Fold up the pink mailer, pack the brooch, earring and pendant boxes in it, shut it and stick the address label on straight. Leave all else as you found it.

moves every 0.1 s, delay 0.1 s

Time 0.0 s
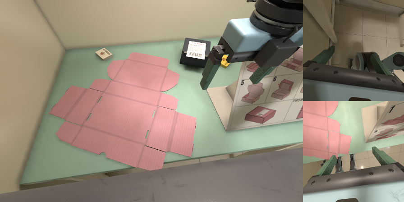C556 R545556302500600500599500513110e613537296 L453681230509583554600492496110e441585142

hold
B499498500
B496493501
B491486502
B487479503
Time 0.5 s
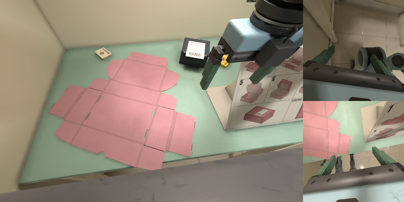C556 R545556302500600500599500513110e613537296 L453681229509584554600492496110e441585142

B484474504
B482470504
B480468504
B480467504
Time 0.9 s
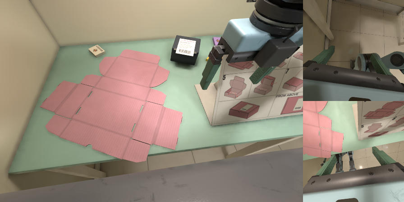C556 R545556302500600500599500513110e612537297 L453681230509583554600492496110e439585143

B481468504
B482471504
B485475504
B488480503
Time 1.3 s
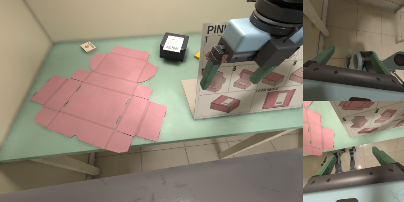C556 R545557302500600500599500513110e611537297 L453681230509583554600492496110e439585142

B492486502
B496493501
hold
hold
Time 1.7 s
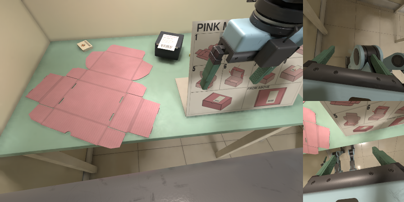C556 R545557302500600500599500513110e613537297 L453681230509583554600492496110e441585142

hold
hold
hold
R500498500 L500498501
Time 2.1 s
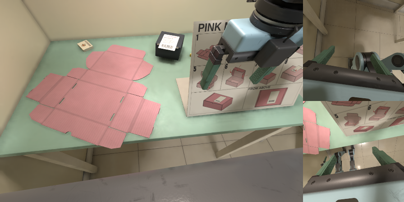C556 R545557302500600500599500513110e613537297 L453681230509583554600492496110e441585142

R500492500e500493499 L500493501e499494500
R500484500501500500500e500484498 L500486501e499488499
R500478500e499479497 L499480502501500500500e499483498
R500474499e499477498 L499475502e499480497
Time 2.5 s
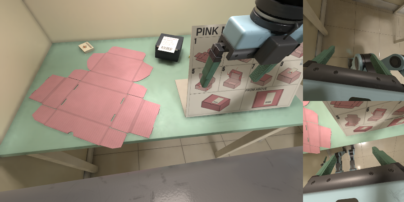C556 R545556303500600501599500513110e613537297 L453680232509583555600492496110e441586143

R499474499e499476497 L500474502e500480497
R499477500e499478497 L500477501e500481497
R500478500501500500500e500479496 L500479501e500482498
R500477500e500478495 L500478501e499482498
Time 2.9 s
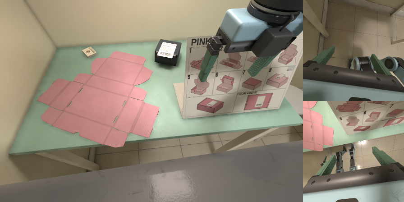C556 R544555307500600501599500513110e612537300 L452680236509583555600492496110e440588145

R500479499e500478494 L500479501501500500500e499483498
R500480500e500479494 L500480500e499483498
R500479500e500479493 L500480500e499483497
R500480500e500479492 L500480499e500484497
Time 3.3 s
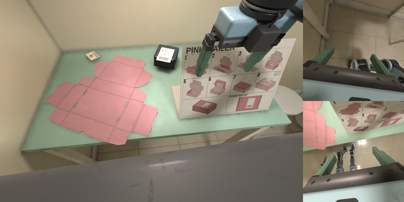C556 R543556312500600502599500513110e611539303 L451681242509582556600492496110e439592149

R500484500e500482491 L500482497499500500500e500485497
R500490501499500500500e501484489 L500487496498500500500e499487498
R500497501498500500500e501491492 L501495495e499492499
R500502501 L501500496499500500500
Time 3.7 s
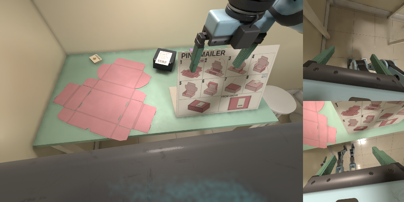C556 R542561320500600501599500513110e610542307 L450686249509583555600492496110e438596156

hold
hold
hold
R500499500 L501497503500500499487
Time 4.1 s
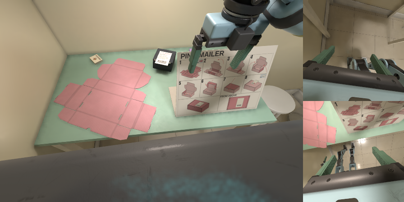C556 R542562321500600500599500513110e610542306 L451686248509584554600492496110e438595156

L507484514497501493500
L513470526493501487484
L516464530491501484500
L517463530491502483488
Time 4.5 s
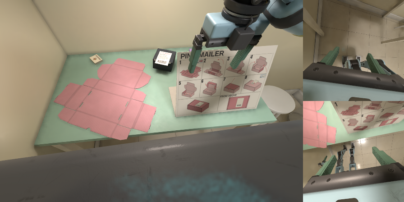C556 R542562321500600500599500513110e610542306 L454678256520585549598479497085e432598159

L518463530492502483500
L517462530492502484487
L516462530492502484500
L516462530492502483488
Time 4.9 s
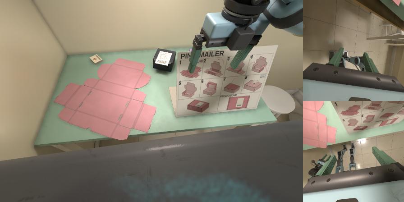C556 R542562321500600500599500513110e610542306 L462661269543583537589455499059e422607171

L516463530491502484500
L516462531492501484487
L515462531492501484500e505519548
L512464531492502485494e506516549
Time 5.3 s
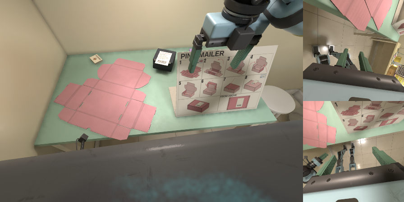C556 R542562321500600500599500513110e610542306 L469645282563573526575434504034e420617191

L501472534496502491500e499511549
L488481537500503499497e491505547
L476490539502503505500
L468494542505503509497
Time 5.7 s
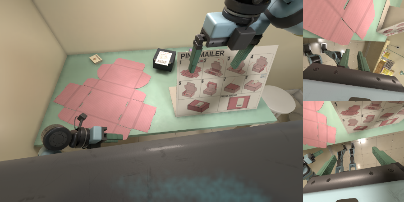C556 R542562321500600500599500513110e610542306 L467633297570568520569428504025e420622212

L465498542506503511500
L466497543506504511497
L466497543505504512500
L465497543505503512497
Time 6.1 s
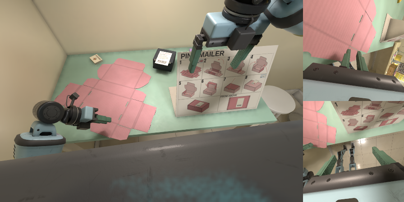C556 R542562321500600500599500513110e610541306 L452632317560577522580440495019e410618231

L465497542506503511500e488486534
L465496542506503511496
L465496542506503511500
L465496543506503511500
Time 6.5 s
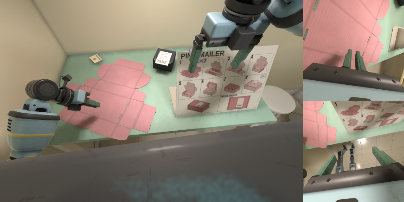C556 R542562320500600500599500513110e610541306 L437631335547585526588455486012e404611247

L465497543506503512500
L466496542506504511496
L465496543506504511500
L465496543506503512500
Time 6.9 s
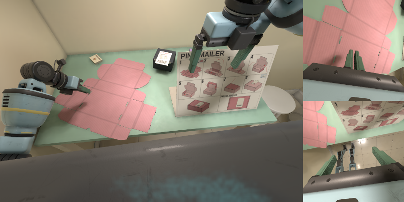C556 R542562320500600500599500513110e610541306 L421629354534589531593472477006e400602261

L466496543506503512500
L466496543506503511494
L466496543506503511500
L469497540506503510500
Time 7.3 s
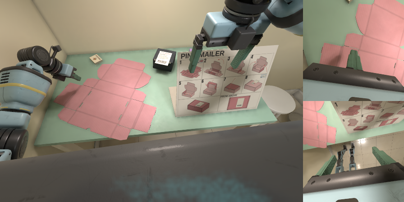C556 R542562320500600500599500513110e610541306 L406628373520591537595491471000e400589275

L480498525504502507500
L494499509
hold
hold
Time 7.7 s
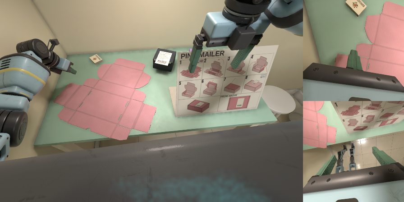C556 R542562320500600500599500513110e610541306 L398627382514591540595500468000e403579284

hold
L500499501
L500495502501500500500e504500502
L500491504e508500504
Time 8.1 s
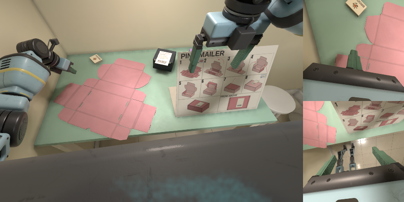C556 R542562320500600500599500513110e610541306 L398626382513591540595500468000e403579284

L500489504501500501500e511500506
L500488504e512499507
L500489503500500500500e513498507
L500493501e512499507
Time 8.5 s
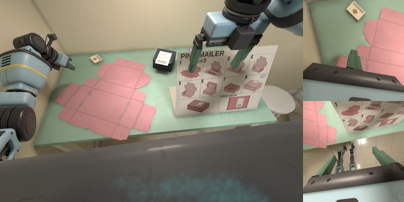C556 R542562321500600500599500513110e610541306 L398621384513590542595501468000e407579286

L501496499499500500500e510500505
L500498499499500500500e506499503
L500500500e502499502
hold
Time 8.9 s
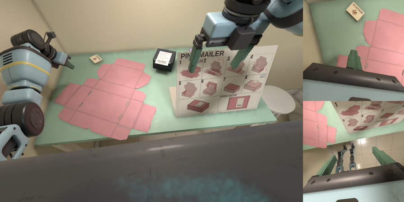C556 R542562321500600500599500513110e610541306 L398620384514590540595500468000e412579288

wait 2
R499500499
R497501498499501501500
R494502497497502503500
R491504496495504504500
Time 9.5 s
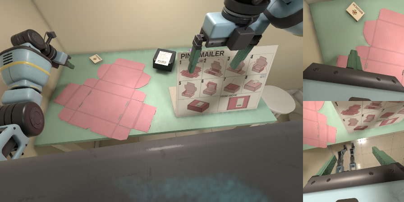C556 R542562320500600499599501513110e609542306 L399620384514591540595500468000e412579288

R487505494493505505500
R484505492492506507500e498503501
R481504490490508508500e499503501
R478504488487510508500e497505502
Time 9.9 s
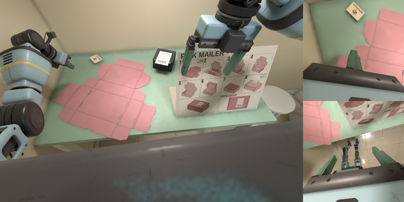C556 R536564318491599490599509505110e609543307 L398620384514591540595500468000e412579288

R475503486484512509500e496508502
R472501485483513510500e496509502
R470499485480515510500e495510502
R468496485477517509500e495511502
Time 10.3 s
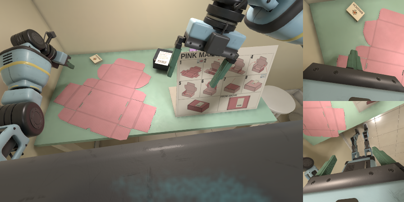C556 R525565312474592471596522484110e607546308 L398620384514591540595500468000e412579288

R467492485474518509500e494511502 L500499500
R466489487470520508500e494513502
R464484490467521506500e493514502
R464480494464522505500e492515501
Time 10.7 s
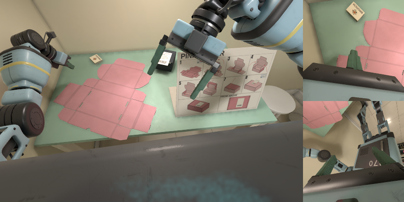C556 R511562305452571449584520449110e604551309 L399620384514591540595500468000e412579288

R464478501460523504500e493516500
R465477508456523502500e493517500
R466476517453522500500e492518500
R468477526450522499500e492519499
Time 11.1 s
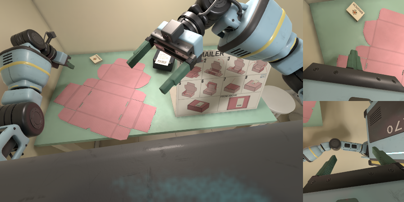C556 R494552306429532438560482422110e600558310 L398620384514591540595500468000e412579288

R470481535446521498500e492520498
R474488545443520497500e492520497
R477497554440519496500e491521496
R480508560438517497500e491521496
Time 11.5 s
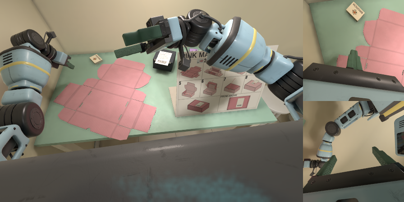C556 R481544321411489456535423447110e596566309 L398620384514591540595500468000e412579288

R484521564436516498500e491522495
R488535565434516498500
R491543560437515498500
R492544550444514498500
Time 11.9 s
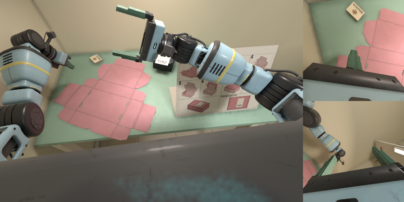C556 R474553349404471502528409529110e592575307 L399620384514591540595500468000e412579288

R491538538453514497500
R490533528460513496500
R492532521463513496500
R494535516464513495500
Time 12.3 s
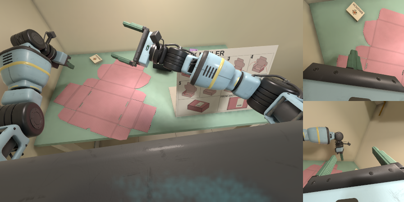C556 R470570367408490538537451579110e588578308 L398620384514591540595500468000e412579288

R497538512464514495500e491495505
R500538507465515495500e490494506
R503539503467516495500e490496505
R505537500470517494500e489497504
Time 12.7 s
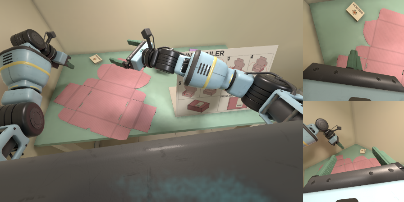C556 R469587372418522554554494584110e583576310 L398620384514591540595500468000e412579288

R507534499473517494500e488497504
R509530497476518494500e487498503
R510528494478518493500e487499503
R512525492481518493500e487499503
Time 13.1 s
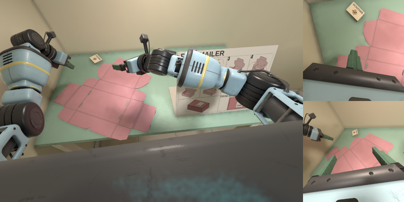C556 R472602372437552558575521563110e578576311 L398620384514591540595500468000e412579288

R513524490483518493500e487500502
R514520489485518493500e487499502
R514517488486518492500e487499502
R515515488488518492500e488499502
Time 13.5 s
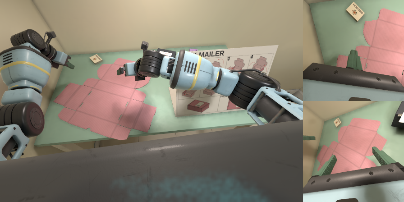C556 R478612367459572556591526533110e573576312 L398620384514590540595500468000e412579288

R514512487489516493500e489499501
R515510487491515493500e491499501
R514508487492515493500e491499501
R513506488493514494500
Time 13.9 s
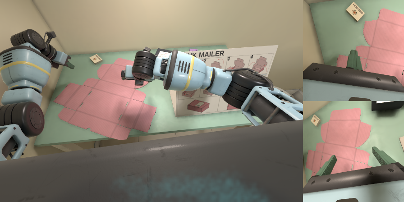C556 R484618362481584550598519504110e568575312 L398620384514590540595500468000e412579288

R512503489495512494500
R512503489496511494500
R511502490496510494500
R509501491497509495500
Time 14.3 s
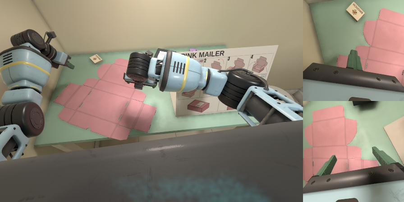C556 R490620356499589545598510484110e565576312 L399620384514591540595500468000e412579288

R507500493498508496500
R506500494498506497500e496497501
R505500495499505497500e498496502
R504500496499503498500
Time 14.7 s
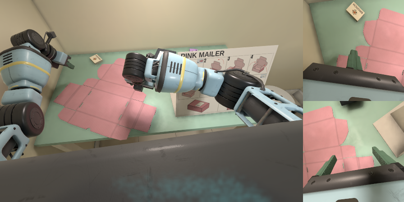C556 R493620353510591541596503472110e563575313 L398620384514591540595500468000e412579288

R503500498499502499500
R501499500500501499500
R500500500
hold
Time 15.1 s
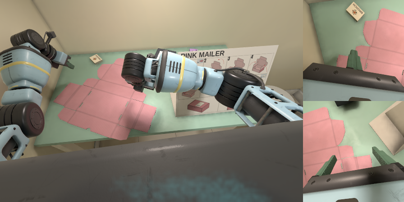C556 R495620352513591540595500468110e562575313 L398620384514590540595500468000e412579288

hold
R500503499500500500478 L500503499
R500506498500500500460 L500506498
R500507498500500500460 L500507498
R500507498500500500460 L500506499500499500500
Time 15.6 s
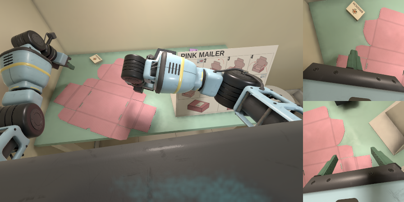C556 R495621351514591540595500468095e562575312 L399621384514591540595500468000e412580288

R500507498500500500464 L500507498
R500507498500500500460 L501507498
R500507498500500500470 L500507498
R500507498500500500463 L500507498
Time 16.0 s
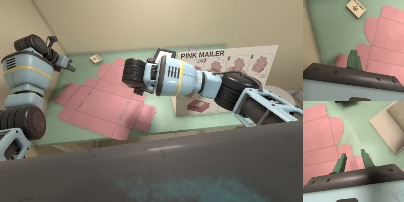C556 R495624351514591540595500468037e562577312 L399624383513591540595500469000e412582287

R500507498 L500507498
R500506498 L500506498
R500504498
L500501500
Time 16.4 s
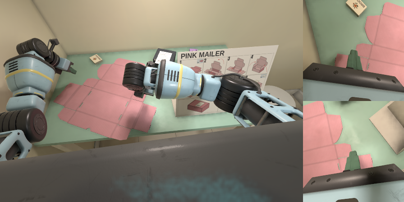C556 R495627350514591540595500468000e562579311 L399627382513591540595500469000e412583286

hold
hold
R501514501 L500514501
R502528501 L500527502
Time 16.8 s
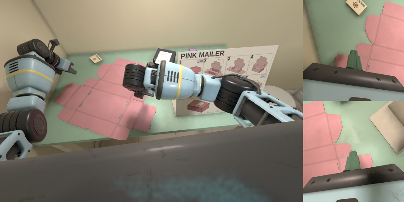C556 R495628350513591540595500468000e562579311 L399628382513590541595500469000e412583286

R502533501 L500533502
R501529501e499509494 L499529503
R500523500e499506496 L499523501
R500516499e499505497 L500515500
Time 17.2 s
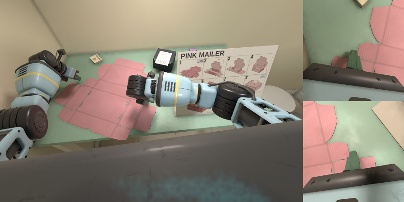C556 R496642350514591540595500468000e562584308 L398642383513591540595500468000e413581287

R500513498 L500512499
R498508499 L500509499
R495505495 L500506493
R492505491 L501503488
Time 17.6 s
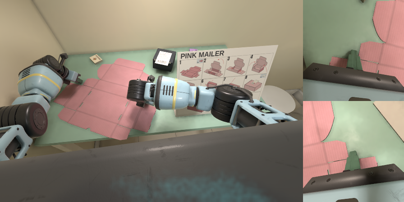C556 R495646350514590541595500468000e561586307 L398646382513591540595500468000e413580289

R494505488499498501500 L500501484500498500500
R498505488498495501500 L500501479499495500500
R503505488498493501500 L500501475499494500500
R506505488498493501500 L501501472500494500500
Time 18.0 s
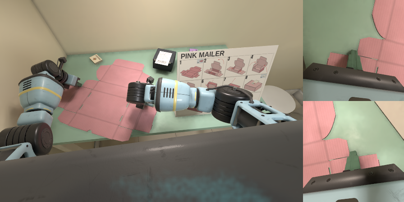C556 R495646347512590542596500472000e562586306 L399646374511591541596500473000e413593279

R508505490499493500500 L502501469500493500500
R510505490499492499500 L503501467499492499500
R511505490498492499500 L505501466499492499500
R511505491498492499500 L506501465500492500500
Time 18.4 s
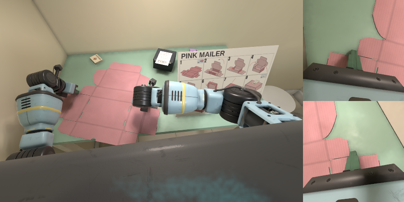C556 R497646344506590543599501484000e568586306 L399646361506591542599500484000e414605266

R511505491499492499500 L507501464500492500500
R510505490499492499500 L508501464499492499500
R509505490499492499500e513496500 L509501465499493499500
R509505490498492499500 L509501466499493499500
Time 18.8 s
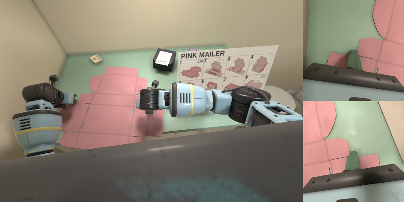C556 R500646342501590543600501496000e574586306 L401646346500590543600501497000e416615251

R508505490499492499500 L509501468499493499500e513512473
R506505490499493499500 L508501470499493499500
R505505491499494499500 L508501473500494499500
R504505491498495500500 L507501478500495499500
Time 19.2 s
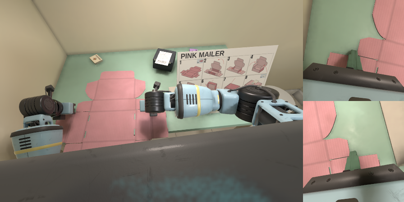C556 R502646339497590543600500507000e579584306 L403646332496591542600501508000e421620239

R503505493498497500500 L506501487
hold
hold
L503501500
R502505497 L503501502
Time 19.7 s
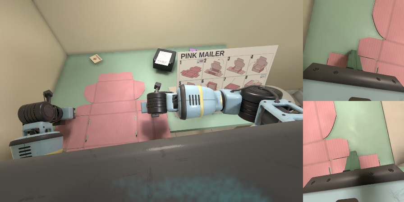C556 R503646338495590543599501510000e581584306 L404646327494590542599501512000e423622233

R502503508 L500501511
R502502517 L498501520
R498502518 L501501518500501499500
R493502509 L505501509
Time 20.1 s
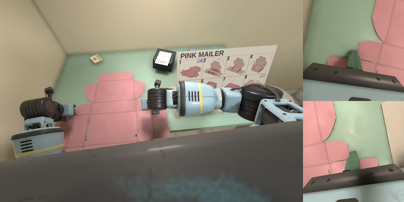C556 R503646342495591542599500510000e581583307 L403646332495591542599500511000e422621238

R494502502 L505502502
R496501501 L503500501
R496498501501500501500 L503497501
R496494500 L503494501
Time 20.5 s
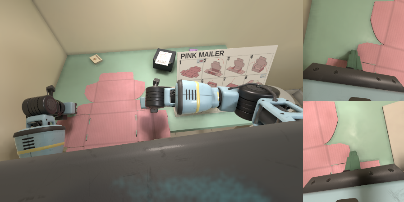C556 R502646343497591542600499510000e579583307 L404646333495591542599501511000e422620239

R495490499 L504490501
R495487498 L506488500
R493486498 L507487500
R492486498 L508486501
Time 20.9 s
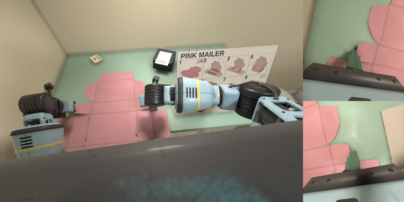C556 R501641343497590542600499510000e579582308 L405641333495591542599501511000e422620240

R490486498e494493505 L510487502
R491489498 L508491501
R503500500 L497502500
R515512501 L485513499
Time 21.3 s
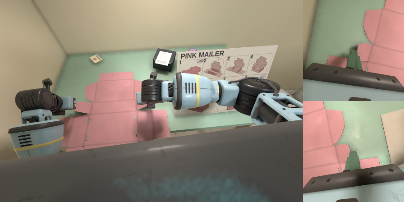C556 R499636343496590543600499510000e577579310 L407636334495591542599500511000e422619242

R515520501 L485520499
R507522500 L493522499
R497515499 L502515499
R490503498 L510503501
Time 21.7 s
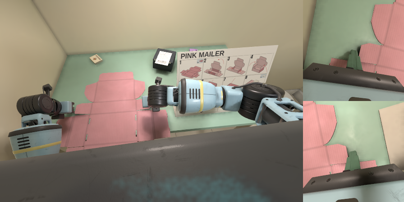C556 R504645343496591542600500510000e581582307 L402645333496591542599500511000e421620240

R489493499499500505500 L511493502501500496500
R491487500499500510500e509496501 L509487501501500490500
R489485498499499514500 L512486501501500486500
R486485498498499516500 L514487501501501484500
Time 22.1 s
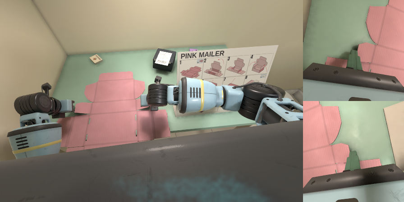C556 R500641343488590542599509509000e581582307 L405641334504590543599491511000e422620241

R484488497498499516500 L517489502502501483500
R482489497498499517500 L519491502502501483500
R481491497498499517500 L519492503501500484500e513500508
R482491499498500515500 L518491503501500485500
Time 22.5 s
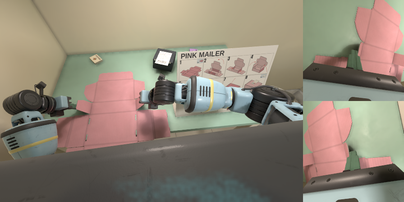C556 R494635342466585539594533509000e587584304 L412636334526585545594467510000e424619243

R480493499499500509500 L520492503501500491500
R477494499 L522495504
R475498498e479500506 L524499504
R475503498 L525504503
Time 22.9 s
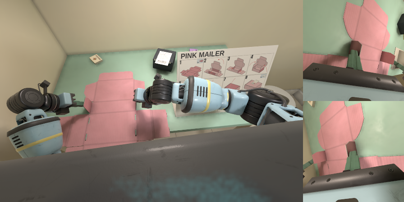C556 R484633342456581538589544509000e585586304 L421633336535582546590457510000e430619246

R476509497 L525510502
R477514497 L523514502500500499500
R481517497 L519517502
R486517498 L514517502
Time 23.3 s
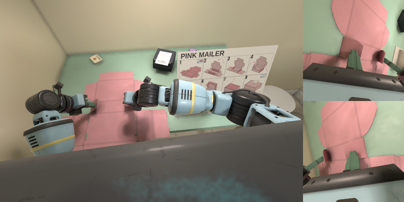C556 R474637341457581538590543509000e574588305 L432638337535582546589456510000e436620244

R491514499 L509514501
R495510499 L505510500
R498505500 L502505500
R500501500 L500500500
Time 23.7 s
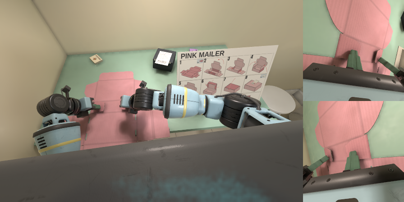C556 R470643340457581539590543509000e569591303 L435643337535582546589456510000e439621242

R502492500 L498492500
R506483501e508490506 L494482499
R514474502e516486508 L487474498
R519469501e521486507 L482470497
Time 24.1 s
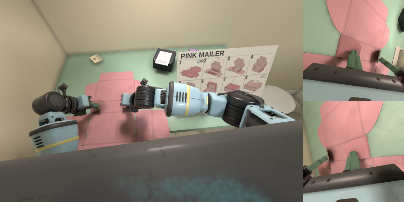C556 R472637341456581539590544509000e571589304 L433637337535581546589456510000e438621243

R515468493e518488505 L487468490
R508469486e511489504 L495469484
R504480489e505494503 L499481488
R501494496e501498501
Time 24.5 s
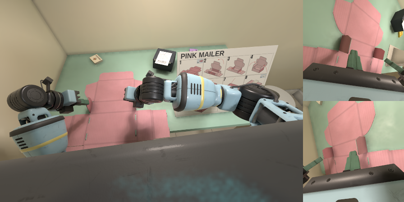C556 R478624337456581539589544509000e578584307 L429624332535581546589456510000e434620246

hold
hold
hold
hold
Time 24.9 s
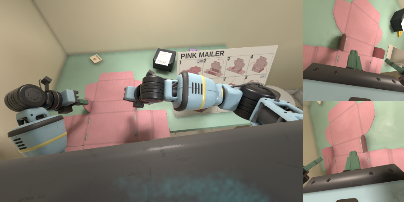C556 R478624337457581538590543509000e578583307 L429624332535581546589456510000e434620246

hold
B499499501
B497494505
B494486510
B491478514
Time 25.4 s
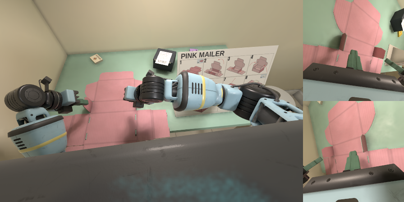C556 R478624337457582538590543509000e579583307 L429624332535581546589456510000e435620246

B489473517
B487470520
B486468522
B486468522
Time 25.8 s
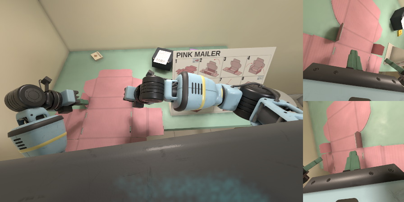C556 R478624337457581538590543509000e578583307 L429624332535581546589456510000e434620246

B487470520
L500500500 B489473517
B492479514
B494486510
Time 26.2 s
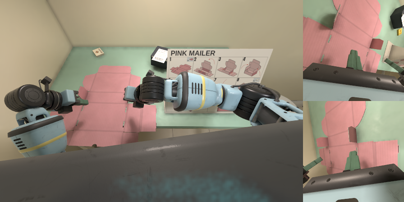C556 R478624337456581539590544509000e578584307 L429624332535581546589456510000e433620246

B497494504
hold
hold
hold
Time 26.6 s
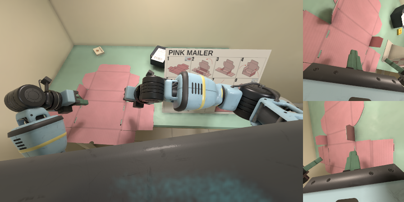C556 R478624337456581538590544509000e578584307 L429624332535581546589456510000e434620246

hold
hold
hold
hold
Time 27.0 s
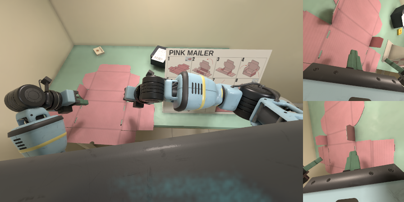C556 R478624337456581538590544509000e578584307 L429624332535581546589456510000e434620246

R485501487507497498500 L501502502501508501500
R470503474513495496500 L503504504502516502500e479497503
R464503468515494495500 L502505504502518502500e467495501
R465503468516494495500 L501504504502518502500e463493501
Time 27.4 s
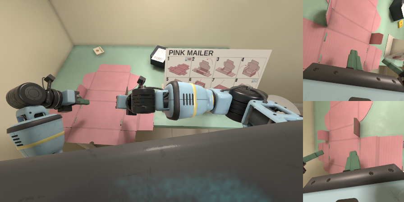C556 R469625329458578546591538519000e571586306 L430625333540581542590458495000e430619247

R471506466516494496500 L502504504502518503500e468491503
R478510463515494496500 L503505504502518503500e471490505
R484513460515493495500 L502504504502518502500e477490507
R488515459515493495500 L501505503502518502500
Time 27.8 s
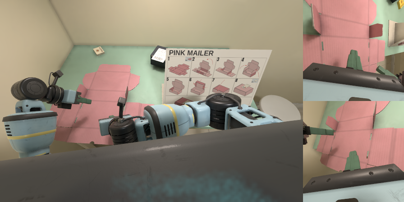C556 R458628314458568560590525536000e556590303 L431627335547582532587462469000e415615248

R489515459515494496500e474513484 L502504504502518502500e486490511
R489517459515494496500e472512482 L502504504502518502500e481487510
R489518460515494495500e472512480 L502504503502518502500e483487511
R490520464514495496500e475512478 L501504503502517502500
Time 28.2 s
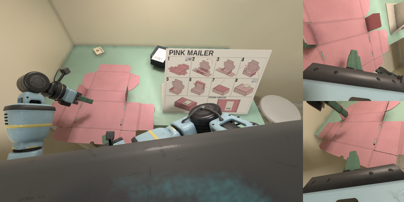C556 R453636296455556570587508549000e545596296 L432629337552583520576466445000e408611253

R491528475508497497500e483513479 L501505504502518503500
R492533489502499499500e490511483 L501504504502518503500
R490529504 L501505504502518502500
R487518516 L502505504502518502500e494487514
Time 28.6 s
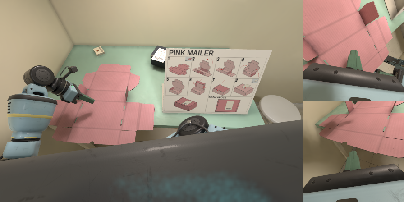C556 R449648287455550574585500552000e536601287 L432631338552585508559471425000e404606259

R484511523 L502505504502517503500e491485514
R484507525 L503507503502515502500e496488512
R491504516 L511513501501510501500e505498507
R498501505 L520518500
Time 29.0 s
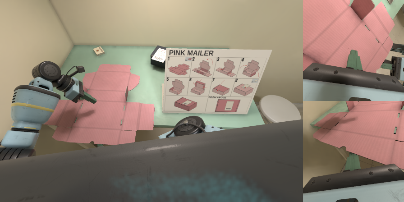C556 R442653297455550574585500552000e533600286 L434635340550586498539475412000e402600265

L521522499
L517520500
L510519499
R500499500 L503517499
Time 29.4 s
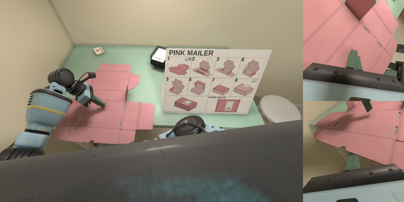C556 R442653297455550574585500552000e533600287 L442643340550586497538475411000e407603265

R500491499 L500510500
R500482499
R500479501 L499506500
R499478503e500491511
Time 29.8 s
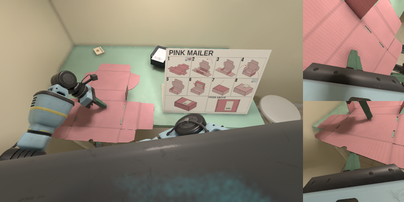C556 R442648297455550574585500552000e533599288 L442646340551586497538475411000e408604265

R499477507499498499500e501487514
R499476513497497498500e505486517
R500478520496497497500e508485519
R501483525495496496500e510484520
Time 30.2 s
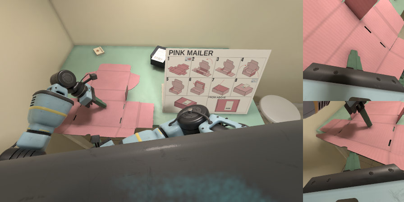C556 R442638300454554570584500555000e534594294 L442645340551586498538475411000e407603265

R501488530494495496500e513481520
R501495532494494495500e513481519
R501502531494493494500
R500507528494493494500
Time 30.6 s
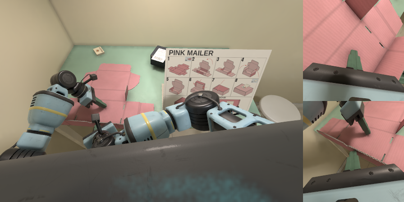C556 R443634311453564561579500562000e540587302 L442645340551586498538475411000e407603265

R500508523495495496500
R500509517496497497500
R500507510
R500504505
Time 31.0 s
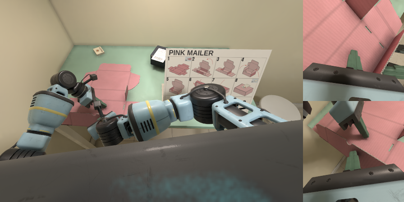C556 R443637319452571552574500567000e542583306 L442646340550586498538476411000e407604265

hold
R500501502500501500500
R500495493497503499500
R499488483493506499500e493496499 L498504498499500501510
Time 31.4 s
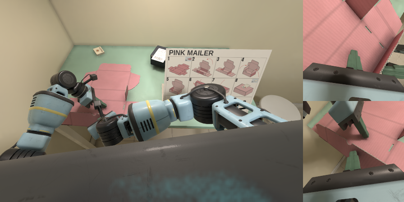C556 R443637318453571552575501566000e543583306 L442646340551586498538476411000e407604265

R499487476490508500500e490498498 L488490495
R498490474489509500500 L475474493499500501515
R498495473489508499500 L471465491
R499496475489508499500 L472465488501502500507e469485491
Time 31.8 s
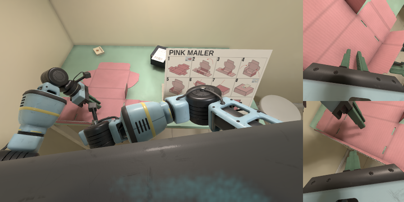C556 R443631307459579546582509556000e539583304 L435638337550587497538475411019e404603263

R505490488488509499500 L476474480504507500500e461482484
R511481502488510499500 L478480474506512500508e463485478
R518483506488510499500 L480484470507515500500e465485474
R524490502487510499500 L483488469507515500508e469487472
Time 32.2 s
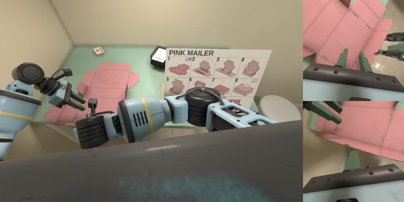C556 R446626304466587537589517542000e538583303 L425627328549587497527482405034e389596256

R529495499487510499500 L489491467508515500500
R532500497487510499500 L496496464508515500508
R533501497487510499500e527507501 L502500462508514501500
R532501497487510499500e528506501 L506503464507513501500
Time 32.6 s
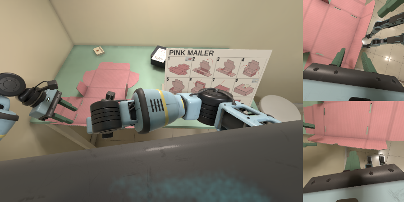C556 R459624303472593523595523523000e547586305 L421623313548588498505495400050e378592243

R532501496487510499500e528507499 L505503479504509500500
R532502496487510499500e528508497 L502502493
R532501497487510499500e529507496
R530501497488509499500e527507496
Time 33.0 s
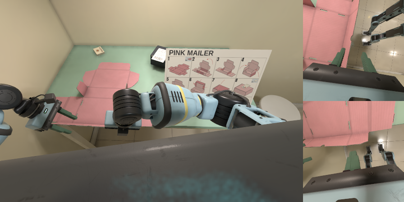C556 R473624301475596509597525503000e559589305 L422624305547588498494501400050e374591234

R518500497493505499500
R506500499
hold
hold
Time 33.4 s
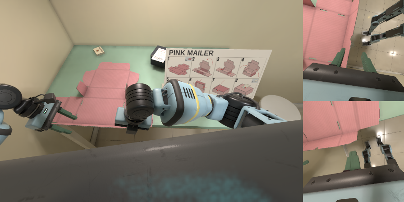C556 R480624300476597502597524495000e567591303 L422624305547588498494500400050e374591234

hold
hold
R498500496 L502517508500500500493
R496499492 L505532515500500500482
R496500490499499500500 L508529517
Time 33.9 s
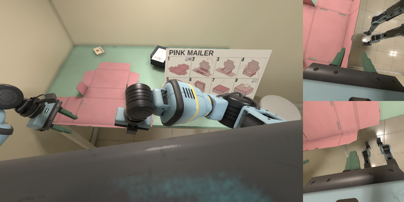C556 R479624300476597502597524495000e566591303 L422627307547588498494500400044e375593235

R497499491 L509519517500500500490
R497499490500499500500 L510515516
R496499491 L510514515
R497499495500499500500 L506509509
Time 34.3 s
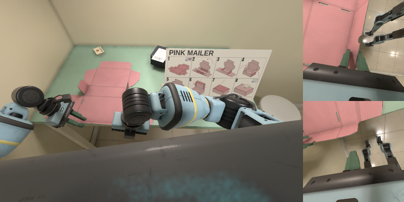C556 R478623295476597501597524496000e564592303 L426637314547588497494500400022e381597241

L502503503
R500500500
L500500500500500500478
hold
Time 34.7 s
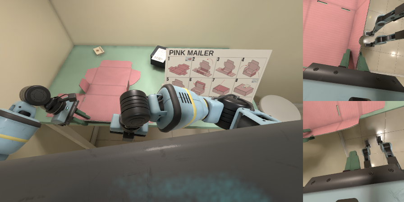C556 R477623294476597501597524497000e563592303 L428640316547588497494500400022e383598243

hold
hold
L500502498
L501502493
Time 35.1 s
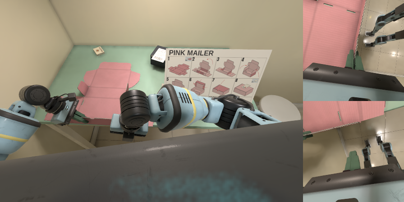C556 R477623294476597501597524497000e563592303 L428639317547588498494500400003e383598244

L503501487499499500500
L503501485
L503501486500499500500
L503501486
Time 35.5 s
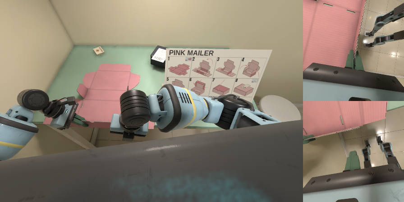C556 R477623294476597501597524497000e563592303 L429639312547588498495501400003e382598240

R500503500 L503501485
R501514502 L503501485499499500500
R501527504 L503501487
R502533505 L502501492
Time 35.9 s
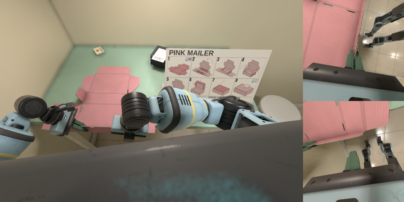C556 R477628295476597501597524497000e564593302 L430639306547588499497501400003e380598234

R502531507
R504519515500500502500
R506506522500500504500e515495503 L500501499
R504500525501500505500
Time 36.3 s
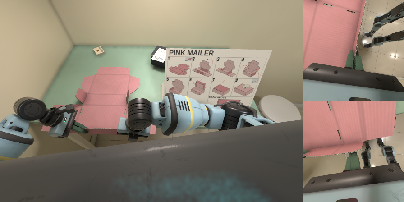C556 R479638300475597501597525497000e568596299 L431639305547588499497501400003e379598232

R498499524501500506500
R491500524500500507500
R485500522500500507500
R480500517501501507500
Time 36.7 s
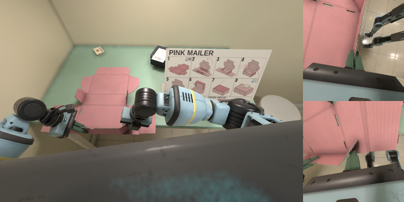C556 R477638310465594501594535497000e572595300 L431639305547588500498501400003e379598232

R476500513501501507500
R474500508
R473500503500500502500
R473499495
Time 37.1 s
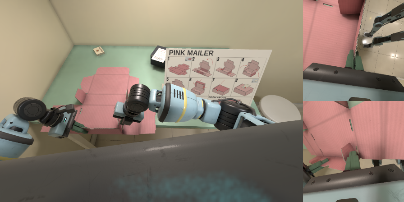C556 R466638315459591501591541497000e566595300 L431639305547588499498501400003e379598232

R476499487
R481500482e483500498
R486500483
R493500490
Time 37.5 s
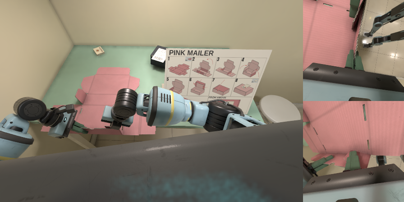C556 R457638310458591502591542497000e557596299 L431639305547588499497501400003e379598232

R499500497 L501501500500500500500
R506496508 L501504499506499500500
R513490518 L500507498513499499500
R521482522 L500508497516500499500
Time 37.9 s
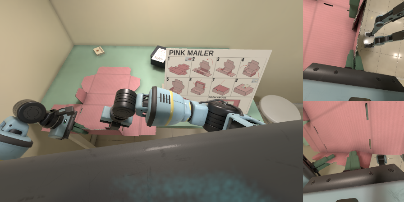C556 R458637311458591502591542497000e556595299 L431640304547588505497507400003e379598230

R523477519501498500510 L500508497516500499500
R513481509504493500506 L500508497515500499500
R501488501506488500500 L500508498514500499519
R497495498504491499500 L500505499508500499500
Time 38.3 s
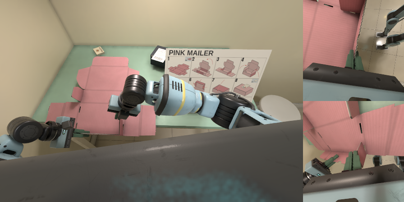C556 R464628317457590502590543505002e563591303 L430643303548584526497531405004e377597217

hold
R500500501
R500500501501499500505
R497496499504493501500
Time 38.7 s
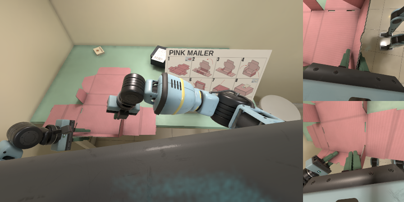C556 R464628316458591502590542511002e562590304 L431644302549582530497535407022e377597214

R495492496507486501505 L498498501501500500506
R494491495508484500500 L490483510e497497507
R494492495508484500500 L483469518499499500500
R494493495508483500500 L482468518497496500500
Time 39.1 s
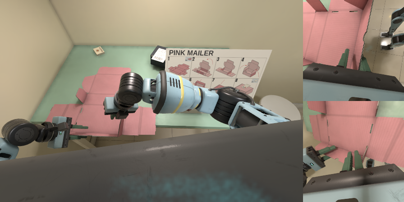C556 R462624315457590503585540533008e561587306 L428639306548582530497536407028e377596215

R494495495508483500507 L485475512496493499500
R495496493508484500500 L488482506494489499500
R495497491508484500506e498492505 L490487501492486500503
R495498491508484501500 L492491498491485500500
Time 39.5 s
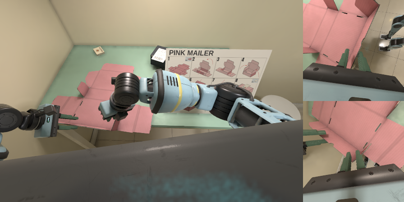C556 R459622312456590502574534559021e560584308 L421629310545584530510528405028e373592220

R495499491508483501506 L492491499491485500500
R496501490508483500500 L491491499491485500500
R496502490509484500506 L491492499491484500500
R496502489509484500500 L490494499491484500500
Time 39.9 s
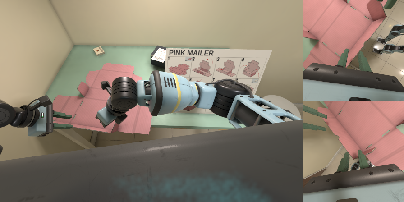C556 R457622308455589502555526579033e558582309 L417625309538588528533515407031e372591222

R496502489508484500505 L490496499491485500494
R495502489508484501500 L489498500491485500500
R495502489508484501506 L488499501491485499491
R496501489508483500500 L488500501492485499500
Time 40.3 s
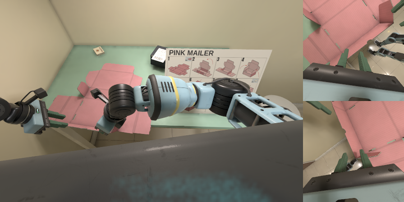C556 R455623303454589503533515593044e557580310 L413623309533591524554502416031e371590224

R496501489508483500506 L488501501492485500500e502502506
R496502489508484500500 L487501501491485500496e503503507
R496502490508485500500 L487501501491485500493
R498501494505491500500 L487501501491485500500
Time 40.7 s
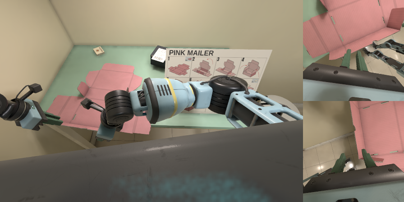C556 R453624299454589502509502600050e555578311 L407623310529594518572491432015e372590227

L488501501491485500496
R500500500 L488501501491485500500
L488501501491485500500
L488501500491485500500
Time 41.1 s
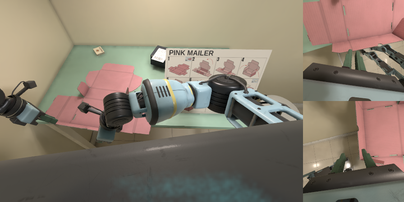C556 R453624298454589502503500600050e554578311 L401624310525596511586483452011e372590230

L487501500491485500496e497495507
L487501501491485500500e496493507
L487500501492485500495e496491507
L488500501492484499500e494489506
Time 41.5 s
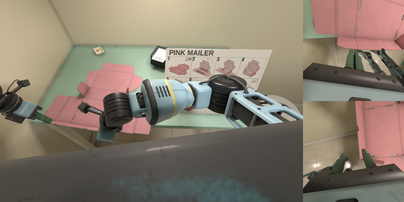C556 R453624297454589502504500600050e554578311 L396624310524597504594478476000e371588233

L489501500492485499500e493488506
L493500500495491500500e496492504
hold
hold
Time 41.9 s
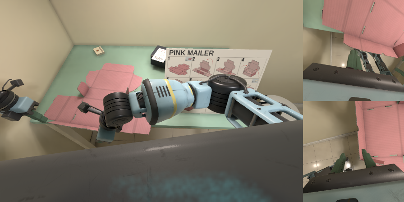C556 R453624298454589502504500600050e554578311 L392624311524597499597476495000e369584236

hold
R484514509500505500495 L504500491500500500500
R471526518500511500484 L509500482
R473527520500509500500 L510500479500499500500
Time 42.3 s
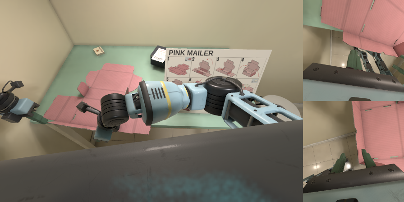C556 R448628300454589504509500600042e551579310 L393624308524597499597476495000e368583234

R482522521500505500487e484504494 L510498479
R489519522e489501497 L511498479500499500500
R492516520 L509499481
R495509512 L506500488
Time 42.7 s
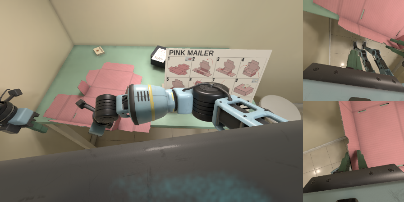C556 R441638310454589507516500599022e543582306 L398624298524597499597476496000e366581225

R499503505
hold
R500500500500500500478
R500500500
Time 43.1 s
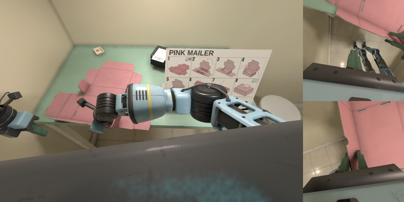C556 R440639312454589507516500599022e542582306 L399624296524597499597476497000e365580223

hold
hold
R501503498 L499500500500499500500
R504503494499498500500
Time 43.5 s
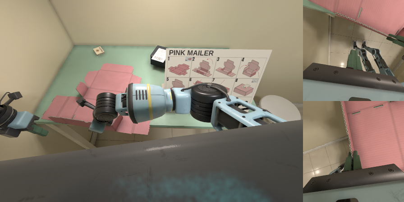C556 R440638312454588508516499599003e542582306 L399624296524597499597476497000e365580223

R508503489499496500500
R509502487499495500500
R509502488500494500500 L500502501
R509502488500494500500 L500514503
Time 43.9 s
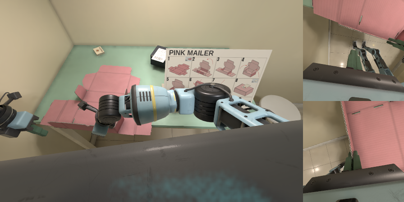C556 R443638308454588505510499600003e545582306 L399624296524597500597476497000e365580223

R509501488499495500500 L499527505
R505501492499497500500 L499533505
L498531507
L496519514500500499500
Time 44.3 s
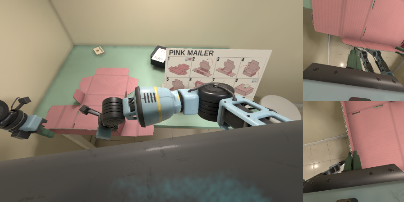C556 R446638304453588502503499600003e548583307 L398635298524597499597476497000e368584223

L495506522500500497500
L498500525500500495500
L502499525500500494500
L509499524500500493500
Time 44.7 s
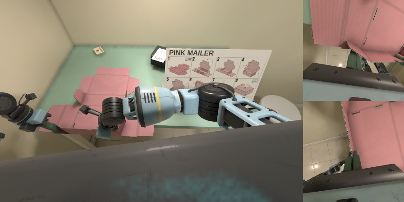C556 R446638304453588503504499600003e548583307 L397639307530595499595470497000e372589230

L516499522500500493500
L522500516500500493500
L525500511500499494500
L526500506501499496500
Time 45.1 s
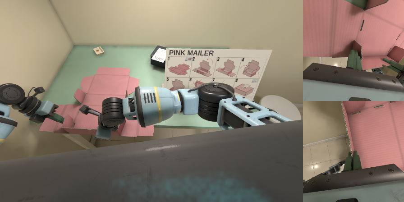C556 R446638304453588503504499600003e548583307 L405639316540592498592460497000e377592239

L527500502
L526501493
L523501485
R500501499 L518500482
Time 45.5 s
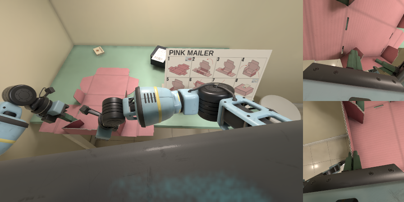C556 R446638304453588502504499600003e548583307 L416639315542591499591458497000e380596240

L513500483
L506500490
L501500498
L495496510
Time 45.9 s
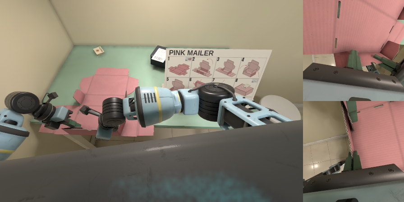C556 R446638304453588502503499600003e548583307 L421638309542591500591458498000e379597235

L488490520
L481482522
L477476523499501501517
L483479530496501506500
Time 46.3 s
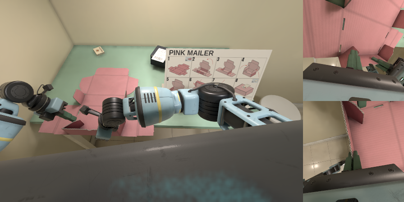C556 R446638304453588502503500600003e548583307 L415633317542591499591458497000e379595241

L493485538493501511532e510479552
L498488541492502514500e513471557
L497488541492502515513e516465556
L497493540492502514500e525469553
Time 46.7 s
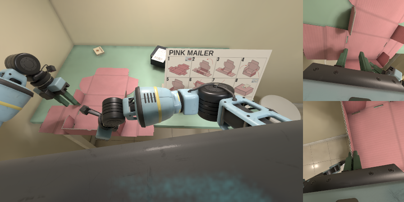C556 R446639304453588502503500600003e548583307 L411626334526596488596473498041e383586262

L497498539493501513506e535474550
L499501532494501511500e535479539
L499502523496501508500
L499505518497501507500
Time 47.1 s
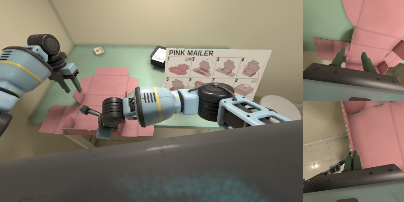C556 R446639304453588502503500600003e548583307 L410625349509597477600491498050e396573283

L499504519497501506500
L500504518497501505500
L501502510499501504500
hold
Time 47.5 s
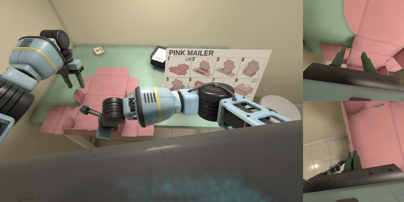C556 R446639304453588502503500600003e548583307 L410626356500596472600499497050e411565294

hold
L499501500
hold
L500505499500500500496
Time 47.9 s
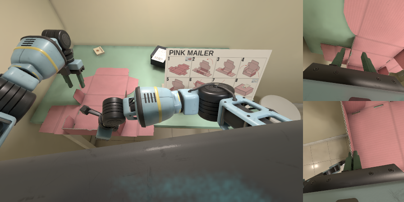C556 R446639304453588502503500600003e548583307 L410626356499596472600500497050e412565295

L499513496
L498519493500500500496
L498521493
L499520493500500500496
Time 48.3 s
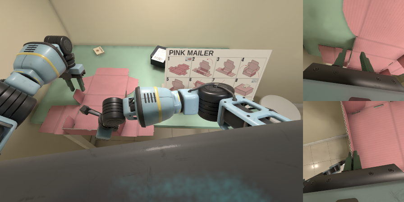C556 R446639304453588502503500600003e548583307 L409632354499596472600500497042e411568293

L499520493
L499515495500500500496
L499507498
L500501500500500500496
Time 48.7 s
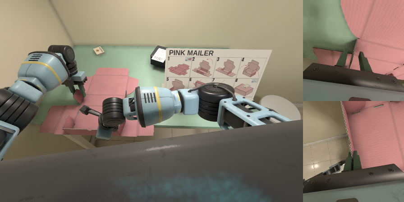C556 R446639304453588502503500600003e548583307 L409640352499596472600500497034e410572291

L500500500
L500500500500500500496
hold
L500500500500500500496
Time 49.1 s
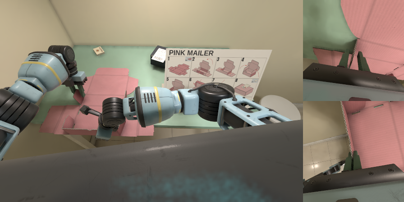C556 R446639304453588502503500600003e548583307 L409640352499596472600500497026e410572291

hold
L500501500500500500496
hold
L500500500500500500496
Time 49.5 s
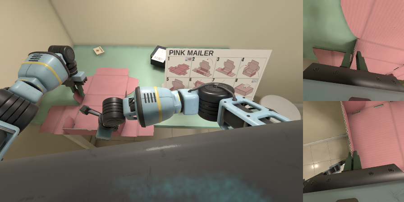C556 R446639304453588502503500600003e548583307 L409640352499596472600500497018e410572291

hold
L500500500500500500496
hold
L500500500500500500497
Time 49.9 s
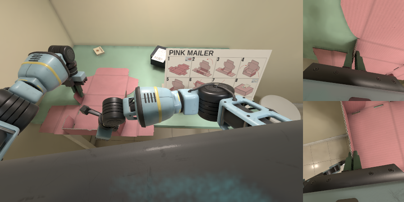C556 R446639304453588502503500600003e548583307 L409640352499596472600500497009e410572291

hold
L499500500500500500497
hold
hold
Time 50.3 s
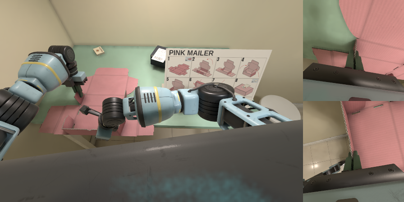C556 R446639304453588502503499600003e548583307 L409640352499596472600500497002e410573291

L499500501500500500506
L499500500503500500500
L499498498508500501500
L498497497511500501500
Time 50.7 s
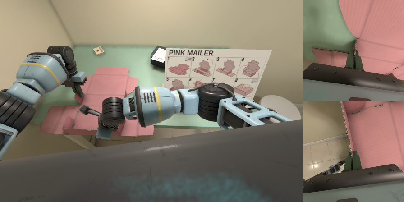C556 R446639304453588502503500600003e548583307 L409640351500597475600500497002e408573290

L498497496514500500500
L498497495517500500500
L499498493518500500500
R500501500 L499498493518500500500e469509465
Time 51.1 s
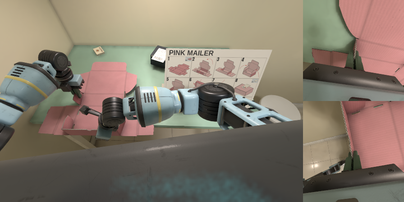C556 R446639304454589501502500600003e548583307 L409638349500600497600500497003e394580277

L499499491517501499500
L499499488515501499500
L500500484512501500500
L501501482509501500500
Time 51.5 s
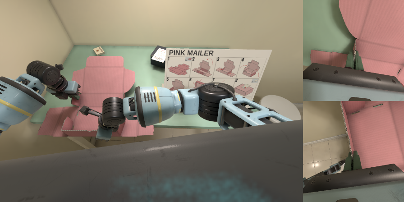C556 R446639303453589500501501600003e548583307 L408636346500598522600500498003e382584263

L502504480508501499500
L502508479507501499500
L502511478507502500500
L502515478507502500500
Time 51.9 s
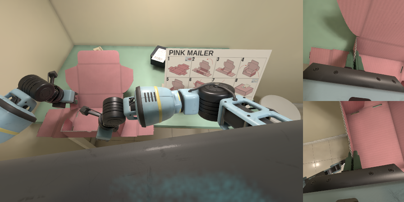C556 R446638303453588499501501600003e548583307 L408636340500593538600500498003e375585250

L502518482506501499500
L501519489504501499500
L501520494502501500500
L501521497502501500500
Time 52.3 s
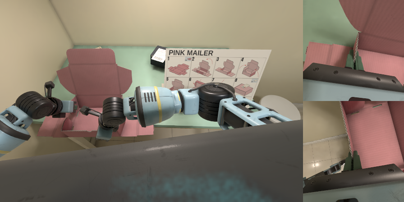C556 R446638303453588500501501600003e548583308 L408640335502587549600499498003e371585240

L501520499503501500500
L500518498503500501500
L500515498502500501500
L500512499
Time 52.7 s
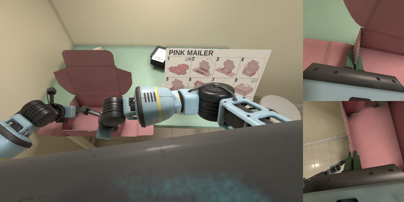C556 R446638303453588500502500600003e548583308 L408644334502584555600500497003e371587237

hold
hold
hold
hold
R500502503500501500519 L500506500499500500500
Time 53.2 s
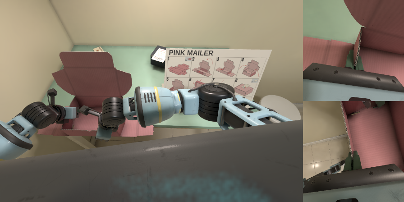C556 R446638303453588501502500600003e548583307 L408645334502583555600500497003e372588236

hold
hold
R500500501501501500500
R505489500501501500505
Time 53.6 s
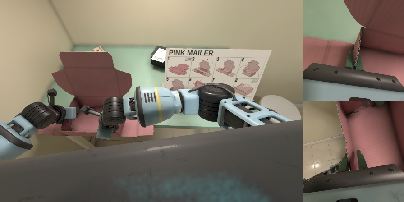C556 R446639304453588501503501600022e548583307 L408645334502583555600500497003e371587236

R513471498
R517463498500502500504e516482513
R516468501499505499500
R513478505499509499500
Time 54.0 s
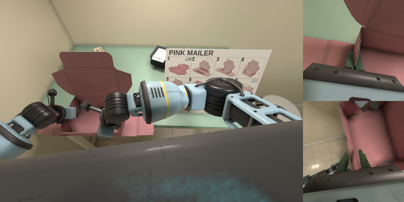C556 R451629303453588503505499600031e553578310 L408645334502583555600500497003e371587236

R508489508499514499500
R506496511499517499500
R505498511498517499500
R505498511499517499504
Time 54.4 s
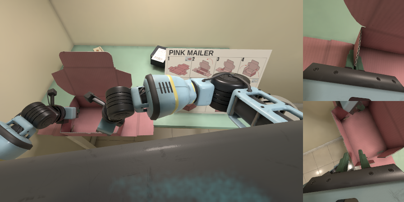C556 R455622306455589511524500597031e555577312 L408645334502583555600500497003e371587236

R505498511499517499500
R506498511499517499500
R506499511499518499500
R505500511499518499500
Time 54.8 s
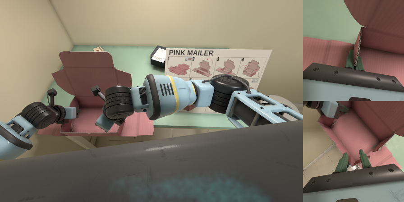C556 R458621310461590520549502587035e555578311 L408645334502583555600500497003e371587236

R505501512499517499500e496500499
R505502512499517499503e495499499
R505503512499517499500
R504504511499517499500
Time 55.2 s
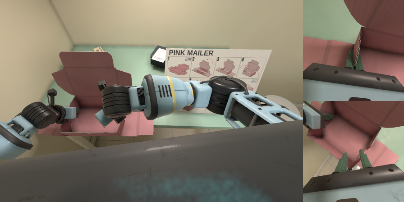C556 R460621316468590529571502571038e553579310 L408645334502583555600500497003e371587236

R504503511499517499500
R505503511499517499500
R505503511499517499500
R505504511499518499500
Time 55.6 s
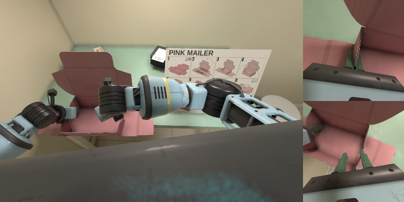C556 R463622320478591535587502550038e551581309 L408645334502583555600500497003e372587236

R505504511499518498500
R504503511499517499500
R504503511499517499500e492499499
R505504511499517499503
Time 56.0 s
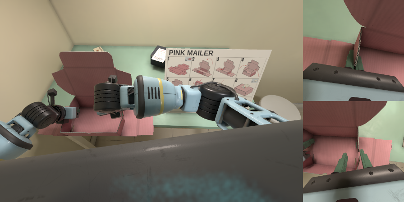C556 R465624325489592538597501525038e547583307 L408645334502583555600500497003e372588236

R504505510499517499500
R504510510499513499491
R502518511500506499500
R500524512500502500485
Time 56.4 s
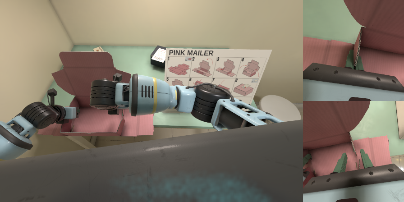C556 R467626329500593538600500501039e543583306 L408645334502583555600500497003e372587236

R500527512
R500521509
R500510504
hold
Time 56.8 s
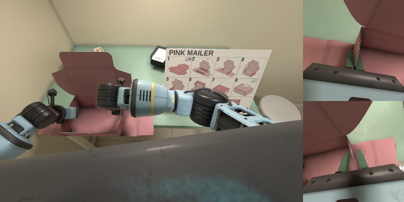C556 R467636334501593538600500499024e543586304 L408645334502583555600500497003e371587236

hold
R499501500500500500476
hold
hold
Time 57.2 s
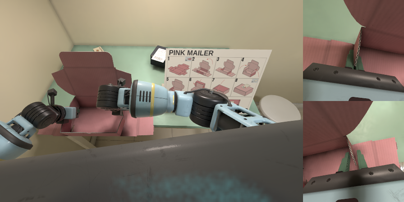C556 R467637334501593538600500499014e543586304 L408645334502583555600500497003e371587236

R500500501
hold
hold
R502501501501501500500
R502504499502501500500
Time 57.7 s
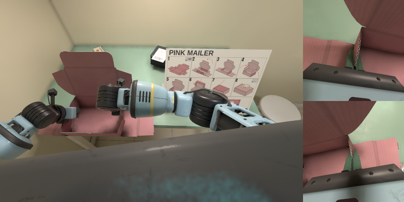C556 R467637334500593538600500500002e543586304 L409645334503583555600499496003e372587236

R502506497504501500500
R502507495504501500500
R501509494504501500500 L498506499
R501511493503501499500e501504498
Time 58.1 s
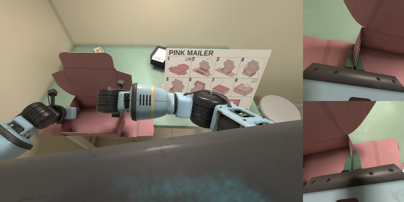C556 R467637333500591542600500500002e543587303 L409645334503583555600499496003e371587236

R501511493502501500500e501503498
R501511494
hold
hold
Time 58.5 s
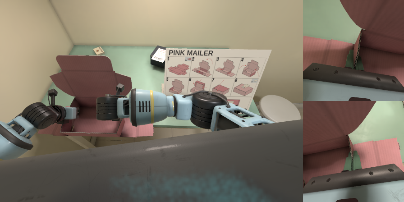C556 R467638332500587548600500499002e543587303 L408645334503583556600500496003e371588236

L498506499498499501510
hold
hold
hold
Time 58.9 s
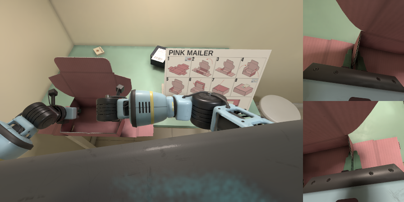C556 R467639332500588548600500500003e543588303 L408645334502583555600500496012e371588236

L498506499498499500488
hold
hold
hold
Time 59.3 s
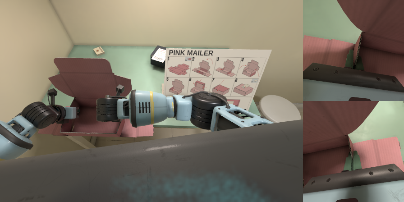C556 R467639331500588548600500499002e543588303 L408645334503584555600499496003e372588236

R502506499497500500518 L498506500
hold
R501506499
hold
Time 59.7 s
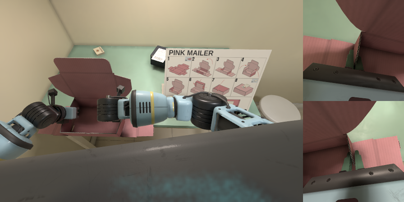C556 R467640331501588547600499500017e543588303 L408645334503584555600500496002e371588236

R499498497499501500521
R500493492498502500500
R500490482497501500511
R501490471497501500500
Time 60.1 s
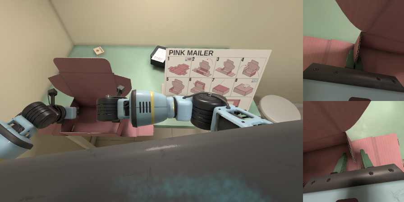C556 R467639329501589545600500498041e543588303 L408645334502584555600500496002e372588236

R497493468497500500500
R489496476498500500500
R483495486
R481492493499500499500e480493498
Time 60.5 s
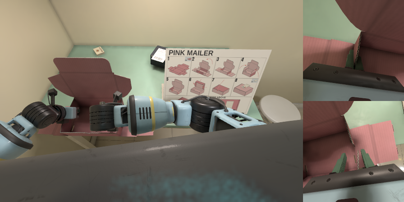C556 R465635317501591542600500498045e541590300 L408645334502584555600500496002e371588236

R488483497499500500495e487490503
R501470497e499490507
R518471496499500504485e519497510
R536488493498500509500e547510508
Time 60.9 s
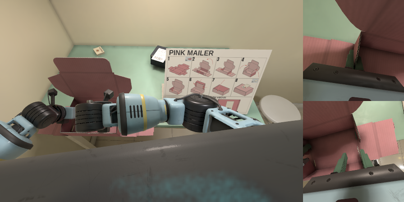C556 R461626314501591541600500498040e536587301 L408645334502584555600500496002e372588236

R547501491497499513483e566519502
R549504490497499515500e574518496
R547507492497499516489e576515490
R545512494496499515500e577511482
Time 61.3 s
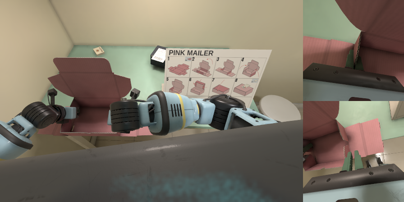C556 R479624310483591538598518499009e562592302 L408645334502584555600500496002e371587236

R542519496496499515500e577506474
R539526499497499515500e575500467
R538532500497499515500e570495463
R537532501497499515500
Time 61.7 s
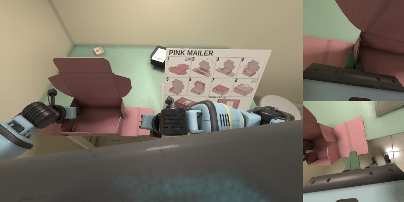C556 R498632308462587532591541499000e595595292 L408645334502584555600500496002e371588236

R529524501498499512500
R513510501499499506500
R502502501
R499501501
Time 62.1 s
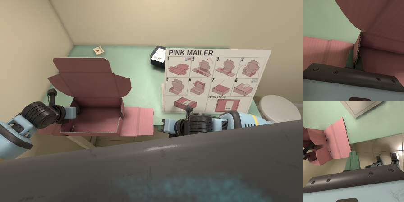C556 R510641308447580529583556498000e614591280 L408645334502584555600500497002e371588236

hold
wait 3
R499501501
hold
hold
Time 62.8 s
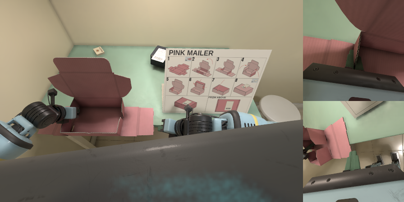C556 R510642309447580529583556498000e615591280 L408645334502584555600500497002e372588236

hold
R495514503
R489527506500499500500
R481525506
R476514505
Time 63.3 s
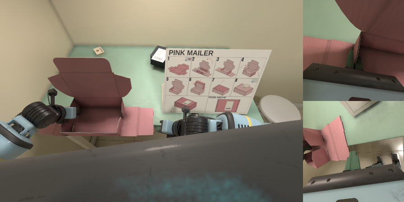C556 R508648310447580528583556499000e612594279 L408645334502584555600500497002e371588236

R474501503500500502500e480509508
R473488503500500506500
R475474504501500509500
R476465504502500512511
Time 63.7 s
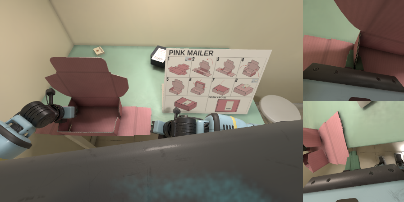C556 R500650311446579528582557498000e605598282 L405645334499584555600502500003e371587236

R474462507502500513500
R479467509502502510528
R478468514505504508500e485504507
R474472516506506505524e477508509
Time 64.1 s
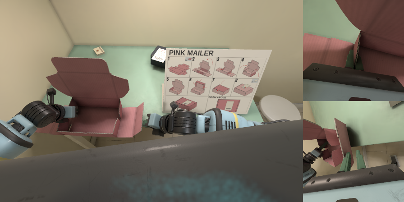C556 R491635313434569531572569499024e603598283 L407645334500584554600501499003e372588236

R472480516506507502500e469511508 L505506498500502499500
R469486516506506500513
R467491515505506499500
R467496514504505498506
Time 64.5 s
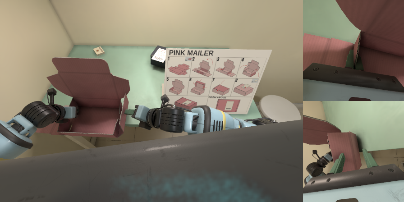C556 R478625320434563542569572500060e590602287 L407645334501584554600501498002e372588236

R469506514504505494500
R473514514505505490497e458501508
R481518511504503486500
R491518509502502483496
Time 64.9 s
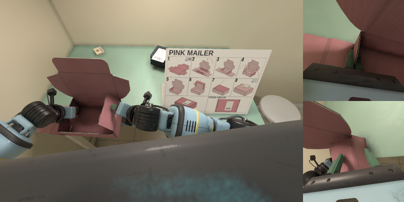C556 R464627326443565551575566499063e571605290 L407645334501584555600501498002e372588236

R496517507502502482500
R499516505502502482495
R501516502500501481500
R502515501499500481495e475490507
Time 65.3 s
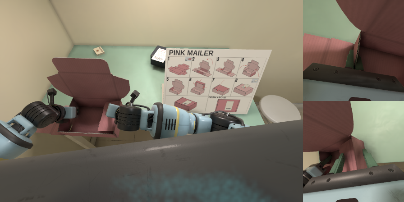C556 R462633329463575555589545500055e558602293 L407645334501584555600501498002e372588236

R501512500499500481500e475489507
R502512500500500481495e474490504
R503512499499500481500
R503509500499500482489
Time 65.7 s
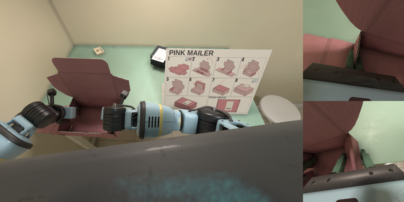C556 R462639329485582555598518499045e547598295 L407645334501584555600501498002e372588236

R504506500500500488500
R506502500500500495488
R507501501
R507500502500500499491
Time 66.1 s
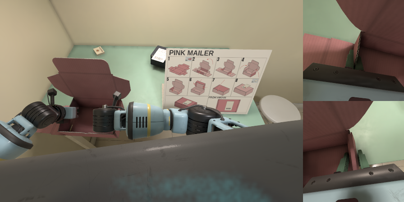C556 R464641328500584555600500499023e541596295 L408645334501584555600500497002e372588236

R507501501
R507501501
hold
R505500502500501499484
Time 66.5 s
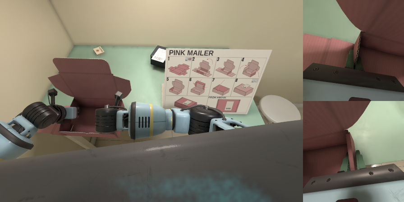C556 R466641328500584555600500500016e542596295 L409645334502583555600499497002e372588236

hold
hold
R503500500
hold
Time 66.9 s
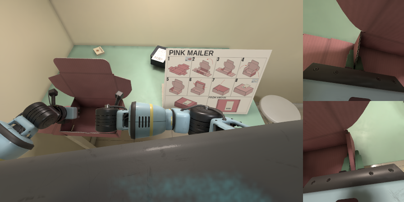C556 R466641329501584555600499498010e542596295 L409645334502583555600499497002e372588236

hold
hold
hold
R501499500500498502500
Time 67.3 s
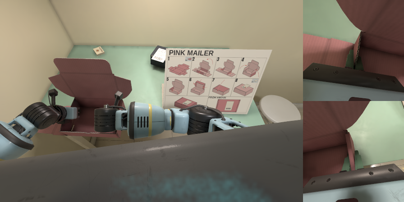C556 R466641329503584554600498497009e541596295 L409645334502583555600499497002e372588236

R500499501 L495505500 B500499500
R498499501 L493505500 B499496501
R495499502 L490505502 B498493502
R494500502500499502500 L489505503498501501500 B498491503
R492499502 L487505503 B497489504
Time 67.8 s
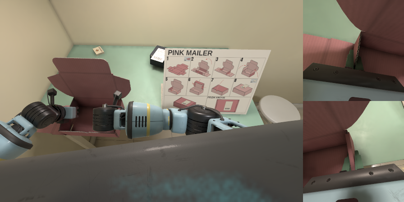C556 R465641329503584554600498497009e540596295 L407645334502583555600499497002e371588236

R491499503 L486505504 B497487504
R490499502 L485505503498501501500 B497486504
R490499502500499502500 L485505504 B497486504
R490499503 L486505504498501501500 B497487504
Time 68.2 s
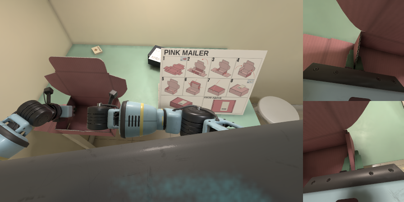C556 R460641330504584554600498495009e535595294 L403645336503583555600499495002e370586236

R491499503 L487505504 B497488503
R492500502 L488505503499501501500 B497489503
R494500501 L489505503 B498491503
R496499501 L492505502 B498494502
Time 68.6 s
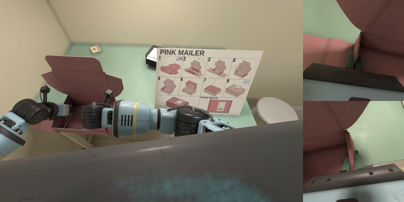C556 R456641331504584554600499494009e530593293 L399645338503583556600500494002e369585236

R498499501500498501500 L493505501 B499496501
hold
hold
R500500500500500500500 L504497500500500500500
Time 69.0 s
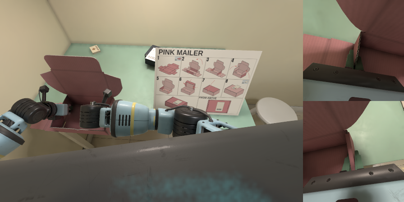C556 R455641332505584554600498494009e529593292 L398645338504583556600500494002e370585236

L506493500500500500516
L508493501
hold
hold
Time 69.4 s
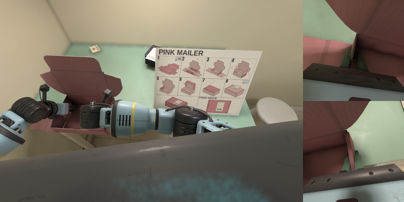C556 R456641331505584554600498494009e529593292 L400643338503583556600500494018e370585236

L499499499499500500521
L494492496495501500500
L489485491491502500512
L488485479491501501500
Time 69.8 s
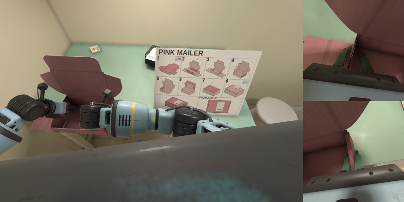C556 R455641331505584554600498494009e529593292 L398641337504586551600500494044e369583237

L492489469492500501500
L500493469493500500500
L509495475495500500500
L516495485
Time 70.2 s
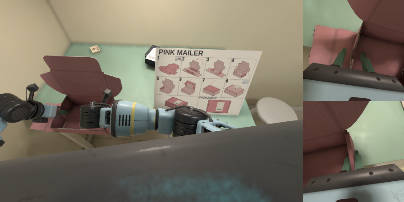C556 R455641332505584554600498494009e529593292 L397636325503591542600500493044e364576233

L518492494499500500496
L508479498
R501500500 L495468498500500500484
R510500499 L492477493499501497500
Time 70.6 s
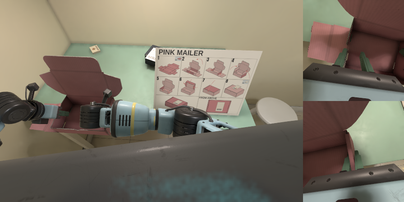C556 R455641331505584554600498494009e529593292 L401629322503591541600500493034e363574232

R520500498 L497493489498501494483
R524501498 L501501487498500493500
R524500499 L500502488498500492489
R524500498 L498504490497501492500
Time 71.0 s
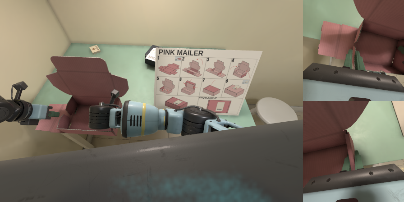C556 R464641331504584554600498494009e537595294 L400625317511592538599491493002e360567227

R523500498e524504505 L496507493497501492500
R523500498500500500500e524503505 L495510496497500491500
R524500499e524503504 L492511498497500489500
R524501498 L491512499497501489500
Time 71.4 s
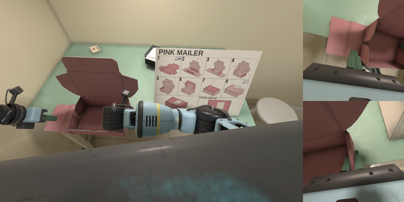C556 R474641330504584554600498495009e547597296 L398629314524591534597477493000e359564224

R523501498 L491513501498501490500
R524500498500499500500 L491514501497500489500
R524500498 L491514501497500489500
R523500498 L491513501497501490500
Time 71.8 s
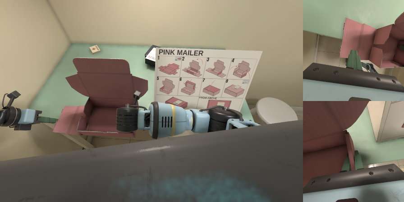C556 R485641329504584554600498496009e558599296 L393635314539587530592461494000e360566224

R522500498 L491514501497501490500
R513500499e513498501 L490513501497500490500
R504500500 L491512500497500490500
L494508501498501494500
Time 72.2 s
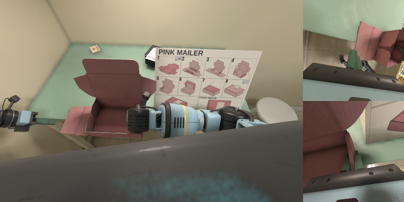C556 R492641328504584554600498496009e567600296 L389641315552581525585447495000e362572227

hold
hold
hold
hold
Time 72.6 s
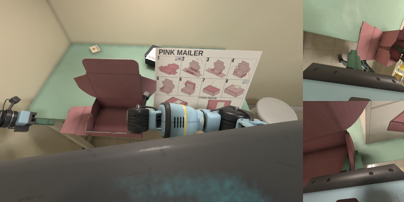C556 R492641328504584554600498496009e567599296 L388642315555580524583444495000e363575228

hold
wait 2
L505514498500499500500
L512527496
R500500499 L520525497500499500500e505510500
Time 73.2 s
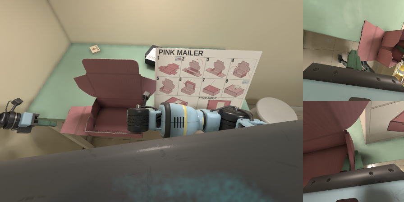C556 R492641328504584554600498496009e567599296 L390646314555580524583444496000e364576228

L524514499500499500500e503505500
L526502499500499498500e501503499
L528490499500500494500e500500498
L528477500500501491500
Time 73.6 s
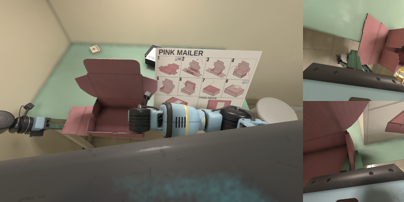C556 R494641328504584554600498496009e568599296 L398650313555580525583444497000e365579228

L529468502500500488511
L529468505501499487500
L519465508502498489533
L521468510504497492500
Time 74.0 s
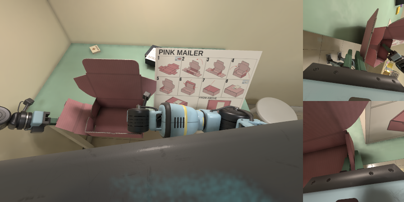C556 R492641328504584554600499495009e567599296 L408637315567569527573431497017e364577227

L525473512505495495524
L528480513505494498500
R500500500 L531486513506494500513
L534492512505494500500
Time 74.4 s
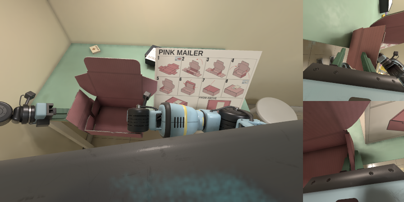C556 R492642328504584554600499495009e567599296 L419627320568563537569428497055e363576227

L534497512505495501506
L531507512505496506500
L527514512505496510500
L519517511504496514500
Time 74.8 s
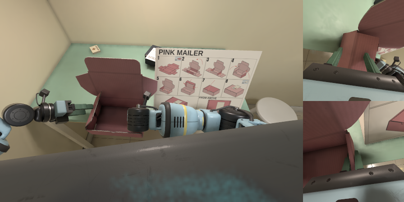C556 R493642328505584554600498494009e567599296 L433627326562564546573432496065e366580230

L510518508504497517494
L504517505503498518500
L500517504502498519495
L499515503502499519500
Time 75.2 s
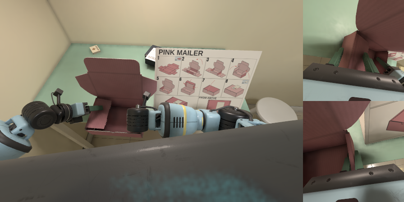C556 R493642328505584554600498494009e567599296 L438633329543574552587452495055e371586236

L497514501501500519495
L496513500500500519500
L496512499500499519495
L496511500500499519500
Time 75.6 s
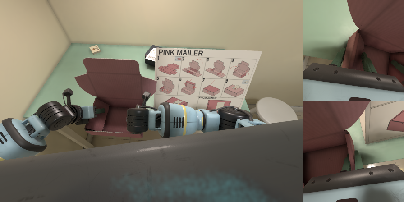C556 R492642328504584554600498495009e567599296 L438638329522582554597478495046e375591240

L496510500500500518488
L495506500500500512500
L494502500500500506489
L493501500
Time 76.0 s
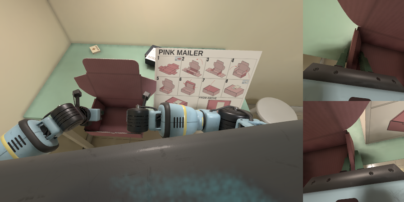C556 R492641328504584554600498495009e567599296 L436641329504584554600498495028e380594244

L493500501500500501490
L493500501
L493501501e495495500
L493501501
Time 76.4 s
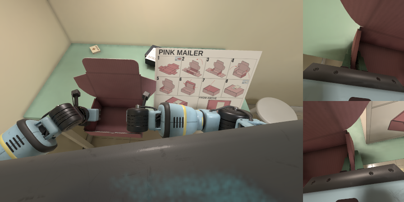C556 R492641328504584554600499495009e566599296 L435641329504584554600499494015e379594244

L494501501500499501485
hold
hold
hold
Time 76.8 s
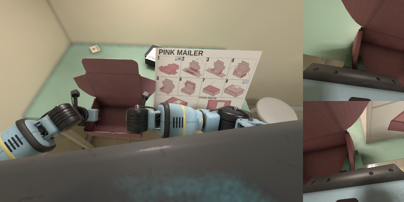C556 R492641328504584554600498495009e566599296 L434642329504584554600499495009e378593244

R503497500 L496497500
R503492500 L496491500
R503491500 L496490501
R503495500
hold
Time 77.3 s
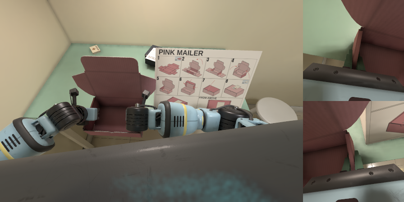C556 R492639328504584554600498495009e566599297 L434639329503584554600499495009e378592244

hold
Re503493507
R502500500e503482517
Re502474522
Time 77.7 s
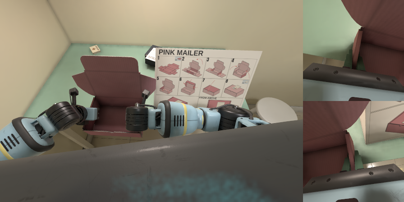C556 R492638328504584554600498495009e566597298 L434639329504584554600499495009e378592244

R502500500e501471522
Re499469521
R502501499e497468520
Re495467518
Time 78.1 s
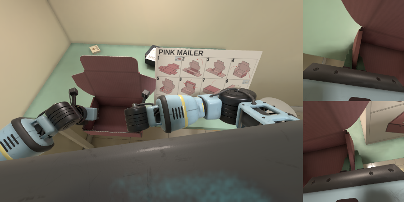C556 R492638328504584555600498495009e565585307 L434638329504584554600499495009e378592244

Re493466516
R501500499e491465515
R502501499499498499500e489465513
R502501498e487465511
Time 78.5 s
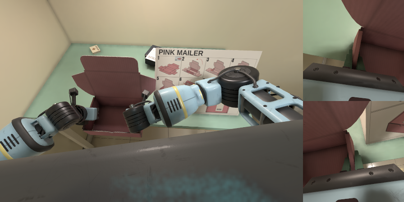C556 R492638328504584555600499494009e561571314 L434639329504584554600499494009e378592244

Re484464509
Re483466507
Re490478503
hold
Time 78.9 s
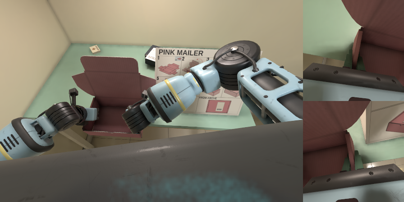C556 R492638328504584554600498495009e554556318 L434639329504584554600499494009e377592244

hold
hold
hold
B500499501
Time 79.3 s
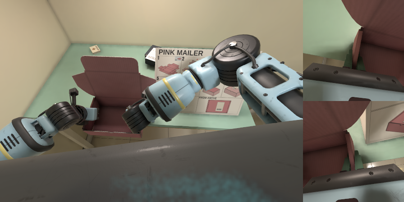C556 R492638328504584554600498494009e553555318 L434639329504584554600499494009e378592244

B503498507
B507495519
B512491532
B518488543
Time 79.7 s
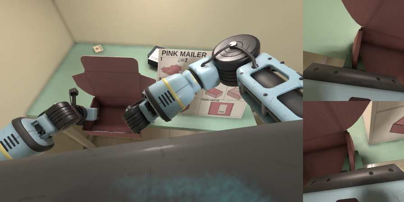C556 R492638328504584554600498494009e554555317 L434639329504584554600499494009e378592245

B522486552
B525484561
B527482567
B529481572
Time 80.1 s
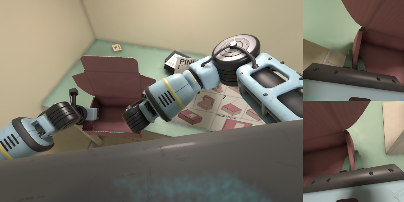C556 R492638328504584554600498494009e555555315 L434639329504584554600499494009e377592246

B530481574
B530481575
B529482572
B528483568
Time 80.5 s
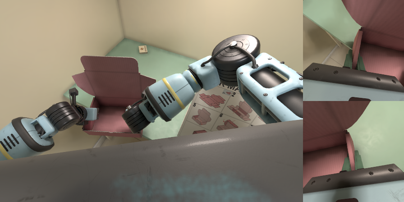C556 R492638328504584554600498495009e555555315 L434639329504584554600499494009e377592246

B525484562
B522486554
B518488544
B513491533
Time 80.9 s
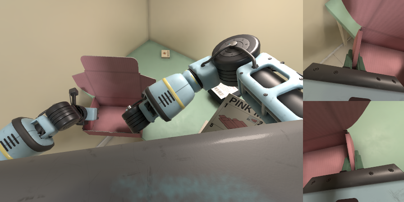C556 R492638328504584554600498494009e554555316 L434639329504584554600499494009e377592245

B508494521
B503498509
hold
hold
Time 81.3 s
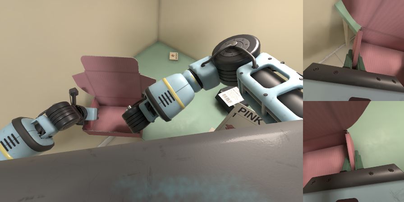C556 R492638328504584554600498494009e553555318 L434639329504584554600499494009e377592244

hold
hold
R504498510500496500508 L504498502500496500508
R507496519500492500500 L507496503500492500500
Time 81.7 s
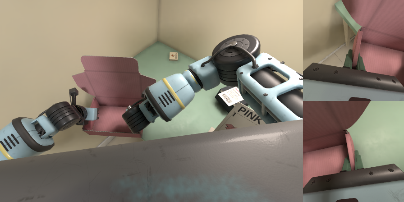C556 R492638329504584554600498495009e553555318 L434639329503584554600500495009e378592244

R509494525500490500500 L511494505500490500500
R510495528500489500500e520486503 L512494506500489500500
R509497530500488500500e520486502 L514496506500488500500
R509498531501487500500e520489501 L515499505500487500500
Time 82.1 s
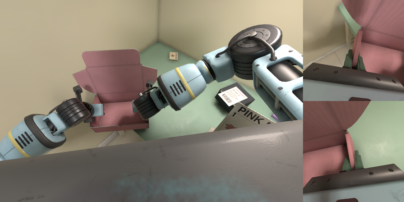C556 R496636340495584554599499511009e561550320 L439637331494584554599500511009e384596249

R509499531501486500500e518491500 L517500505500487500500
R508501532501486500500e516492500 L518500506500487500500
R507501531500487500500e515497499 L518501506500487500500
R506503529500487500500e516506498 L519503506500487499500
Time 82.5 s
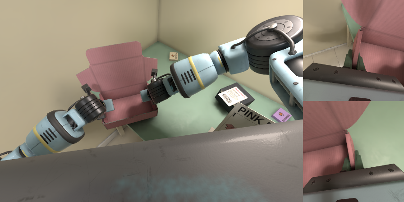C556 R500636354484584552595499531009e570545320 L446637334483584551595500531009e395602255

R505504528501488500500e512506498 L519504506500488499500
R504507525501488500500 L518506505500489500500
R503507521500490500500e504506499 L516506504500490500500
R502507517500492500500e504510498 L514506504500492499500
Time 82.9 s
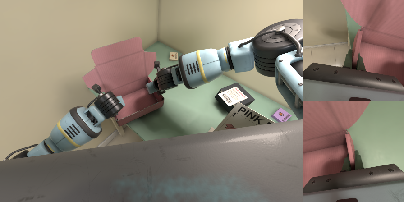C556 R503638367475584548587499549009e575547319 L453639336473584547587500549009e407606261

R501509509500495501500 L509508503500496499500
R499510502 L504510501500499500500
R498512498500500501500 L501512499
R498514497 L500512500
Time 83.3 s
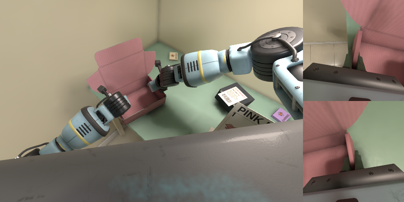C556 R504641371471583547584499554009e576551319 L456642337470584546584500554009e413607263

R498517497500500501500 L501515500501500501500
R498516497501500502500 L501515500502501502500
R498516497501500503508 L501514500502501502500
R498515497501500503522 L501514500502501502522
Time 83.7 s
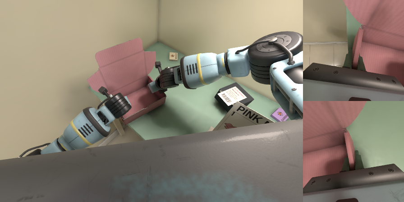C556 R504643372471583548584499554010e576553319 L456644338470583547584500554010e414608263

R498514497501500502500 L500513500
L500512500
hold
R499513499503500501500 L499512500502500504500
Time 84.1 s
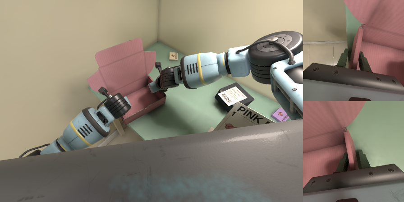C556 R504643371470583546584500554032e576553319 L456644338472584546584499554031e414608263

R502514501508500496500 L496512498500500511500
R505515503513501492500 L493513496499500516500
R504515502511501495500 L495513497500500513500
L497514497501500508500
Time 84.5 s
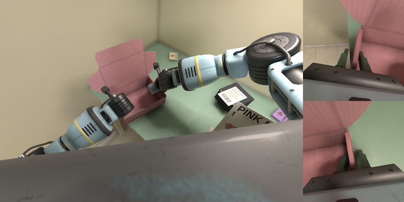C556 R505643373477581553583488554032e575554319 L455644338463582544584509553031e415608265

hold
R500515498502501502500 L499513498503500504500
R498505496496501505500 L502503500503500497500
R496492494491502508500e507488501 L505490501503500490500e490500496
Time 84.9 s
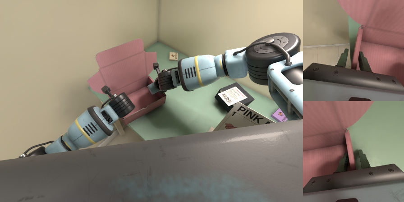C556 R505643372476583551583490555032e574554319 L455644337464583543584509553031e416607265

R501476492492502505500 L506474498502500492500e492496501
R506462490494501499500 L507463491498500495500e499492507
R509463486494500496500 L509463486494500496500
R509469485493500495500 L509468486493500496500
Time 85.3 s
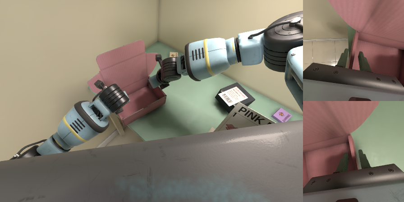C556 R506631367474588541584500554032e578543319 L458631333475588540585500553031e414606265

R506482491 L505481492
L501495497
hold
R500502499499500500500 L500502500
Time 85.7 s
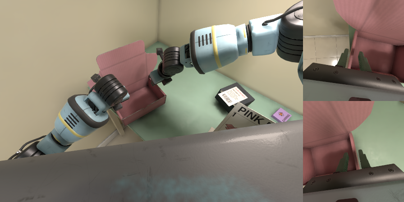C556 R507624364477590536584500554032e580535318 L460624330477590536585500553031e416605267

L500502500499500500500
hold
R500502500 L500502499
hold
R500503500
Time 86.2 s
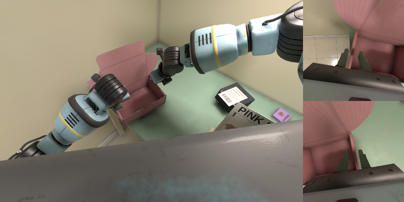C556 R507624364477591536584500554032e581535318 L460624330477591536585500553031e416605268

R500503500
hold
hold
R521495495499506500504 L496499491500501493497
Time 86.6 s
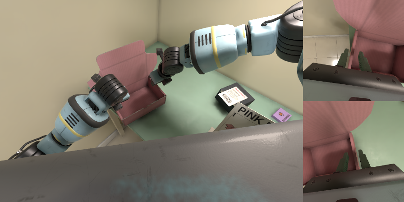C556 R507624364477591536584500554032e580535318 L460624330477591536585500553031e416605268

R543488490498512500508 L492496483500502486500
R551484489498514500500e547494484 L491494479500502484500
R551485489498514500504 L491494479499502484500
R551486489497515500500 L491494480499502484500
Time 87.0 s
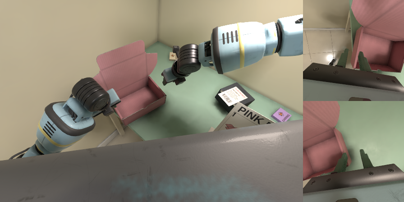C556 R525619360483591537592501539044e594533314 L456622323497593536584483551031e409608260

R550486490497515500504 L491494480500502484497
R551486490497514500500e537491475 L491493479500502484500
R552488491497514500504e536497473 L491493479499502485497
R552493494498514500500 L491493480499503485500e481499468
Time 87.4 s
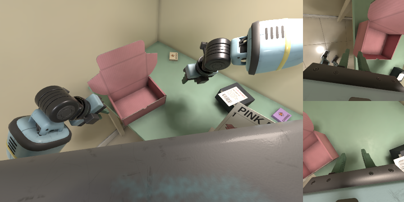C556 R548612355490593537598503518052e612530304 L452619314521591536579463549022e401610246

R553499497498514500503 L491493481500502485497e483498468
R554501500497514500500e530514471 L494495489500501491500
R554503499497514500504 L499500496
R556502500498515500500
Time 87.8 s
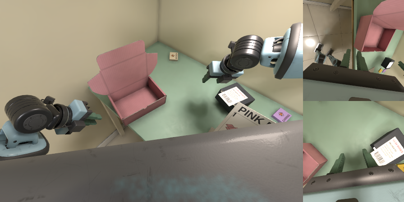C556 R571611353497594534600504496059e627532291 L449616308537586535573450547020e395610234

R554501500498515500504
R554502499497514500500
R554502499497514500504
R553502499498514500500e511502479
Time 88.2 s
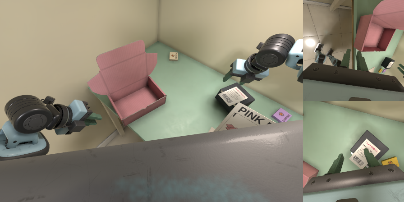C556 R595611353504595531596505474067e636537278 L449616308537586535573450547020e395610234

R553502498498514500504
R553503496498514500500
R551506492497514500504
R548510485498514500500
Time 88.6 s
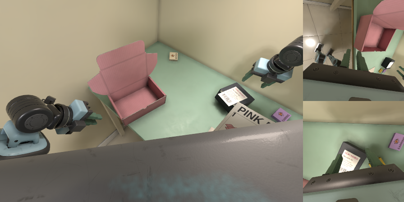C556 R619613351509596526588504453075e641539269 L449617308537586534573450547020e395610234

R545514479498514500504
R544516475498514500500
R543517473498514500503
R543517473498514500500
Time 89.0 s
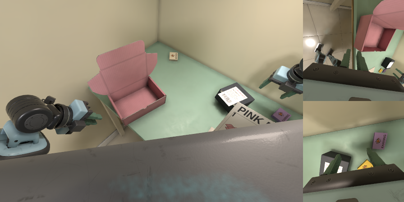C556 R639619341513597520576503435082e644542260 L449616308537586535573450547020e395610234

R543517473497514500504
R543517473497514500500
R540517474498513500500
R523510484499508500500
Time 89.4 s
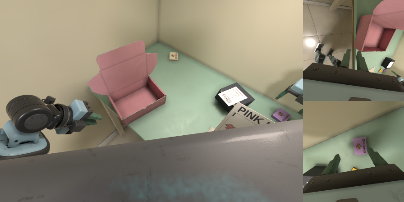C556 R658627329517598513561500420085e646544252 L449616308537586535573450547020e395610234

R508503494
L499500500
hold
L500500500
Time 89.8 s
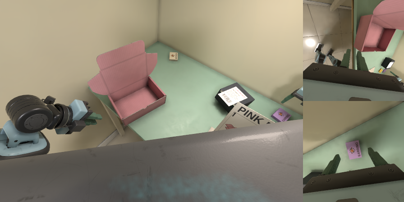C556 R662629326517598512557500418085e646544250 L449616308537586535573450547020e395610234

hold
R499499500
L500500500500500499500
R500499500
hold
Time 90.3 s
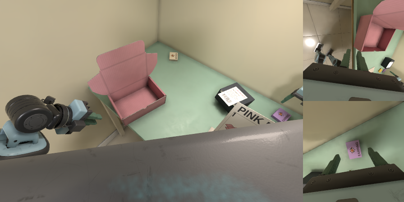C556 R661628326517598512557500418085e646544250 L449616308537586535573450547020e395610234

hold
hold
R498515500500500500497
R496530499500501500493
R495534498
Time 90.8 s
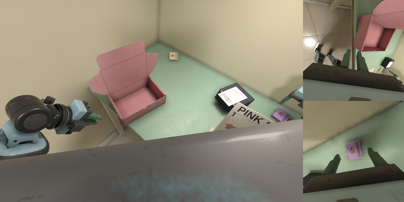C556 R661633327517598512557500418079e646544251 L449616308537586535573450547020e395610234

R496529499500500500493
R498523499
R499517499
R500509500
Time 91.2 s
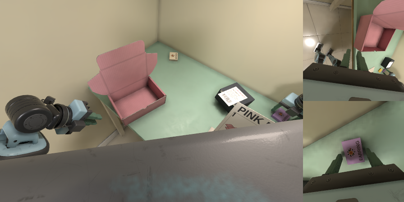C556 R660645326518598511556499417071e645545257 L449616308537586534573450547020e395610233

R500502500
hold
R500500500500500500493
R500500500
hold
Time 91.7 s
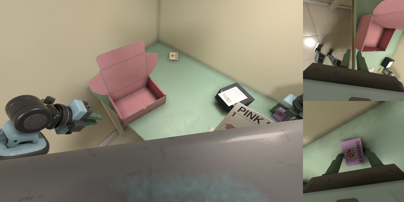C556 R660646326518598512556500417065e644546259 L449616308537586535573450547020e395610233

R500500500500500500493
hold
R500500500500500500493
hold
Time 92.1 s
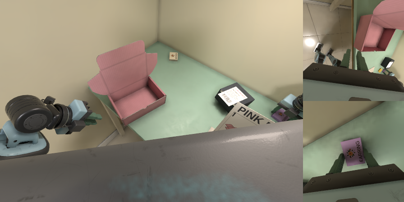C556 R660646326518598512556500417055e644546259 L449616308537586535573450547020e395610233

R500500500500500500493
hold
R500500500500500500493
R500499500500500500504
R500493500
R500484500
R500470500
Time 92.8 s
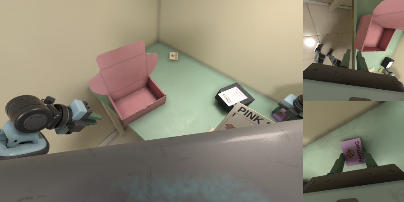C556 R660645326518598512556500417053e644545258 L449616308537586534573450547020e395610233

R500463500
R501475500
R501492500
hold
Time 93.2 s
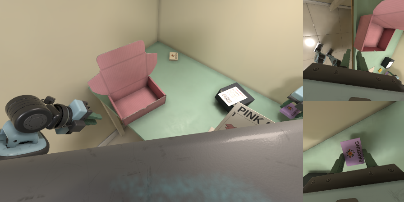C556 R660632326517598512556500417053e646544251 L449616308537586535573450547020e395610234

hold
R484486508
R468472515
R462466517
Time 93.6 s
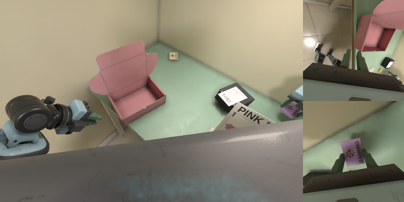C556 R657630327517598512556500417053e646544251 L449616308537586534573450547020e394610233

R462467517
R463468517
R463468517
R463469517
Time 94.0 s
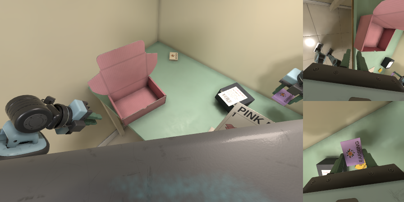C556 R640615335518598512556500417053e645543255 L449616308537586535573450547020e395610233

R462472516500501500500
R457483511
R453495505
R451503502
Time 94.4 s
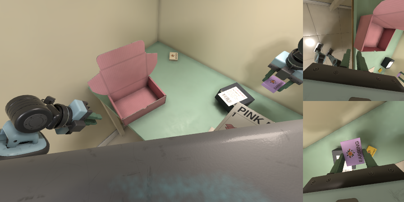C556 R623604341518598512556500417053e642540265 L449616308537586535573450547020e395610233

R449506501
R448508500e487496527
R449508500500500501500e484495529
R449507500e481498531
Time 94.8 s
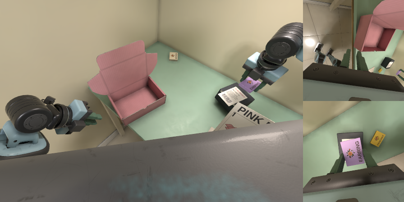C556 R600606342518598511556499417053e637540276 L449616308537586534573450547020e395610233

R448508499e478500533
R449508500e475501533
R448507500e471501533
R448507500e469501532
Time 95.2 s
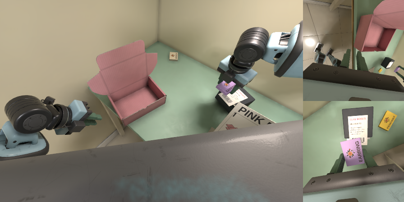C556 R578609342518598511555499417053e628539290 L449616308537586534573450547020e395610233

R448508500e466503531
R448508500e464504529
R449506500e461504527
R449508499e459506525
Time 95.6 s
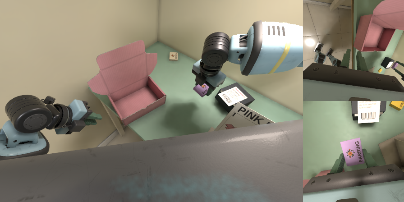C556 R554612342518598512555500417053e612540305 L449616308537586535573450547020e395610234

R448507500500501501500e457506523
R448507500e456507520
R448508500e454508516
R448507500e453508513
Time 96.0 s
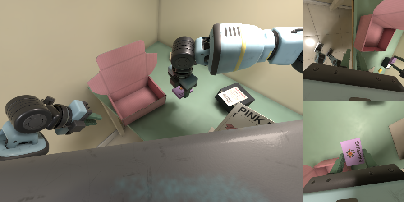C556 R532615342518598511554499416053e593543315 L449616308537586534573450547020e395610233

R449507500e452508510
R449508499e452509507
R448506500e450508503
R449508500e450509500
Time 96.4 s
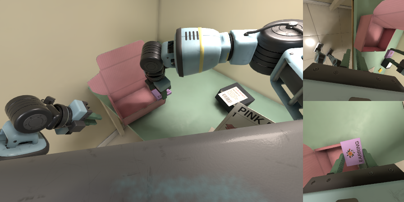C556 R509619342518598511555500416053e571546320 L449616308537586534573450547020e395610233

R451509500e451509497
R460515500
R472521501
R488531502
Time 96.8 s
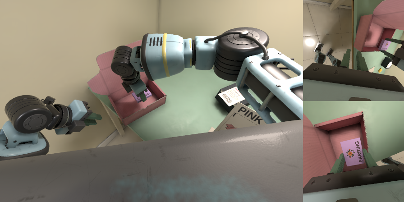C556 R488623343518598511555499416053e550551318 L449616308537586534573450547020e395610233

R499537503
R503536502
R502531501e495515495
R501523500
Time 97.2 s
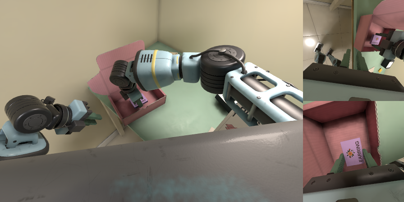C556 R485638343518598511555500416053e544560315 L449616308537586534573450547020e395610233

R501514500500500500510
R501507500
hold
hold
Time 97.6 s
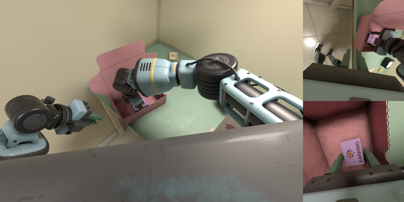C556 R485645344518598511555500416063e543564314 L449616308537586535573450547020e395610233

hold
hold
R499478499
R498456499
R501449501e510470509
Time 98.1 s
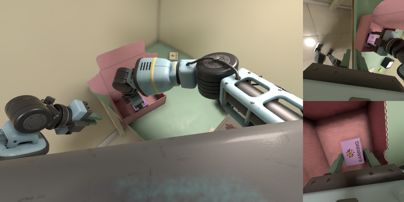C556 R485642343518598511555500416063e544562315 L449616308537586534573450547020e395610233

R507454502499499500503e513471508
R516458508499496501500e522474508
R526462513498493501503e531477507
R532465515498492500500e534479505
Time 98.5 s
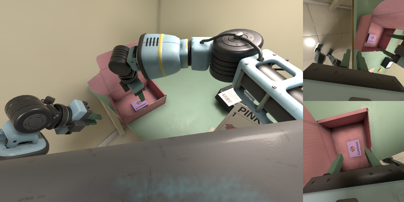C556 R488621345517598512557500418066e551549319 L449616308537586535573450547020e395610233

R535466515498492500503e535480503
R538474510498492501500e540484500
R541483503498492501500
R546491497498492500500
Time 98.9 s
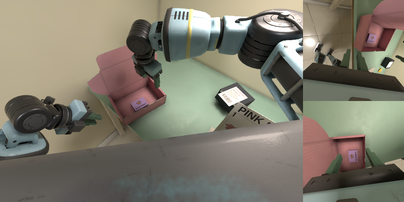C556 R503607350514598511567499426072e568541320 L449616308537586535573450547020e395610233

R549498493498493500505
R550500491499493501500e551497487
R550500491499492501503e550496484
R551499490498492501500e548498480
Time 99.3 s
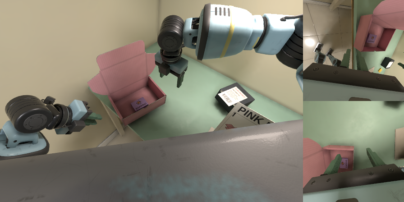C556 R524604348511599510575498434077e589539316 L449616308537586534573450547020e395610233

R550500490497492500503e546499477
R550499491498492500500e543499474
R550501491498492500503e542501472
R550500491498493501500e540500469
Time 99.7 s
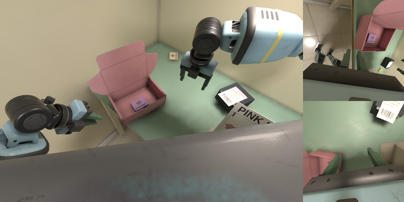C556 R547604343509599509583497445083e610539306 L449616308537586534573450547020e395610233

R550500490498493501500e537501466
R550498491498492500500e534500464
R550500490498492500505
R550501490498492500500
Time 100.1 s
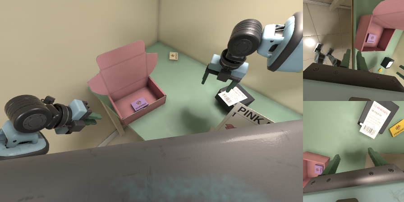C556 R569604339506600507589498455086e627539291 L449616308537586535573450547020e395610234

R550500491498492500503
R550500491498492501500
R550500490498492501503
R549501490499492500500
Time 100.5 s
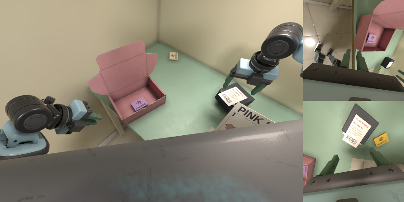C556 R591604335504600505594498467094e639541274 L449616308537586535573450547020e395610233

R547505489499493500500
R540515484498492500500
R532525480498492500505
R527533478498492501500
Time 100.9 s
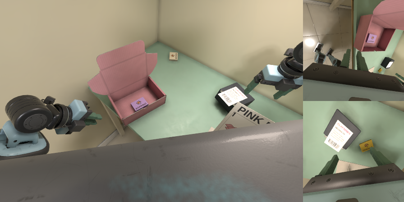C556 R611607329502600503598498479097e644542259 L449616308537586535573450547020e395610233

R525537476498492501503
R523538475498492501500
R521535477499493501500
R513521486500496500500
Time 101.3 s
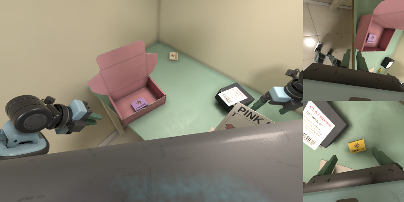C556 R623623318501600500600499491105e646543250 L449616308537586534573450547020e395610233

R504507495
hold
hold
hold
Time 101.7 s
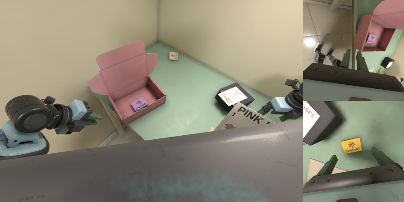C556 R626629314501600500600499495105e647543247 L449616308537586535573450547020e395610233

hold
R498515500
R496530500500500500493
R496533499
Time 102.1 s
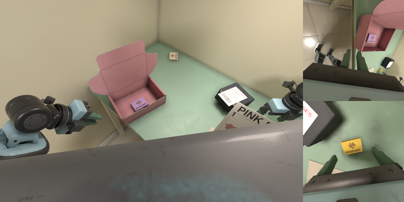C556 R626634315501600500600499495105e646543249 L449616308537586535573450547020e395610234

R497528499500500500493
R499523499500500500492
R500516500
R500508500
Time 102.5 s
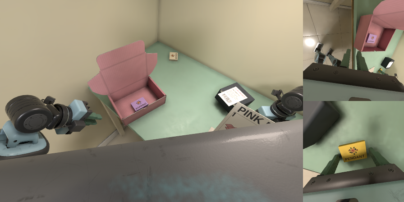C556 R625645314501600500600499495090e645545255 L449616308537586534573450547020e395610233

hold
R500500500
R500500500500500500493
hold
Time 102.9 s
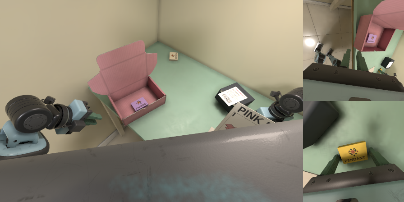C556 R625646314501600500600499495084e645546256 L449616308537586535573450547020e395610233

R500500500500500500493
hold
R500500500500500500493
hold
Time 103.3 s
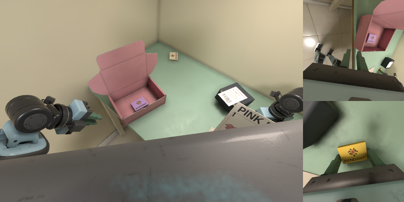C556 R625646314501600500600499495075e645546256 L449616308537586535573450547020e395610233

R500499500
R500493500500500500493
R500484500
R500471500
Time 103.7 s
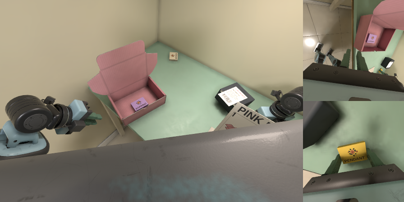C556 R625644314501600500600499495073e645546255 L449616308537586534573450547020e395610233

R500463500
R500475500e501498487
R501492500e500502495
hold
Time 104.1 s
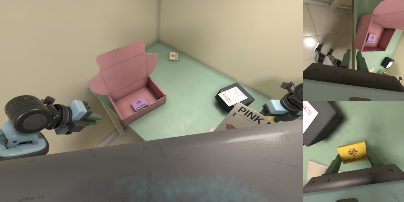C556 R625632314501600500600499495073e646543249 L449616307537586534573450547020e395610233

hold
hold
hold
R490482503
R481464505
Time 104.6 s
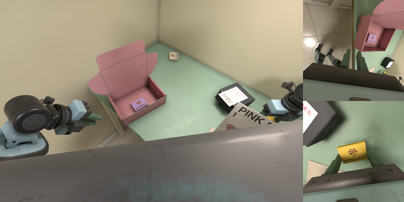C556 R625632314501600500600499495073e646543248 L449616307537586535573450547020e395610233

R478457506
R478459506
R478460507
R477464506
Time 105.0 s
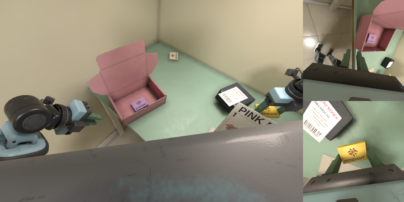C556 R616615316501600500600499495073e647542248 L449616307537586535573450547020e395610233

R472475508
R466489510
R461502511e493498532
R461509511e490496534
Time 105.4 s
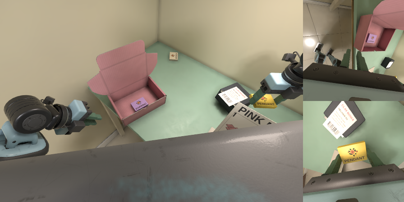C556 R603604320501600500600499495073e645542256 L449616307537586535573450547020e395610233

R476507507
R492503502
hold
hold
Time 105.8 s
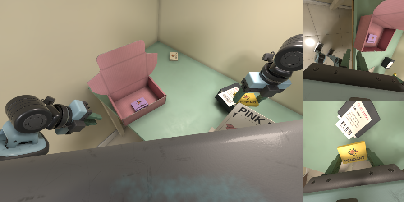C556 R592607323501600500600499495073e642541266 L449616308537586534573450547020e395610233

hold
R500500500
B501501504
B505503514
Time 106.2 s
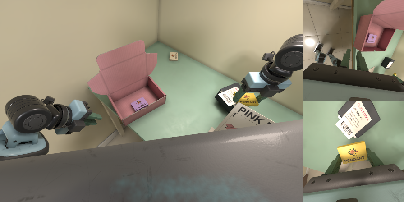C556 R592607323501600500600499495073e642541266 L449616308537586534573450547020e395610233

B511506529
B516509545
B520512556
B523514564
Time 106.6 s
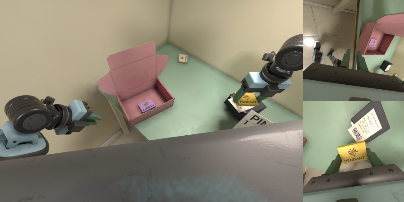C556 R592607323500600500600500495073e642541266 L449616308537586535573450547020e394610234

B525515568
B524515568
B523514565
R500500499 B520512557
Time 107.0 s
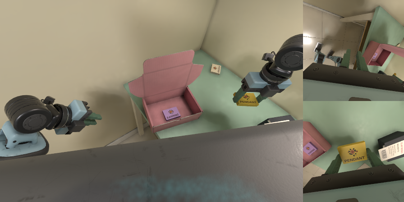C556 R592607323501600499600499495073e642541266 L449616308537586534573450547020e395610233

B516509546
B511506532
B506503517
hold
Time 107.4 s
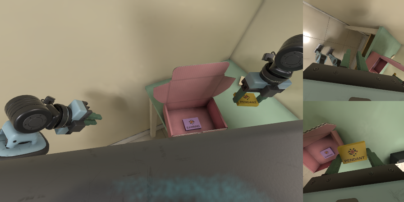C556 R593607323501600499600499495073e642541265 L449616308538586534573450547020e395610233

hold
hold
hold
hold
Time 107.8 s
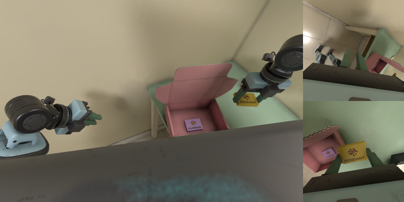C556 R592607323500600500600500495073e642541266 L449616308537586535573450547020e394610234

R495502490500508500500
R491504480500515500500
R490505477500518500500
R489505478500518501500
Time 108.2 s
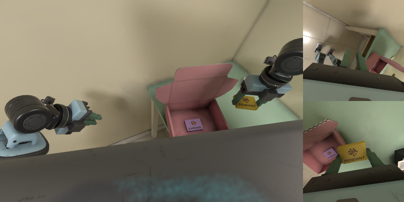C556 R590608319501600500599499483073e643541264 L449616308537586534573450547020e395610233

R487505481500518501500
R485506485500518500500
R482507492500518500500
R479507498500518501500
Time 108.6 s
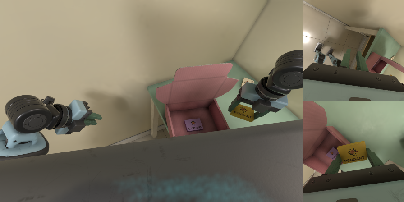C556 R585610310500600500590500456073e643542263 L449616308537586535573450547020e395610233

R476507501500518501500
R475508503500518500500
R476508504500517500500
R476508503500518501500e486500525
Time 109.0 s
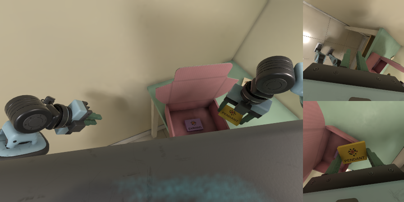C556 R575613311500600500575500433073e639543272 L449616308537586534573450547020e395610233

R476507503500518501500
R476507503500518500500
R475508503500518500500
R476508504500518501500
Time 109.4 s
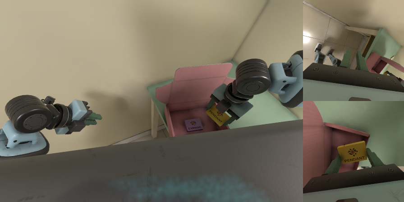C556 R564617312500600500554500416073e633544284 L449616308537586535573450547020e395610233

R476508503500518501500
R476508503500518500500
R478510503500517500500e481505520
R481513502500516500500
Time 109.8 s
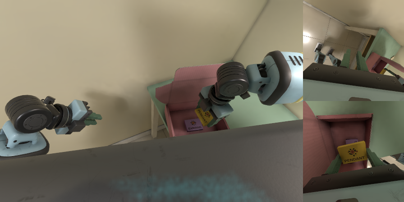C556 R553621314500600500528500404073e625547293 L449616308537586535573450547020e395610233

R490523502500510500500
R499533502
R503535500
R502531500e497512500
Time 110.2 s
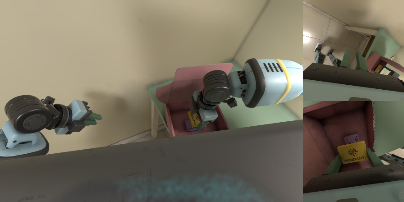C556 R549631315500600499513499401073e619552298 L449616308537586534573450547020e395610233

R501523500e497508501
R500515500501500500510e498505501
hold
R500501500
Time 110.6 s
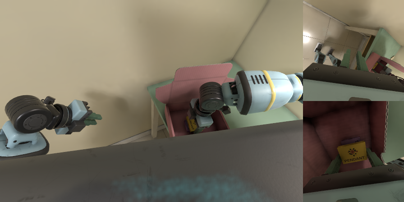C556 R549642315500600500513500401074e618557298 L449616308537586534573450547020e395610233

hold
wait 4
R501499500
hold
hold
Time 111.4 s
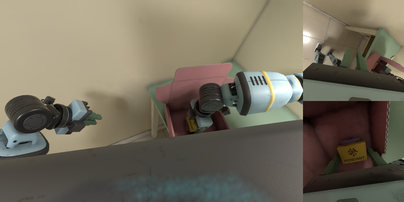C556 R549642315500600500513500401083e618557298 L449616308537586534573450547020e395610233

hold
R501477501
R502456501
R507452501500499500500
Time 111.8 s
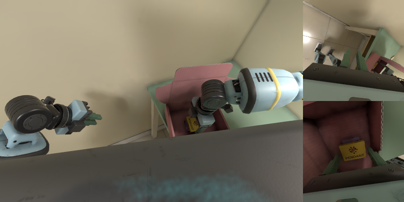C556 R550635315500600501513501401083e619555298 L449616308537586534573450547020e395610233

R515460502500498499500
R529474506501494497500e521482481
R543487508502490496500e524487473
R551493509503489496500e526492466
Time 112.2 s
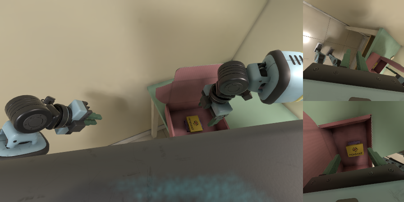C556 R559620317502600502520501402083e626546292 L449616308537586534573450547020e395610233

R553495509503489495500
R553496510503489495500
R552496511503489495500
R552496510503489495500
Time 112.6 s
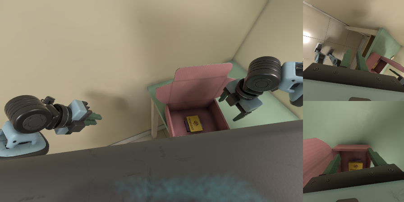C556 R583618321508599507536504407083e638544275 L449616308537586535573450547020e395610233

R553496510502489495503
R551497513502489495500
R546499519503489496500
R538503529503489496500
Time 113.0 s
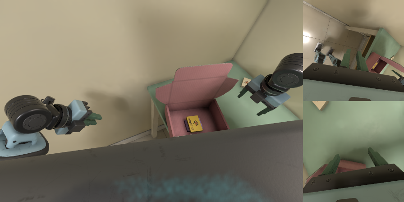C556 R605616326513598513552504415086e644543261 L449616308537586535573450547020e395610233

R532508538503489495500
R528510544503489495500
R526511546503489496500e491500525
R526511547503489496500e489499527
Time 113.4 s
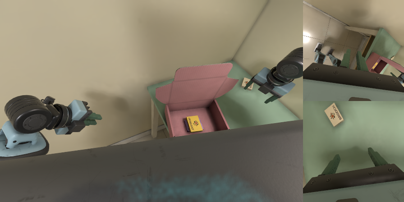C556 R620620343516597519566504425086e643544264 L449616308537586534573450547020e395610233

R526511547503489495500e487501528
R525512546503489495500
R525512546503489496500
R525511546504489496500
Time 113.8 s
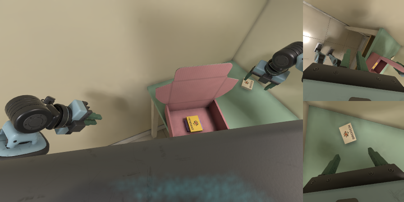C556 R632625363519595526578502437086e637545277 L449616308537586535573450547020e395610233

R523510542504490496500
R513507526502494497500
R503503509501498499500
hold
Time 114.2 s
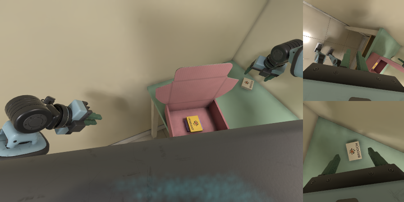C556 R640628377520593531585500447086e629549288 L449616308537586534573450547020e395610233

hold
hold
R500500501
R499508501
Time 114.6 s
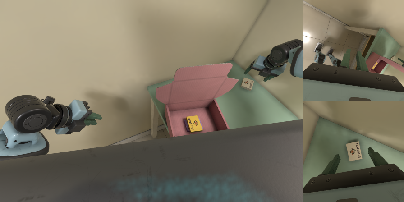C556 R640628377520593532585500447086e629549288 L449616308537586535573450547020e395610233

R498523500500501500500
R499532500500501500493e490512510
R499531501500501500500
R499526500500501500493
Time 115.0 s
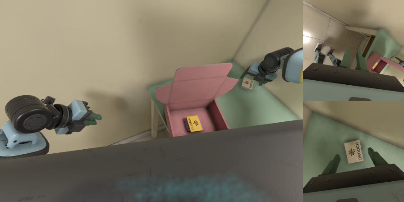C556 R640638378520593531584500446079e626553291 L449616308537586534573450547020e395610233

R499520499500500500493
R500512500500500500492
hold
hold
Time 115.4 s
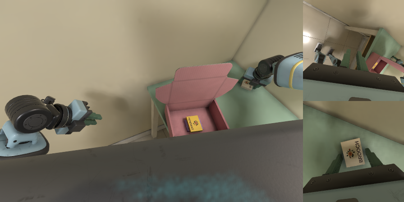C556 R640645378520593531584500445071e623557294 L449616308537586535573450547020e395610234

hold
R500501500500500500493
hold
R500501500500500500493
hold
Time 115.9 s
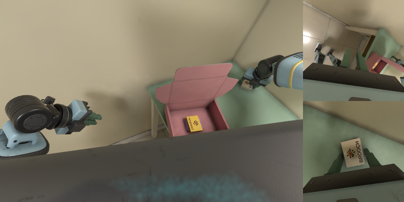C556 R640645378520593531584500445064e623557294 L449616308537586535573450547020e395610233

R500501500500500500493
hold
R500501500500500500493
hold
R500497500500500500493
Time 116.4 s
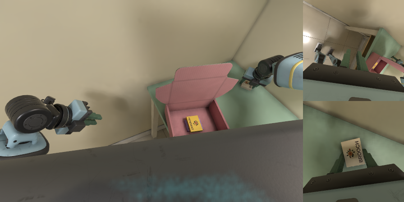C556 R640645378521593531584500445054e623557293 L449616308537586535573450547020e395610233

R500490500500500500504
R500477501
R501464501
R501467500
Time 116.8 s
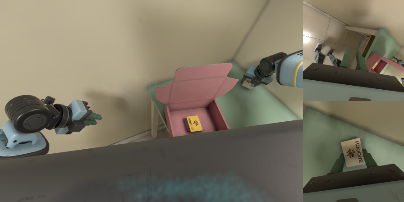C556 R640640378521593531584500445053e625555292 L449616308537586534573450547020e395610233

R500484500
hold
hold
hold
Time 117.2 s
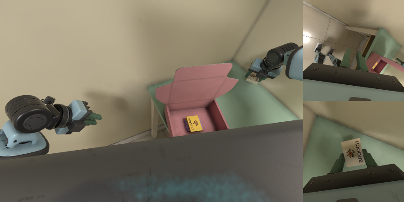C556 R640632378520593531584500445053e627551290 L449616308537586534573450547020e395610233

R494496488500492500500
R487492477500484500500
R485490473500482500500
R484491474500482501500
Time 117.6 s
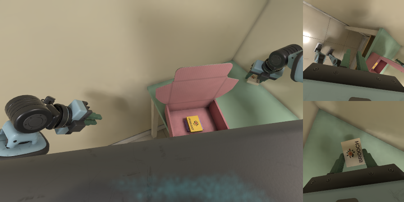C556 R637630373517593533590500456053e632549284 L449616308537586535573450547020e395610233

R484492474500482501500
R484492474500482500500
R485491473500482500500
R485491473500482501500
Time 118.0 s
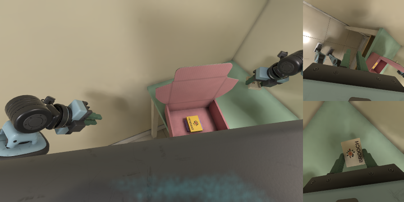C556 R630627361507593537598500482053e640546271 L449616308537586534573450547020e395610233

R484491473500482501500
R484492473500482500500
R485492473500482500500
R485492473499482500500
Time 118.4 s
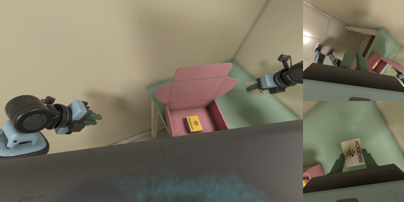C556 R623623349496593538600500509053e644544259 L449616308537586535573450547020e395610233

R485492473499482500500
R484492472500482500500
R484492473500482500500e503500478
R483493474500482501500e503502480
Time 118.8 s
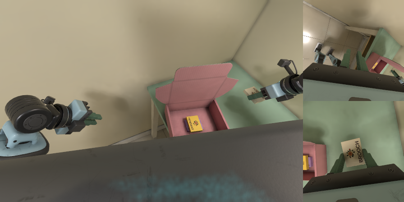C556 R616619337487593535593500537053e646543249 L449616308537586534573450547020e395610233

R479495479500482501500e502501487
R475496485500482500500e501499497
R471502489499482500500e499500507
R469504492499482500500e499501512
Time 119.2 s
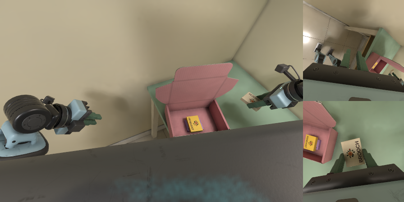C556 R606616327477592530579500561053e647543243 L449616308537586535573450547020e395610234

R468503493500482500500
R468502493500482500500
R468503493500482500500
R468503493500483501500
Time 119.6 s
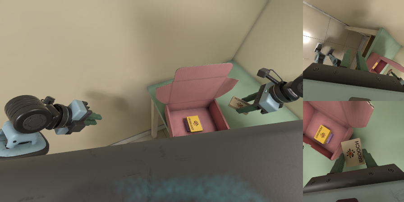C556 R592618324470593522559500581053e646543249 L449616308537586534573450547020e395610233

R468502493500483501500
R468502493500482500500
R469503493500482500500
R469503493500482500500
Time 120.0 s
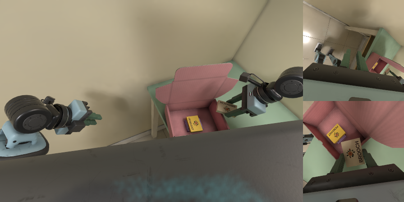C556 R578619321465593513535500594053e644544258 L449616308537586535573450547020e395610233

R469502492500482500500e490500527
R469502492500482500500
R469502493500482501500
R470506493499483501500
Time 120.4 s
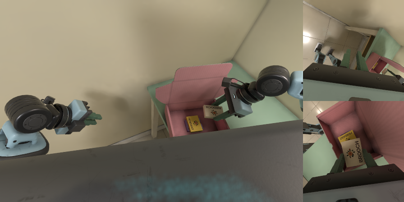C556 R564620318463593503508500600053e640544269 L449616308537586535573450547020e395610233

R475513495500488500500
R481523496500492500500
R489530497
R495531499
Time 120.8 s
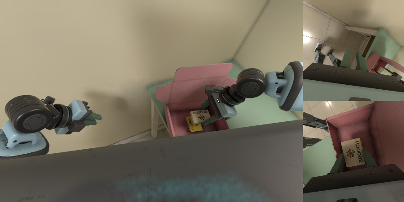C556 R553626315463593495488501599053e634547281 L449616308537586534573450547020e395610233

R498523499
R499514500501500500510
R500506500
R500502500500500500500
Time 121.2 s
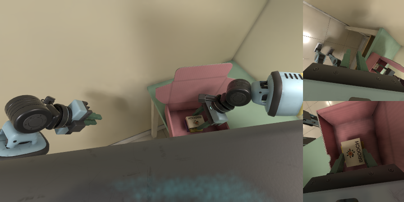C556 R552637315463593495487500599061e632552284 L449616308537586535573450547020e395610233

hold
hold
hold
R502486500 L507497504505506500503
R505472501e507486492 L514494507510512499505
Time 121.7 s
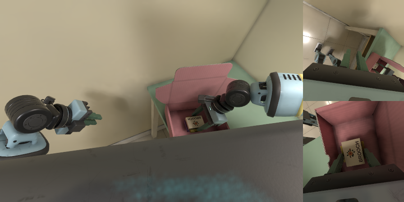C556 R552637315463593495487500599063e632552284 L449616308537586535573450547020e395610233

R506468501 L516493508512514499500
R505470500 L515493508512514499503
R506472499 L515493509512514499500
R509475498500500501500 L516493508512514499503
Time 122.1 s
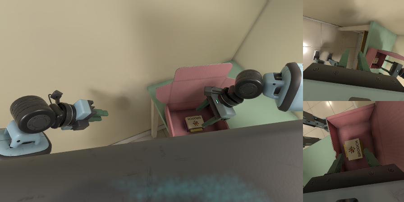C556 R554624315462593495487500599063e635547280 L456613311546579540579443523028e395610234

R516482495499500504500 L516493507512513499500
R522489492498500508497 L516492507512513499500
R525494493498500510500 L517492508512514500500
R526496495498500510497 L516493508512514500505
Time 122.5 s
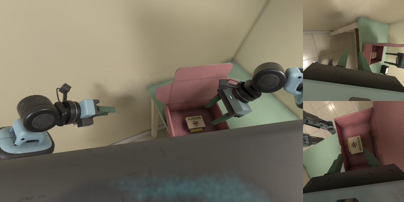C556 R560616313457590494487500599063e641544269 L463610315555571544580441495031e395610236

R525496503498500509500 L515493507512514499500
R523495512498500509500 L516493507512514499500
R522494517498500510500 L516493508512514499500
R523494519497500510497 L516493507512514499505
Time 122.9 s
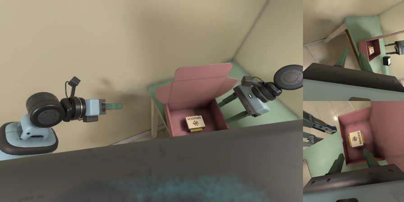C556 R571614315444582492487501599060e644544260 L470607318565563543576444467036e395609239

R523495520498500509500 L515493506512514499500
R522494520498500509500 L515492506512514499500
R521494520498501510500 L516493506511513499500
R522494520498501510500 L516493507512513499505
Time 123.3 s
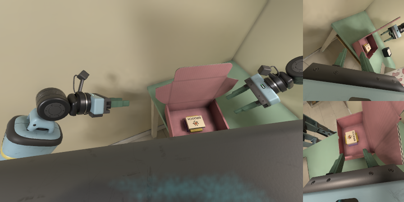C556 R581611323432572489487503599057e644544261 L477604321575554539565452442041e396608243

R523495520498500509500 L515493506512514499500
R522494520498500509496 L515492506512514499503
R521494520498500510500e492503519 L515493506512514499500
R521494520498500510496e490504522 L515493505511514499500
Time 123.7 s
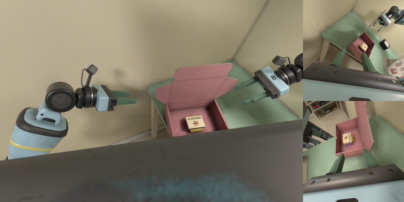C556 R592608332422561488487503599056e641546268 L484600324583547532550464422049e398607249

R516494523498500509500e486506527 L515493505512514499500
R508495525498501509500e483511529 L515492506512513499505
R500496528498501509500e480518531 L514494506512513499500
R495498529498500509500e475523532 L515495506512514499500
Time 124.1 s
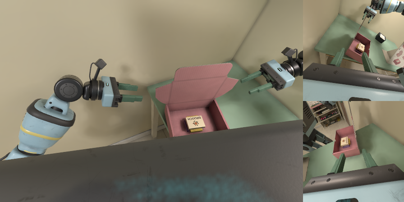C556 R599605342413548487487504599052e635549279 L491597326589541521532479408054e402606256

R488499527498500508497e474523529 L518497509510512500500
R485501522499501505500e478519522 L519497511508509500500
R490502512 L512499507505505500500
R497501504500500501500 L504500502
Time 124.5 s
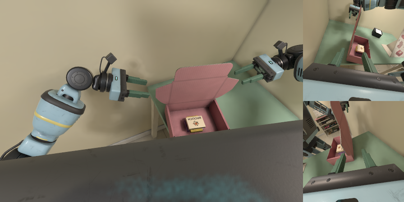C556 R594604353408538486487505599049e625558291 L499596330592538511514494401054e409604264

R500500500 L500501500500500500500
hold
R499500500 L502500501500500500497
R494500501 L517501504
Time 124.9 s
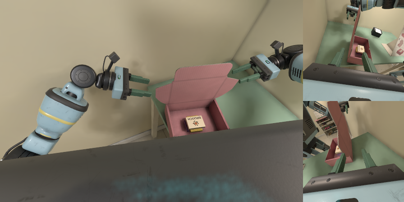C556 R594605354408537486487505599049e623559292 L500596331592537510513496401054e410604265

R488499501e504503495 L533503508501500500490
R486500501e504505494 L541503508
R486501501501500500500e503505495 L542504507500499500490
R485499501e502505495 L541503506
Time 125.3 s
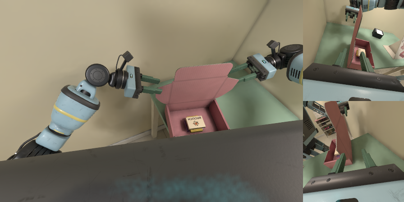C556 R589604354408537486487505599049e624560291 L512597333592537510512496401040e418604269

R486499501e501505496 L538503504
R492500501e500503498 L523502503
L507501501
hold
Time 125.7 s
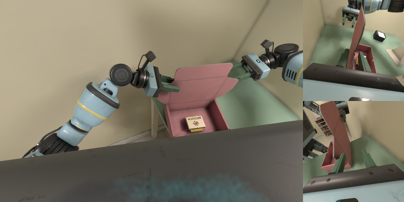C556 R584604355408537486487504599049e625562289 L527598335592537511513496401030e429603274

L499500500500500500470
hold
R500500500
hold
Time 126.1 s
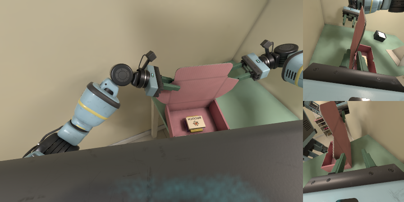C556 R584604355408537486487504599049e625562289 L527598335592537511513496401012e429603274

R500500498
R500499487
R499499476e520499474
R495498472
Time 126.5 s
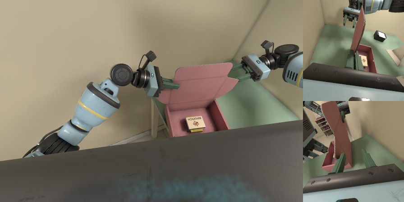C556 R583604353408537486487504599049e627562287 L527598335592537511513496401003e429603273

R488498474
R480499480
R473499486
R470499493
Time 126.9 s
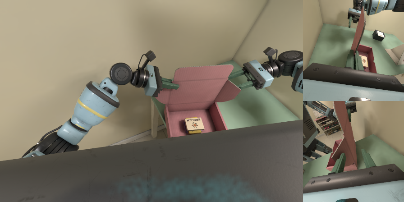C556 R579604342408537486487504599049e634560277 L526598335592538509511496401003e429603274

R470499498500500500481
R474495500
R481492501
R490493501
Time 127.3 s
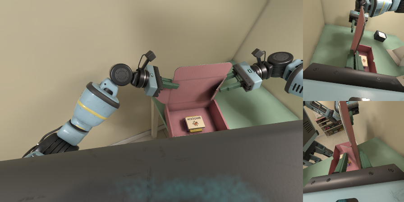C556 R567603340408538486486504599030e635560276 L527598335592537511514496401003e429603274

hold
hold
R500500500500501501470 L501500499
hold
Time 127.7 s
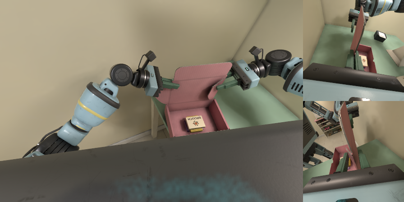C556 R565601340408538486486504599030e635560276 L527598335592537511514496401003e429603274

hold
hold
hold
hold
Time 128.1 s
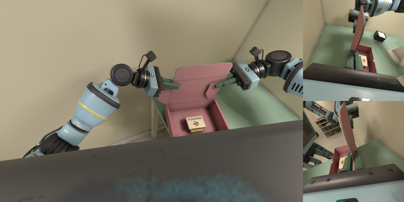C556 R565601340408537486486504599008e635560276 L527598335592537511513496401003e429603274

L500500500500500500540
L500500500500500500540
L500500500500500500540
L500500500500500500532
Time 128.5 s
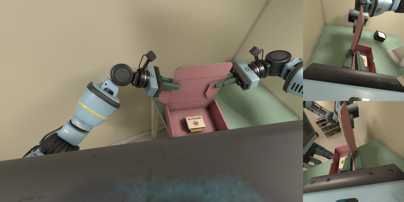C556 R565601340408537486487504599007e635560276 L527598335592537511513496401018e429603274

hold
hold
L496500499
L480501497
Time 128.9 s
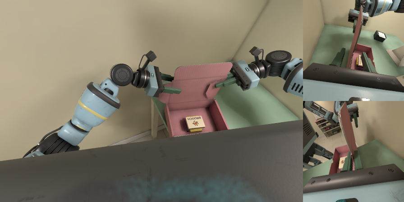C556 R565601340408537487487504599007e635560276 L527598335592537511513496401050e429603274

L463502495
L456502494
L456502494
L459502497
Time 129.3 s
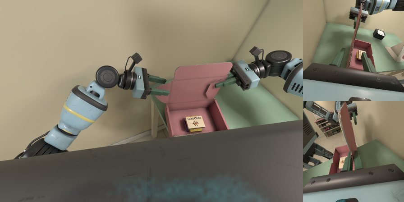C556 R565601340408537487487504599007e635560276 L514598333592537511514496401050e419605269

L463505503
L477509517
L494513529
L516511527
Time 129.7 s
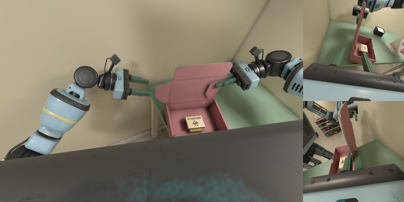C556 R565601340408537487487504599007e635560276 L498601336592537511514496401050e411604266

L531508516
R500500500 L527503496
L516500479
L513499474
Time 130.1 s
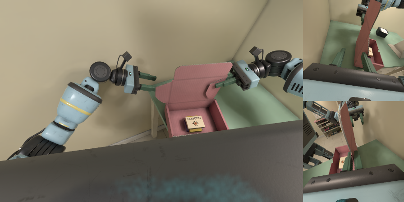C556 R564601340408537486487504599007e634560276 L507604342592537511513496401049e419603271

L518499477
L526500484
L530500492
L530501500
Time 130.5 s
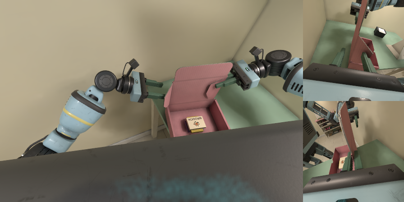C556 R565601340408537485486504599007e635560277 L515604333592537511513496401050e421606267

L529500506500500500480
L524495507
L518491505
L509494502
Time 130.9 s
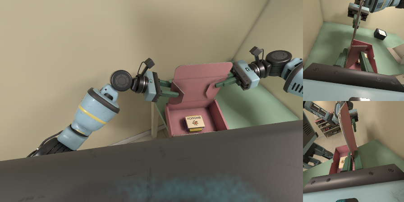C556 R565601340408537487488504599007e635560276 L527603334592537510513496401031e429605271

L503497501
hold
L500500500500500500470
L500500500
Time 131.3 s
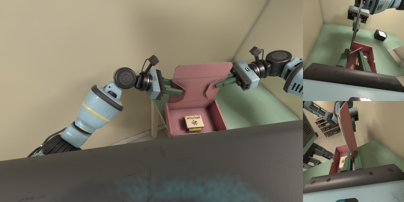C556 R565601340408537487488504599007e635560276 L529602335592537510513496401030e431604273

hold
hold
hold
hold
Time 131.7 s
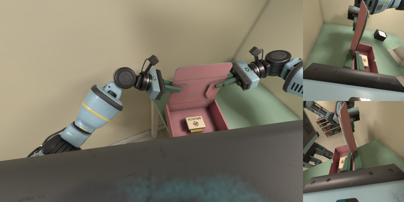C556 R565601340408537485486504599007e634560276 L529602335592537510512496401007e431604273

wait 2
R500500502 B499500500
R499500503 L500500502500499500500 B498499500
R498500505 L499500503 B496499499
R497500507 L498500506 B494499499
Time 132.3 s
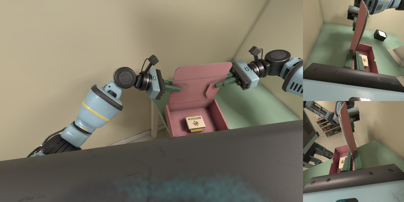C556 R564601341408537485486504599007e634560277 L529602335592537510512496401007e431604273

R496500508 L497500507 B493498499
R495500509 L496500508 B491498499
R495500511500501500500e494499509 L496499510 B489497499
R494500513 L495499511 B488497499
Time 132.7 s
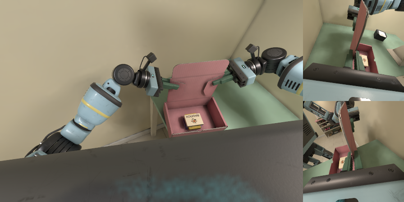C556 R563601344408537485485504599007e632562280 L527602339592537510513496401007e431603275

R494500514 L495499513500499500500 B487497499
R494501514 L494500514 B486497499
R493500515 L494499514 B486496499
R493500515 L494499514 B485496499
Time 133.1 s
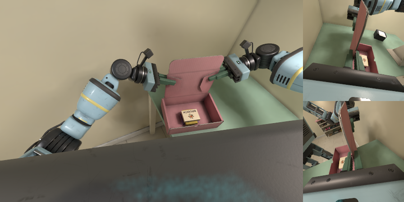C556 R560601350408537484485504599007e628563286 L524602344592537510513496401007e431601277

R493501516 L494500515 B485496499
R492501516 L493500515 B485497498
R492501516 L493499515 B485497498
R492501515 L493499514500498500500 B486497499
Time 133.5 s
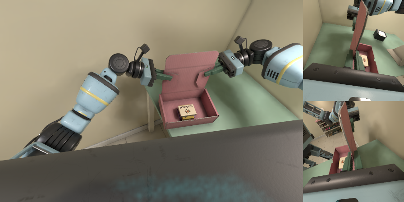C556 R557601357408537484485504599007e622565292 L521602351592537511513496401007e432598281

R494501513 L494499513 B487497499
R494501513500501499500 L495499513 B488497499
R495501512 L495499511 B489497499
R495501510 L496499510 B490497499
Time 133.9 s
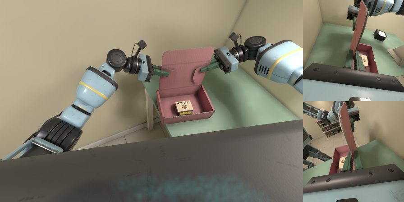C556 R554601363408536484484504599007e616566297 L519602357592538511514496401007e433595283

R496501509 L497500508 B492498499
R497501507 L498499506 B494499500
R497501505 L498499505 B495499500
R498501503
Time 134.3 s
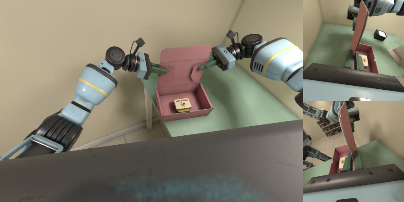C556 R553601366408536483484504599007e612566300 L517602360592538512514496401007e433593285

L500499501
hold
R499502502
hold
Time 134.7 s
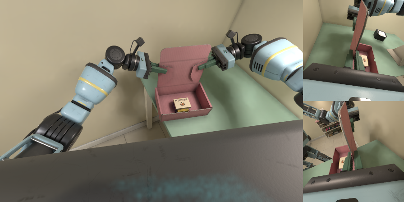C556 R553601366408536484484504599007e612566300 L517602360592538511514496401007e434592285

hold
R500500500500500500540 L500500500500500500500
R500500500500500500540
R500500501500501500536
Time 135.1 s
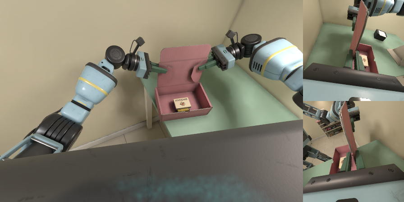C556 R553601366408536483483504598021e611567300 L517602360592538512514496401007e434592285

R500500500
hold
hold
hold
R507503500500500499500
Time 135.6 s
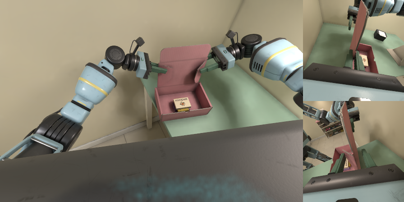C556 R553601366408536484484504599050e612567300 L517602360592538512514496401007e434592285

R517507499499501499500
R523507499499501499500
R524505500499501499485
R527495508499501498500
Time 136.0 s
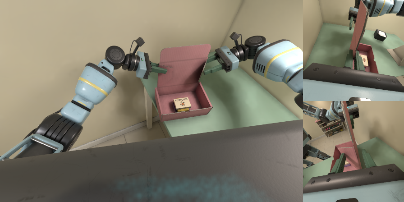C556 R559603366408537484485505599050e613567299 L517602360592538512514496401007e434593285

R531484517500500497463
R522472522502499492500
R508467524504499486479
R495467521505499482500
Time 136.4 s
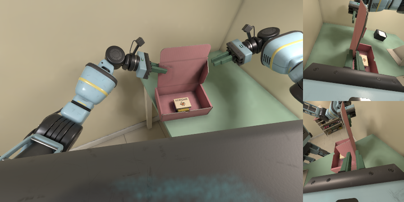C556 R570597372411543485486506599012e607561305 L517602360592538511514496401007e434592285

R484473514504499482500
R473481506504500482500
R464487500505500483500
R459489496505499483500
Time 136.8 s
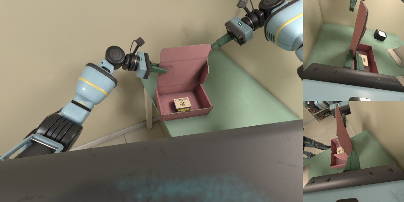C556 R564585378426566487486503599000e606550308 L517602360592538512514496401007e434592285

R457490495504499483500
R457491494504500485500e489484507
R456493492503500488500e486485508
R454496488502500493500e486491508
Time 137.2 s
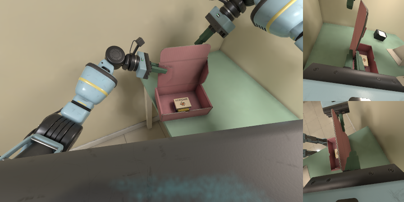C556 R545581376445583492486500599000e604544310 L517602360592538511514496401007e434593285

R452500485
R451501484
R453500483
R471499474 L501500497502500500500
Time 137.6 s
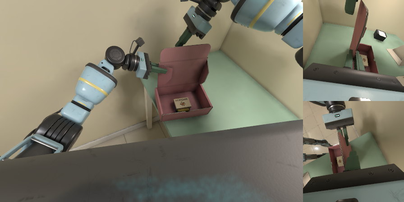C556 R524580370451587493486500599000e597542313 L517602360592538512514496401007e434593285

R493498462e522497490 L502500493506499501500
R507503454 L503500488510499501500
R509510451 L503501486512499502500
R507522453501500500500 L501503487514498502500
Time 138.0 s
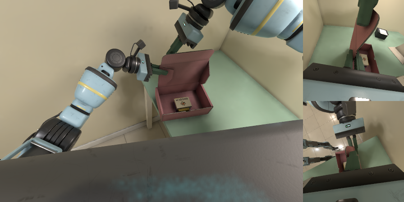C556 R518581356450587494486499599000e604542310 L518602356591538515513506401007e432596282

R505531457503501501500 L501504488516498501500
R504530466503502501500e521509484 L501504490515499501500
R503524477502502500500 L502502492511499500500
R503520486502501500500 L501502493509499500500
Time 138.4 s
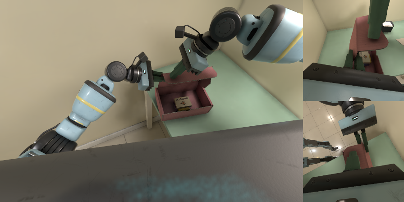C556 R520591339449586501489493599000e616546302 L519604350590537524513530406007e427602275

R502521488502501500500 L501502493509499500500
R502520490503502500500 L501503492509500500500
R502519491503503500500 L501503493509500500500
R502519493504503500500 L501503493508499500500
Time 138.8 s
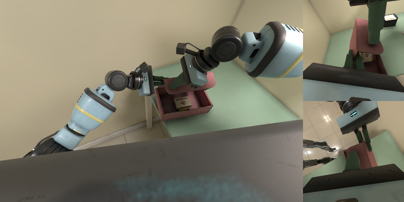C556 R521598333448585507492487599000e619549298 L519605346589535530512545412007e425606270

R501519494504503500500 L501503493508500500500
R501519495503503500500 L501504493508500500500
R501518496504503500500 L501504493509500500500
R502518496504503500500 L501505492509500500500
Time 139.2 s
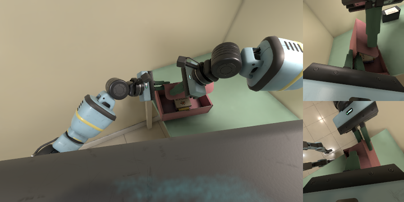C556 R521604331448584515497480598000e622552296 L520607343588532535512558419007e424609266

R502517497504503500500 L501505492508500500500
R502517498504503500500 L501506492508501500500
R502517499504503500500 L501506492508501500500
R502516499505503500500 L501506493508501500500
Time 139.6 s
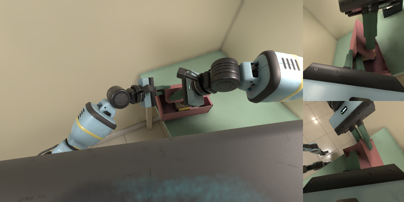C556 R521610328448582523501474596000e623555294 L520610340587528540511570429007e423611261

R502516499505503500500e500507497 L502507493508501501500
R502516500504503500500 L501507493508501501500
R501515501504503500500 L501507492508501500500
R502515501504503499500 L501507492508501500500
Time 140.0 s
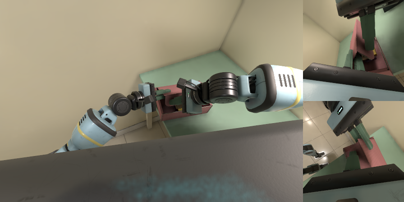C556 R522616327447579531505467594000e624559292 L520613338587524544508580440007e422613257

R502515501504503499500 L502508492508501500500
R503516500504503500500 L502509492510501501500
R502517500504503500500 L502511491512501501500
R503515498503503499500 L502512491512501501500
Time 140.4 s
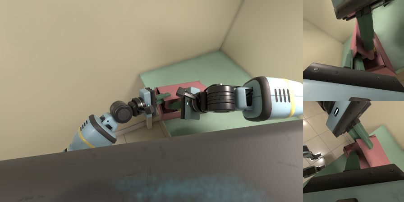C556 R522621325448577537509462592000e624563290 L521617336586518547507588453007e420614254

R503511497 L502512492511501501500
R502506499 L501510495507501501500
hold
hold
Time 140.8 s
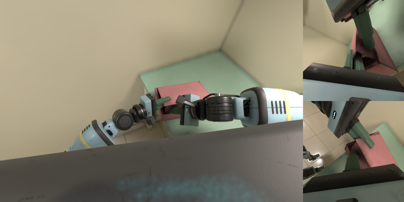C556 R522626323449577539510460591000e624567288 L521620334586511550506595468007e417614254

L501504497500501501500
R501499503
R504493496501500500500
R508486488501499500500
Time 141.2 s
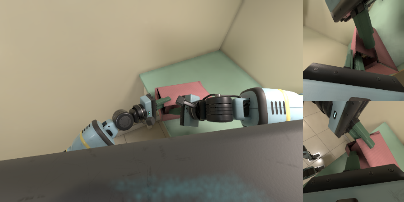C556 R522625322449577539510460591000e624567288 L521620334586511550505595469007e417613254

R515483493498497499500
R520483504495495498500
R522482511494494498500
R523481513494494499500
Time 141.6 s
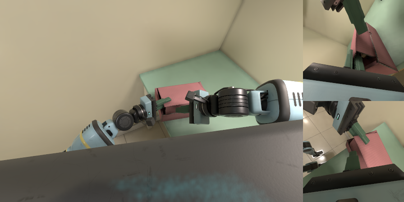C556 R529618321448579533505464593000e630560284 L521621333586512549504595469007e417613254

R520487518495496499500
R515495523497498499500
R513505522
R513511518 L499502500499500499513
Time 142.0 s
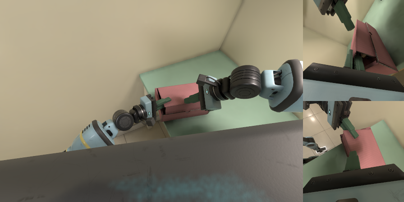C556 R537613329448581525500470595000e633552282 L521621333586512549504595470007e417613254

R509510510
L500502500
L500500500500500500500
hold
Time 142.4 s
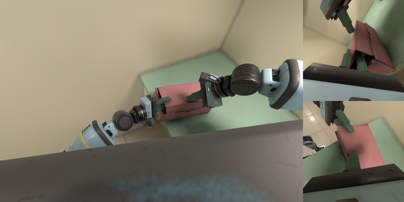C556 R540616332447581525499470595000e634552281 L521621333586512549505595469020e416613254

L495499496500499500500
L489498491500497500500
L485498489500497500500
L484498489500498500500
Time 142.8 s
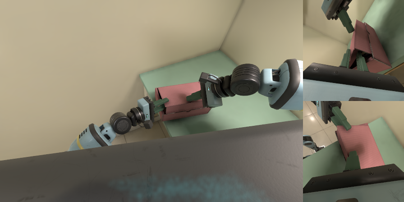C556 R540616332448581525500470595000e634552281 L518621331585512551505595469020e415615250

L482497488
L479497487
L476496485
R500502500 L473495483e472492484
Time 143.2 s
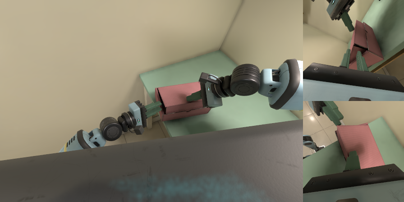C556 R540616332448581525500470595000e634552281 L509620325584512552506595469020e409615243

R502507499496498498500 L471485483e473491481
R505514497492495495500 L471474484e474490481
R504518496491495494500 L481479489e483493488
R502519496492496495500 L494492495
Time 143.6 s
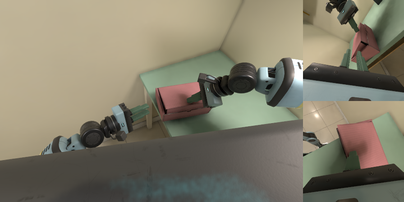C556 R542620332450585516494478597000e632553283 L497612318584512553505595469020e397611235

R501517497494496496500e493502510
R501514498496497497500e493501509
R500512499497498498500
R500509499497499498500
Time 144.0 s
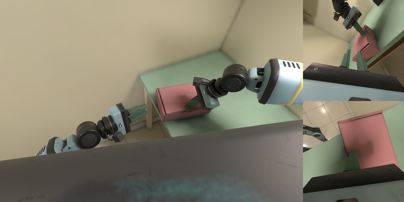C556 R542627330454589507488487598000e629554287 L496611317584512552506595469020e395610234

R500506499498499499500
R500502499
R500490500
R500476500
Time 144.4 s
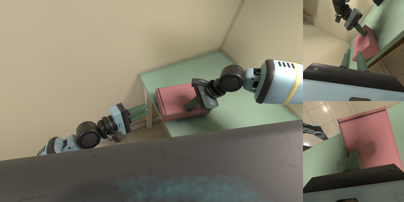C556 R542628330455589504487489599000e628555288 L496611317584512552506595469020e395610234

R500478500
R500491500
hold
hold
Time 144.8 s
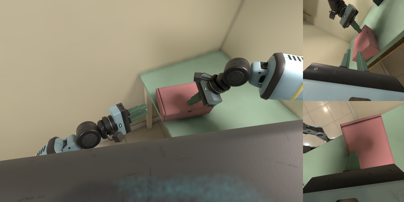C556 R542621330455589504487489599000e629552287 L496611317584512552506595469020e395610234

hold
hold
hold
R499500501
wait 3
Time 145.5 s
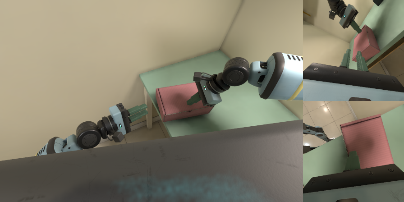C556 R542621330455589504487489599000e629552288 L496611317584512552506595469020e395610234

R501487504
R501473508
R500467509
R500471508
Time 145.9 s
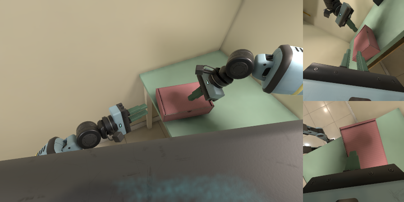C556 R542613332455589504487489599000e629550288 L496611317584512552506595469020e395610234

R500482506
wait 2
R500500500
hold
B500502496
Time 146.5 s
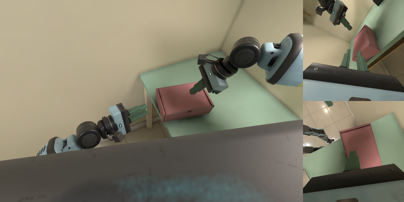C556 R542607334455589504487489599000e629548288 L496611317584512552506595469020e395610234

B500506489
B500511482
B500516475
B500520468
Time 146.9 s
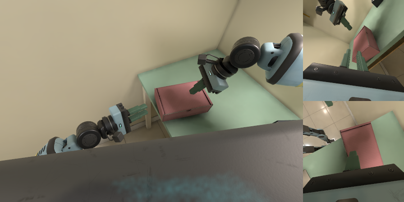C556 R542607334455589504487489599000e628548288 L496611317584512552506595469020e395610234

B500523461
R500500500 B500526456
B500529451
B500532446
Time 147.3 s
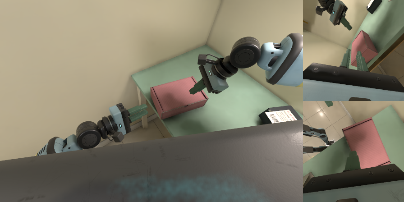C556 R542607334455589504487489599000e629548288 L496611317584512552506595469020e395610234

B500534443
B501535440
B501536439
B501537438
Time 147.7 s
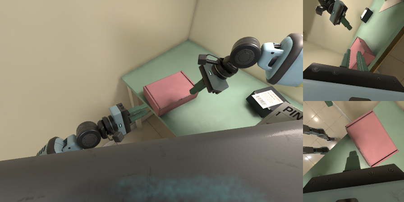C556 R542607334455589504487489599000e629548289 L496611317584512552506595469020e395611234

B501537438
B500536439
B500535442
B500533445
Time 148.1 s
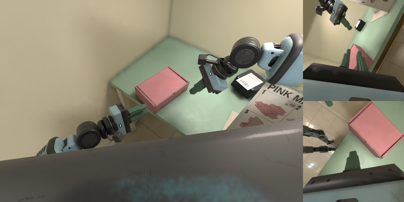C556 R542607334455589504487489599000e629548288 L496611317584512552506595469020e395610234

B501530448
B501528452
B500525458
B499521464
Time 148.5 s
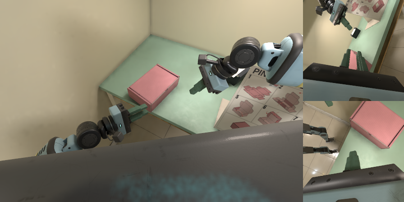C556 R542607334455589504487489599000e629548288 L496611317584512552506595469020e395610234

B500518470
B500514477
B500509485
B500504492
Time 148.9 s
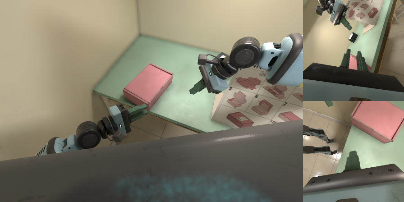C556 R542607334455589504487489599000e629548288 L496611317584512552506595469020e395610234

L501500500
hold
hold
hold
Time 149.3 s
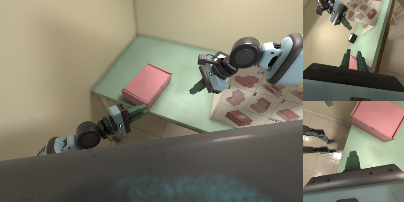C556 R542607334455589504487489599000e629548288 L496611317584512552506595469020e395610234

R499502507499494495500 L497500506494495499500
R499505514498488490510 L494501513488491499497
R499506516498486489506 L493503515486489499500
R500506516498486488504 L492503516486488499500
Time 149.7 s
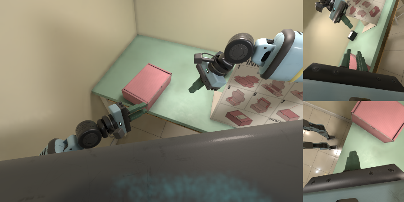C556 R542608337462592499477492597003e625548294 L495611320581516557509592461017e400614231

R500506516498486488500 L492502515485488499500
R500505516498487488504 L492502514485488499497e533512496
R501505516498487488500 L491502514486488499500e532510499
R503505516498486489500 L492502514486488499500e529507504
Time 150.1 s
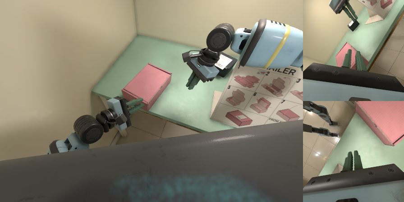C556 R542610344480597489457501590006e613547304 L491612327570528565519581444014e414620228

R506506515498486489500 L492502514486488499500e527505508
R508506514499486488503 L492502514486489499497e525503511
R510506514499486488500 L493503514486489499500
R512505514498486488500 L493502514486488499500
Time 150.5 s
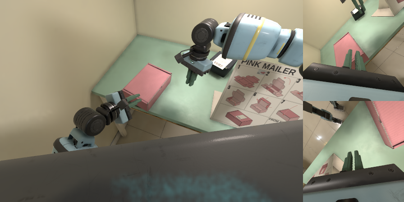C556 R544613351500599484439513578008e602547311 L487613333559542569532566432011e426622231

R514505513498487488500 L492502513486488499500
R515505512498487488504 L492502512486489499500
R516505512498486489500 L492502512486489499500
R516505513498486489500 L492502513486489499503
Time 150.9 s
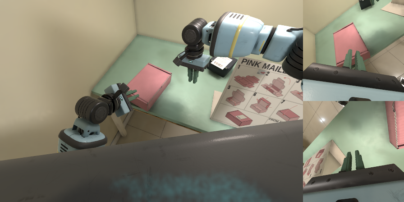C556 R550615357521596482428528564012e593546315 L484614339548556568545550426011e435622238

R516505513498486488500 L493502513486489499500
R516505513499486488500 L493502512486489499494
R516505513499486489500 L492502511486489499500
R515505513498486489504e485499504 L492501511486488499500e516490523
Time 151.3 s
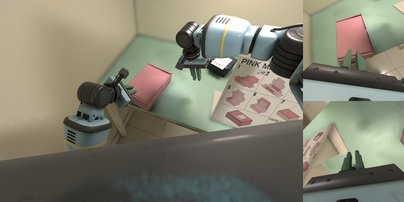C556 R558617363541590486422543546012e586547317 L481615344539569561559533426007e441619248

R515505513498486488500 L493501512486488500500e516489524
R515504514498486488503 L493502512486489499495e513487524
R515504514498486489500 L492501511486489499500
R515504514498486489500 L493501511486489499500
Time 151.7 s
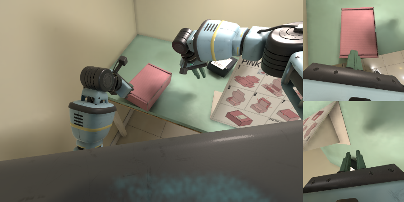C556 R565619368559581494423558527017e580547318 L477616349530581551572516432000e448614258

R515505514498486489500 L493501511486489499500e498484525
R515504514499486489503 L493501510487489499500e493484524
R514503515499486488500 L495500506492493500500
R513504515498486488500 L499500501497498500500
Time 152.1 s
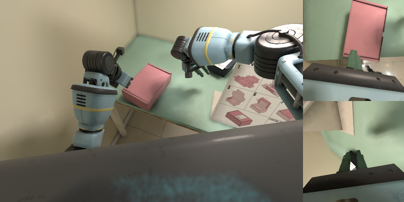C556 R572620375572569506430571509020e576549319 L474617354524590537583501444000e448607269

R513504514498486489500
R514503514498486489503
R514504514498486489500e501509499
R513504515498486489500e503511498
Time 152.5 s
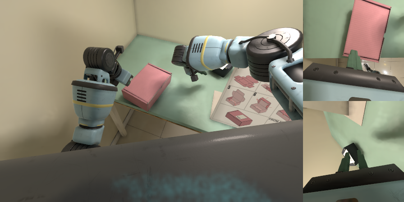C556 R578622382580556520444583493023e573551319 L474617355523591535584500445000e448606270

R513504515499486489500e505513498
R513503515499486489503e506512497
R513504515498486489500e505510498
R511503514498487489500e506510497
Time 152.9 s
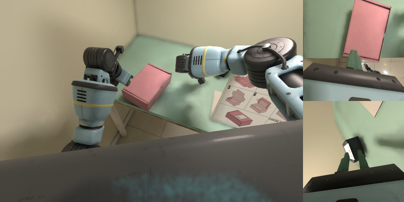C556 R584624388583543536462590480026e575557318 L474617354523591535584500445000e448606270

R506503508499492493500e506508498
Re503502499
R500500500
hold
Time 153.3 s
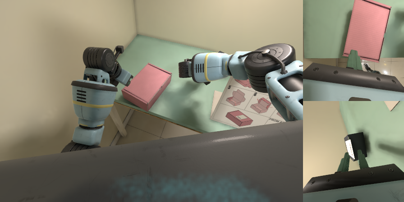C556 R587624392582535545475593475026e577559317 L474616354523591535584500445000e448606270

L500501500
hold
R505501503
R513503508
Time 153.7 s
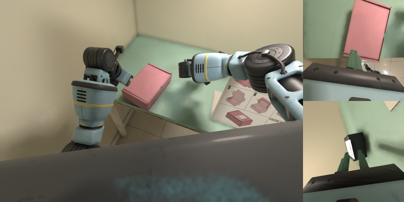C556 R587624392582535545475593475026e577560317 L474617354523591535584500445000e448606270

R516504510500501500497
R513503511500501500497
R510502510
R510501510
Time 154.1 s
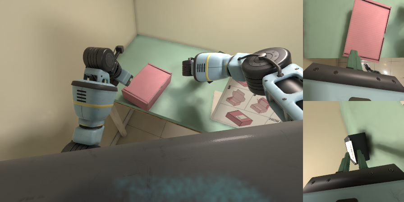C556 R593626396583534544474593475023e576562316 L474617354523591535584500445000e448606270

R508501508
hold
hold
R500500500500500500477
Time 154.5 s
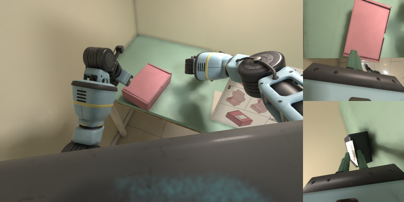C556 R596626399583534544474593475023e575564316 L474617354523591535584500445000e448606270

R500500500
hold
hold
R499504499
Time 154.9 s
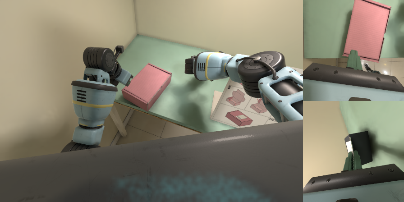C556 R596625399583533544475594476001e575564316 L474616354523591535584500445000e448606270

R498502498
R497497497
R495492495
R493486494
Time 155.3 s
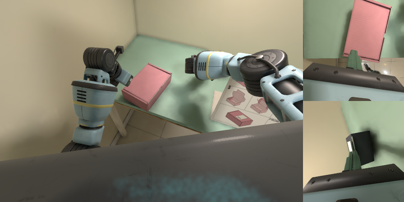C556 R596624399583533544475594476000e576563316 L474617354523591535584500445000e448606270

R495483495
R494483494
R494481493
R492479492500500500500
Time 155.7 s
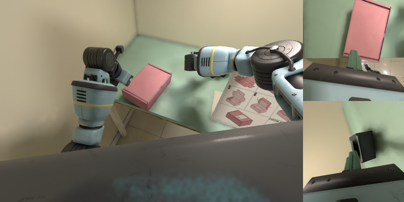C556 R593617396583535544474593475000e580556317 L474616354523591535584500445000e448606270

R490478490
R490480490e505482501
R494488494
R498496498
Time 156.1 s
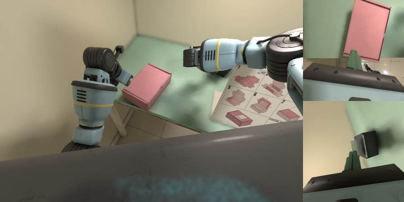C556 R589608392582535545474593475000e584548317 L474616354523591535584500445000e448606270

hold
hold
R489496499501492500500
R477493496502485500500
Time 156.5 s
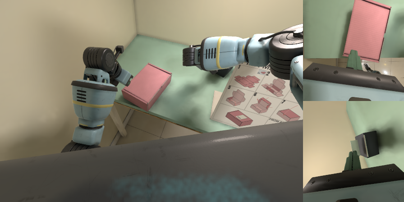C556 R588607391583535544474593475000e584547317 L474616354523591535584500445000e448606270

R473491495502482500500
R474493495502482500500
R473495495502482500500
R473497495501483500500
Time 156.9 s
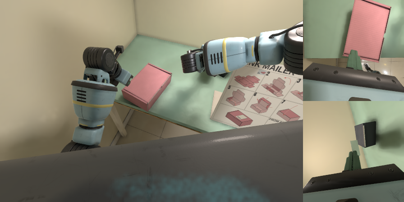C556 R577604390569533565481594472000e589542316 L474616354523591535584500445000e448606270

R473499495501483501500
R472502494502483501500
R472505493502482500500e509506496
R472505493502482500500e509507496
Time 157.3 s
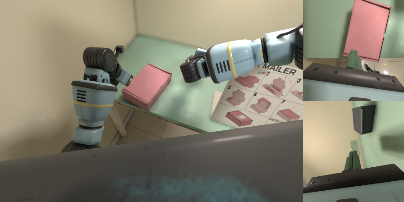C556 R565604387549532581488595470000e592539315 L474616354523591535584500445000e448606270

R472505493502483501500
R471506493502482501500
R472506493502482500500e506506498
R472505492502483500500e509510497
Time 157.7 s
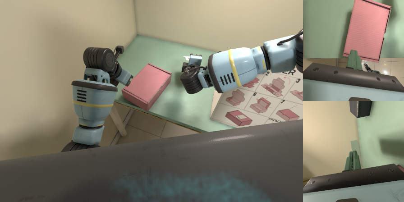C556 R552606384525529592496596471000e594542314 L474617355523591535584500445000e448606270

R472505492502483500500e506509497
R471504492502482500500
R471505491502482500500
R471507490501482501500e504508498
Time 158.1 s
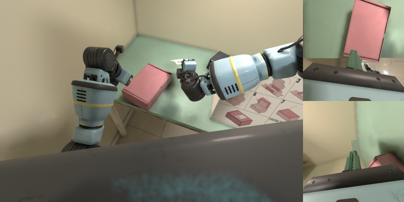C556 R539608381499526597504596474000e597545313 L474616355523591535584500445000e448606270

R471505491502482501500e507511496
R472504491502482500500e505509497
R471505490502482500500e501505499
R471506489502482501500
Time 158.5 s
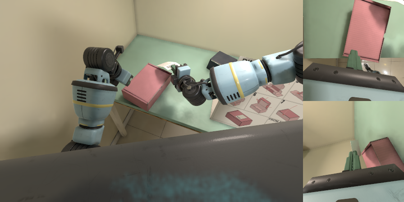C556 R526611377473524593511597478000e598549312 L474617355523591535584500445000e448606270

R472505489502482501500e501508499
R472505490502482500500e503512497
R472505490502483500500e501511498
R475504490502484500500
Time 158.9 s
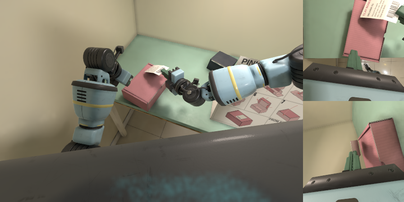C556 R514614372448521583515598485000e598552312 L474617354523591535584500445000e448606270

R484504492500490500500
R495500498500496501500
hold
R501500500500500500500
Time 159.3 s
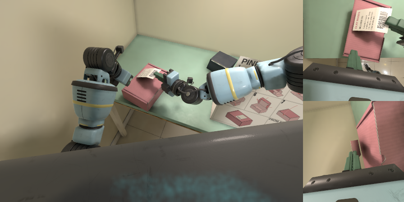C556 R506615369436520574517598488000e598554312 L474617354523591535584500445000e448606270

hold
hold
R502505499 L508502512
R504510498 L517503525e502485518
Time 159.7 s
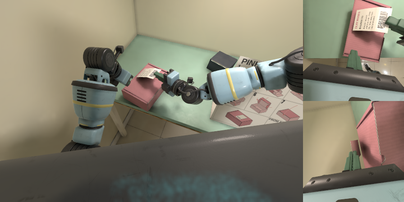C556 R507615369436520574517598489000e598554312 L475617355523591535584500445000e448606270

R505512498 L521503530e499481522
R505512498e504511496 L520503529e503479521
R504511497e505514494 L519504528
R504512497e504513495 L519506527501501499500e506477519
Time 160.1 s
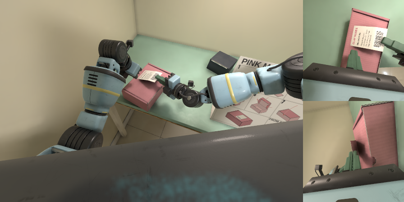C556 R509620368436520574517598488000e599558310 L483619368523591535583500445000e449598279

R503512498e501511496 L517513525e502479517
R502512499 L514518521e504482513
R501507499 L508517512
L503513504
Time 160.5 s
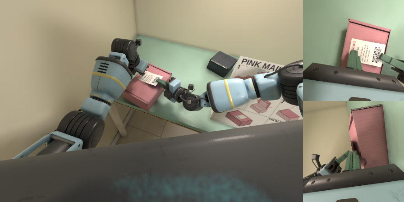C556 R510625367436520574517598488000e599563309 L490625377524591535583500444000e452589286

L500509501
L500506500
L500504500
R500499500500500500512
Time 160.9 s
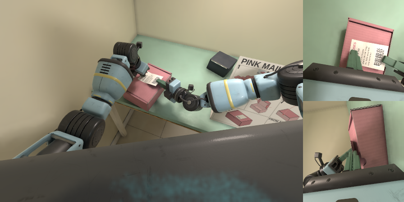C556 R510625368436520574517598489000e599564309 L490628378524590535583500444000e452589287

hold
hold
hold
R502499500 L501502499499500500515
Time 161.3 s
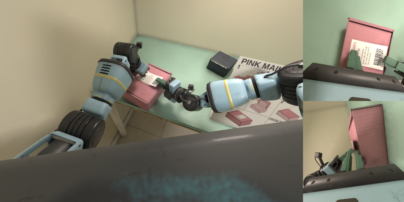C556 R510625368436520574517598489012e599563309 L490628378524590536583500444000e452589286

R510498494 L510496493
R519496488500500500508 L520490487500500501534e501505496
R522492486 L528490482e501506495
R519490487 L528497480e502506495
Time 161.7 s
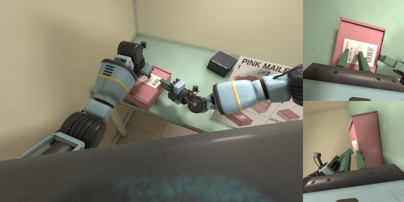C556 R515623364436520574517598489020e604562307 L496625374523590536583501444036e453590285

R510493493 L519505487e501505496
L507510496
L501510500
R500500500 L500506500
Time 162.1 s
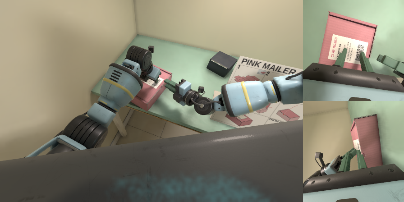C556 R519621361436520574517598488020e609560304 L503627369523591535583500444040e454592283

hold
hold
hold
hold
R498485502496500494510 L497486493
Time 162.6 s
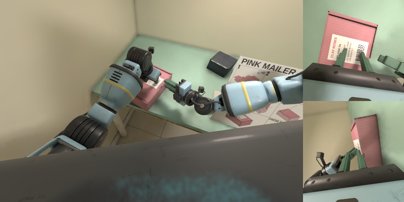C556 R519621361436520574517598489020e610560304 L503628369524590536583501444040e454592283

R497470503492500488520 L493471484
R496463502491499486500e495440510 L488470472
R496468501491499486500e488439510 L483482460
R498480501494500491500 L481486455
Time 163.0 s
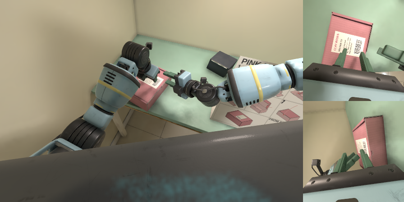C556 R518611362440535571530593480040e609544306 L500619362524590536583500444040e450596281

L482488457
L490492473
L497498491
hold
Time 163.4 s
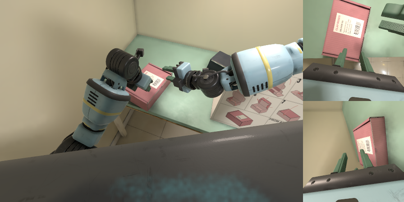C556 R518605362443544569537589475040e607534308 L493613346524590536583500444040e444605272

hold
L500499500
hold
R500500500
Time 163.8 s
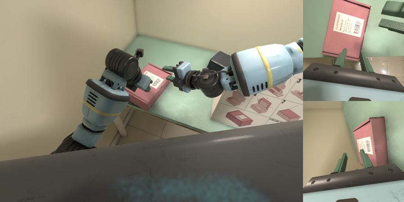C556 R518605362443544569537589475040e607534308 L493613345524591535583500444040e444605272

hold
hold
hold
hold
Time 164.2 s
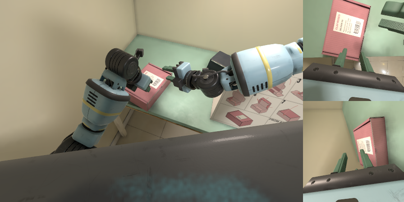C556 R518605362443544569537589475040e607534308 L493613345524591535583500444040e444605272

hold
hold
hold
hold
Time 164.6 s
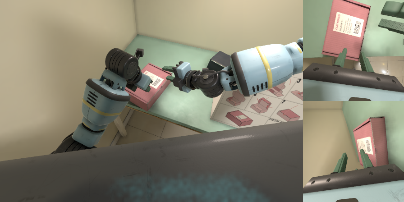C556 R518605362443544569537589475040e607534308 L493613345524591535583500444040e444605272

done
